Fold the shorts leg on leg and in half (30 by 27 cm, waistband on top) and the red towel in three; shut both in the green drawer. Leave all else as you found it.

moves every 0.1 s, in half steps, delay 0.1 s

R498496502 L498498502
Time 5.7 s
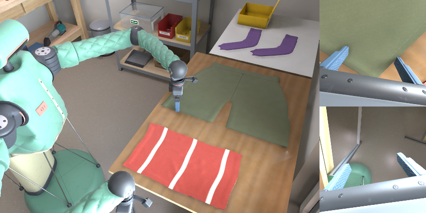C545 R462748357500600500490500400110e357708288 L515742500500600500490500400110e455701611

R498494502 L498494502
R498486500e511496502 L498486502e503494491
R498476500e509484503 L498476502e505482491
R498466502e511472502 L498466502e505472491
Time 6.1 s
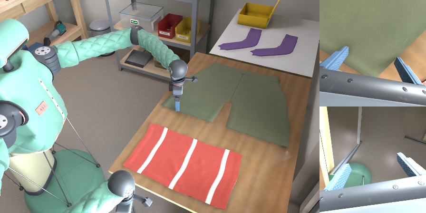C545 R462746356500600500490500400110e358707288 L515740500500600500490500400110e455700611

R498458502e511470502 L498458500e505470491
R498448500e511468504 L498450500e505464491
R498446502e513462504 L498446502e505458491
R498450502e512460502 L498450502e503460491
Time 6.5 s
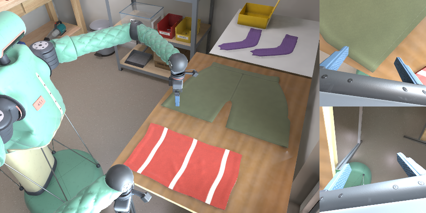C545 R462737356500600500490500400110e357699288 L515730500500600500490500400110e455692611

R498454502e511464502 L498456502e505464491
R498458502e511468502 L498460502e505466491
R498460502e511468502 L498460502e505466491
R498464500e511470502 L498464502e503470491
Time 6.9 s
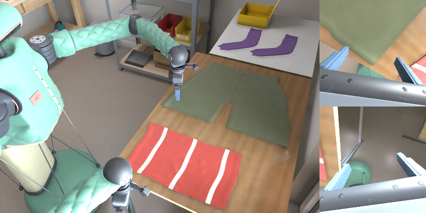C545 R462728357500600500490500400110e358690288 L515721500500600500490500400110e455683611

R498460502e511470504 L498462502e505470491
R498454502e511466504 L498456502e505464491
R498454502e511462502 L498454502e505462491
R498456502e511462502 L498458502e505464491
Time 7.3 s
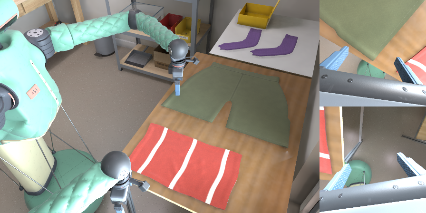C545 R462719357500600500490500400110e358682288 L515712500500600500490500400110e455674611

R498454502e511464504 L498456502e505462491
R498452502e511462504 L498452500e505460491
R498454500e511462502 L496452501e505460491
R498456500e511464502 L496456503e505462491
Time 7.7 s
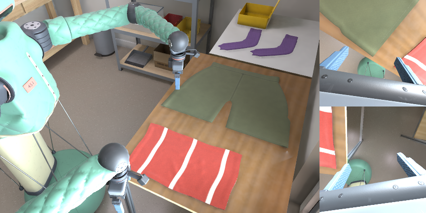C545 R462710357500600500490500400110e358672288 L515703500500600500490500400110e455665611

R498456502e513466504 L498458502e505464491
R498454502e513464504 L498456502e505464491
R498454502e513462504 L498454502e505462491
R496456503e511462502 L498458502e505462491
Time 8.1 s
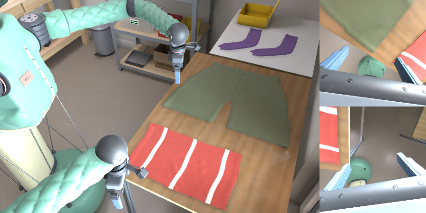C545 R462700356500600500490500400110e357662288 L515693500500600500490500400110e455655611

R496462503e511468504 L498464502e505466491
R498470502e511474504 L498470502e507474491
R498482502e513484504 L498480502e505484491
hold
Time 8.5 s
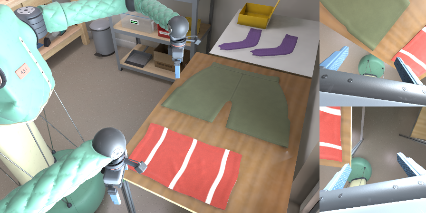C545 R462694357500600500490500400110e357654288 L515687500500600500490500400110e455647611

hold
hold
R498494502
hold
B500501500
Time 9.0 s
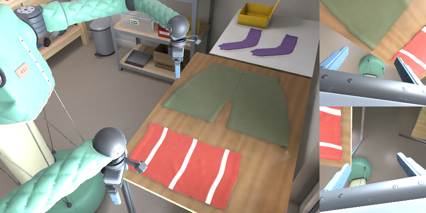C545 R462693356500600500490500400110e357653288 L515687500500600500490500400110e455646611

B502504498
B506510495
B510517493
B514523490
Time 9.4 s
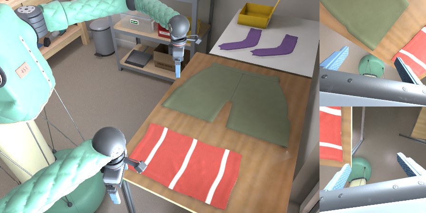C545 R462693357500600500490500401110e357653289 L516686500500600500490500401110e457646612

B517529488
B520535485
L496496501 B523540482
B525544481
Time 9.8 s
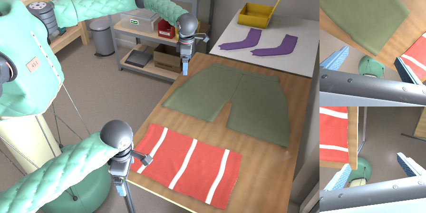C545 R467693364500600500486500401110e359653300 L526687505500600500486500401110e471646619

B528548479
B532553477
B532554477
B533557476
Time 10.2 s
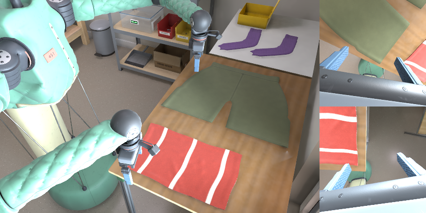C545 R473693374500600500479500402110e362653317 L542686511500600500479500402110e494646628

B535559475
B537561473
B536560474
B535560474
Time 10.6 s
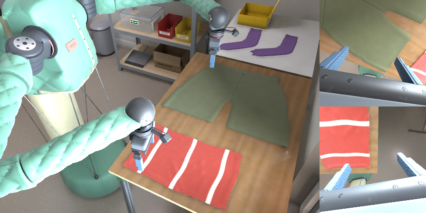C545 R483693386500600500472500404110e367653338 L562687517500600500472500404110e523646637

B535559474
B533556476
B533555476
B531552477
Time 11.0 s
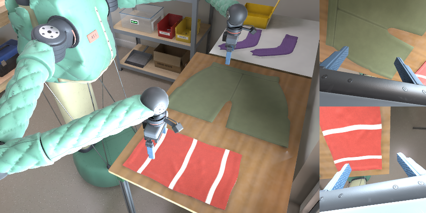C545 R493693397500600500464500407110e373653359 L582686522500600500464500407110e553646644

B527547480
B525542482
B522537484
B519533485
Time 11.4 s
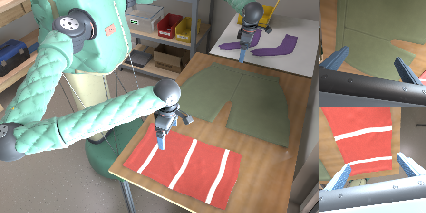C545 R502693406500600500459500409110e380653375 L599687525500600500459500409110e578646649

B516527488
B512521491
B508515494
B505508496
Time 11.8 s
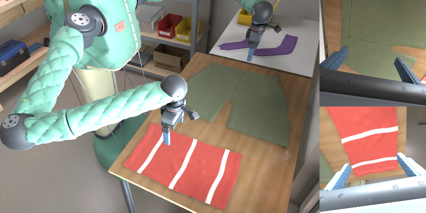C545 R507693410500600500455500411110e384653384 L609687525500600500455500411110e592646650

hold
hold
hold
hold
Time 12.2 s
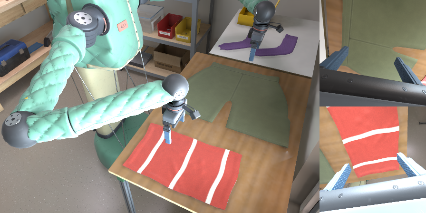C545 R508693411500600500454500411110e385653386 L610686525500600500454500411110e595646650

hold
R513496506 L506500506
R526496508500500500495 L510500505500500500494
R539498511 L517502506
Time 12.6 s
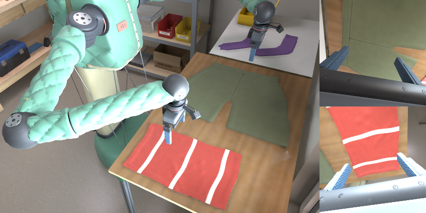C545 R509693411500600500455500411110e386653385 L610687525500600500454500411110e595646650

R550498514500500500495 L520504507500500500489
R563498516 L527506510
R574498519500500500494 L532508511499500498494
R583500522 L535512512
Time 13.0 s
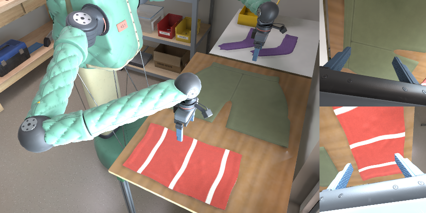C545 R520694413500600501454500411100e399657385 L615688526500600501454500411099e595647651

R592500524497500499494 L538514512500500500493
R596502524 L539516511
R598504523499500498495 L539518511500502500494
R595506522 L538520512
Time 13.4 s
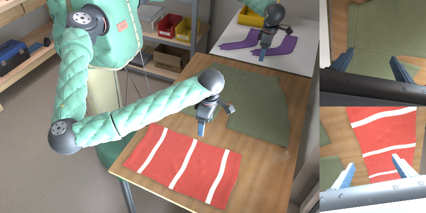C545 R540695418499600500454500411088e420662386 L624692528500600501455500411086e594648651

R590506521499500498495 L537518511499500498495
R590508521 L537518511
R587510520499500498495 L534520510497500499496e502508485
R585512521 L532524511
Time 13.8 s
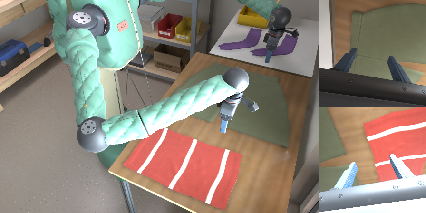C545 R561697422499600500454500411078e441666390 L633697530500600500454500411075e594650651

R581512519499500498497 L531524512500500500496
R580514517 L528526509
R578516517500502500497 L527526507500500500497
R575516516 L527526507
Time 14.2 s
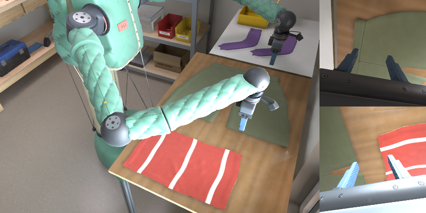C545 R580700426500600500454500411070e458667397 L640703532500600500454500411067e594652651

R572516515499500498497 L525524506
R569518514 L522526506
R567520514 L520528507499500498496
R565522512 L519528505
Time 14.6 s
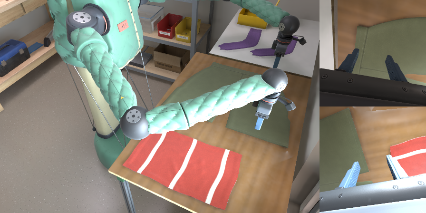C545 R597705429499600500454500411064e473668404 L646709533499600500454500411064e594655650

R563524511499500498497 L519528505
R559524509 L516528504
R557526510 L513528502e502514476
R557526510 L511532503
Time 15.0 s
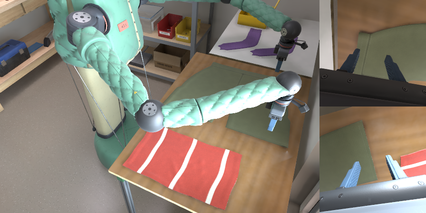C545 R611711432499600500454500411061e486668413 L651716534500600500454499411060e594658649

R552526506 L511532503
R551530507 L510534501
R544536507 L507534500
R535544504 L504530500
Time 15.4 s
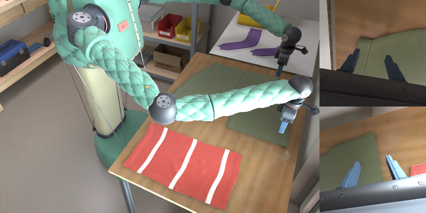C545 R624718434499600500454500411061e497669422 L654725535500600500454499411060e594660648

R530550503 L504528500
R523546503 L503524501
R517540501 L501518502
R510530501 L500512500
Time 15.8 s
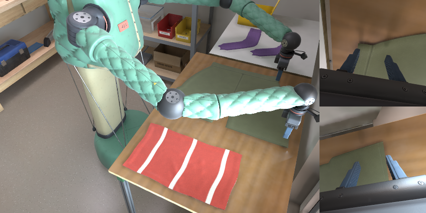C545 R632729435499600500454500411061e504671430 L655732535500600500454499411060e593664646

R507518503 L499508498
R503508501
L497498499
hold
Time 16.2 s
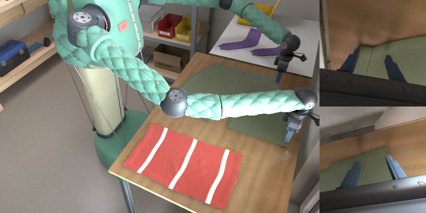C545 R634734435500600500454500411061e506673433 L656734535500600500454500411060e593665646

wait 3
R496496500 L496494500
R495494499 L495492499
hold
hold
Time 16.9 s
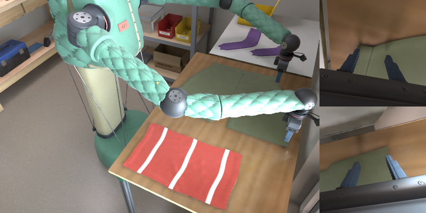C545 R634734435500600500454500411061e506673433 L656734535500600499454499411060e593665646

hold
R497500502 L498500501e503502477
R496506500 L497506499
R496512498 L497508499
R496514498 L497514499
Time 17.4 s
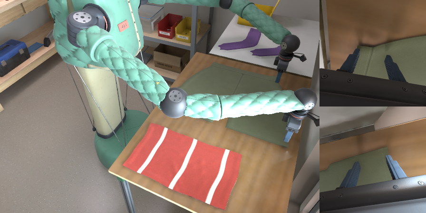C545 R634735435500600500454500411061e506673433 L656735535500600499454499411060e593664646

R497518499 L498518501
R496520498 L496520500
R496518498 L496518500
R496514498 L497514499
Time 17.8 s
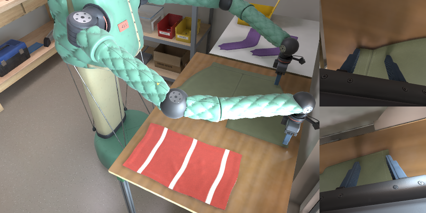C545 R633739434500600500454500411061e506675434 L655739535500600500454499411060e593667646

R497510499 L497508499
R497506499 L497506499
R497502499500500500497
hold
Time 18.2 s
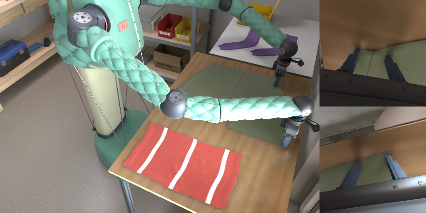C545 R633742434500600500454500411061e506676434 L655742535500600500454500411060e593668645

hold
hold
hold
hold
R499500503500500500495 L495502496500500500492
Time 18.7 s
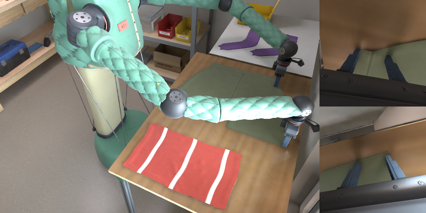C545 R633742434499600500454500411058e506676435 L655742535500600500454500411060e593668645

R500500504499500498490 L494502494500500500490
R499502505 L494502494500500500490
R499502505502500499492 L493502492500500500490
R499500505 L493502492500500500490
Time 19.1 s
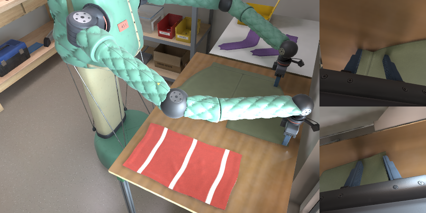C545 R634742435500600499454500411041e506676435 L655742534500600500454500411050e593668644

R500502504500500500494 L493502492498500501490
R501502506 L494502494498500501494
R500500507500500500494 L494502494500502500490
R500500507 L493502492
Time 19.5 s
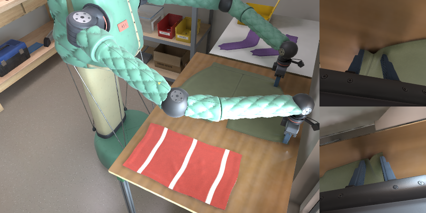C545 R635742436500600500454499411029e507676436 L655742533500600500454500411039e593668644

R500502504502500499494 L491502493500500500490
R500500504 L492502495
R499500505500500500494 L495502496500500500496
R500502507 L494502494
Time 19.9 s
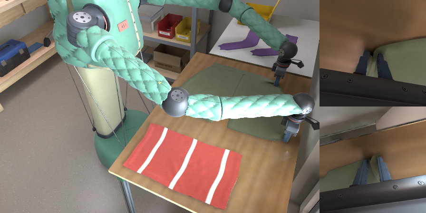C545 R635742437500600500454500411018e508676436 L654742532500600500454500411018e593668643

R500502504500500500493 L494502494500500500493
R500502504 L493502492
R499502505499500498497 L494502494500500500493
R499502505 L494502494500500500493
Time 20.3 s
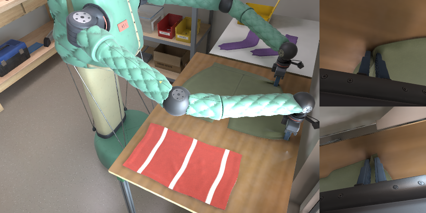C545 R636742438499600500454500411007e509676437 L653742531500600500453500412006e593669642

R500502504500500500495 L494502494
R500502507 L494504494
R500502507 L494502494
L494502494499500498490
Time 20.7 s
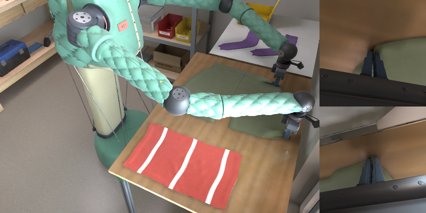C545 R636742439499600499454499411004e509676438 L653742530500600500454500411005e593669641

hold
hold
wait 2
R497492502501500497500 L496498500
R495482503 L496492500
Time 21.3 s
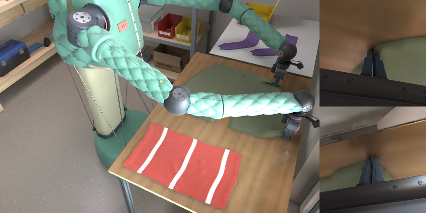C545 R636742440499600499454499411004e509676438 L652742529501600500454500411005e593669641

R490468503 L493482500499500498500e501496490
R488456503498500497500 L492472502498500497500e501494495
R483446506497500495500 L490464503498500497500e501492497
R480438510e498490497 L487460505498500497500
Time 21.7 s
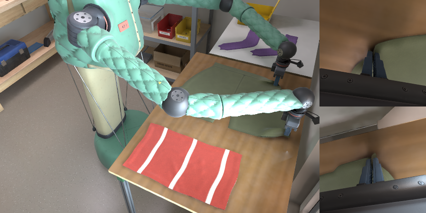C545 R635737440502600499454500411004e507674434 L652739530502600499453500411004e593667643

R478434511500500496500e496492493 L485458507497500495500
R475432513499500494500 L485458506497500495500
R469432514497500495500 L484456508499500494500
R465432516498500497500 L481456507499500494500
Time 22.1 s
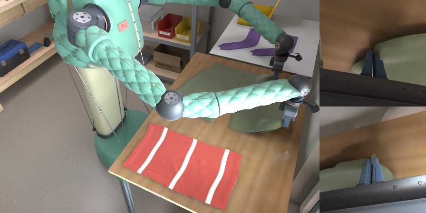C545 R631723443506600497454500411004e501671427 L649731531505600497454499411004e593663648

R464434517498500497500 L479458508497500495500
R462436518497500495500 L478460511498500497500
R458440520499500494500 L477462512498500497500
R455440522500500496500 L475464513497500495500
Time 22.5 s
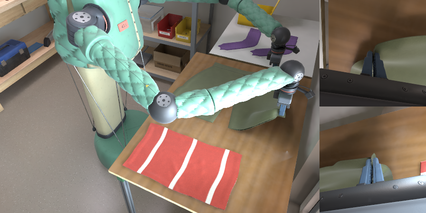C545 R624709447510599494454499411004e495667420 L645722533509599495454500411004e593660654

R453442523498500497500e486496488 L475466513499500494500
R453446523498500497500 L472466512499500494500
R450452525498500497500 L470468513497500495500
R448454526497500495500 L470470513497500495500e498490513
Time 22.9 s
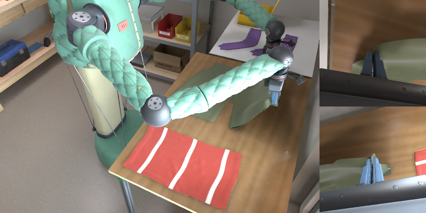C545 R614697452513599493454500411004e488664414 L640715536514599493454500411004e591658660

R446456527497500495500 L470472513498500497500
R444458527500500496500 L470474516498500497500
R441464530500500496500 L467478515497500495500
R440468529498500497500 L467478515499500494500
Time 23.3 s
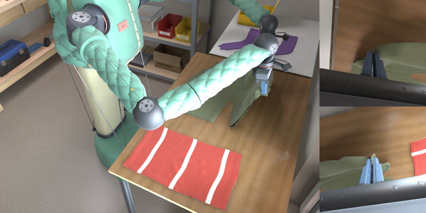C545 R603688458518598491454500411004e482662409 L634710539517598490454499411004e590655667

R445474528498500497500 L469482514500500496500
R448478526498500497500 L470484513498500497500
R455484522498500497500 L475488513498500497500
R462486518 L478490511498500497500
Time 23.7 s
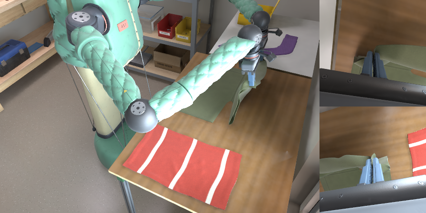C545 R591682465521597488453500411004e476661405 L627706542521597489454500411004e588654672

R470490513 L483492506
R477494509499498498500 L489494504
R487496505 L494496501
hold
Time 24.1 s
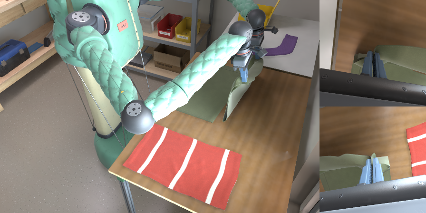C545 R584681468523597488454499411004e473661403 L624705544522597488454499411004e587654675

R497496499 L497498499501500497500
hold
hold
hold
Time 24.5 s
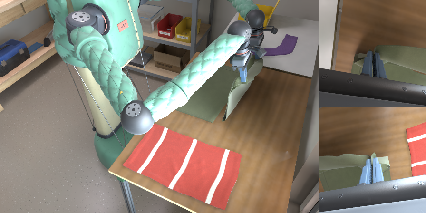C545 R584681468523597488454499411004e473661403 L624706544523597488454500411004e587654675

B496500500
B484500500
B469500500
B458500500
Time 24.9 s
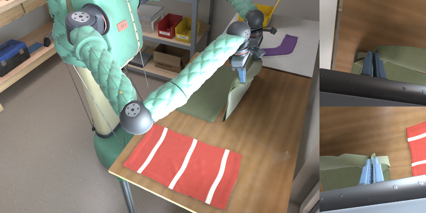C545 R582682469522597488454499411004e470661404 L622707545523597488454500411004e584654677

B454501499
B458501499
B471500500
B487500501
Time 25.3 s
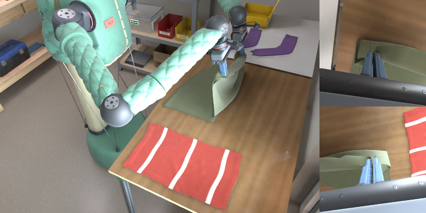C545 R563679479524596487454499411004e454660412 L603704555524596487454500411004e568654686

hold
hold
hold
L485482506
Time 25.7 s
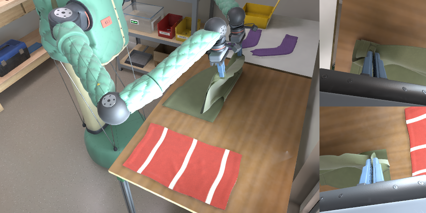C545 R564682479522597488454499411004e452661415 L603707555522597488454500411004e565655686

hold
L494494501500500500500
hold
hold
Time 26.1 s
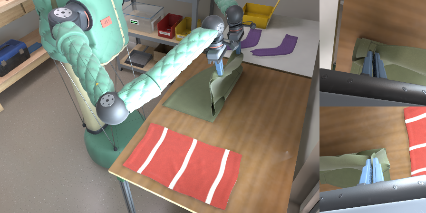C545 R561680480523596487454499411004e451661414 L601705556523596488454500411004e565654687

hold
hold
hold
hold
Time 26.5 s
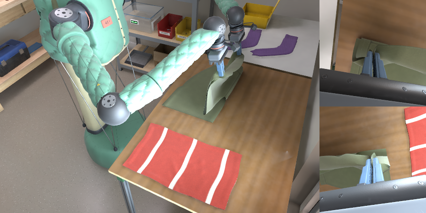C545 R562681480523597488454499411004e451661414 L602706556523597488454500411004e565654687

hold
hold
hold
hold
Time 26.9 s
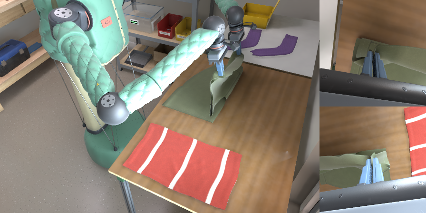C545 R562681480523597488454499411004e451661414 L602705556523597488454500411004e565654687

hold
hold
hold
hold
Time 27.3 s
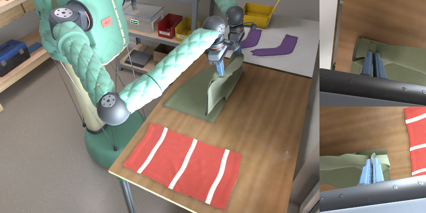C545 R562681480523597488454499411004e451661414 L602705556523597488454500411004e565654687

hold
hold
hold
hold
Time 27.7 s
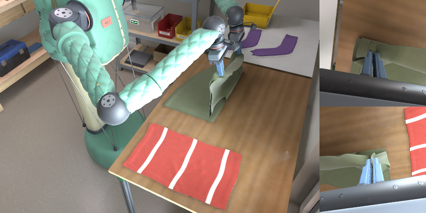C545 R562681480523597488454499411004e451661414 L602705556523597488454500411004e565654687

hold
hold
hold
hold
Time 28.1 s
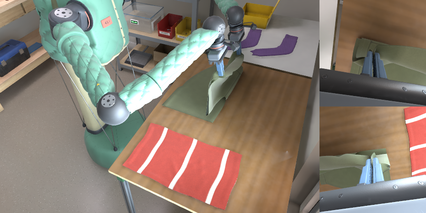C545 R562681480523597488454499411004e451661414 L602705556523597488454500411004e565654687

hold
hold
hold
hold
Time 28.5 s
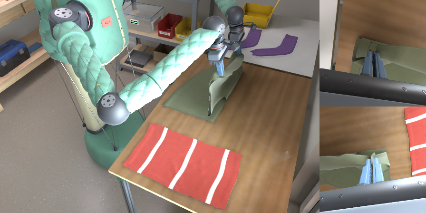C545 R562681480523597488454499411004e451661414 L602705556523597488454500411004e565654687

hold
hold
hold
hold
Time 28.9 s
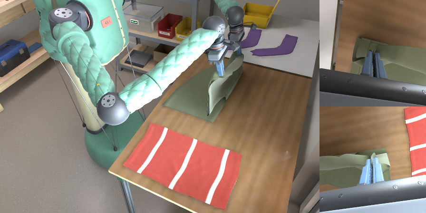C545 R562681480523597488454499411004e451661414 L602705556523597488454500411004e565654687

R496498500
R492498502499500498500 L494496501499500498500
R486500504498500497500 L490498503497500495500
R481502507497500495500 L489498504497500490500
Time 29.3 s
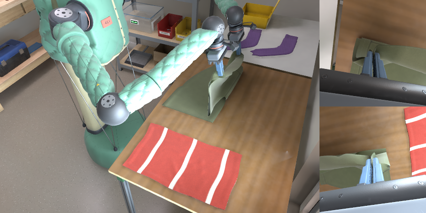C545 R561681480524596487454499411004e451661414 L601705556524596487454500411004e565654687

R476504510498500492500 L484498505496500489500
R470508513496500489500 L482500506493500488500
R467512515495500487500 L482502509494500485500
R460514519495500487500 L478504511491500482500
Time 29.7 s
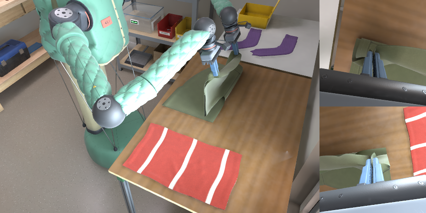C545 R556683483531594484454500411004e447662412 L599706558532593483454500411004e563655691

R457516518493500488500 L476506510490500483500
R458520520493500488500 L477508512490500483500
R458524523495500487500 L477508512491500482500
R457526521495500487500 L474510511492500484500
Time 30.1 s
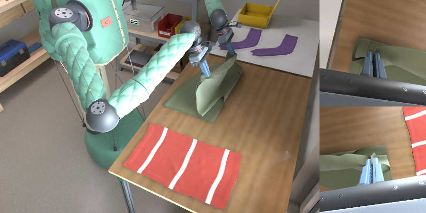C545 R548687487540589479454500411004e442665410 L594708560544586477454500411004e559658698

R454526520495500487500 L474512511492500484500
R456526519493500488500 L476512510494500485500
R455530522493500488500 L475514513494500485500e490510515
R455532522496500489500 L475514513494500485500
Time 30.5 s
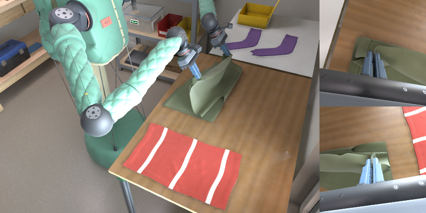C545 R538694492548584475454500411004e436669408 L589712563554579472454500411004e556661703

R455534522496500489500 L474514511493500488500
R453538523494500490500 L474520511493500488500
R452542522494500490500 L475522513495500487500
R454544520494500490500 L475524513495500487500
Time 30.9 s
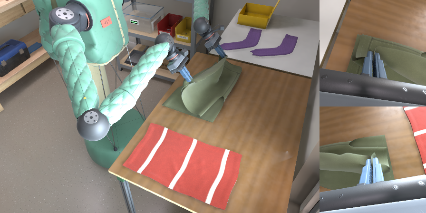C545 R529702497555578471454500411004e432675408 L584716565562572468454500411004e553664708

R457546521494500490500 L476524510494500490500
R457546521496502489500 L476526510495500491500
R458546520497500490500 L477524509497500490500
R462548518496500493500 L482524509498500492500
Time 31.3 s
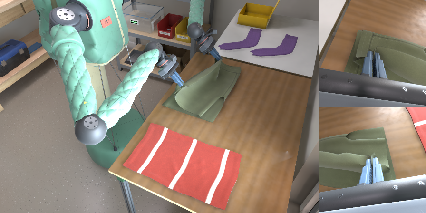C545 R520713502561572468453500412004e428683409 L579722568567566465454500411004e550668711

R465546516497500495500 L484524508
R474536511498500497500 L487518505499500498500
R480528510e508480493 L489514504499500498500
R483524510499500498500e540424485 L490512503499500498500
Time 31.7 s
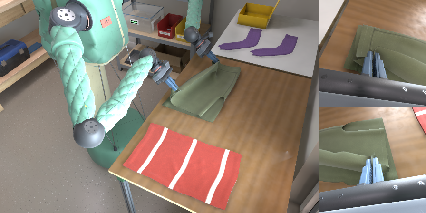C545 R513722505564569467454500411004e424689411 L576727569569563464454500411004e548672713

R485524509499500498500e559394486 L493510504499500498500
R482526506e566386493 L493512504499500498500
R482526506500500500500e572386504 L490512503
R482524506e580386517 L490512503
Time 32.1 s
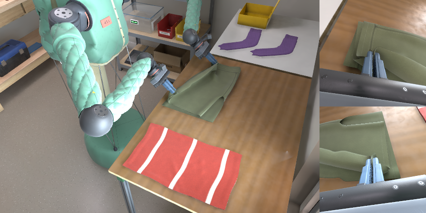C545 R510728507566568466454500411004e436670408 L575731570569562464454500411004e547673714

R482526506500500500500e585390529 L492512502499500498500
R484524505e579402534 L494512501
R488520503e564424534 L494510501
R488514500498502501500e546454526 L494506501
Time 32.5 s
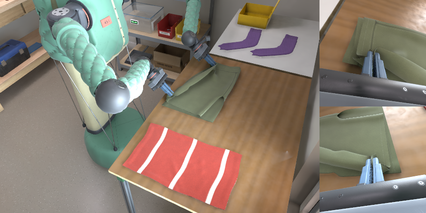C545 R508734509567567466454501411004e453646414 L573734571569562463453500412004e546675714

Re528474516
hold
R497498499
hold
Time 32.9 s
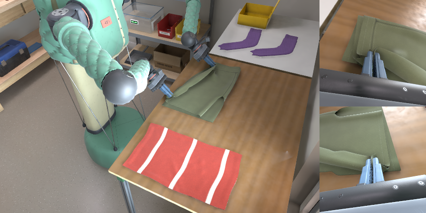C545 R507736508566567465454500411004e460640418 L573735571569562463453500412004e546676714

hold
R501490497 L502494499e507494491
R506482494501500502500 L505488497
R515470491 L509480495503498501500
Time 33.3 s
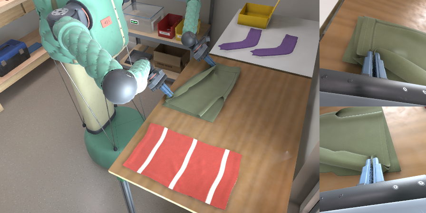C545 R508735508566567465454500411004e460639418 L573734571569562463453499412004e546675714

R522460487501500502500 L510474494
R531448482501500502500 L518466491501500502500
R539440479502500503500 L522462489501500502500
R547436477 L525462487502500503500
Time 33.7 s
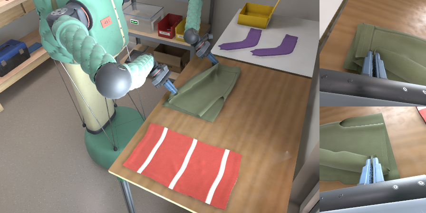C545 R514726505565568466454500411004e456631416 L577728569569563464454500411004e548672713

R552434474501500502500 L528460485
R553436471501500502500 L530460484501500502500e518478480
R554438470501500502500 L531462482502500503500e521478476
R555442472501500502500 L533466481
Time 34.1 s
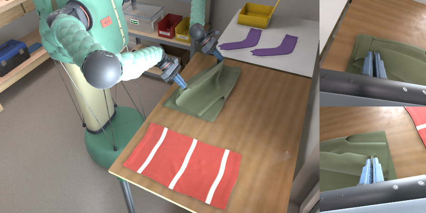C545 R526712499563570467453500412004e450618414 L584721566567565465454500411004e550668710

R554446470e484458500 L534468482501500502500
R556446469e488462503 L535470481501500502500
R560448469e493468504 L537470480501500502500
R562452468 L539472479501500502500
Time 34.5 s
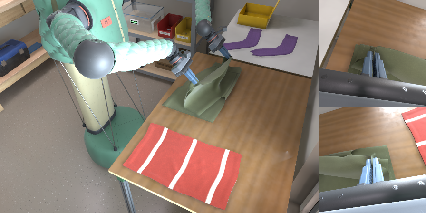C545 R539701492563570467453500412004e446608414 L592714562566567465453500411004e553665707

R563454465 L541474478501500502500
R565456464 L542476477503500501500
R567456464 L544476476501500502500
R569458463e512480512 L548476476501500502500
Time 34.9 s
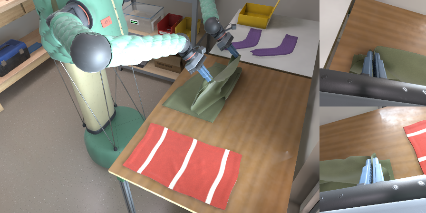C545 R554691485563570467453500412004e445603414 L602710557565568466453500411004e557663702

R571460462 L550478475501500502500
R569462463 L547480474501498502500e522490459
R567466464 L547482474501500502500
R559472467 L542486477
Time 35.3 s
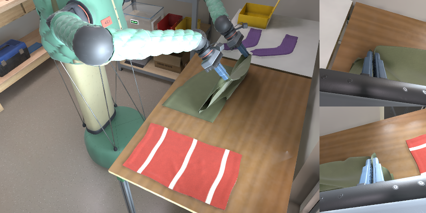C545 R570684477563570467453500412004e447598417 L613706551563570467454500411004e560661695

R553478471 L537488480
R536482478 L526490485502500499500
R527484484 L519490489
R509492492 L507494496
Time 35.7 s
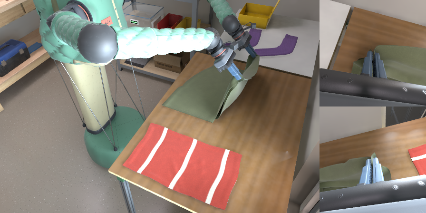C545 R581680471563570467453500412004e450598419 L622704547563570467453500412004e563660690

R490502503 L494498501
R477508509e508506502 L484502505499500498500
R469512514499500498500 L479504508
R462516518 L475506513499500498500
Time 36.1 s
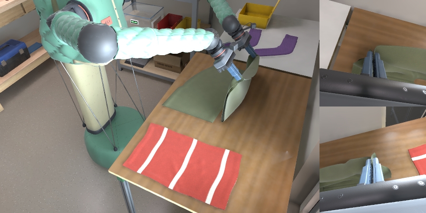C545 R580681472563570467453500412004e450598419 L620705548563570467453500412004e563660690

R457524521499500498500 L472508515498500497500
R452526524498500497500 L469512514498500497500
R450528525500500496500 L467514515498500497500e494506510
R447532525500500496500 L467514515499500494500
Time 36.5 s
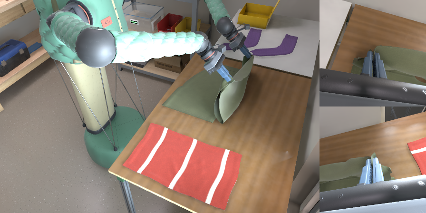C545 R570686477565568466454500411004e448600417 L615708551565568466453500411004e561662694

R445536526498500497500e507524496 L465512516
R448534526498500497500 L467516515498500497500
R448536526498500497500 L468516517497500495500
R450538525498500497500 L468518517
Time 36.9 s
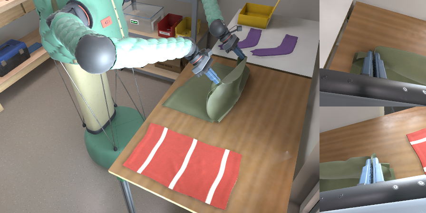C545 R559694483567566465454500411004e447604415 L608712555567565465453500412004e558664699

R450538525498500497500 L469518514498500497500
R451538523498500497500 L470518513497500495500
R451542523498500497500e518534503 L469520514499500494500
R452542524498500497500e517534501 L472520515499500494500
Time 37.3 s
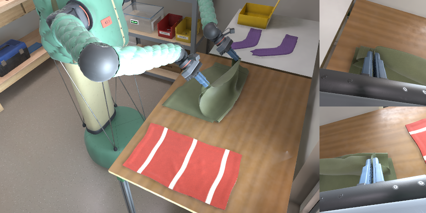C545 R548704489568564464454500411004e449611414 L601716558569562464453500411004e555667703

R452544524498500497500e521538504 L472522515
R452546524 L473522514498500497500
R452548524498500497500 L470522513497500495500
R453550523 L470524513497500495500
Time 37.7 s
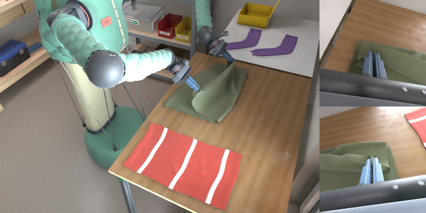C545 R538714494570562463454500411004e452618415 L596722561571560463454500411004e552670706

R453550523500500496500 L472526512498500497500
R457548521500500496500 L477524512500500496500
R462544518498500497500e537518522 L478522511500500496500e497512502
R466538518e576450557 L480518510498500497500e497510499
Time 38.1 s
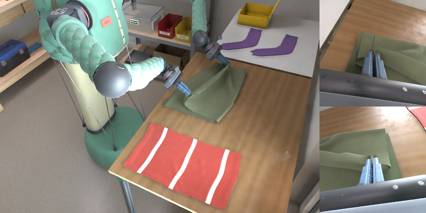C545 R529726499572559463454500411004e456630415 L590728564573557462453500411004e550674709

R471534517499500498500e598412586 L482516509e497512499
R477526512e589420587 L486514508499500498500e499512498
R482520506498502501500e565446570 L490510506
R487510501e539472546 L493502500499500498500
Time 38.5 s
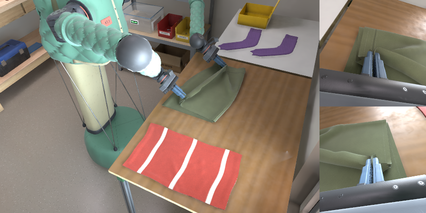C545 R524733503573557463454500411004e474616431 L587732566574555461453500412004e548675710

Re517490520
hold
hold
hold
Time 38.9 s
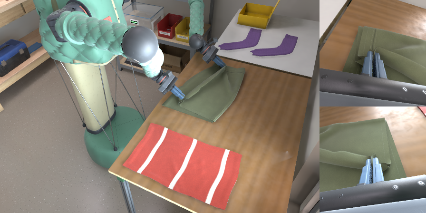C545 R523734502573557462454500411004e478612437 L587733566574555461453500412004e548676710

hold
L498498501
L497498502
hold
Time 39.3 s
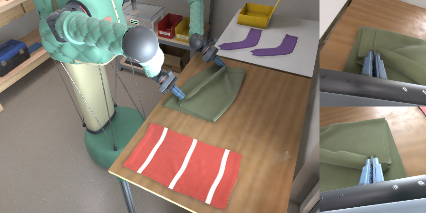C545 R523734503572557462454500411004e479612437 L587733566574555461453500412004e548676711

hold
hold
R494498501e497512495 L497496502
R492498502e490520483 L494496501
R489496502501500502500e484518477 L492494502
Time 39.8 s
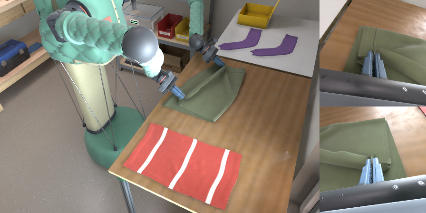C545 R522734503572557462454500411004e478613436 L586733566574555461453500412004e548676711

R488494503502500503510e481518476 L489494504503498501500
R486494504503500505503e479518477 L487494505
R484494505503500505528e479516477 L487494505502500503530
R486494504503500505500e478520478 L488494507
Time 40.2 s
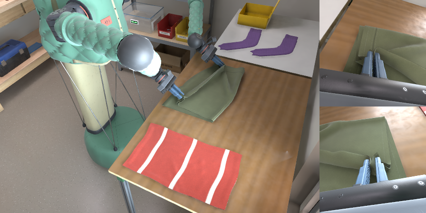C545 R520734504571560463454500411014e474616431 L585732567574555462454500411004e548675711

R486494504503500505540e477520477 L491492508502500503540
R485494502503500505528e476516475 L492492510503500505540
R484494500504500507500e474514476 L488490512503500505532
R479492501505500509500e470510474 L484490512504500507500
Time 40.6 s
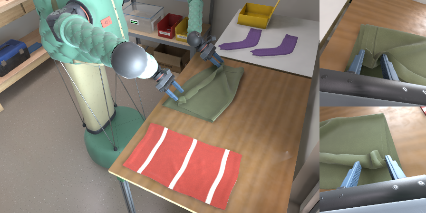C545 R518733504568564464454500411060e469620426 L583732569572559463454500411047e547674713

R475488505505500509500e470512474 L482488513505500509500
R469484507507500512500e460516468 L478486518506500510500
R466482509509500515500e451526464 L476484522504500511500
R463480508509500515500e450522463 L474482523505500513500
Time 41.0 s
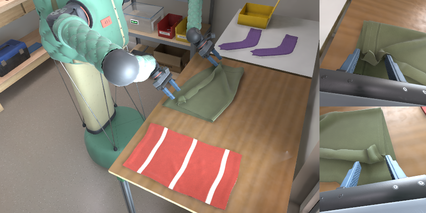C545 R513731505563570467453500411060e462623420 L579730573568564465454500411060e546671716

R466478506509500518500e461500474 L476480522508500514500
R474476504509500518500 L478478522509500515500
R478476502510500517500 L483480522509500515500
R484474496510500517500 L488478519509500515500
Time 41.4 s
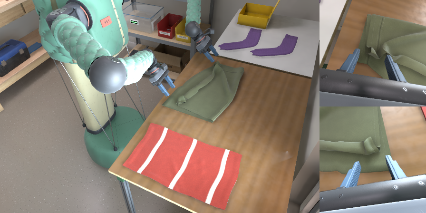C545 R506726507553580472454500411060e453623414 L574726578561573468454500411060e544665720

R489474490509500515500 L490476515508500516500
R494474485508500514500 L493472516509500518500
R494472485508500516500 L494472517510500517500
R492470484508500516500 L496468516510500517500
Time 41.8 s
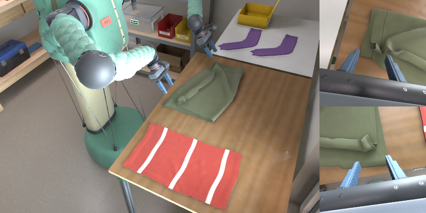C545 R504721505543588478454500411060e445616411 L573721582551582473454500411060e544661722

R494466482509500515500 L497468518511500519500
R495466480509500515500e460466491 L499466517511500522500
R497466476509500515500e462466495 L501464518511500522500
R501464474508500516500 L501460518512500521500
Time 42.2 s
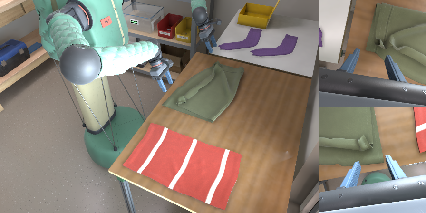C545 R503714501531594484454500411060e436608409 L572715586538590480453500411060e544656723

R502464473506500515500 L501462518512498521500
R504464472507500512500 L503462517512498521500
R505468474507500512500 L503464512510500517500e514484485
R504474479505500509500 L501474509506500515500e512484486
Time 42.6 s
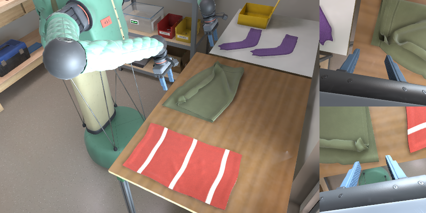C545 R504707496521597489454500411060e426602407 L573707590523597488454500411060e545652722

R504482484503500505500 L501480509504500511500e508490490
R500490493500500504500 Le507500491
R499494498 L498494501
R497498499500500500500 L497498499
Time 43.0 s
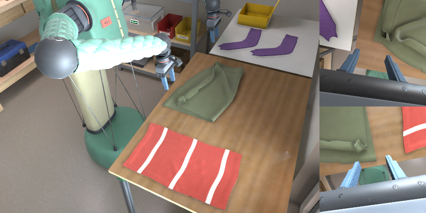C545 R505703492516598492454500411060e423601406 L574703592515598491454499411060e546649721

hold
R497498499
hold
R497500499
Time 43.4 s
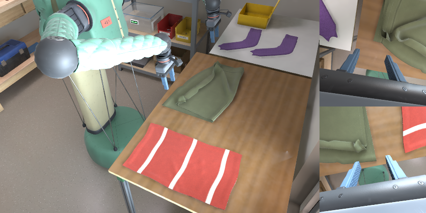C545 R505703492515598492454500411060e423601406 L574703592515598491454500411060e546649721

L496498498
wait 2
R497498499 L497496499
hold
R505500501501502502505 L500498493503502501504
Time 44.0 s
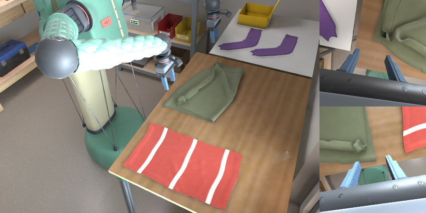C545 R505703492515598492454500411060e423601406 L574703592515598492454500411060e546649721

R518502503503502505500 L505500481505504504500
R535506505506504510514 L512504462506506510510
R551510507508508514500e561504520 L518510448508508514500
R564514510510510517512e573506524 L522514436510510517512
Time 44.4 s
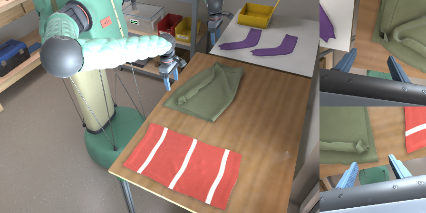C545 R510704493511599494452500412074e428601408 L575704587511599494451500413074e550650715

R574518511511510519500 L524516427511512519500
R575522513511510519510 L523520426511512519510
R574522514511510519500 L522522428510512520500
R564526513509510518508 L519524435510512520508
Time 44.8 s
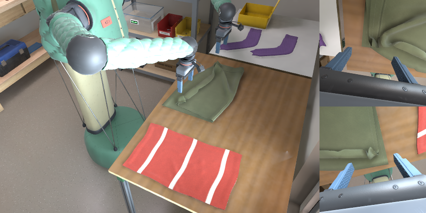C545 R526709496496600502445499416096e444604414 L581708572497600502444500417096e561653696

R557528513508510516500e573538533 L515526442508512516500
R548528513506508515505e565538531 L511528452506510515504
R540528513506508515500e560542530 L508530458505508513500
R529532510506506510500e547542523 L504530467504506511500
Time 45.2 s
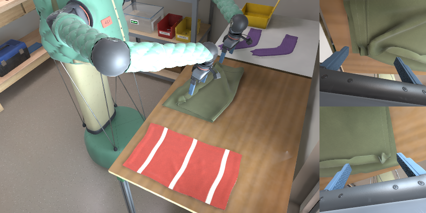C545 R540715499483598508440496420109e458611420 L586715559482598509437496422108e568657678

R521532511505504509500 L500530477503506510500
R512534512503504510500 L497532483502504508500
R507538512502506508500 L494538490502504508500
R503540510503504505500 L494540494502504508500
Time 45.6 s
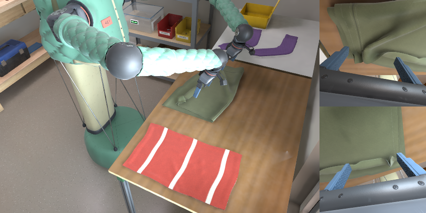C545 R545723501474596513437494423109e466618424 L586723554475596513434493425108e569661669

R502542508503502505500 L493542492503504505500
R500542507500502504500e529538518 L494542494502502503500e501524471
R500538504499502503500e526532517 L493538497e501518478
R499530503501502502500e519532512 L496528500501500502500
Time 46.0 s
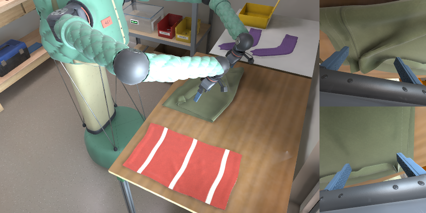C545 R546733503470594515435492424109e471625427 L586733552470594516433491426108e569666666

R498522501e515528510 L496520500
R496512500 L494510501
R490504503498500497500 L492502502498502497500
R484498505497500495500 L488498507497502495500
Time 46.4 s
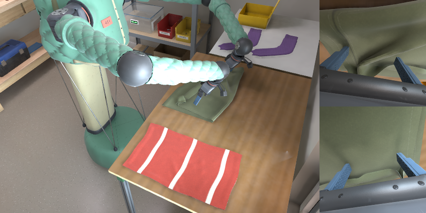C545 R546738504469594516435492425109e472628428 L585738553470594516433491426108e569668665

R481494507499500494500 L485496509497500495500
R476496507498500492500 L480496514496498493500
R473496509494500490500 L477496516494500490500
R469496511494500490500 L475496517494500490500
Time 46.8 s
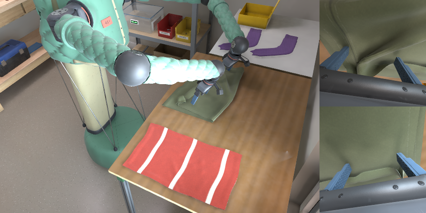C545 R543738505474596514434493425109e470626426 L582738555474596514432492427108e568668670

R468496512495500487500 L475496520495500487500
R467498511495500487500 L475496517495500487500
R467498511493500488500e498486501 L476496519493500488500
R467498511492500486500 L476496519492500486500
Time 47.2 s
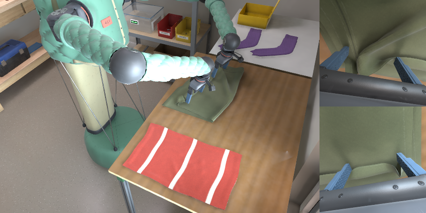C545 R536738508483598509434496425109e467622424 L577738559483598509432495427108e566667678

R465496512492500486500 L475498520494500485500
R467496511494500485500 L474498518494500485500
R467500511492498484500 L476498519491500485500
R467500511491498482500 L475498517490500483500
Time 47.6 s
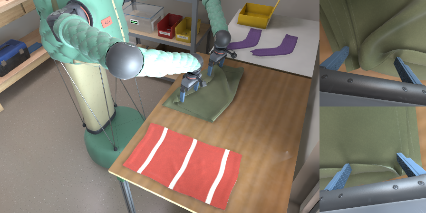C545 R530738510494600503433498425109e465617424 L572738563494600504431498427108e563667686

R468500512490498480500 L478500518490500480500e489498528
R467502511489498481500 L478500518490500480500
R466502509489498481500e498526492 L478500518489500481500
R468502510489498481500e494544485 L478502518490500483500
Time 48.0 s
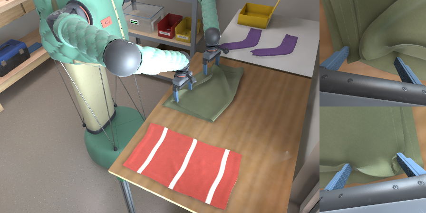C545 R523739513508600496435502424109e465615424 L568738567508600496431503427108e560666695

R467502508491498482500 L477500516491500482500
R467500508492498486500 L475500517494500485500
R468498510493498488500 L478498518493500488500
R465500512494498490500 L478498518494500490500
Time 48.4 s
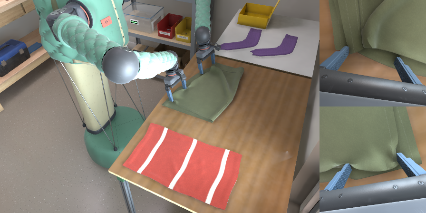C545 R516739515521597489436505423109e463620422 L563739571521597489432507427108e556667702

R462498511495498491500 L475498520497500490500
R464498510496496493500 L472496519498500492500
R464498510496496493500 L474496518497500495500
R467498508497498495500e506506506 L478498518497500495500
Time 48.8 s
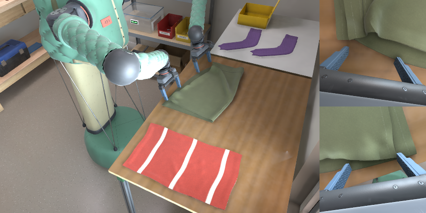C545 R509739517528595486439506421109e464623422 L558739576528595486432509427108e552667707

R474498504496498498500 L481498516
R482496497 L486496515e496492509
R487490494500498500500 L491490512
R487484489501498502500 L493482511500498500500
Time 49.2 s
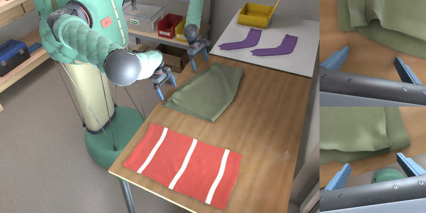C545 R503739518530594484440506420109e464623422 L555739579530594484432509427108e550667711

R487476487500498504500e474494483 L494474513499496503500
R488466488500498504500e462504471 L495464515501496506500
R487460487503498505500e455500471 L498458515501494506500
R487456482504498507500 L499454514502494508500
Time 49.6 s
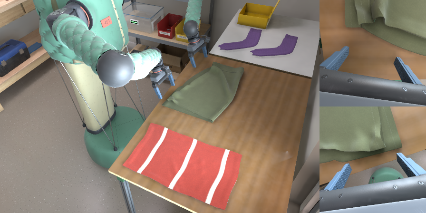C545 R501734516528595485441505419109e458622418 L554734582528595485434508425108e549663715

R487450482505498509500 L499450514503494510500
R488450484503500510500 L501450513503494510500
R489456486502500508500 L503456512504494507500
R490464487504500507500 L503462510504494507500
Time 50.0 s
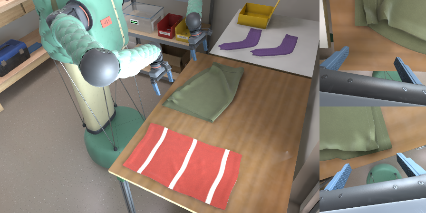C545 R499724512523597488442504419109e448615413 L554724586522597488437505422108e547659718

R492474491503500505500 L500474504501496506500
R496482493502500503500 L500480500500498504500
L498490501
hold
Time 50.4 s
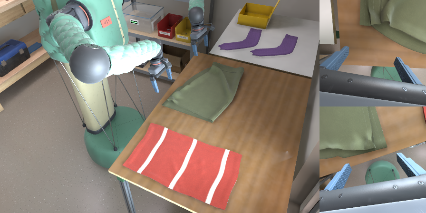C545 R498718510519598490442503419109e442611411 L555718587518598490439503420108e547656718

hold
hold
R502498496501498502490 L505498492501498502491
R509498495500496504470 L515498486502496503470
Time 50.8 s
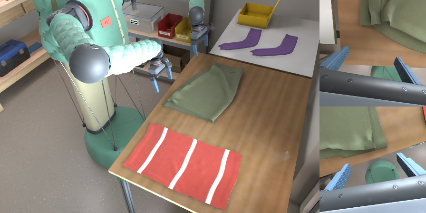C545 R498718510518598491442503419109e442611411 L555718587518598490440503420108e547656719

R516502492502494508500e507494503 L525500480504494507500
R523504491505494509460e508496505 L533502478505492509470
R528506488505494509469 L541506471503490510500
R530508487504492511461 L544508469504490511467
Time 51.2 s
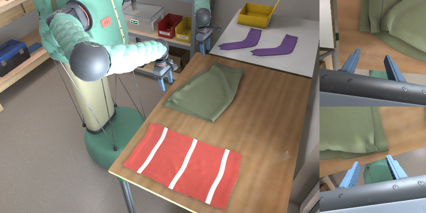C545 R502719508513599493445502416053e443609412 L562719583513599494444502417050e551657713

R530510487505490513500 L547510465505490513500e532506448
R530512487505490513479 L548512467504488511479
R528516488505492509500 L544514469505490509500
R525518492504494507494 L539516472504492507493
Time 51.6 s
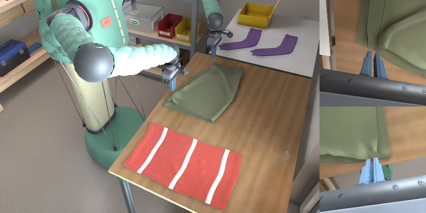C545 R510722506504600498451500413006e445611412 L573722576503600498451500413007e557658703

R519518493503496505500 L532516476503494505500
R516520495502498503500 L528518481
R511524496 L523524484
R511528496e521520508 L519528484
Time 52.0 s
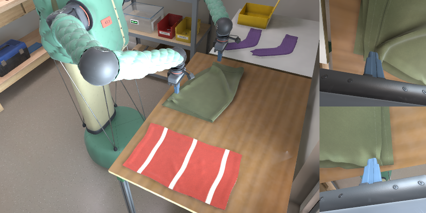C545 R515727504500600500454500411000e448614413 L580727571500600500454500411000e560661696

R508532498 L517532485
R506534499 L514532489
R502532499 L508530493
R497528499 L501526497
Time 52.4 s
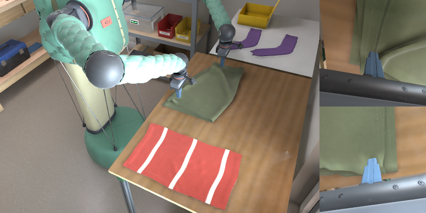C545 R517735504500600500454500411000e451618414 L584735568500600500453500411000e561665692

R488522503 L491522505e502506492
R480518505 L483518510e499506498
R475514505 L481512511
R475510505 L481508511
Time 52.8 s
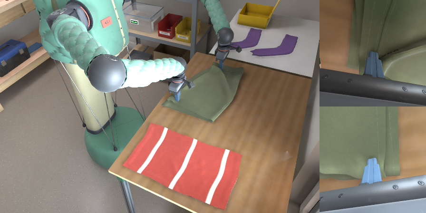C545 R514740505500600500454500411000e453622414 L582740570500600500454500411000e561666693

R481506504 L483504510
R485504502 L486504508
R488502500 L492502507
R489500497 L497500507
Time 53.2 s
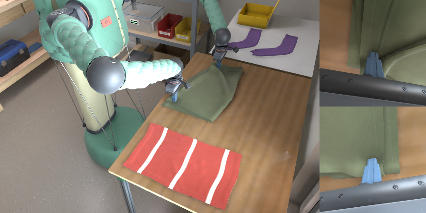C545 R511742505500600500454500411000e452623414 L580741572501600500453500411000e559667695

R488500496 L498500508
R486500492 L499500510
R485500490e493502497 L500500512
R485500490e492502495 L498502513
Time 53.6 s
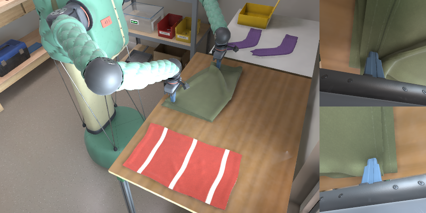C545 R509742504500600500454500411000e450624413 L580741573500600500453500411000e559667696

R484500489e493502497 L499502514
R484500489e492502495 L501500513
R485500490e489514493 L499502514
R485500490e480526486 L499502514
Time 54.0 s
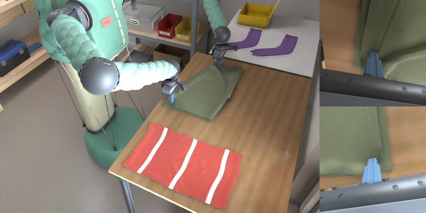C545 R506742502500600500454500411000e447623411 L580741576500600499453500412000e558666699

R482500490e477532486 L499500514
R482502490e477530486 L499502514
R485500490 L498502513
R487500489 L500502512
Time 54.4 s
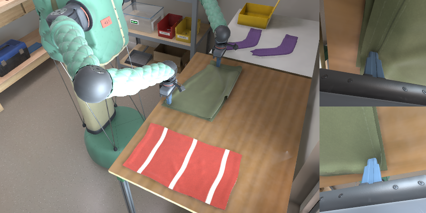C545 R503742501500600500454500411000e442627408 L580741578500600499454500411000e557666701

R489500493 L500502512
R490500494
L499502505
hold
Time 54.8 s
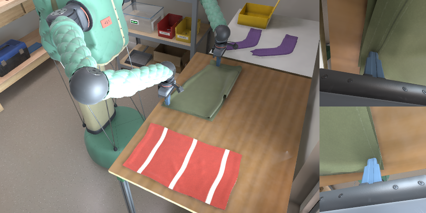C545 R502742499500600500454500411000e439628407 L581741579500600499453500412000e556666702

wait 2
L499500503
R497496499 L499494503
R497490499 L499484503
R497480499 L498470501
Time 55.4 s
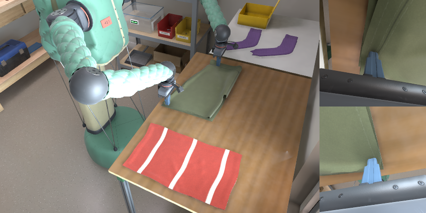C545 R502741499500600500454500411000e439628407 L581741580500600500453500411000e556665702

R497472499 L497456499
R497466499 L497448499e508478493
R497466499500500500510 L497446499500500500512
R497464499499502498506 L501442497
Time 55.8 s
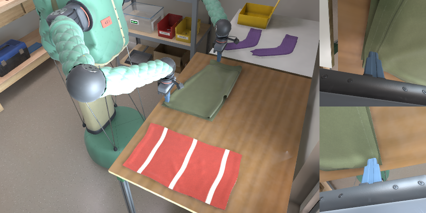C545 R502735499500600500454500411000e437625406 L581731580500600500454500411000e556662703

R499462498499508498514 L502440496501500502529
R501458497498516497500 L504438495
R500458496499524494522e491478501 L503438493500500500522
R500458496498530492500e486482497 L505436492
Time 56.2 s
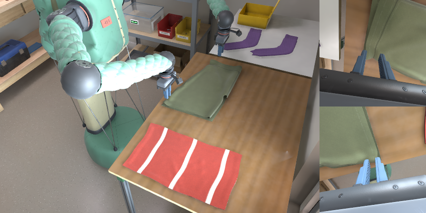C545 R502727499502600499446500416024e435621406 L582719579500600500454500411039e557657703

R500458496498534492507e490488499 L506436494500500500511
R500464496499530494500 L506446494
R501474497499520494500 L501464495
R499488498498510497500 L501482497
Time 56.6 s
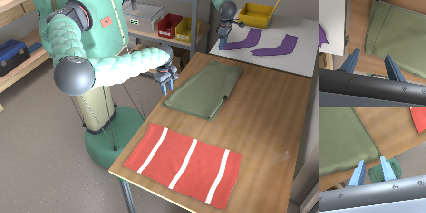C545 R502719498507600496428503430035e431616405 L583707578500600500454500411060e558653702

hold
L497496499
hold
hold
hold
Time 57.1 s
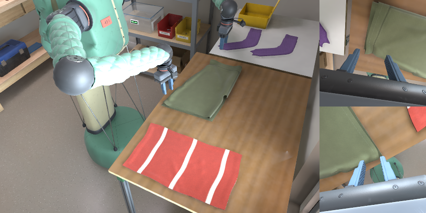C545 R503718498508600495426503432035e431616405 L584705578500600500454500411060e558652702

B497498500
B491492500
R495496499502500499500 B482483499
B473475499
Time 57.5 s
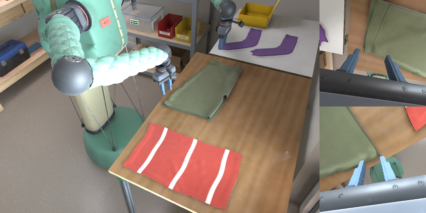C545 R500719497507600495426502432035e428616404 L581706577499600500454499411060e556652701

B466469499
B459463498
B456460498
B455458499
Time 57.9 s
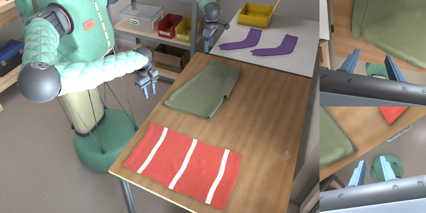C545 R477718490508600496426503433035e407616398 L558705570500600500453500412060e537652695

B456460499
B459462498
B465467498
B471473499
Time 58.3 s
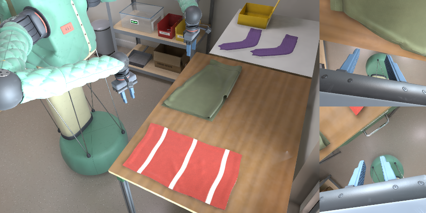C545 R452718483508600496426503433035e382616392 L534705563500600500453500412060e513652688

B480482499
B489490499
L503502505
hold
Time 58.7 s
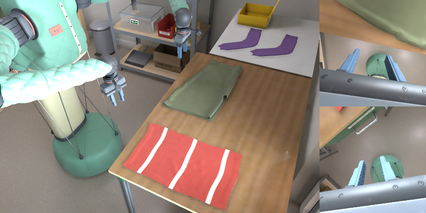C545 R442718480508600496426504433035e370616388 L524705559500600500452500412060e501653684

hold
hold
hold
hold
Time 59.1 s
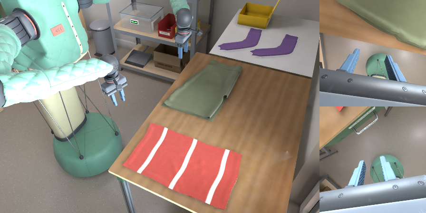C545 R443718480508600496426503433035e369616388 L525706560500600500453500412060e501652684

hold
hold
hold
hold
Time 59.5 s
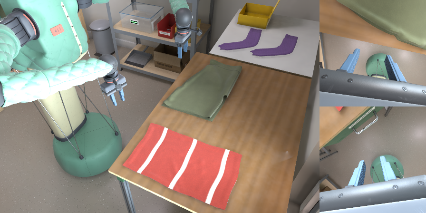C545 R443718480508600496426503433035e369616388 L525706560500600500453500412060e501652684

Re507500500 Le504498491
Re510496501 Le504492491
R497500499e513494502 Le504490491
Re513494502 L497500499e503488489
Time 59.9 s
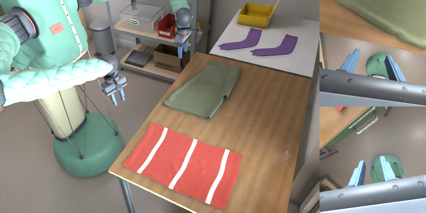C545 R443718480508600496426503433035e370615388 L525705560500600500453500412060e501651684

Re514490501 Le503484489
Re515488502 Le503482489
Re515490502 Le503482489
Re515490502 Le503480489
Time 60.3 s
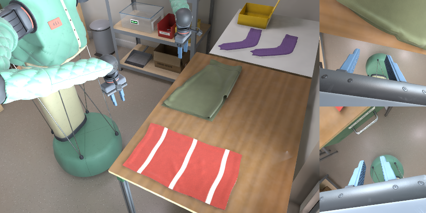C545 R443718480508600496426503433035e372612388 L525706560500600500453500412060e501647684

Re515486502 Le503478489
Re515486502 Le503480489
Re515488502 Le503480489
Re515486502 L497496499e503478486
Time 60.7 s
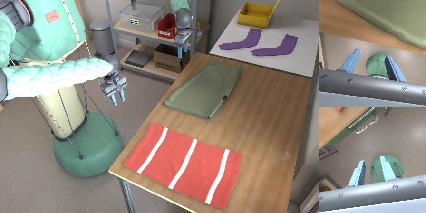C545 R443718480508600496426503433035e375609389 L525706560500600500453500412060e500641684

Re514488503 L497496499e503480486
Re512490504 Le503484489
R497496499e511492503 Le504488488
Re509492504 Le504490488
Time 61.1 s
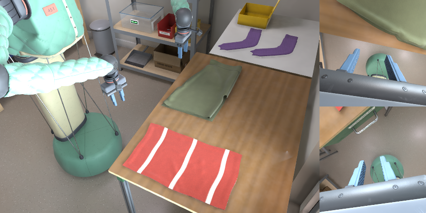C545 R443718480508600496426503433035e377606389 L525706560500600500453500412060e500636683

R497496499e508496502 L497494499e504494488
Re507498503 Le503500489
hold
hold
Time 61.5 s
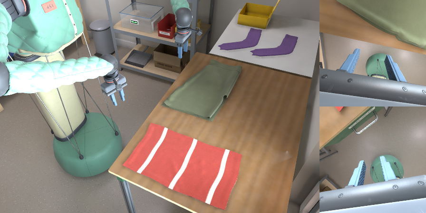C545 R443718480508600496426503433035e378604389 L525706560500600500453500412060e500634683

L497496499
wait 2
R497502499499504498500
R501506497496508498500
R502512496495514496500
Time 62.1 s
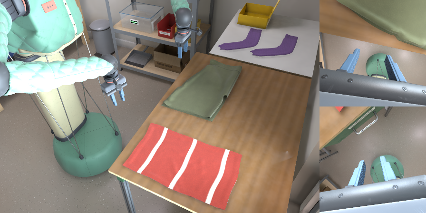C545 R443718480508600496425503434035e378604389 L525706560500600500453500412060e500634683

R504516495495518496500
R506522494494522494500
R509526492490526492500
R508532490489530490500
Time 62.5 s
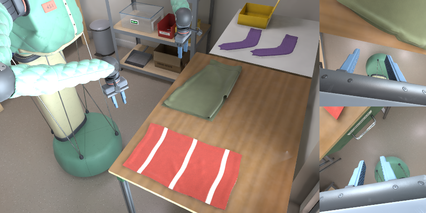C545 R444722479510599490417503444035e380608390 L525706560500600500453500412060e500634683

R509532492491530489500e523534511
R509532492492530486500
R511532491492530486500
R511532491492530486500
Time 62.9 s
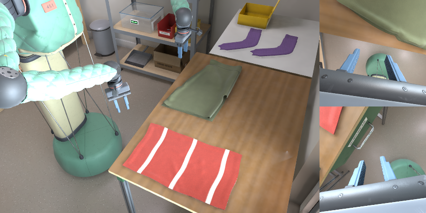C545 R447730478515597480407507465035e384616392 L525705560500600500453500412060e500634683

R511530491492530486500
R509532492491530485500
R511534491491528482500
R509532492494526483500e516538514
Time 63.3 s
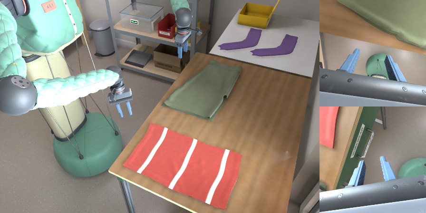C545 R450738476519593470402516487035e387626395 L525705560500600500453500412060e500634683

R508532490494528483500e513540513
R510530489494526483500
R509532492493526481500
R511534491493526481500
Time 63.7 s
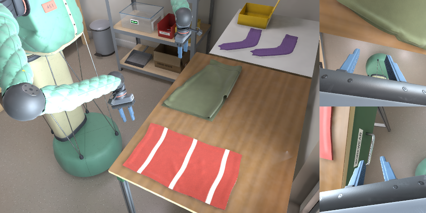C545 R453745474524589461404528506035e389635397 L525705560500600500453500412060e500634683

R511532491495524480500
R511530491496522479500
R509532492496522479500
R509532492496522479500
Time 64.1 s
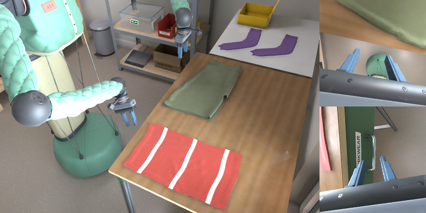C545 R456753472528583453412543522035e389645401 L525706560500600500453500412060e500634683

R509526492497520480500
R507522493497516483500
R504518495498512485500
R502514496499508487500
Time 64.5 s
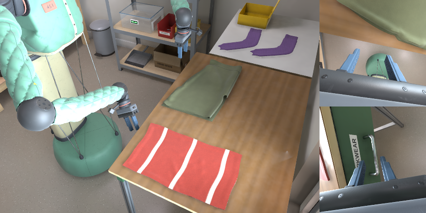C545 R458760470532578446424555534035e389654404 L525705560500600500453500412060e500634683

R502508496499506491500
R501504497
hold
R497498499
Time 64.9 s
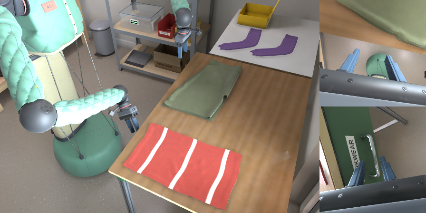C545 R459762470534575444429560537035e388658405 L525705560500600500453500412060e500634683

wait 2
R500502496
R502508492
R503516489e509502506
R504520488
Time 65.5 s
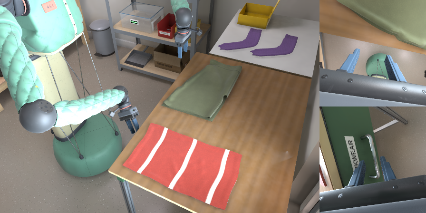C545 R460764469534575444429560537035e388658405 L525705560500600500453500412060e500634683

R506520487
R505520485
R504514488
R502510492
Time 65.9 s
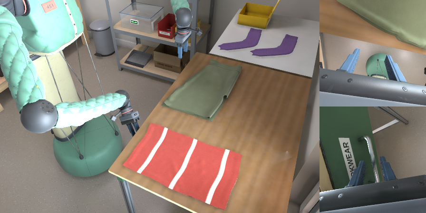C545 R461769466534575444429560537035e389659405 L525706560500600500453500412060e500634683

R500504496
hold
R497498499500500500465
hold
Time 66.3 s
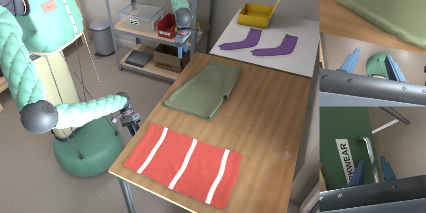C545 R462770465534575444429560537035e388659405 L525705560500600500453500412060e500634683

hold
hold
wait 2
R492498502
R487498506
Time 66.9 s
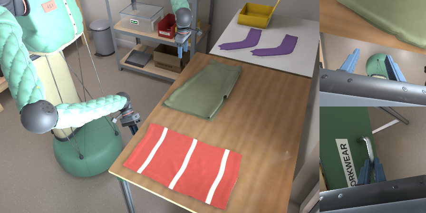C545 R462770465534575444429560537010e388659405 L525705560500600500453500412060e500634683

R480498510
R474498511501500502500
R469498514502500503500
R466498516
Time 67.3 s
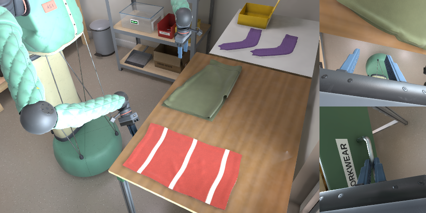C545 R459770466534575444429560537010e387660405 L525706560500600500453500412060e500634683

R460498520502502503500
R455498523503502505500
R453498522503500505500
R449498524503500505500e496506500
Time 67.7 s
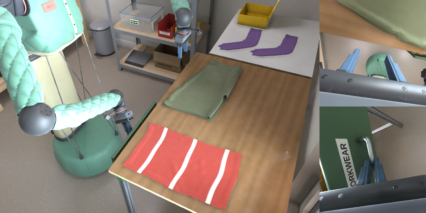C545 R451770470532577444428558538010e385662405 L525705560500600500453500412060e500634683

R447498525e496508500
R449498524502500503500e494510501
R447500525503500505500
R449500524503502505500
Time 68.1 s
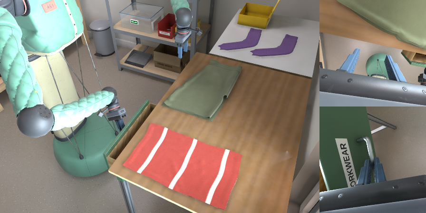C545 R440770476531578446426555538010e383664405 L525706560500600500453500412060e500634683

R449500524503502505500
R449500524503500505500
R447500525503500505500
R449500524503500505500
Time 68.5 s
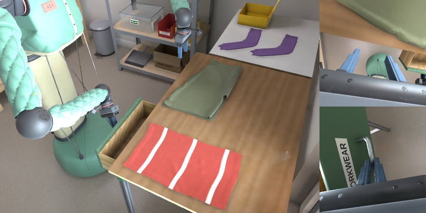C545 R429770482528580447424553539010e381667405 L525705560500600500453500412060e500634683

R449500524503502505500
R449500524503502505500e495512503
R451500523503500505500e497510502
R454500521503500505500e495510503
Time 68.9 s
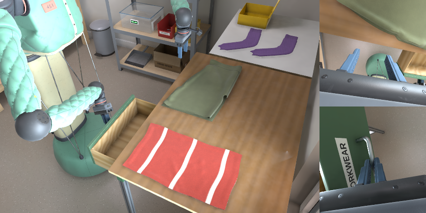C545 R419770487525582448423550540010e379671406 L525705560500600500453500412060e500634683

R458500519
R463500516502500503500
R468500513
R473500510502502503500
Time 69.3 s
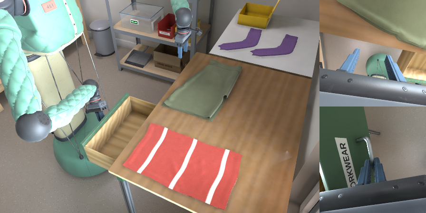C545 R411770492524583449422547540010e377673407 L525705560500600500453500412060e500634683

R479500508
R484500505
R489500502
hold
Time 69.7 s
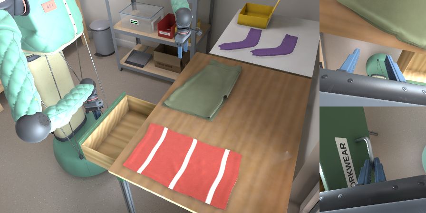C545 R406770494523583450421546541010e376675408 L525705560500600500453500412060e500634683

hold
R488500503501500502505
R479500508
R473500510502502503500
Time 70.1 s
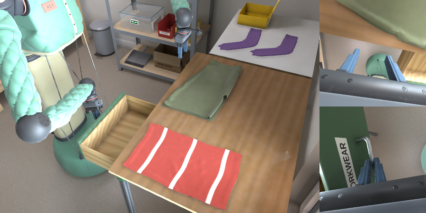C545 R405770494523583450421546541010e376676408 L525706560500600500453500412060e500634683

R475500508
R476500507
R476500507
R475500508501500502500e504502502
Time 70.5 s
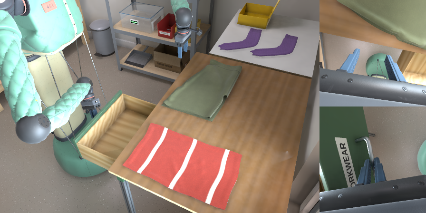C545 R400770497522584450421545541010e375678409 L525705560500600500453500412060e500634683

R475500508e507500503
R476500507501502502500e504502502
R478500506e504502502
R484500505
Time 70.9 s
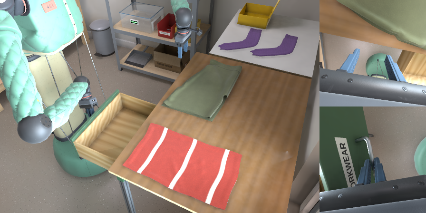C545 R396770499521584451420544541010e376679410 L525706560500600500453500412060e500634683

hold
R496500498
hold
R496500498
R489500502
R482500504501500502500e503498501
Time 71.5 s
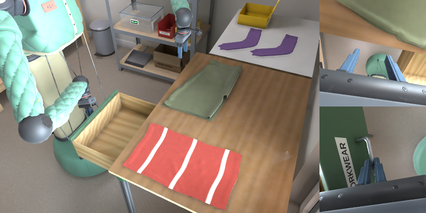C545 R395770500521584451420544541010e376680410 L525705560500600500453500412060e500634683

R480500505e506498501
R480500505501502502500e506500501
R478500506e504502502
R480500505e504500502
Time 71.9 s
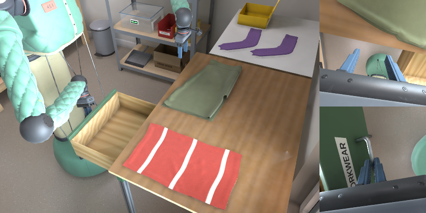C545 R392770502520585451420543541010e377680411 L525706560500600500453500412060e500634683

R486500504
hold
hold
hold
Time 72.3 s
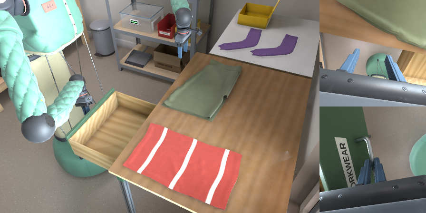C545 R389770503520585451420543542010e378681412 L525705560500600500453500412060e500634683

R491500501501500502500
R483500503
R478500506e504502502
R478500506501502502500e508500505
R480500505e507500503
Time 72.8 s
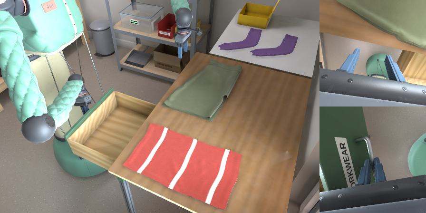C545 R387770504520585452419542542010e378682413 L525706560500600500453500412060e500634683

R482500504e504500502
R488500503
R493500500
hold
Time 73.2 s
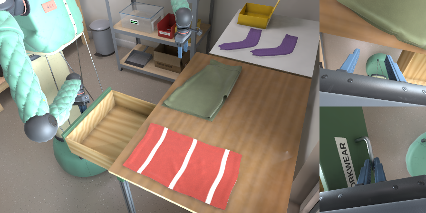C545 R384770506519586452419542542010e379683414 L525705560500600500453500412060e500634683

hold
R489500502
R482500504501502502500
R478500506e505500504
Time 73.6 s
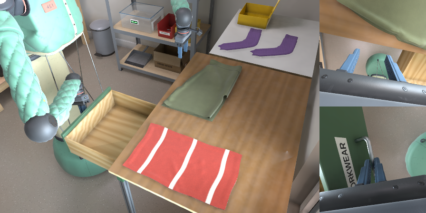C545 R383770506519586452419542542010e379683414 L525706560500600500453500412060e500634683

R480500505e509498504
R480502505e505502504
R480500505501500502500e501502502
R485500502
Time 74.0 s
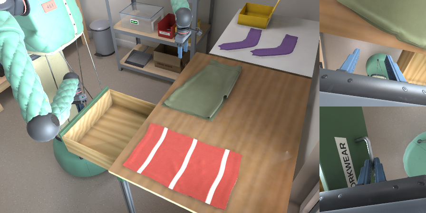C545 R379770508519586452419541542010e380685416 L525706560500600500453500412060e500634683

hold
hold
hold
R489502502
R482502504501502502500e504500502
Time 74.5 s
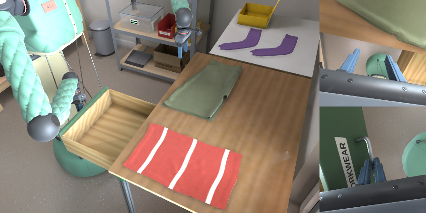C545 R378770509519586453419541542010e380685416 L525705560500600500453500412060e500634683

R478502506e506502506
R480502505e502502503
R478502506e502504503
R480502505e502502503
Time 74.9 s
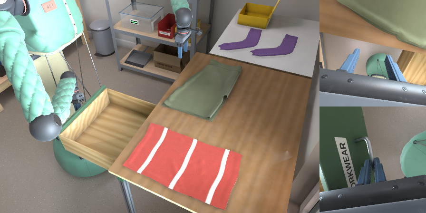C545 R374770511518586453419540542010e381687418 L525705560500600500453500412060e500634683

hold
R494502499
R496502498501502502500
hold
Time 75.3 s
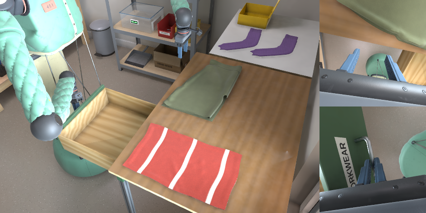C545 R373770511518586453419540542010e381688419 L525705560500600500453500412060e500634682

R496502498
R489502502501502502500
R482502504502502503500
R480502505
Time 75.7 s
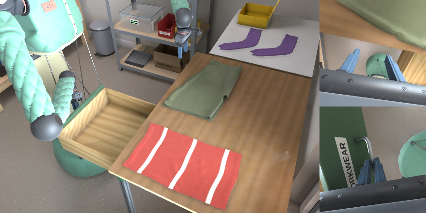C545 R372770512517587453418539542010e381688419 L525706560500600500453500412060e500634683

R480502505502500503500
R478502506
R478502506502502503500
hold
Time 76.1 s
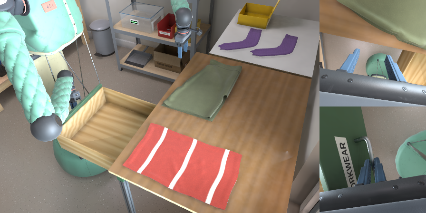C545 R368770514516587454418538542010e380690420 L525705560500600500453500412060e500634683

hold
hold
hold
R491502501502502503490
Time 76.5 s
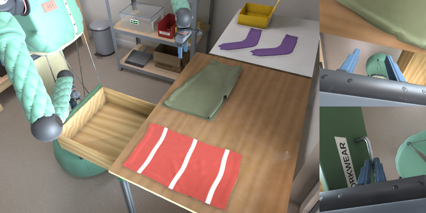C545 R368770514516587454418538542010e380690420 L525706560500600500453500412060e500634683

R496502498502502503514
hold
hold
hold
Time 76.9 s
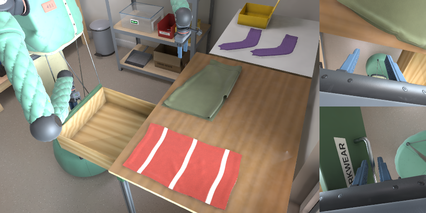C545 R368771514515588454417536543024e379690420 L525705560500600500453500412060e500634683

L499498498
R500494500502500503500 L502498496
R498488504501500506500 L506496494
R497484507502500508500 L509496492
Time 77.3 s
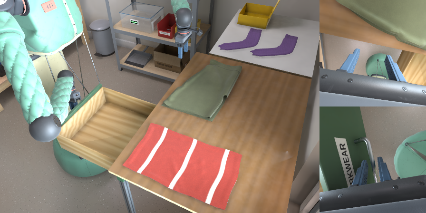C545 R368770514513588455417534544024e379689419 L525706559500600500453500412060e500634682

R496482509505500509500 L513496490
R496478509506500510500 L515496486
R496476509507500512500 L518498484
R499470510509500515500 L522498482
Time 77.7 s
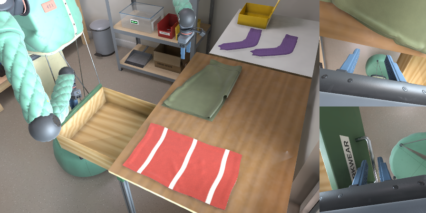C545 R368766516506591458415526545024e379688418 L529705557500600500453500412060e501634680

R500466512510500520500 L525498483500500500503
R503464512511502522500 L528498481e515498467
R505464511512504523500 L529498478e516500465
R506462510514504527500 L530498477
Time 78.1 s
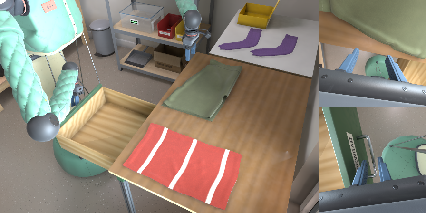C545 R368759518492594466412509547024e380684416 L536706553499600500452500412063e503634675

R509460511515506528503 L535498476501498497500
R509462511515508528500 L534498475
R509464511515506524506 L531500474
R512466512513502520500e511470487 L530500477500500500503
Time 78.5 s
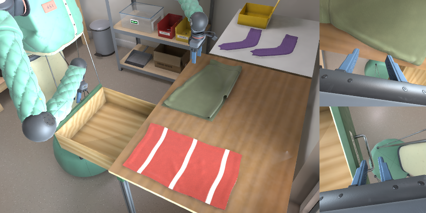C545 R371750521471593477415486551030e380678411 L544706547500600500453500412063e506635668

R515468512509500515505 L530500477
R519474512507496507500 L531502478
R525478510508492502512 L529502478499500498500
R536482506511486498500 L527502479
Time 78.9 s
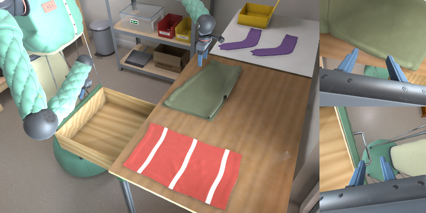C545 R375744524463591483416474548045e383674410 L551708542499600500453500412066e508636661

R545484501511482495513 L528502481
R556484499512480493500 L527502479e512500455
R561484500512480493509 L525502480500500500503e510502459
R566484500514478492500 L525502480
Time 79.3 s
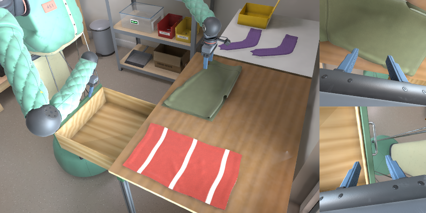C545 R387741524468594486409474533068e388669410 L558709538500600500453500412066e510636655

R564486501514478492500 L525506483
R565484502511478491500 L525504483501498497500
R561484505509478492500 L522504482
R564484505506478491500e534464505 L522504482
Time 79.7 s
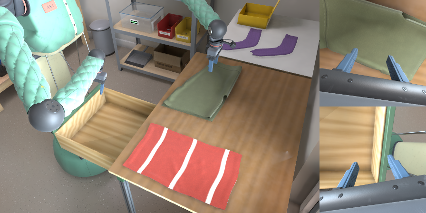C545 R402738525475596490404477515069e393662409 L564710534500600500454500411069e511637649

R565482507506478491500e535464507 L522506482
R566482509506478491500e530468507 L520506483
R569482509506476491500e531468509 L520506483
R570480511505476490500 L518506484
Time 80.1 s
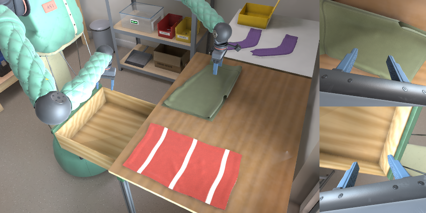C545 R417734526483598491402483497069e400655411 L569713530500600500454500411069e512638643

R573480512504476488500 L518508484
R574480513504476488500 L519506486
R576482512503474489500 L517506485
R576480512503474489500 L514508484
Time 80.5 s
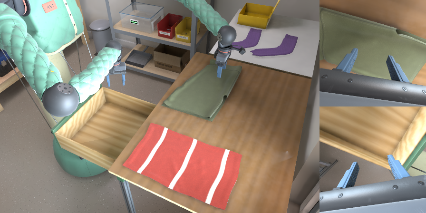C545 R434730529492599492403491478069e408648414 L574715527500600500454500411069e512640638

R574480513501476490500 L515508486
R577482514500476488500 L515508486
R575482515500476488500 L513510487
R576482512500476488500 L514514489e499510456
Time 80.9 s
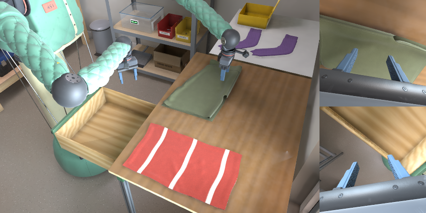C545 R451727532502600492409498459069e416642419 L578718524500600500454500411069e513641632

R578484513498476489500 L512518488e500510453
R577486514498478489500 L510522489
R577484514496478490500 L508526490
R576486512496480490500 L509524492
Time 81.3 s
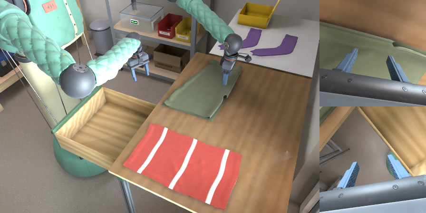C545 R469724535510599492417504444069e423636425 L581723522500600500454500411069e513642627

R576488512498480492500 L506522491
R575490511496480493500 L503520493
R572490510496482493500e531482535 L502518496
R572492510496484493500 L502516496
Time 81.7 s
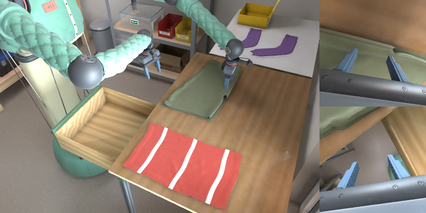C545 R486722538517598491427506432069e430632431 L583729520500600500454500411069e512645623

R571494508494484494500 L501512494
R568500508494484494500 L500508496
R565502507495486496500 L499504498
R565506507495488496500
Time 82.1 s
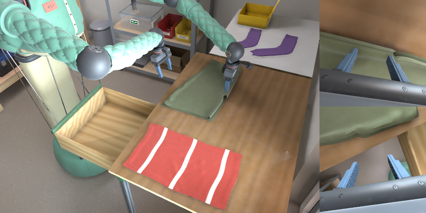C545 R502722540521597489436505423069e436628439 L584733519500600500454500411069e511647621

R568510508495488496500 L497496499
R565514507495486496500
R564516505495488496500
R561516505496490498500
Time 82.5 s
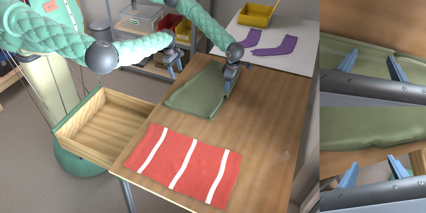C545 R518725542524596488445503417069e441628447 L584733519500600500454500411069e511647620

R560516506496490498500
R551516504496492498500
R544514503496492498500
R536512501498494497500
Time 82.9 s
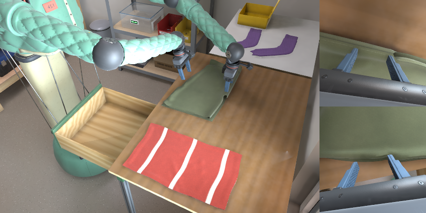C545 R531730543526596486450501413069e445630455 L584733519500600500454500411069e511647620

R530508503499496498500
R522506501499496498500
R514504501
R507502500
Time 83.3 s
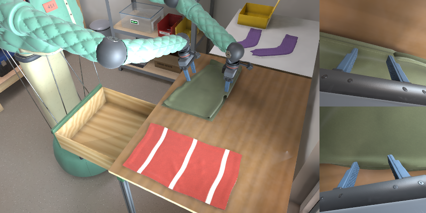C545 R537732543527595486453501412069e447632460 L584733519500600500454500411069e511647620

hold
R496496500
hold
hold
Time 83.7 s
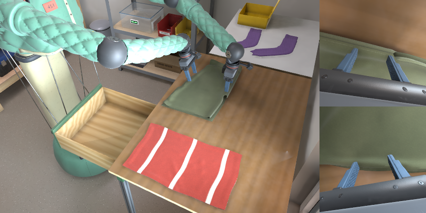C545 R538733543527595486453501412069e447633461 L584733519500600500454500411069e511647620

hold
R497496499
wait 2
R496500498 L497500499
R497504499499500503500 L496504500
R497510499500500504500 L494510501
R497514499503500505500 L494514501
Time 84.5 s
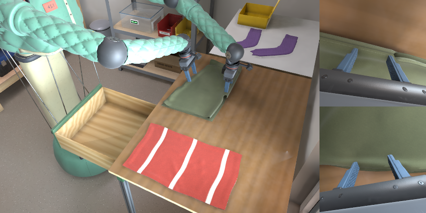C545 R538734543526596486453500411069e447633461 L584734519500600500454500411069e511648620

R499518498504500507500 L494520501
R499520498504500507500 L494520501
R499518498503500505500 L492520502
R499516498503500505500 L494516501
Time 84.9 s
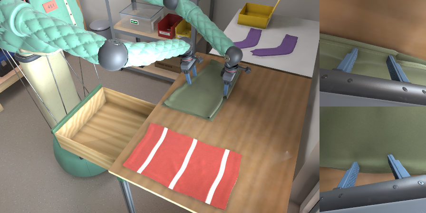C545 R538739543521597489453500412069e447636462 L583739520500600500454500411069e510650620

R497512499 L494510501
R497506499502500503500 L496506500
R497500499 L496506500
hold
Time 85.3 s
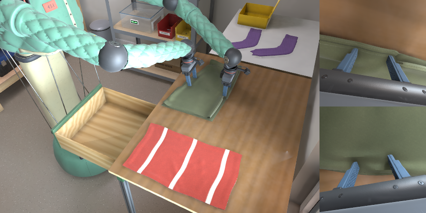C545 R538741543518598490453500412069e447639463 L583741520500600500454500411069e510652620

hold
R499500498500500500493 L496504500500500500493
R497502499500500500490 L496504500500500500490
R497500499500500500494 L496504500503500501490
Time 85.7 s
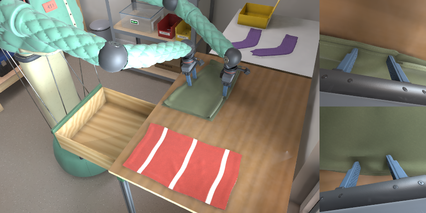C545 R538741543518598490453500411059e447639463 L583741520500600499454499411069e510652620

L496504500503500501490e499504468
hold
hold
hold
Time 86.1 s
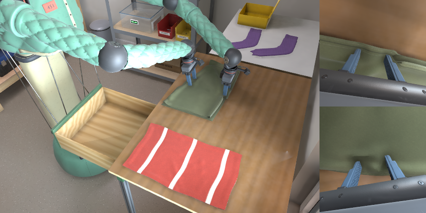C545 R538741543518598490453500411057e447640463 L583741520500600499454500411056e510651620

R497500499502500499493 L496502500502500499493
hold
hold
R497500499500500500493 L498502501500500500494
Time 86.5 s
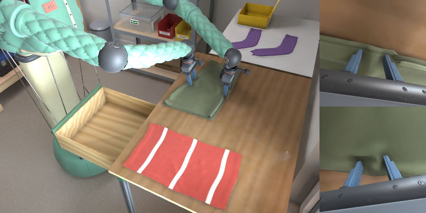C545 R538741543518598491453501411050e447640463 L583741520501600500454500411050e510651620

hold
L497502502
R497500499499500498493 L496502500503500501493
hold
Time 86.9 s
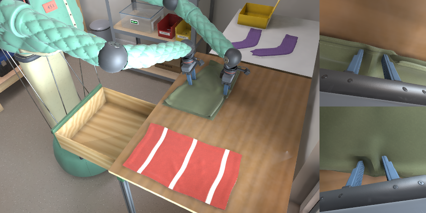C545 R538741543518598491453500412037e447640463 L583741520500600499454500411037e510651620

hold
R497500499500500500494 L496502500500500500493
hold
hold
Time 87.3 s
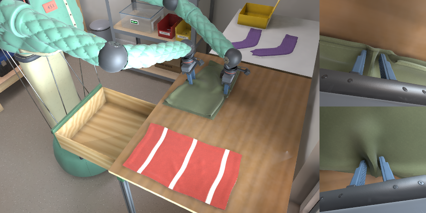C545 R538741543519598490453500412031e447639463 L583741520500600500454500411031e510651620

R498500501500500500493 L496502500502500499493
hold
R497500499
R497500499502500499493 L497502499500500500493
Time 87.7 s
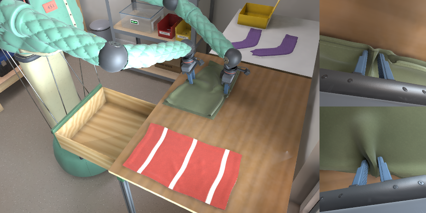C545 R538741543518598490453500412025e447639463 L583741520500600500454500411025e510651620

hold
L496502500
R497500499500500500493 L496502500500502500492
hold
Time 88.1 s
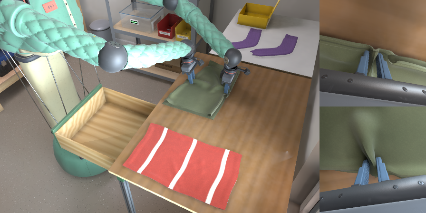C545 R538741543519598491453500412013e447640463 L583741520500600500454500411012e510651620

hold
R497500499500500500493 L496502498500500500495
R499500498500500500493
hold
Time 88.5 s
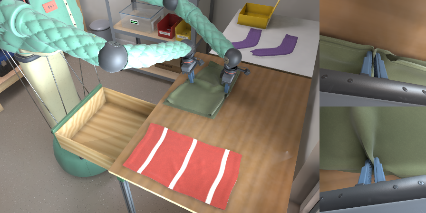C545 R538741543518598491453500412008e447639463 L583741520500600500454500411007e510651620

R497502499
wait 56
R497496499 L494496499
R497488499 L494488499
R496480498 L496480498
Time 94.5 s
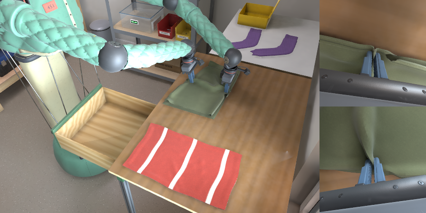C545 R538741543518598490453500412008e447639463 L583741520500600500454500411007e510651620

R494472499 L494472499
R493464500 L493464500
R493460500 L493458500
R493454500 L494454499
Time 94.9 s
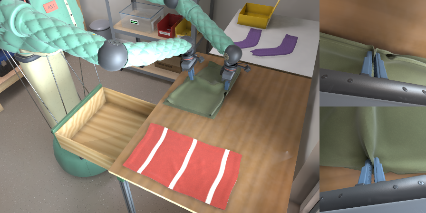C545 R538735543518598491453500412008e447636461 L582735520500600500454500411006e511649622

R494450501 L494450499
R496448500 L494446499e506482482
R494448501 L496446500e505480485
R494446499 L494446499e503484486
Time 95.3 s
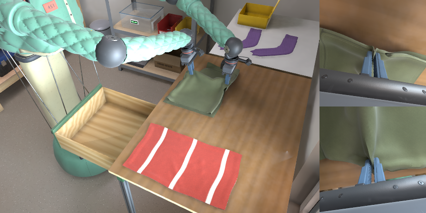C545 R537725543518598491453500411008e447630459 L582725520500600500454500411006e512644624

R493446500 L494446499
R493446500 L494446499
R494446499 L493448500
R493446500 L494446501
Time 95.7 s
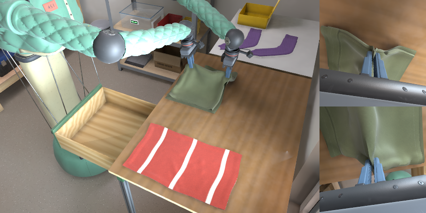C545 R536714543518598490453500412008e447624456 L581714520500600500454500411006e513639627

R493448500 L494446499
R493446500 L494446499e504482483
R493448500 L493448500
R494446499 L494446499
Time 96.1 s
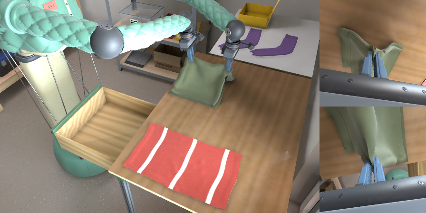C545 R536703543518598491453500411008e446617454 L580703520500600500454500411006e514634629

R494446499 L494446499
R493448500 L494448499
R493448500 L494448499
R493454500 L493452500
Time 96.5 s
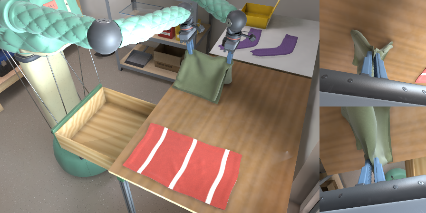C545 R535691543518598491453500412008e446611453 L580692520500600500454500411006e515630630

R494460499 L493460500e503484482
R496464500 L494464499e502488480
R496468500 L497468499e503492477
R494476501 L496478500e500500481
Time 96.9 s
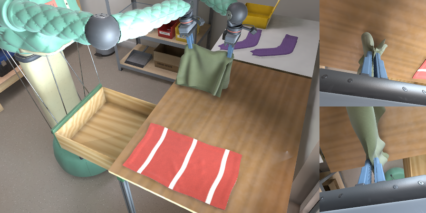C545 R534684543518598491453500412008e445606452 L579684520500600500454500411006e515625631

R496482500 L497482499
L496488498
hold
hold
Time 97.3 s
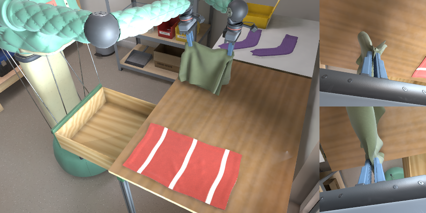C545 R534681543518598491453500412008e445604452 L579682520500600500454500411006e516624631

hold
hold
hold
L497494499
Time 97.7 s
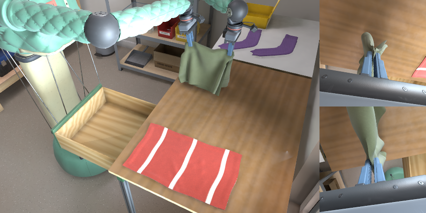C545 R534681543518598491453500412008e445604452 L579682520500600500454500411006e516624631

hold
L496494498
hold
hold
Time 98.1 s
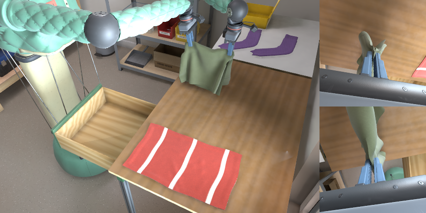C545 R534681543518598491453500412008e445604452 L579681520500600500454500411006e516624631

hold
hold
hold
hold
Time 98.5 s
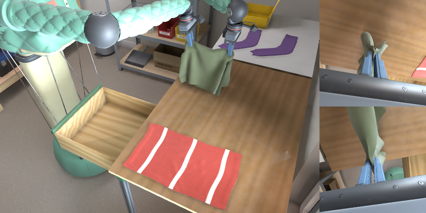C545 R534681543518598491453500412008e445604452 L579681520500600500454500411006e516624631

hold
hold
hold
hold
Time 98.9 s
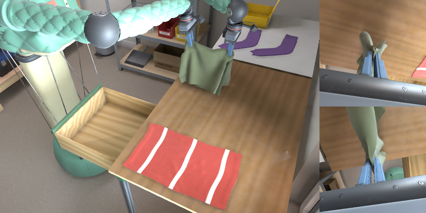C545 R534681543518598491453500412008e445604452 L579681520500600500454500411006e516624631

hold
hold
hold
hold
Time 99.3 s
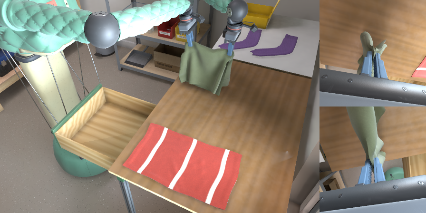C545 R534681543518598491453500412008e445604452 L579681520500600500454500411006e516624631

hold
hold
hold
hold
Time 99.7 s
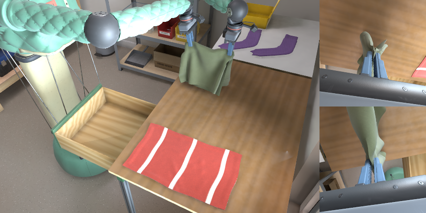C545 R534681543518598491453500412008e445604452 L579681520500600500454500411006e516624631

hold
hold
hold
hold
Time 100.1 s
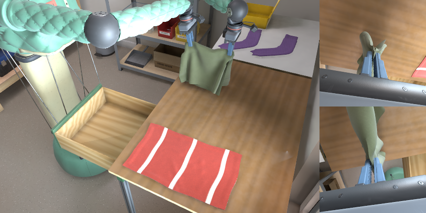C545 R534681543518598491453500412008e445604452 L579681520500600500454500411006e516624631

hold
hold
hold
hold
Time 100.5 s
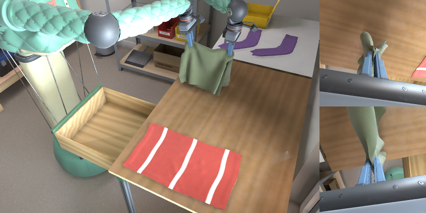C545 R534681543518598491453500412008e445604452 L579681520500600500454500411006e516624631

R488494503 L489494505
R478494506 L477494509
R470494512 L470494512
R463494516 L463494513
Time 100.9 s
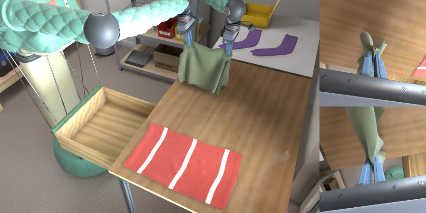C545 R532681544518598491453500412008e445604451 L576681521500600500454500411006e515624633

R457494517 L457494517
R449494520501500502500 L451496520
R444494523 L443496521e495506526
R437494524501500502500 L437494524
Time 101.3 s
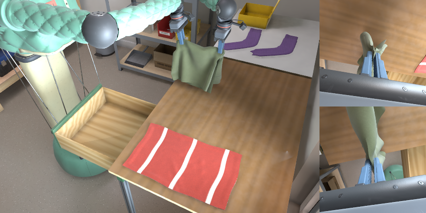C545 R522681549518598491453500411008e444603450 L567681526500600500454500411006e514625641

R430496527501500502500 L430492524
R425496527502500503500 L426496524
R424496525 L426496524
R425496523 L425494523e493504528
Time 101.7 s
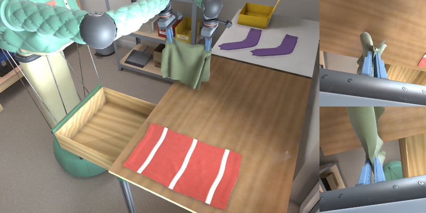C545 R507680554517598492453500412008e443603448 L552681531501600500454500411006e513626651

R425496523502500503500 L425496523e493500528
R426496522 L428496521
R428496521 L430496520
R429498518499500503500 L429496518
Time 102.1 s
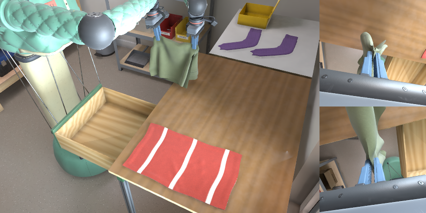C545 R491680560516598493454501411008e442603447 L536680536501600500454500411006e510625659

R431498517500500504500 L432498516
R431498517 L429498515
R429496515502500503500 L428496513
R428498513 L430496512e496502512
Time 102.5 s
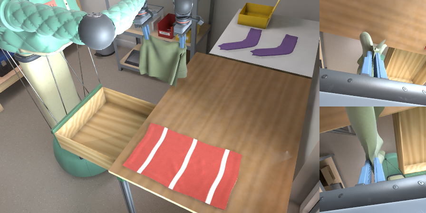C545 R476680563514599493453500411008e442603447 L521681540500600500454500411006e508627665

R427500512502500503500 L429500511
R427500512 L427500507
R431500507502500503500 L430500505
R434500503 L434502503
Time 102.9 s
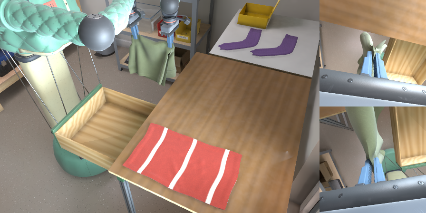C545 R461681566512599494454500411008e442605447 L506681543500600500454500411006e507627668

R442502498502500503500 L444502497
R448504492 L450502491
R457504484500500504500 L457504484
R467504480 L466506479e508506471
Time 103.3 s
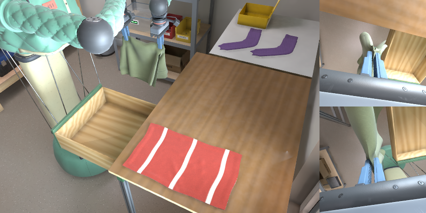C545 R449682565510599495453501411008e441606445 L494682542500600500454500411006e507629667

R469510477501500502500 L470510474
R471518471503500501500e478514464 L472516470
R470524467 L469524465502500499500
R469530465503500501500 L468528463
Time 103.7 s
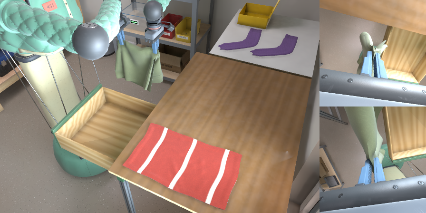C545 R443686559509600496454501411008e438608439 L488686536500600500454500411006e509631660

R468534463504500502500 L469534461502500499500
R469538461 L471538461501500497500
R469542458503500501500 L469542458501500497500
R468542459 L469542458502500499500
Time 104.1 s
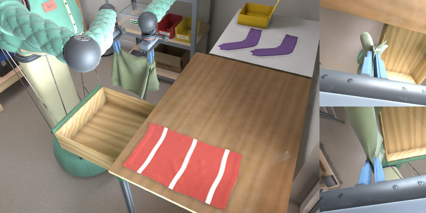C545 R437695551508600498453502411008e432614431 L482695527501600502454502411006e511637649

R470542459503500501500 L469542458503500498500
R470542459504500500500 L472542458
R471542457 L474540457501500497500e500524443
R474540457503500498500 L474540457503500498500
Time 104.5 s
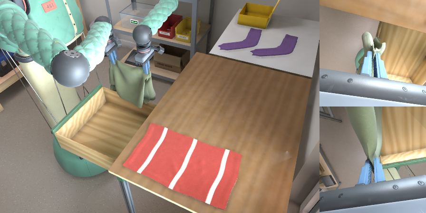C545 R431705541508600501453505412008e423621421 L476705518502600504454504411006e511644637

R475538459e449518456 L477538458503500498500
R475540459503500498500e445520456 L477540458503500498500
R476540461505500497500e440522455 L478536460504500495500
R476540461507500496500 L476538461504500495500
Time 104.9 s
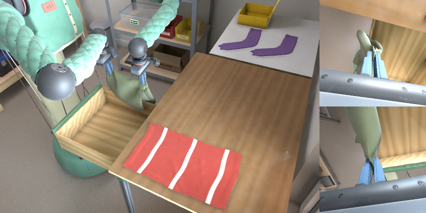C545 R426714532510599503454508412008e412626412 L471714509503600507454508412006e511649625

R475540459507500496500 L475540459505500497500
R475542459508500498500 L475542459507500496500
R476540461508498498500 L478540460509500495500
R477540462507500496500 L479540461507500496500
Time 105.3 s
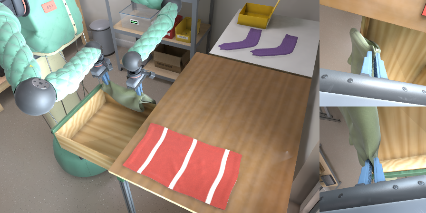C545 R421724523512599509454514412008e397632402 L466724499506599512454514412006e509655611

R477542462507500496500 L479540461507500496500
R478542464507500496500 L481540465506500494500e482518436
R478542464507500496500e430508470 L481540465506500494500
R481540465507500496500e433502471 L481540465507500496500
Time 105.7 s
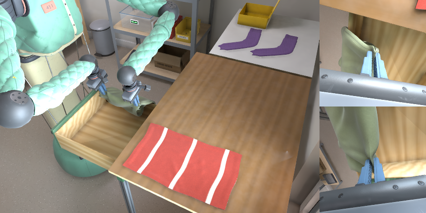C545 R416734514515598515455520413008e380637394 L462734491510598518455520413006e505659597

R479542466507500496500 L479540466507500496500
R480542468507500496500e418524477 L479542466507500496500
R479542466508500498500e405532479 L480542463507500496500
R479542466507500496500e414522482 L481540465506502494500
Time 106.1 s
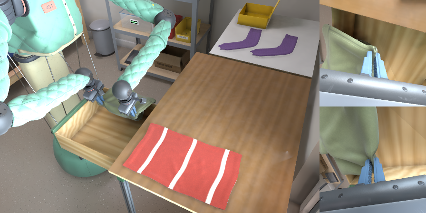C545 R412743506518596520455526414008e364641388 L457744482512596524456527414006e499664584

R480542468509500495500e413524488 L480540468504502495500
R481540469507500496500e418520489 L481538469505500497500
R481536469507500496500 L482536471505500497500
R482532471505500497500 L484532470505500497500
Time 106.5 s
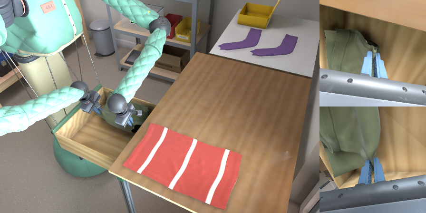C545 R408753498521594526456533416007e345647385 L453753474515595529456533416006e493669573

R482532471505500497500 L485530472505500497500
R484528474505500497500e456502497 L485528472504500495500
R484526474503500498500e450508498 L484526474502500496500
R484524477503500498500e462504500 L485522476503500498500
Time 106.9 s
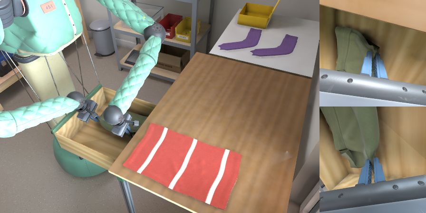C545 R405761491523593529457537418007e334647384 L450761468517593533457537418006e486672563

R487520480503500498500e476496499 L487520480
R489518481503500498500e485492498 L489518481501500497500
R491514485e489492497 L490514483501502497500
R492512486502500499500 L492510486502502499500
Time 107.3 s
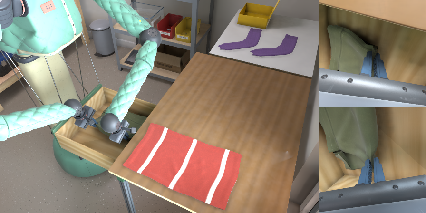C545 R402765486525592532458539419007e326648384 L447766463518592535458539418006e480675557

R492508491 L494506490502500499500
R493506493502500499500 L495506491
R495504496 L496504493
R496502498 L495502496
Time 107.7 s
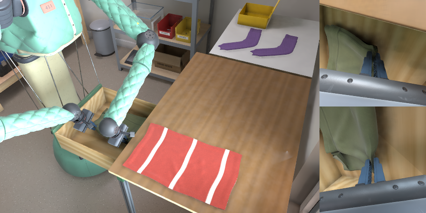C545 R401768483525591533458541419007e324647384 L446768460519591536458541419006e477676553

R497500499
hold
hold
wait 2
R499498506 L502496503
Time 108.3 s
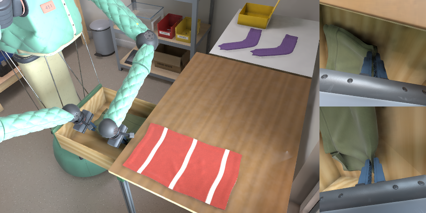C545 R401768483525591533458541419007e323647384 L445769459519591536458541419006e476677552

hold
L500498504
L499498503
hold
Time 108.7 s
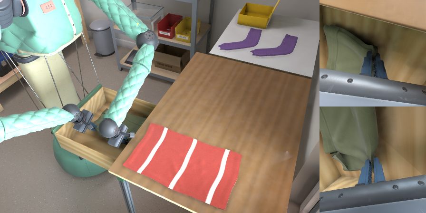C545 R401768483525591533458541419007e323647384 L446769460519591536458541419006e476677553

hold
R499500503 L498500501
R498506501501500502500 L498504501
R497512499501498502500 L499510498
R496514498501498502500 L498514497
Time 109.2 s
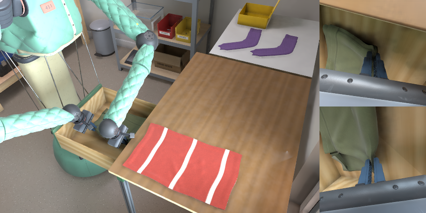C545 R401769483525591533458541419007e324647384 L446770460519591536458541419006e476677552

R494516499502498503500 L496516498
R494516499e507508503 L497516499
R497512499501500502500e498512504 L497512499
R498508501501500502513e499510503 L497508499500500500513
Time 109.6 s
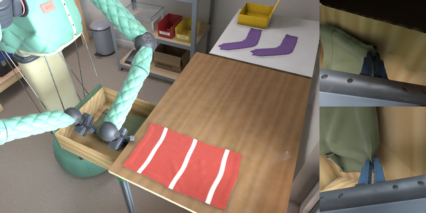C545 R400773482523591534458541419007e324649385 L445773459519591536458541419006e474679551

R499502503e503504501
hold
L499498503
R498498501498500501503 L499498503499500498504
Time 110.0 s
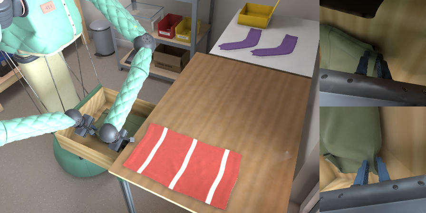C545 R400775482522591535458541419020e323650385 L445775458519591536458541419019e473680551

R497498499497500502500 L497498499496500500500e495496491
R495496496493498504507 L497496495493500504507
R493498493491498508500 L495496491490500506500
R492498491487500510507 L491498489486500508507
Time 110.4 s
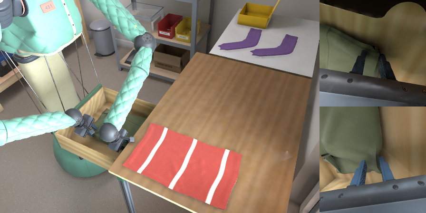C545 R399774481520592533457538418030e324650385 L445775457518592534458538418030e474679551

R491498489486500511500 L493496488485500507500
R492496486485498509507 L492496486484500508507
R492498486485498509500 L491496485482500509500
R492498486485500509507 L492498486484500508507
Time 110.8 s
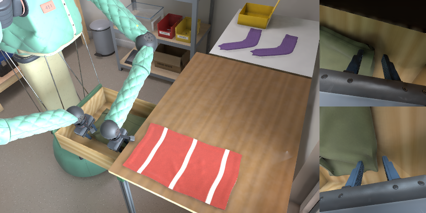C545 R398775478513596523456527414044e327649385 L443775454512596523456526414044e475680555

R491498485483500510500 L490498487484500508500
R490498483480500510506 L489498486482500509506
R491500485480500510500 L490500483480500510500
R490502487483500510500 L491500485483500510500
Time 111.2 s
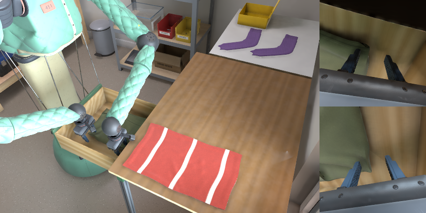C545 R396775474506599511454512412057e331650385 L441775451506599511454512412057e477683559

R491502489488500507500 L494500490486500508500e499508506
R494502494490500504500 L494502494490500504500
R496506498 L496506498
R498508501498500501503 L498508501498500501503
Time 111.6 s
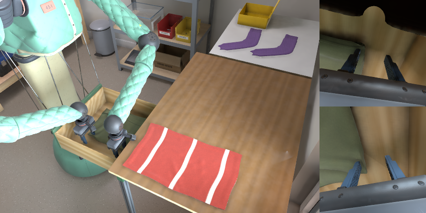C545 R394776471501600501454501411057e334651386 L440776448501600500454501411057e477685563

R499508503 L499508503
R499504503
R499492503 L499492503
R499478503 L499478503
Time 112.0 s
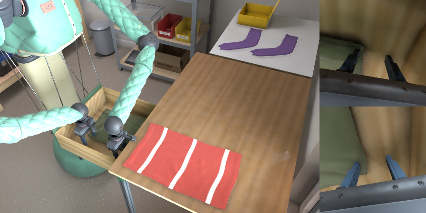C545 R394778471500600500454500411060e335652386 L439778448500600500454500411060e477686563

R499462503 L500464504
R500452504e496472490 L500452504
R500442504e496468490 L500440504
R500436504 L502434503
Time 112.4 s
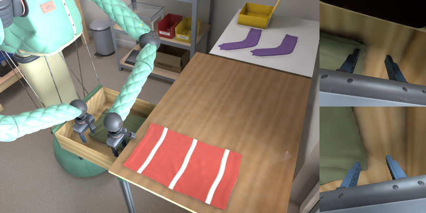C545 R394771472500600500454500411060e334649385 L440771448500600500454500411060e479683564

R500434504 L500432504e516472492
R499436506 L498434504e515470491
R500440504 L499440503
R500446504 L500448504
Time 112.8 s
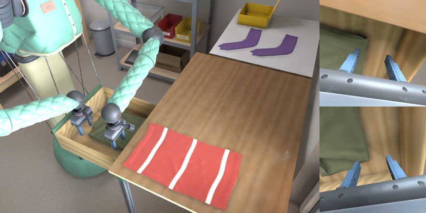C545 R395757472500600500454500411060e330642383 L440757448500600500454500411060e484677564

R500460504 L500460504
R499472503 L500470504
R499486503 L499484503
hold
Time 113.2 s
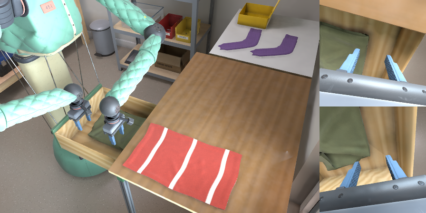C545 R395748472500600500454500411060e328638382 L440748449500600500454500411060e486674565

hold
R501498506503504501496 L499490503500502500500
R505498511506508501489 L499484503
R509498518508512502500 L502480503500504500500
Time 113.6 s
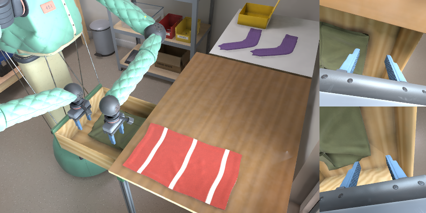C545 R395748473500600502452501412060e328638382 L440747449500600500453500412060e487673565

R510500524509516504483 L502476503500504500500
R512502528512520504500 L505470504500506500500
R514504534513522506490e521508504 L507466503500508500500e508478490
R515506536514524508500e525510503 L508462502500510500500
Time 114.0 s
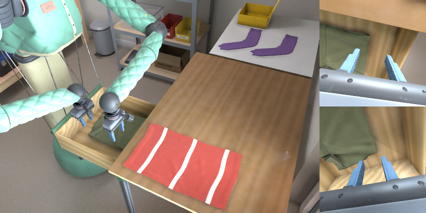C545 R398749478497599510440507420031e330640382 L441742449500600500450500413060e488671565

R516510534516524507491 L511460503500510500500
R515512536517524508500 L517460504500512500500
R515512536515522509492 L517462504500516500500
R514514534512520509500 L519468505500518500500
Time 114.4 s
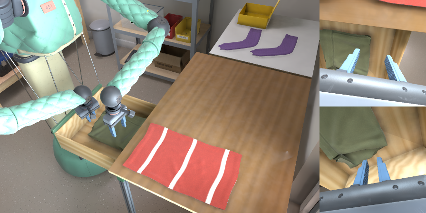C545 R401751485494597522426511433013e335644383 L444734449500600500442500418060e491665565

R514516534512520509496 L522472505500518500500
R514518534511518510500 L525478503500520500500
R513518532511518510500 L532480502500524500500
R513520529511516510500 L539480502500526500500
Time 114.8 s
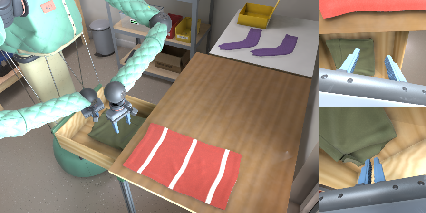C545 R405755492491594532417510446008e339649386 L450729449500600500430500428060e494660567

R512522530510514508492 L543480502500528500500
R512522530510514508500e525520510 L546482502500530500500e512474500
R512522530510514508500 L549484500499532498500e511472498
R511522526508512509500 L556484499499534498500
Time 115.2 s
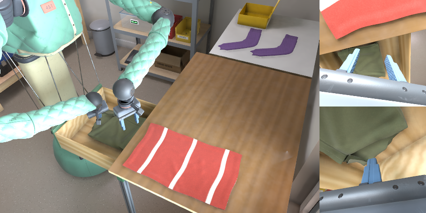C545 R408761498488591541410508456000e344654388 L460725449500600500416500445060e497655569

R510524527507512507500 L556486499500534500500
R510526527507510507500 L557486498500534500500
R506530525505508509500 L556488499500534500500
R506532522504508507500 L556490499500532500500
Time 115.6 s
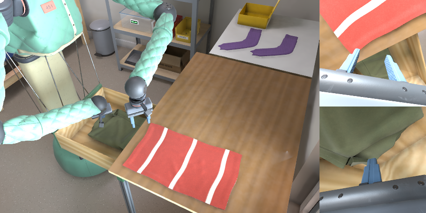C545 R410767504486587547407504464000e348660391 L472723448500600500405500469060e500650570

R505532520503508505500 L557490498500532500500
R503528517502506503500 L553492495500532500500e501484490
R504522514504504502500 L549492496499530498500
R500518512 L549494496499528498500
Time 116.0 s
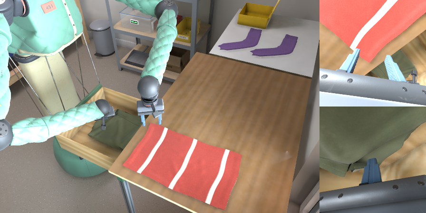C545 R411774508485585550405501469000e351666394 L485722447500600500400500494060e502646571

R501512509501502502500 L547496497500526500500
R502504511 L542498495500524500500
R504496514 L542502495499522498500
R505492520 L542506495499522498500
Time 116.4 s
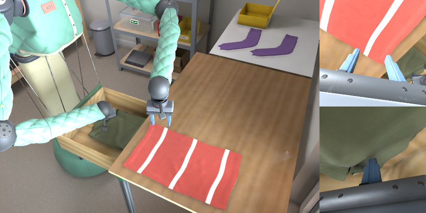C545 R412777510484585551405500470000e352668395 L495722446500600500401500514060e502644571

R507492526 L540510497500522500500
R505492532e528506511 L539512495500520500500e487504475
R504490533 L539514495500520500500
R504492533 L536512494499518498500
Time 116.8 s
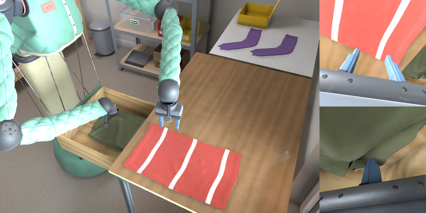C545 R413775515484585551405500470000e356670397 L504725444500600500404500529060e501644569

R500496531 L530514496499516498500
R498496527 L526512496500514500500
R496496528503500501500 L524512497500512500500
R495498526504500502500 L521510496499510498500
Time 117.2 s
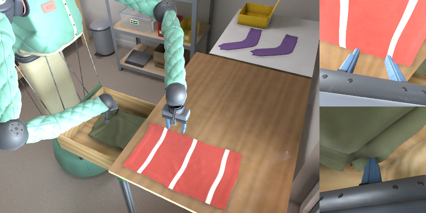C545 R413775521484584551405500470000e360672399 L511729442500600501409500541060e500645566

R493498523506500501500 L515508498499508498500
R490498525506500501500 L512506500
R488498526506500501500 L507502500500504500500
R491498527506500501500 L503500501
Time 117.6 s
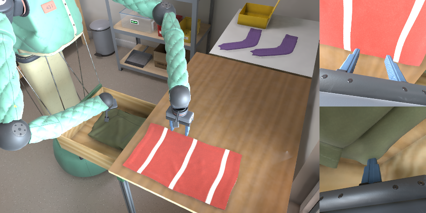C545 R412775526483582555405500470000e360675401 L515731442500600500411500545060e499646565

R491500527
R491502527 L499496503
R491502524
R494502520
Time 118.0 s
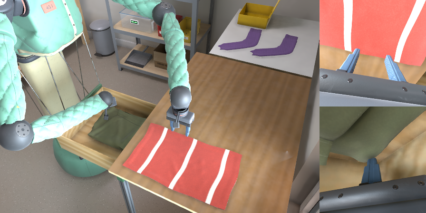C545 R410775532483581556405500470000e361678403 L515731442500600500411500546060e498646564

R495500515
R497488507
R499474498497500499500
R501458494e508474486
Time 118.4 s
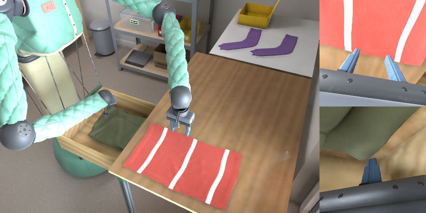C545 R409774534483581556405500470000e362679404 L515731441500600500411500546060e498646564

R500446493497500499500
R501438490494500499500
R501434490494500499500
R500438493494500499500
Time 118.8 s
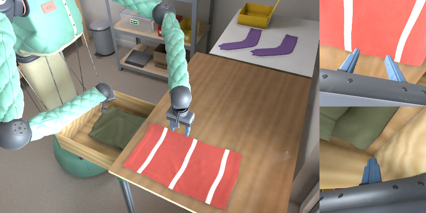C545 R410762531484583554405501470000e362673400 L515732441500600500411500546060e498646564

R500444493
R500454496497500499500
R501468497497500499500
R500484500
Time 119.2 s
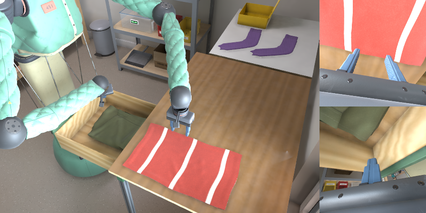C545 R410751529485584551404501470000e361667397 L515731442500600500411500546060e498646564

hold
hold
hold
R501492497498500501500e507488496
R504486491496502500510e506482494
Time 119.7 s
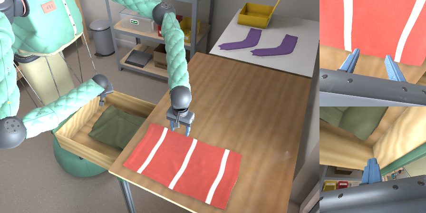C545 R410750529485585551404500470000e361666397 L515732441500600500411500546060e499646564

R508482483496504500507e499478491
R510478478494504501509
R512472469491506501500
R515468463491506501508
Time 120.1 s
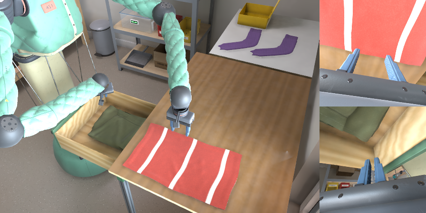C545 R412747525485586548404499473004e361662395 L515731441500600500411500546060e498646564

R518464456491508501500
R522462451489510502504
R525462445488510503500
R527464444488510503505
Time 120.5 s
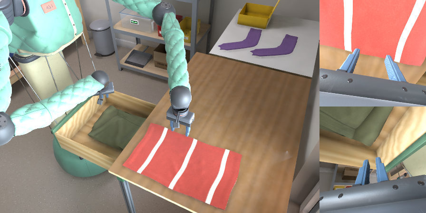C545 R416739515487589543402496479016e358654391 L515731441500600500411500546060e498646564

R529468440488510500500
R528474438488510500505e486462485
R530476437488512500500e490462487
R533476435487512501505
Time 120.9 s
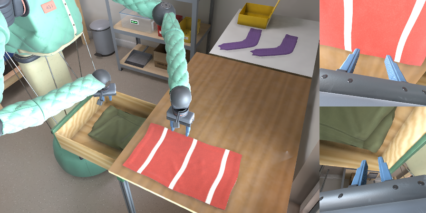C545 R422733501490593536401494487026e354646387 L515732442500600500411500546060e499646564

R532478429487514501500
R534478425488516500506
R534480425487516498500
R536480421486516499506
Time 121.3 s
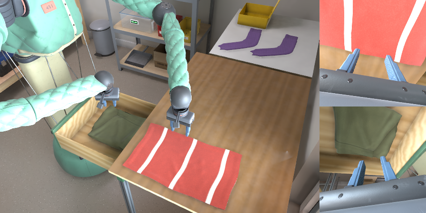C545 R430728485493595529400493499037e349639384 L515732441500600500411500546060e499646564

R537480423486516499500e493474493
R540480419487516498505e494474494
R538482420487516498500e495480496
R541482418487516498505
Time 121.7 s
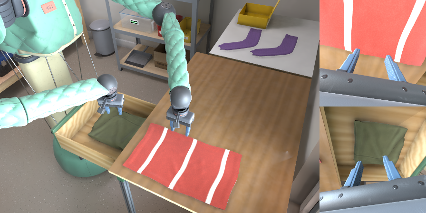C545 R438724467496598520401494512048e346633382 L515732441500600500411500546060e499646565

R541484418489516497500
R541484418489516497503
R541486418489514497500
R543488422490514499503
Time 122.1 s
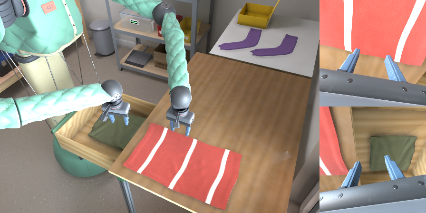C545 R448721448500599512403497524056e343629381 L515731441500600500411500546060e499646565

R545488423492514498500e520490502
R545490428492512498500
R547492427493510500500
R546494430496508500500
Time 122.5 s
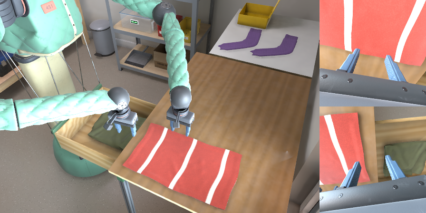C545 R458720431502600506406500534059e345626381 L515731441500600500411500546060e499646565

R544496433496508500500
R546502437496508500500
R546510441496506500500
R546516441496506500500e552510513
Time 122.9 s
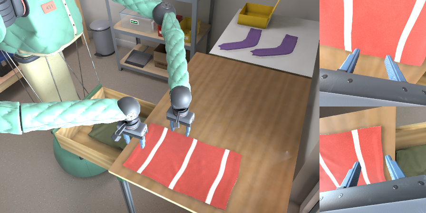C545 R468720415501600503408500540059e350627382 L515732441500600500411500546060e499646565

R547520443497506499500
R548522445497506499500
R542526453
R538524458498502501500
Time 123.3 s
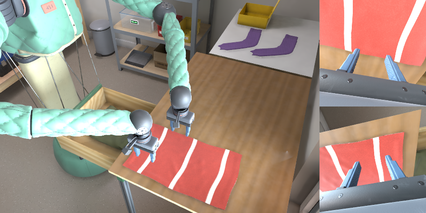C545 R479725402501600502410500544059e359628384 L515732441500600500411500546060e499646565

R531520467497502499500
R525514473497502499500
R521512480
R515508486
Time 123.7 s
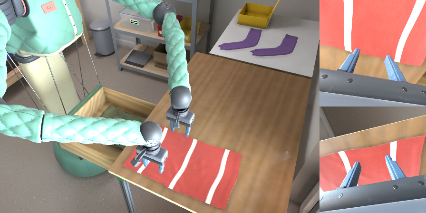C545 R486730394500600501411500546059e366632387 L515732441500600500411500546060e499646565

R507502496499502498500
hold
hold
hold
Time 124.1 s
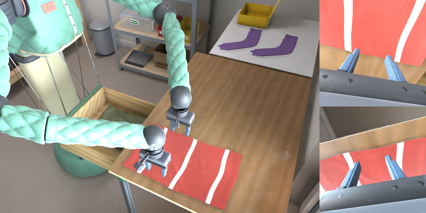C545 R489732392501600501411500546059e368633388 L515732441500600500411500546060e499646565

hold
hold
R501494502
hold
hold
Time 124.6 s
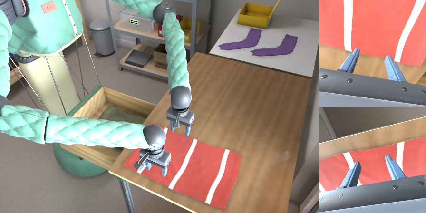C545 R489732391501600500411500546059e368633388 L515732442500600500411500546060e499646565

hold
R495500503 L495500503
R493504504 L493504504
R490508506 L491508505
R490512506 L488512507
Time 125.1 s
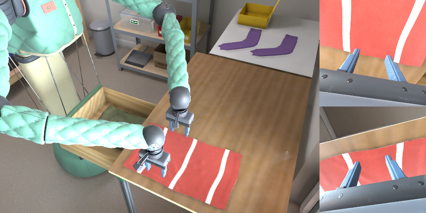C545 R488733392501600500411500546059e368633388 L514733442500600500411500546060e499646565

R490516506 L485518507e485516483
R490520506 L487522506e484516482
R490522506 L490522506
R494522506 L491522505
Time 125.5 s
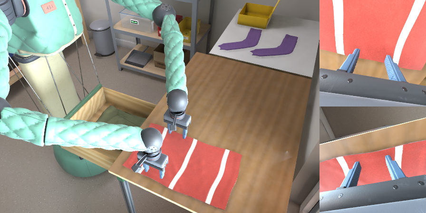C545 R486737393501600500411500546059e367635388 L512738443500600500411500546060e498648565

R496518505 L495518503
R498516504 L496516505
R499510503 L498510504
R498506504 L498508504500500500497
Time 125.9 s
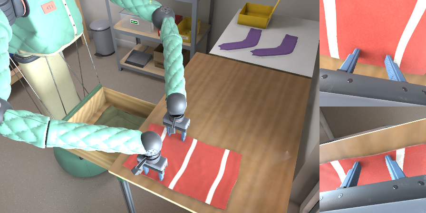C545 R485742393501600501411500546059e367637388 L511742443500600500411500546060e497651565

R498506504 L498506504500500500496
L499506503500500500509
hold
hold
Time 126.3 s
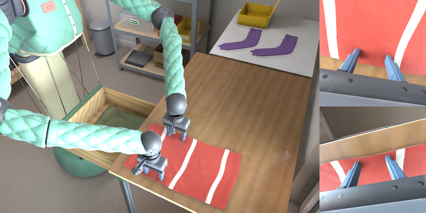C545 R485742393501600500411501547059e367637389 L511742443500600500411500546060e497651565

hold
L498506504
L498506504500500500490
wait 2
R499504503500500500492 L498504504
R499502503500500500490 L498502504500500500493
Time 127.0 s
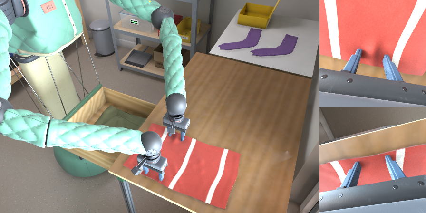C545 R485742393501600500411500547059e367638389 L511742443500600500411500546051e497651564

R499502503500500500490
R498502504500500500495
hold
hold
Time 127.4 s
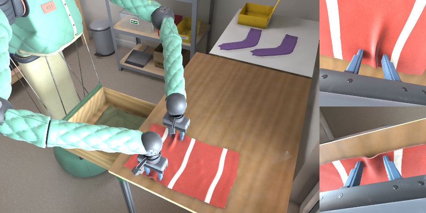C545 R485742393500600501411500547046e367637389 L511742443500600501411500546044e497651565

hold
R497502502500500500490 L499504503500500500492
R497502502500500500490
R497502502498500501503
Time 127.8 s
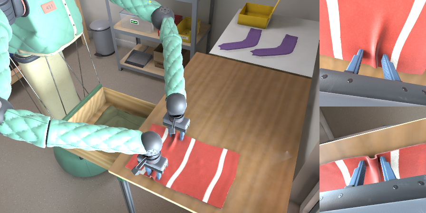C545 R485742393501600501411500547035e367637389 L511742443500600501411500546043e497651565

hold
hold
R499502503500500500490 L498502504500500500492
R499502503500500500490
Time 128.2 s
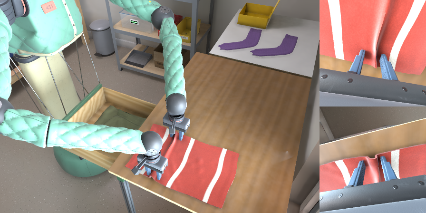C545 R485742393500600500411500547037e367637389 L511742443500600501411500546036e497651564

R497502502500500500490
hold
hold
R497502502500500500493 L499504503498500501492
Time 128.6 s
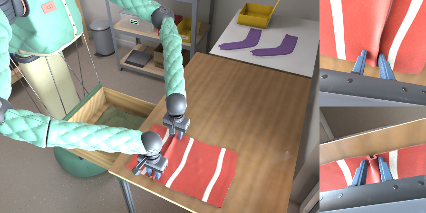C545 R486742393501600500411500547028e367637389 L511742443500600501411500546029e497651564

hold
hold
hold
R499504503498500501492 L499504506500500500491
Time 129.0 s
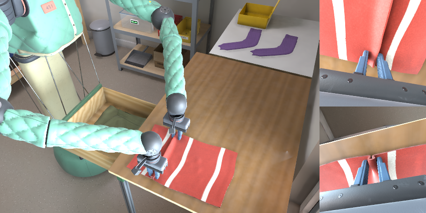C545 R485742393501600501412500547021e367637389 L511742443500600500411500546021e497652565

hold
R497502502500500500493 L500504504502500499494
hold
hold
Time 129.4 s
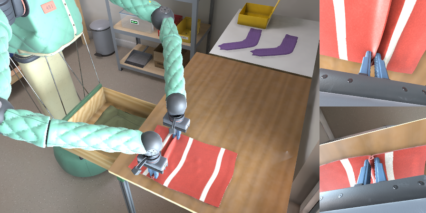C545 R485742393501600500412501547011e367637389 L511742443500600500411500546010e497651564

R497502502501500502495 L500504504499500498495
R499504503501500502495 L500504504499500498495
R499502503498500501495 L499504506500500500500
R497502502498500501495e521504508
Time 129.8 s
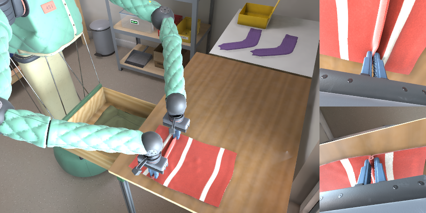C545 R486742393500600501412500547009e368638389 L511742442501600500411501546006e497651565

R497504502500500500495 L500504504
L500504504500500500490
hold
hold
R495496503 L500498504
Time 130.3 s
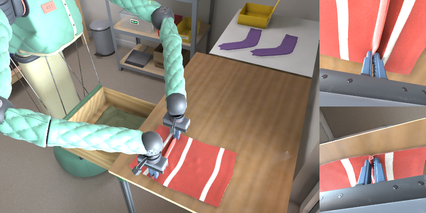C545 R486742393500600500411500546009e368637389 L511742442500600500411500546005e497652565

R493490504 L502490503
R495482503 L502482503
R497470502 L500472504
R497462502 L499464506e497486483
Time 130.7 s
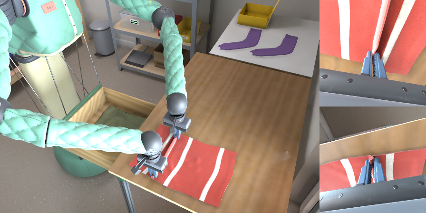C545 R485741393500600501411500547008e367636388 L511740442500600500411500546005e497651565

R497460502 L499460506
R497454502 L499454506
R498450501 L499452506
R498446501 L499448503
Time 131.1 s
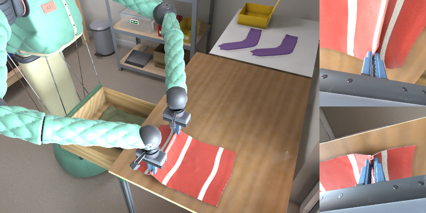C545 R485732393501600501411500546008e365632387 L511732443500600500411501546005e500646567

R498444504 L499442503
R498440504 L498440504e501476486
R497440502 L496442505e501474486
R497440502 L498440504
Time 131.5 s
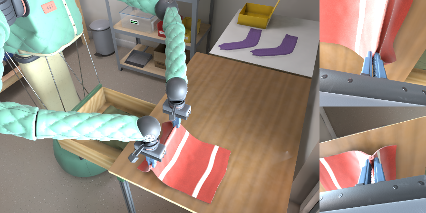C545 R485721393500600501411500546008e362627385 L511721443500600500411500546005e502640568

R497438502 L496440505
R496442505 L496442505
R496442505 L498442504
R495438503e510480501 L494440506
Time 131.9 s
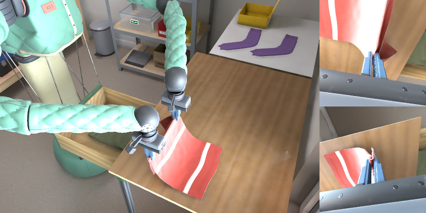C545 R484708394500600501411500547008e360622384 L510708443500600500411500546005e504634570

R494436506e510478501 L494438509
R494430509500498500500 L491430512e502470492
R490432511 L488430515500498500500e502470492
R489428513498498501500 L486428516
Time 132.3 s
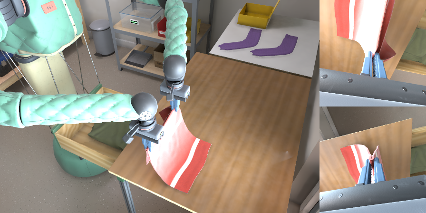C545 R483695394500600501411500546008e358616383 L509695444500600500411500546005e506627572

R488432515498496501500 L484434517500498500500
R488436515 L484436519500496500500
R486440516500498500500 L482440520
R487444517500496500500 L480446521503496501500e500480496
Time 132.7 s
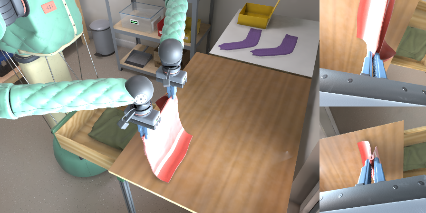C545 R481681397500600500410500544008e355611382 L506680447501600499410501544005e508620575

R488452519501496502500 L480454524503496501500e501480502
R486462520500496500500 L480462524500496500500
R485474521498494501500 L478476525500494500500
R488482522498492501500 L475482527500492500500
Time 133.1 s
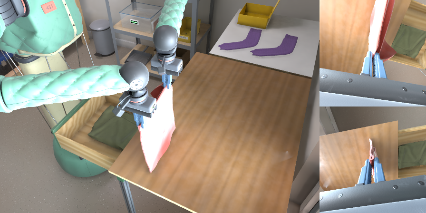C545 R478671401501600500409500541008e352607381 L501671451500600500409500541005e510615579

R487490524500492500500 L470488532500492500500
R486492527500488500500 L466492537500488500500
R489490532500484500500 L461492543500484500500
R491492539500482500500 L456492551501480502500e505506520
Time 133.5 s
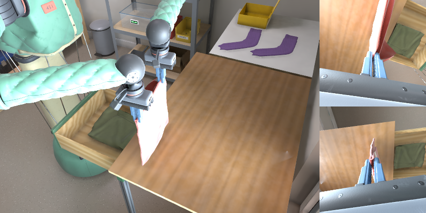C545 R475668405501600500406500535008e350607381 L495668457501600499406501535005e511615584

R492492540500480500500 L452492553501478502500e505502520
R493492542500476500500 L449494555502476499500e506506525
R495494545501474502500 L445496555500474500500e505512523
R495492550500472500500 L441494557501472502500e505506523
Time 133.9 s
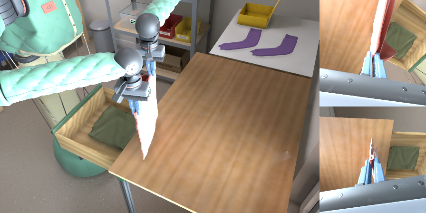C545 R474667413501600500402501519008e350606381 L485667468501600500402501519005e513614592

R495494553500472500500e528498507 L440496558501472502500
R496494554500472500500e529498506 L440494555501472502500
R497494556500472500500 L442494554501472502500
R498494558500472500500 L441494553500470500500
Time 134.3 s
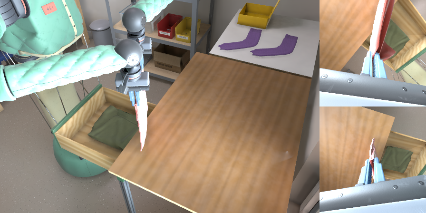C545 R473667424500600501400500498008e353606382 L472667480500600500400500498005e515615599

R497498556498474501500 L444502551500472500500
R497496556500474500500 L447496547501474502500
R497496556500476500500 L448498546501474502500
R496498559500476500500 L450500545501474502500
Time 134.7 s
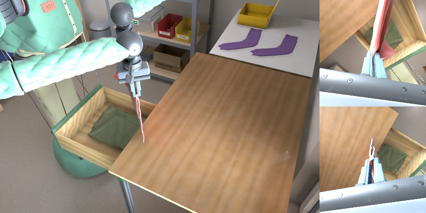C545 R472667436500600500403500477007e358606383 L460667491501600499403501477005e515615604

R498500562500474500500 L449502547501474502500
R498504565500472500500e541502513 L449504547500474500500e499512506
R497506568500472500500 L450506545500472500500e499510506
R498506569500474500500e545508512 L451506542501472502500e500512504
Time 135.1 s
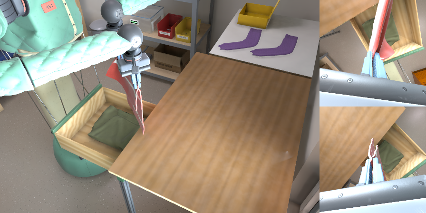C545 R472668450500600500409500458005e364606384 L449668500501600499409500458005e516617606

R499506571500472500500 L451508542501472502500
R496514570500472500500 L451514542501472502500
R499510571500472500500 L454510540500472500500
R495514569500474500500 L456516539500474500500
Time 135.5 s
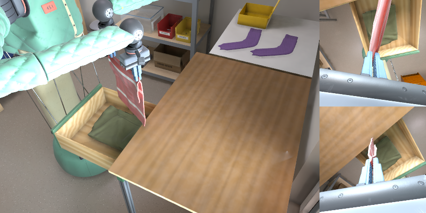C545 R472670464500600500420500440005e372607387 L438670509500600500420500440005e516619607

R493514570500476500500 L458516535500476500500
R494514562500478500500 L462516533501478502500
R493516558500478500500e544508518 L464516529501478502500
R493518554499480498500 L469518526500480500500
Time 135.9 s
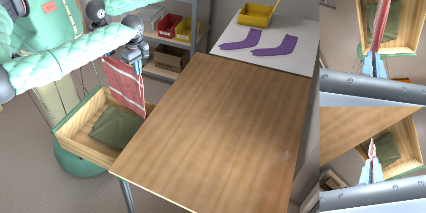C545 R471674479500600500433500426005e381609391 L429674516500600500433500426005e515623606

R493516549499484498500 L470518523500484500500
R491520543500486500500 L473522521500486500500
R491522539500486500500 L477522519500486500500
R491526536500488500500 L478526518501488502500
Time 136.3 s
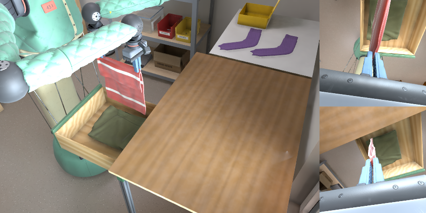C545 R469678489500600500443500418005e388610394 L423679521501600500443500418005e515628605

R492528533500490500500 L479530515501490502500
R492530529500490500500 L482532513500490500500
R493528523502492499500 L486528511500492500500
R494526520502494499500 L486526511500494500500
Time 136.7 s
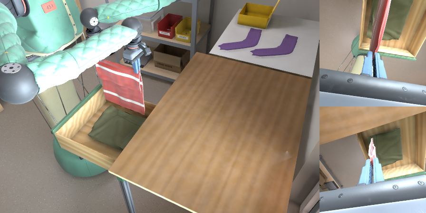C545 R467685496500600500450500414005e392615397 L419686524500600500450500414005e513634604

R494524518500494500500 L489524509500494500500
R496520512 L491520508
R496518509499498498500 L493518507500498500500
R497512507499498498500 L493514504500498500500
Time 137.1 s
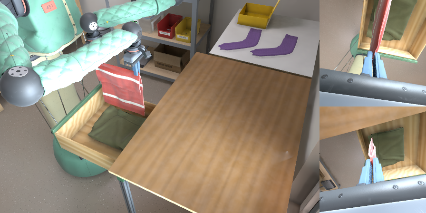C545 R466691499500600501453500412005e394618398 L417692525500600500453500412005e512639605

R497508507 L495508503
hold
L498500504
hold
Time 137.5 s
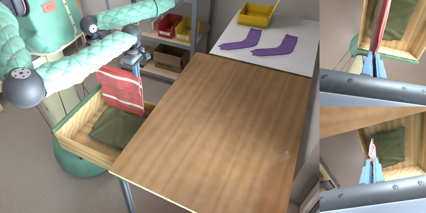C545 R466694500500600500453500412005e395620398 L417694526500600500453500412005e512641605

hold
hold
hold
hold
hold
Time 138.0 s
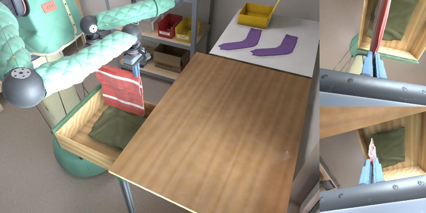C545 R466694500500600500453500412005e394620398 L417694526500600500453500412005e512641605

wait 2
R495498496 L495498496e500496500
R493498488 L490498487e500494488
R487498480 L486498481
R484500474 L484500474500498500500
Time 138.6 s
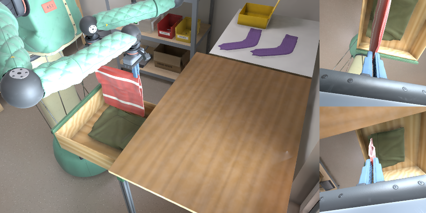C545 R465694499500600500453500412005e393620397 L416694524500600500453500412005e512640602

R480500468 L480500468
R479500461e462498481 L477500462
R475500455e452494475 L473500456
R472500451e447496474 L471502450
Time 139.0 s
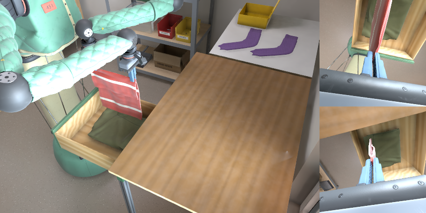C545 R461694491500600500453500412005e385619393 L412695517500600500454501411005e510641593

R470500448 L469502449
R468502444 L467502445
R469502446 L468500444
R470500448 L469500446
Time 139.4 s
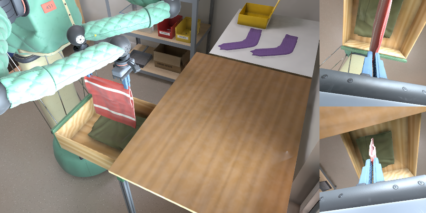C545 R455695479501600500453501412005e371618387 L406696505501600501454501411005e505643578

R470500448 L469502446
R468500444 L468502444
R469500446e441494484 L470500448e476500449
R471500450e446494489 L470500451
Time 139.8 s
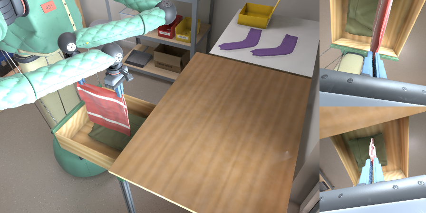C545 R448696466500600500453501412005e357618383 L399697492500600501454501411005e499645565

R475500455e450500491 L472500454
R478502460e455500492 L476500461
R482500467 L480500468
R484498474 L484500474
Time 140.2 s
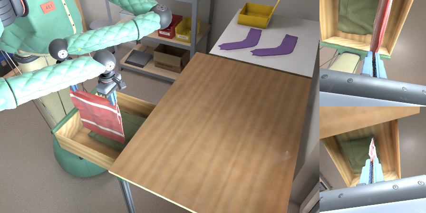C545 R442697455500600500453501412005e345616380 L393697481501600501454501411005e494645555

R489498481 L487498482
R492498486 L490498487
R495500496 L495502496
R499504503 L499506503
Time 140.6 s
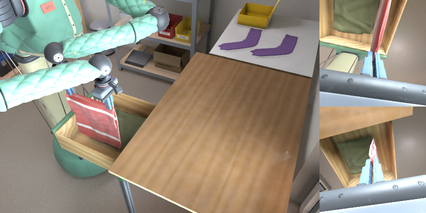C545 R440697450500600500453501412005e339616380 L390698476501600500454501411005e491646550

R502510508 L501510509
R504512510 L502512511
R506516513 L504516514
R509518518 L506518517
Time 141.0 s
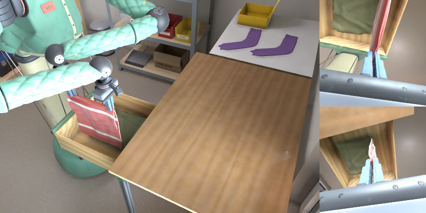C545 R440700451500600500453500412005e340617380 L391700476500600500454500411005e491647551

R510518524 L509520523
R511516526 L511518526
R513516529 L513516529
R516514534 L514516534
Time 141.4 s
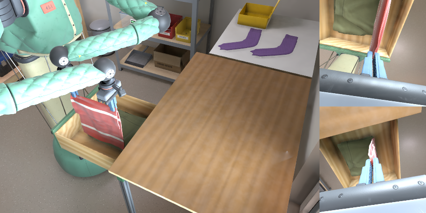C545 R442704455500600500453500412005e345620381 L393705480500600500454500411005e493650556

R516516534e543508509 L515516536
R515518536e544508511 L516518537
R515518533e540516511 L515520536
R515520533 L514522534
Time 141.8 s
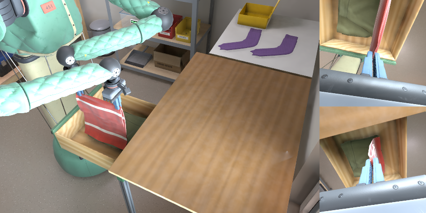C545 R446709462500600500453500412005e354622382 L397709488500600500454500411005e496652563

R515522533 L514522531
R516524534 L515524533
R515524533 L514526534e513506537
R515526536 L514526534
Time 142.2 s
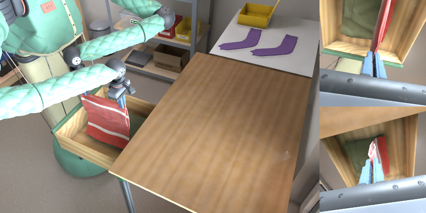C545 R450714469500600500453500412005e362626385 L400715494500600500454500411005e499654571

R515526533 L515526533
R515528533 L515528536
R515528533 L514528534
R514528531 L513528532
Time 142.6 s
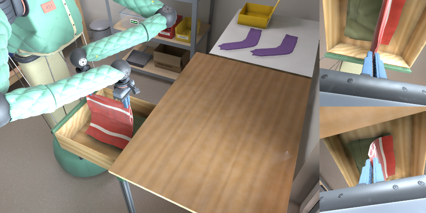C545 R453721476500600500453500412005e370631388 L404721501500600500454500411005e501656579

R514528531 L514530531
R514528531 L514530531
R514530531 L514530531e510506539
R514530531 L513530532e509506537
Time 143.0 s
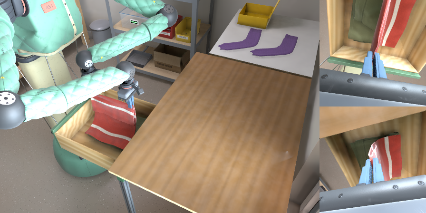C545 R457728482500600500453500412005e377636392 L407728508501600500454500411005e502659587

R513530532 L513530532e507508538
R512528528 L511528529
R513524525 L510526524
R510520520 L508522521
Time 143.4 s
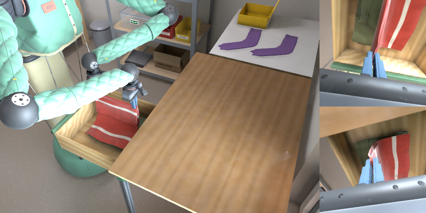C545 R460735489500600500453500412005e384641396 L411736514500600500454500411005e504661594

R505514516 L505514516
R503510512 L505510511
hold
hold
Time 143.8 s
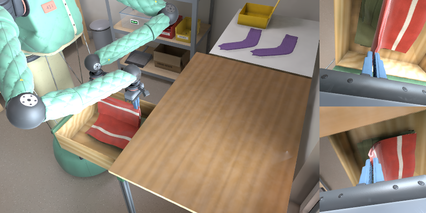C545 R462739492500600500453500412005e387644399 L412740517500600500454500411005e504663599

hold
hold
hold
hold
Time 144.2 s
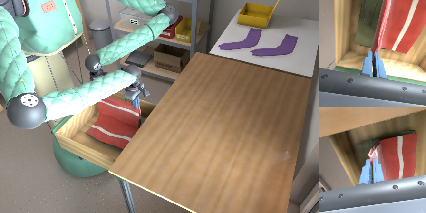C545 R462740492500600500453500412005e387644399 L412740517500600500454500411005e504663599

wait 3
R499498498 L496498500
R496498493 L494498494
R493498488502500499500 L491500489502500499500
R491498485 L489502486
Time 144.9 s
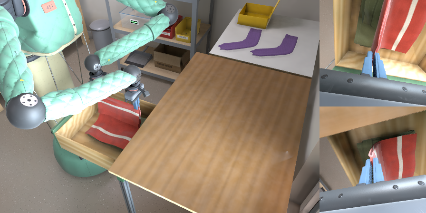C545 R461740491500600500453500412005e386644398 L412740517500600500454500411005e504663598

R488500481503498498500e482494490 L488502481503500498500
R487502480503498498500 L487504480
R487506480503500498500 L486508481503498498500e489502467
R487510482505500497500 L486510481505498497500
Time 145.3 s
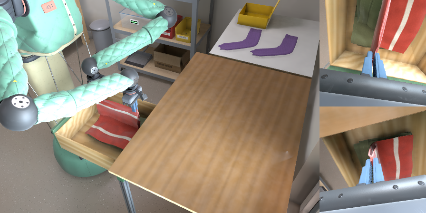C545 R459740486501600503454503411005e381643395 L410741512502600502453503412005e501664592

R488512481507500496500 L488512481507500496500
R488512481507500496500 L488516481508500498500
R489514481507500496500 L489516481508498498500
R489514481507500496500 L487516482507498496500
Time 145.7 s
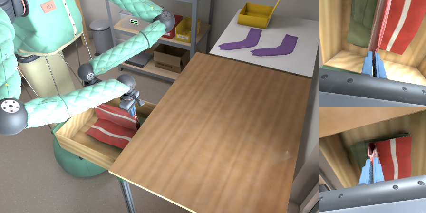C545 R456743482504600507454508412005e374644393 L407744507504600507454508412005e498666583

R487514480507500496500 L487516482507500496500
R487514480509500495500 L487516480509500495500
R488514481509500495500 L487516480509500495500
R487516480509500495500 L486516481509500495500
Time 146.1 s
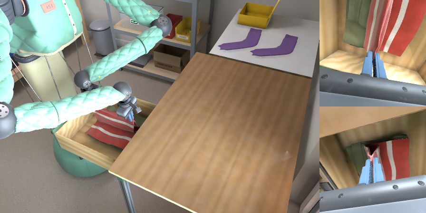C545 R454747477507599513454515413005e365645390 L405749502507599513454515412005e494669575

R487518480509500495500 L486518481509500495500e477508458
R487518480509500495500 L487518480510500496500e478506460
R487518480509500495500 L487518480510500496500
R487522480509500495500 L487522480509500495500
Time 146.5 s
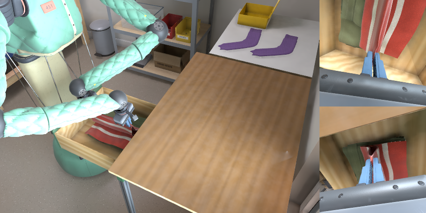C545 R451752472510598519455522414005e357646388 L402753497511597520455522414004e489670566

R487522480510500494500 L487522480509500495500
R488520481509500495500 L488520481509500495500
R487520480507500496500 L488522481507500496500
R489522481507500496500 L487522482507500496500
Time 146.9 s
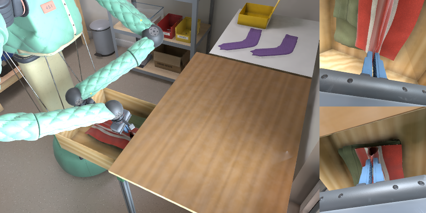C545 R449757467514596526456530415005e350648387 L399758492514595526456530415004e482673558

R489522481509500495500 L487522482507498496500
R490520483509500495500 L488520481507498496500
R490520483507500496500 L491520485507500496500
R490520483505500497500 L489520486508500498500e472506470
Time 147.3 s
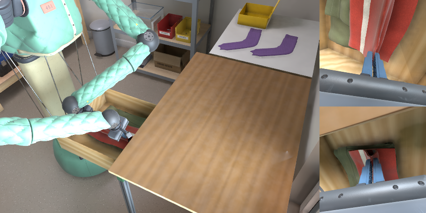C545 R446762462517593532457536417005e344649386 L397764488517593531457536417004e476676552

R492516486505500497500 L490516487505500497500
R494514490 L493512488503500498500
R494510494503500498500 L496510493
R496504498 L495506496502500499500
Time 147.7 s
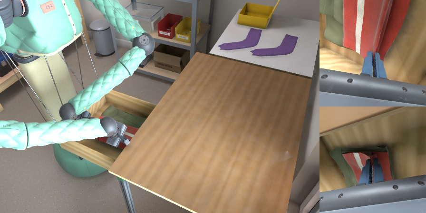C545 R444767459519592535457540419005e341650386 L395768484519592535458540419004e471678547

R497500499
hold
L499498503
hold
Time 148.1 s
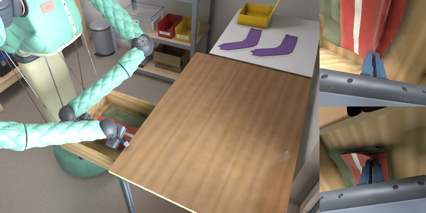C545 R444768458519591536458541419005e340651386 L395769483519591536458541419004e470678546

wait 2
R498502501 L498502501
R498508501498500501500 L498508501498500501500
R498510501e517506504 L498508501
R500508500498500501515 L498506501498500501515
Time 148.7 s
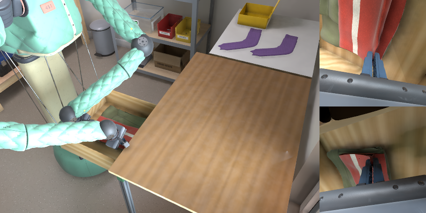C545 R444769458518592536458540419005e340651386 L395771483519592535458540419004e470679546

R500502500 L498504501
hold
hold
R498498504500500500503 L498496501500500500504
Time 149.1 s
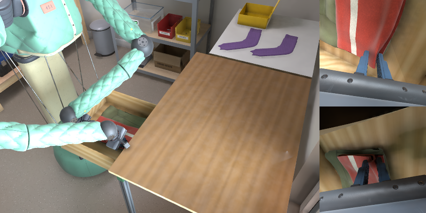C545 R444771457518592535457540419020e342651386 L395772483518592535458539418019e470680547

R497498499496500500500 L497498499497500502500
R496498498492500502508 L495498496495500503507
R494496494490500506500 L494496494491500505500
R492496491488500507507 L494496490487500506507
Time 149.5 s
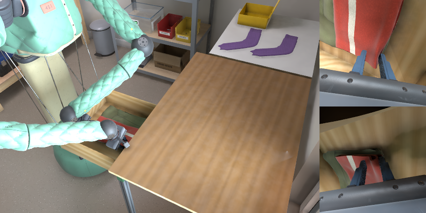C545 R443771457517593532457536417031e342651386 L394772482517593532457536417030e470680547

R493498488485500507500 L493498488485500507500
R490498487484500508506 L492498486484500508507
R490498487485500509500 L492498486484500508500
R492496486485500509507 L492498486485500509507e507502512
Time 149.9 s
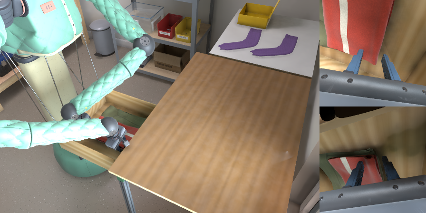C545 R441771453511597521455524414044e344650386 L392772479512597521455524414044e472681550

R492496486484500508500 L492498486482500509500
R491498485482500509507 L492498486482500509506
R489500486480500510500 L489500486482500509500
R489500486482500509500 L491500485482500509500
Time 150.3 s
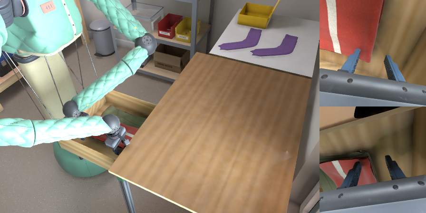C545 R440771449505599509454510412058e347649387 L390772475505599509454510412057e474682554

R493500488488500507500 L493502488486500508500
R496502493491500505500 L496504493491500505500
R497506499 L497506499
R498508501498500501503 L498508501498500501503
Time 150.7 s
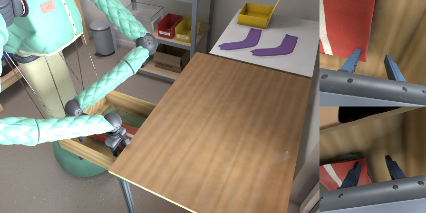C545 R438772447500600501454501411058e350649387 L389773473500600500454501411057e475684558

R499508503 L498506501
L499502503
R499490503 L499492503
R499476503 L499478503e505488492
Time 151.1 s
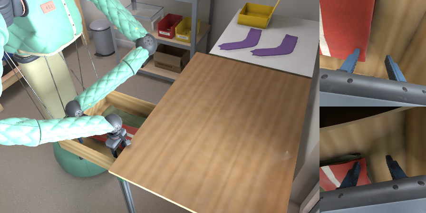C545 R438774447500600500454500411061e351650388 L389775473500600500454500411060e474685559

R500462504e501482494 L500462504e511480491
R500450504e500476493 L500450504e513478494
R500442504e496474493 L501440506e514476496
R500434507 L501434506e516472495
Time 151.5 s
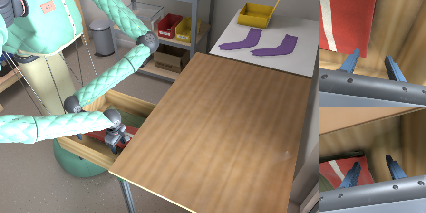C545 R439765447500600500453500412061e350646386 L389766473500600500454500411060e477681558

R500432507 L501432506e517472494
R501432506 L501434506e516474495
R502436508 L501438506e513474494
R503446505 L501448506
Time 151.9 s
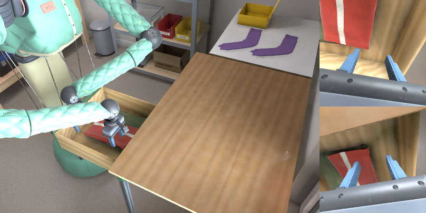C545 R439750449500600500453500412061e347639384 L390752474500600500454500411060e481675557

R500460504 L501460506
R499472503 L499472506
R499484503 L499482503
hold
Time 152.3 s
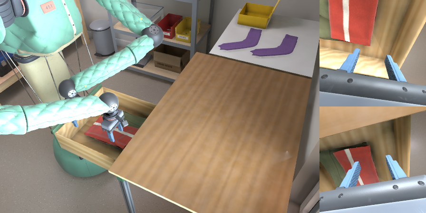C545 R439743449500600500453500412061e346635383 L390744475500600500454500411060e483671557

hold
hold
hold
R497490502500500500503 L495496508499500498494
R494482501500500500509 L492494514499500498483
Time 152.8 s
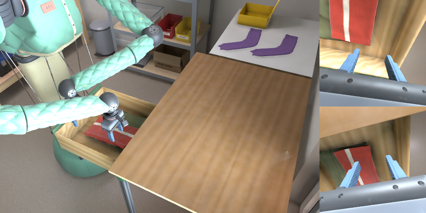C545 R439743449500600500453500411061e346635383 L390744475500600500454500411060e483671557

R491476496 L489490521
R489470493500500500510 L485488526500500500485
R483464492 L482488532
R480460491500500500508 L479488539499500498487e502498503
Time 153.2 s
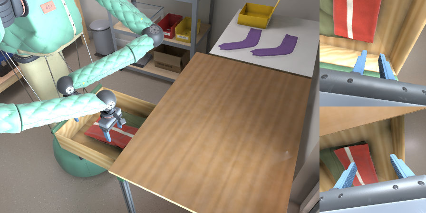C545 R437737447500600501454501411080e343633382 L387742479500600500454500411029e484671558

R478458488 L477490540498500497500
R476458484500500500505 L477492542498500497492
R472460482 L477494542500500496500
R471462480498500501504 L477494542499500494495
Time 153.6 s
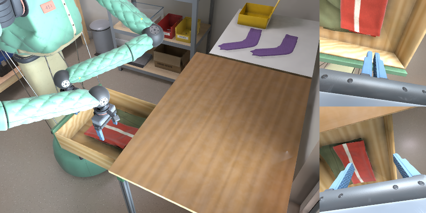C545 R432729444500600501454501411093e335628380 L383741488503600498454500411005e484672559

R469464479 L475496543497500495500
R468466478500500500504 L475498543497500495500e496504498
R465466474 L477498542496500493500
R464466473500500500503 L473500545496500493500
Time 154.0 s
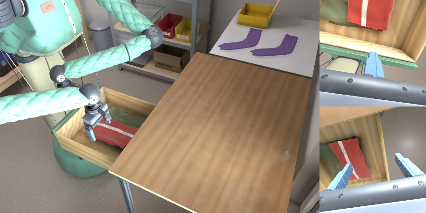C545 R425721438500600500454501411101e324624380 L377740497507600496454500411000e483674559

R462466472e452478502 L471504548496500490500
R461468470500500500503 L470510551494500487500
R457468465 L471516548493500485500
R454472467 L477518540494500487500e480512482
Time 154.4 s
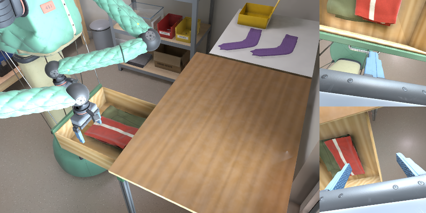C545 R417715431501600501454501411107e311619380 L371742507515599492454500411000e479677557

R455472464 L486520530494500490500
R454472463498500501503 L498524520494500490500
R453474461 L504530514496500490500
R454478463 L507530507498500492500
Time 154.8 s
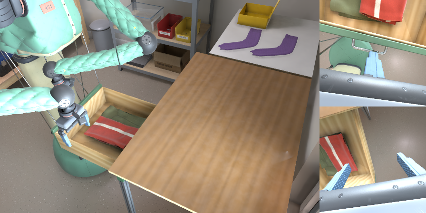C545 R407709423501600500454500411110e295616382 L369748512524596488454500411000e475680555

R457482468 L508530505497500495500e497502499
R465486474 L507526500498500497500
R474488481 L507522500498500497500
R480492486 L507514500
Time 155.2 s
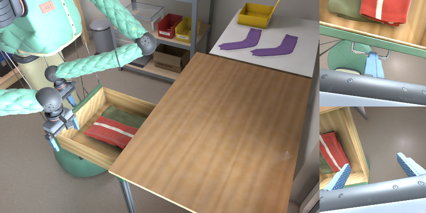C545 R398706415500600500454500411110e282614386 L371754513527595487454501411000e474682555

R490494495 L503506501
hold
hold
hold
L504498500
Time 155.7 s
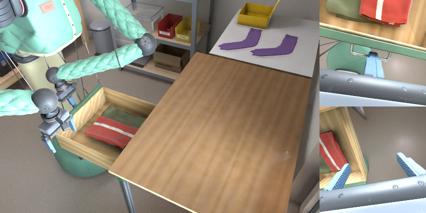C545 R396705414500600500454500411110e279614387 L371756513528595486454500411000e474683555

L508498498
L511498495
L513498494499500498500
L519498493e511482498
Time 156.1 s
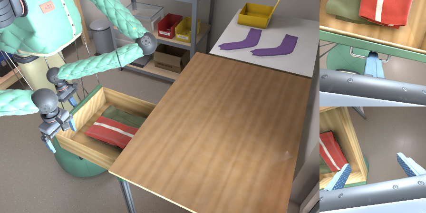C545 R396705414500600500454500411110e279614387 L373756512528595486454500411000e475682556

L523498491499500498500
L526498489498500497500
L528498488
L531498486
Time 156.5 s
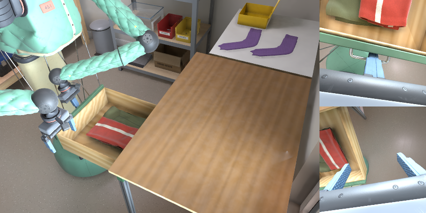C545 R396705414500600500454500411110e279614387 L377756509529595485454500411000e478679557

L534498486498500497500e517478501
L536496485e518474498
L539496483498500497500e518474503
L542496481498500497500
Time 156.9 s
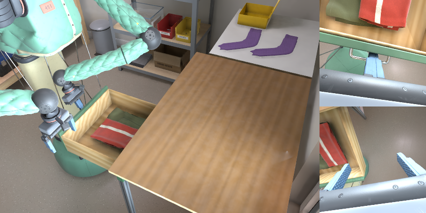C545 R396705414500600500454500411110e279614387 L384756506530594484454500411000e481675558

L544498480497500495500
L547498478
L549496477500500496500e518472503
L549496477499500494500e517470501
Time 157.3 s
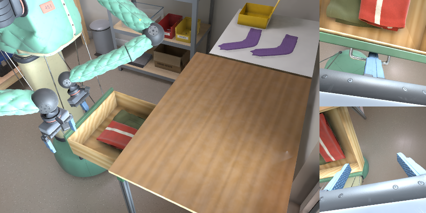C545 R396705414500600500454500411110e279614387 L394756501532593483454500411000e486671560

L549496477e517474504
L547496478498498497500e516476507
L547496478497500495500e515478505
L549498477497500495500e513480506
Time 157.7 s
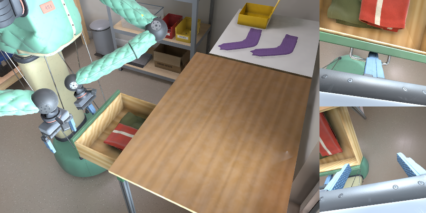C545 R396705414500600500454500411110e279614387 L404756496535592483454501411000e489665562

L549498477497500495500e513480506
L549496477e512478504
L549496477498500497500e512478504
L549496477497500495500e509482504
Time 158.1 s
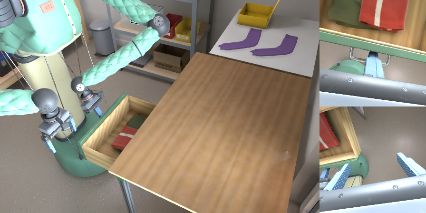C545 R396705414500600500454500411110e279614387 L414756490537591481453500411000e493660564

L547496478497500495500e508482502
L546496476497498495500e508484502
L547496478e507486503
L549496477498500497500e507486503
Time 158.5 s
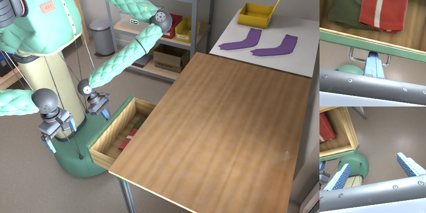C545 R396705414500600500454500411110e279614387 L425756485540589480454500411000e495656565

L551498476497500495500e507484500
L547498478497500495500e504486500
L547496478e504486500
L547496478498500497500e504488500
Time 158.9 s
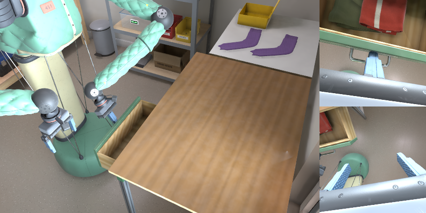C545 R396705414500600500454500411110e278614387 L435756479542588478454500411000e497653566

L548496475497500495500e503490498
L545496477497500495500e502492499
L543496478e502492499
L542496481498500497500e501494497
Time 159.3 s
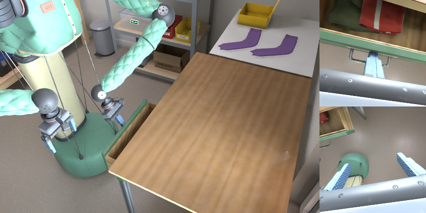C545 R396705414500600500454500411110e278614387 L446756474544587477454500411000e499650567

L541496482498500497500e500494496
L536496482498500497500e500494496
L533496485498500497500e499496494
L529498487498500497500e499498494
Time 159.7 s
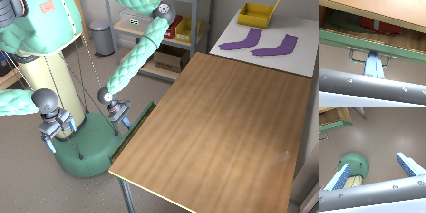C545 R396705414500600500454500411110e278614387 L454756469546586476454500411000e499647567

L528498488e499498494
L524496490499500498500
L521496492
L519496493499500498500
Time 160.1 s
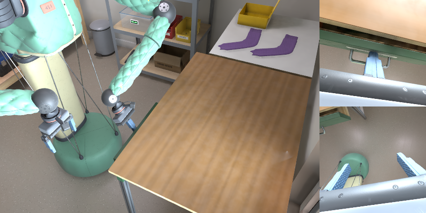C545 R396705414500600500454500411110e278614387 L460756466547585476454500411000e500646567

L516496495498500497500
L514496496
L511498498
L506498499
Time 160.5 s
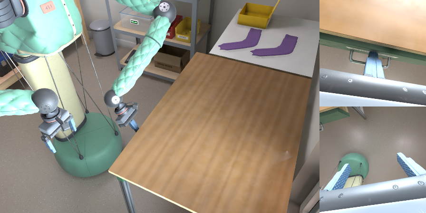C545 R396705414500600500454500411110e278614387 L464756464548584475453500411000e500646568

hold
hold
L501498502
L503498501
L506498499
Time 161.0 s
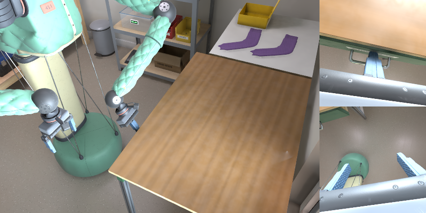C545 R396705414500600500454500411110e278614387 L465756464548584475454500411000e500646568

L508498498e496496490
L508498498
L508498498
L506496499
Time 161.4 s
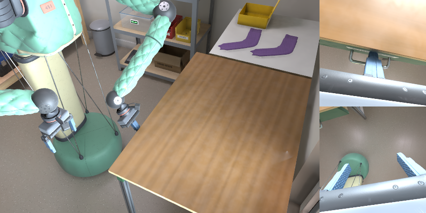C545 R396705414500600500454500411110e278614387 L466756463548584475454500411000e500645567

L506496499
hold
hold
L499494503499500498510
L493492507
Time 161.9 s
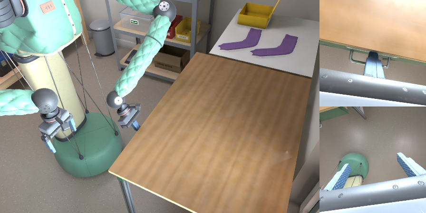C545 R396705414500600500454500411110e278614387 L467756463548584475454500411000e500645567

L484490512500500500500
L475488517501500502507
L470484521501500502500e499500498
L468482524500500504510e501494497
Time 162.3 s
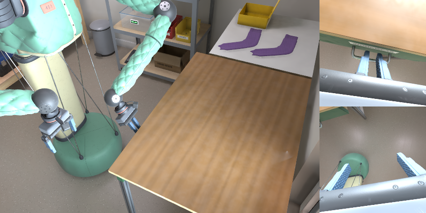C545 R396705414500600500454500411110e278614387 L463754465548584476454501411017e501645568

L466478528500500504500
L468476532502500503511
L470472532503500505500
L473470536504500507510e507484507
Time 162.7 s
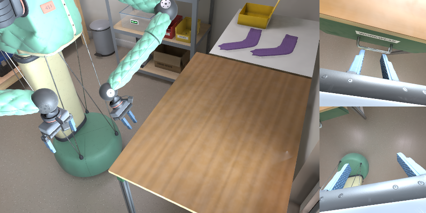C545 R396705414500600500454500411110e278614387 L456750471545586476454500411038e502643570

L477468540504500507500
L481466545504500507510
L484464550504500507500
L490462553504498507510e518478533
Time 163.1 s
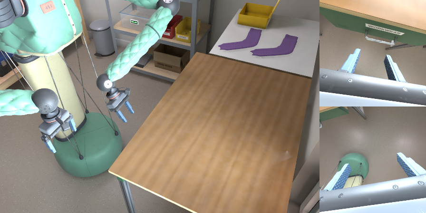C545 R396705414500600500454500411110e278614387 L451743480540589479453500412058e505640575

L493462561505498509500e520474540
L496460566505500509510e521472550
L501456570504500510500e522468559
L506456574506500510509e523464564
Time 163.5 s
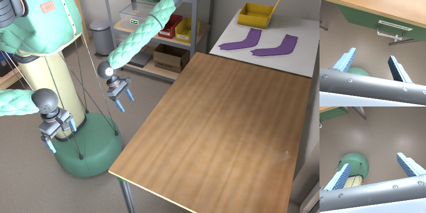C545 R396705414500600500454500411110e278614387 L450734493535592482454500411078e510634585

L509456579506500510500e522466574
L512452582506500510509e521458581
L517452586507500512500e517458588
L520450586507500512507e515454597
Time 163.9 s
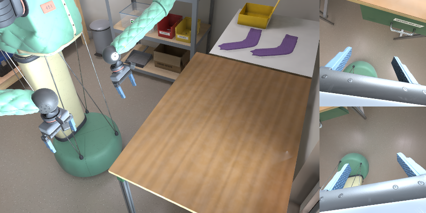C545 R396705414500600500454500411110e278614387 L452724511527595486454500411096e515625602

L520454579505500511500e508454589
L521458572505500509505
L520462563505500509500
L518468552505500509500
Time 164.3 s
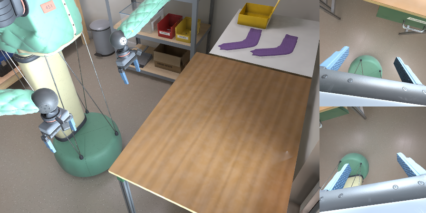C545 R396705414500600500454500411110e278614387 L457715527520597490453500411108e517615624

L514476543
L510482531502500503500
L506488517
L501496506e501490494
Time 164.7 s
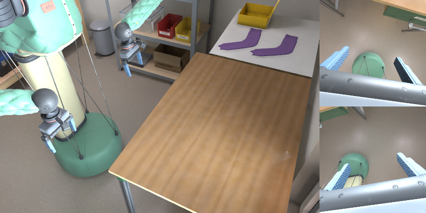C545 R396705414500600500454500411110e278614387 L460710535516598491453500411108e516611637

Le501494490
hold
hold
hold
hold
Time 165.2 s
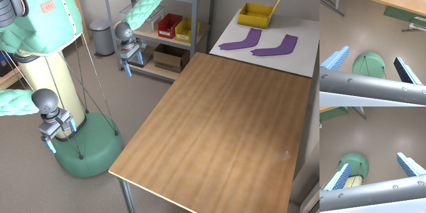C545 R396706414500600500454500411110e278614387 L460710535516598492453500411108e516609637

hold
L499500503
hold
hold
hold
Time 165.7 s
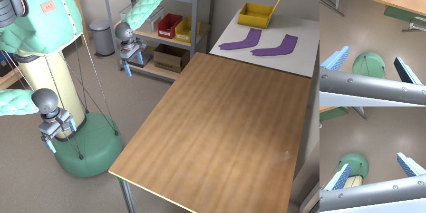C545 R396705414500600500454500411110e278614387 L460711535516598492453500411108e516610637

hold
hold
hold
hold
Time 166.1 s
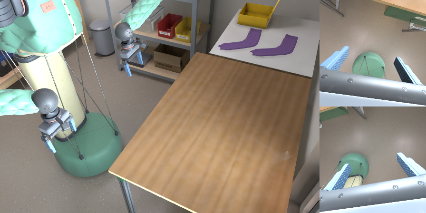C545 R396705414500600500454500411110e278614387 L460711535516598492453500411108e516610638

hold
hold
hold
hold
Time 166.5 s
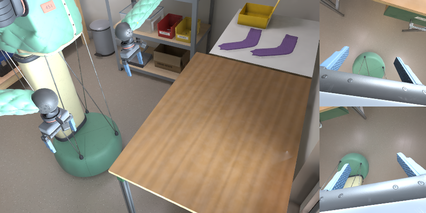C545 R396705414500600500454500411110e278614387 L460711535516598492453500411108e516610638

done
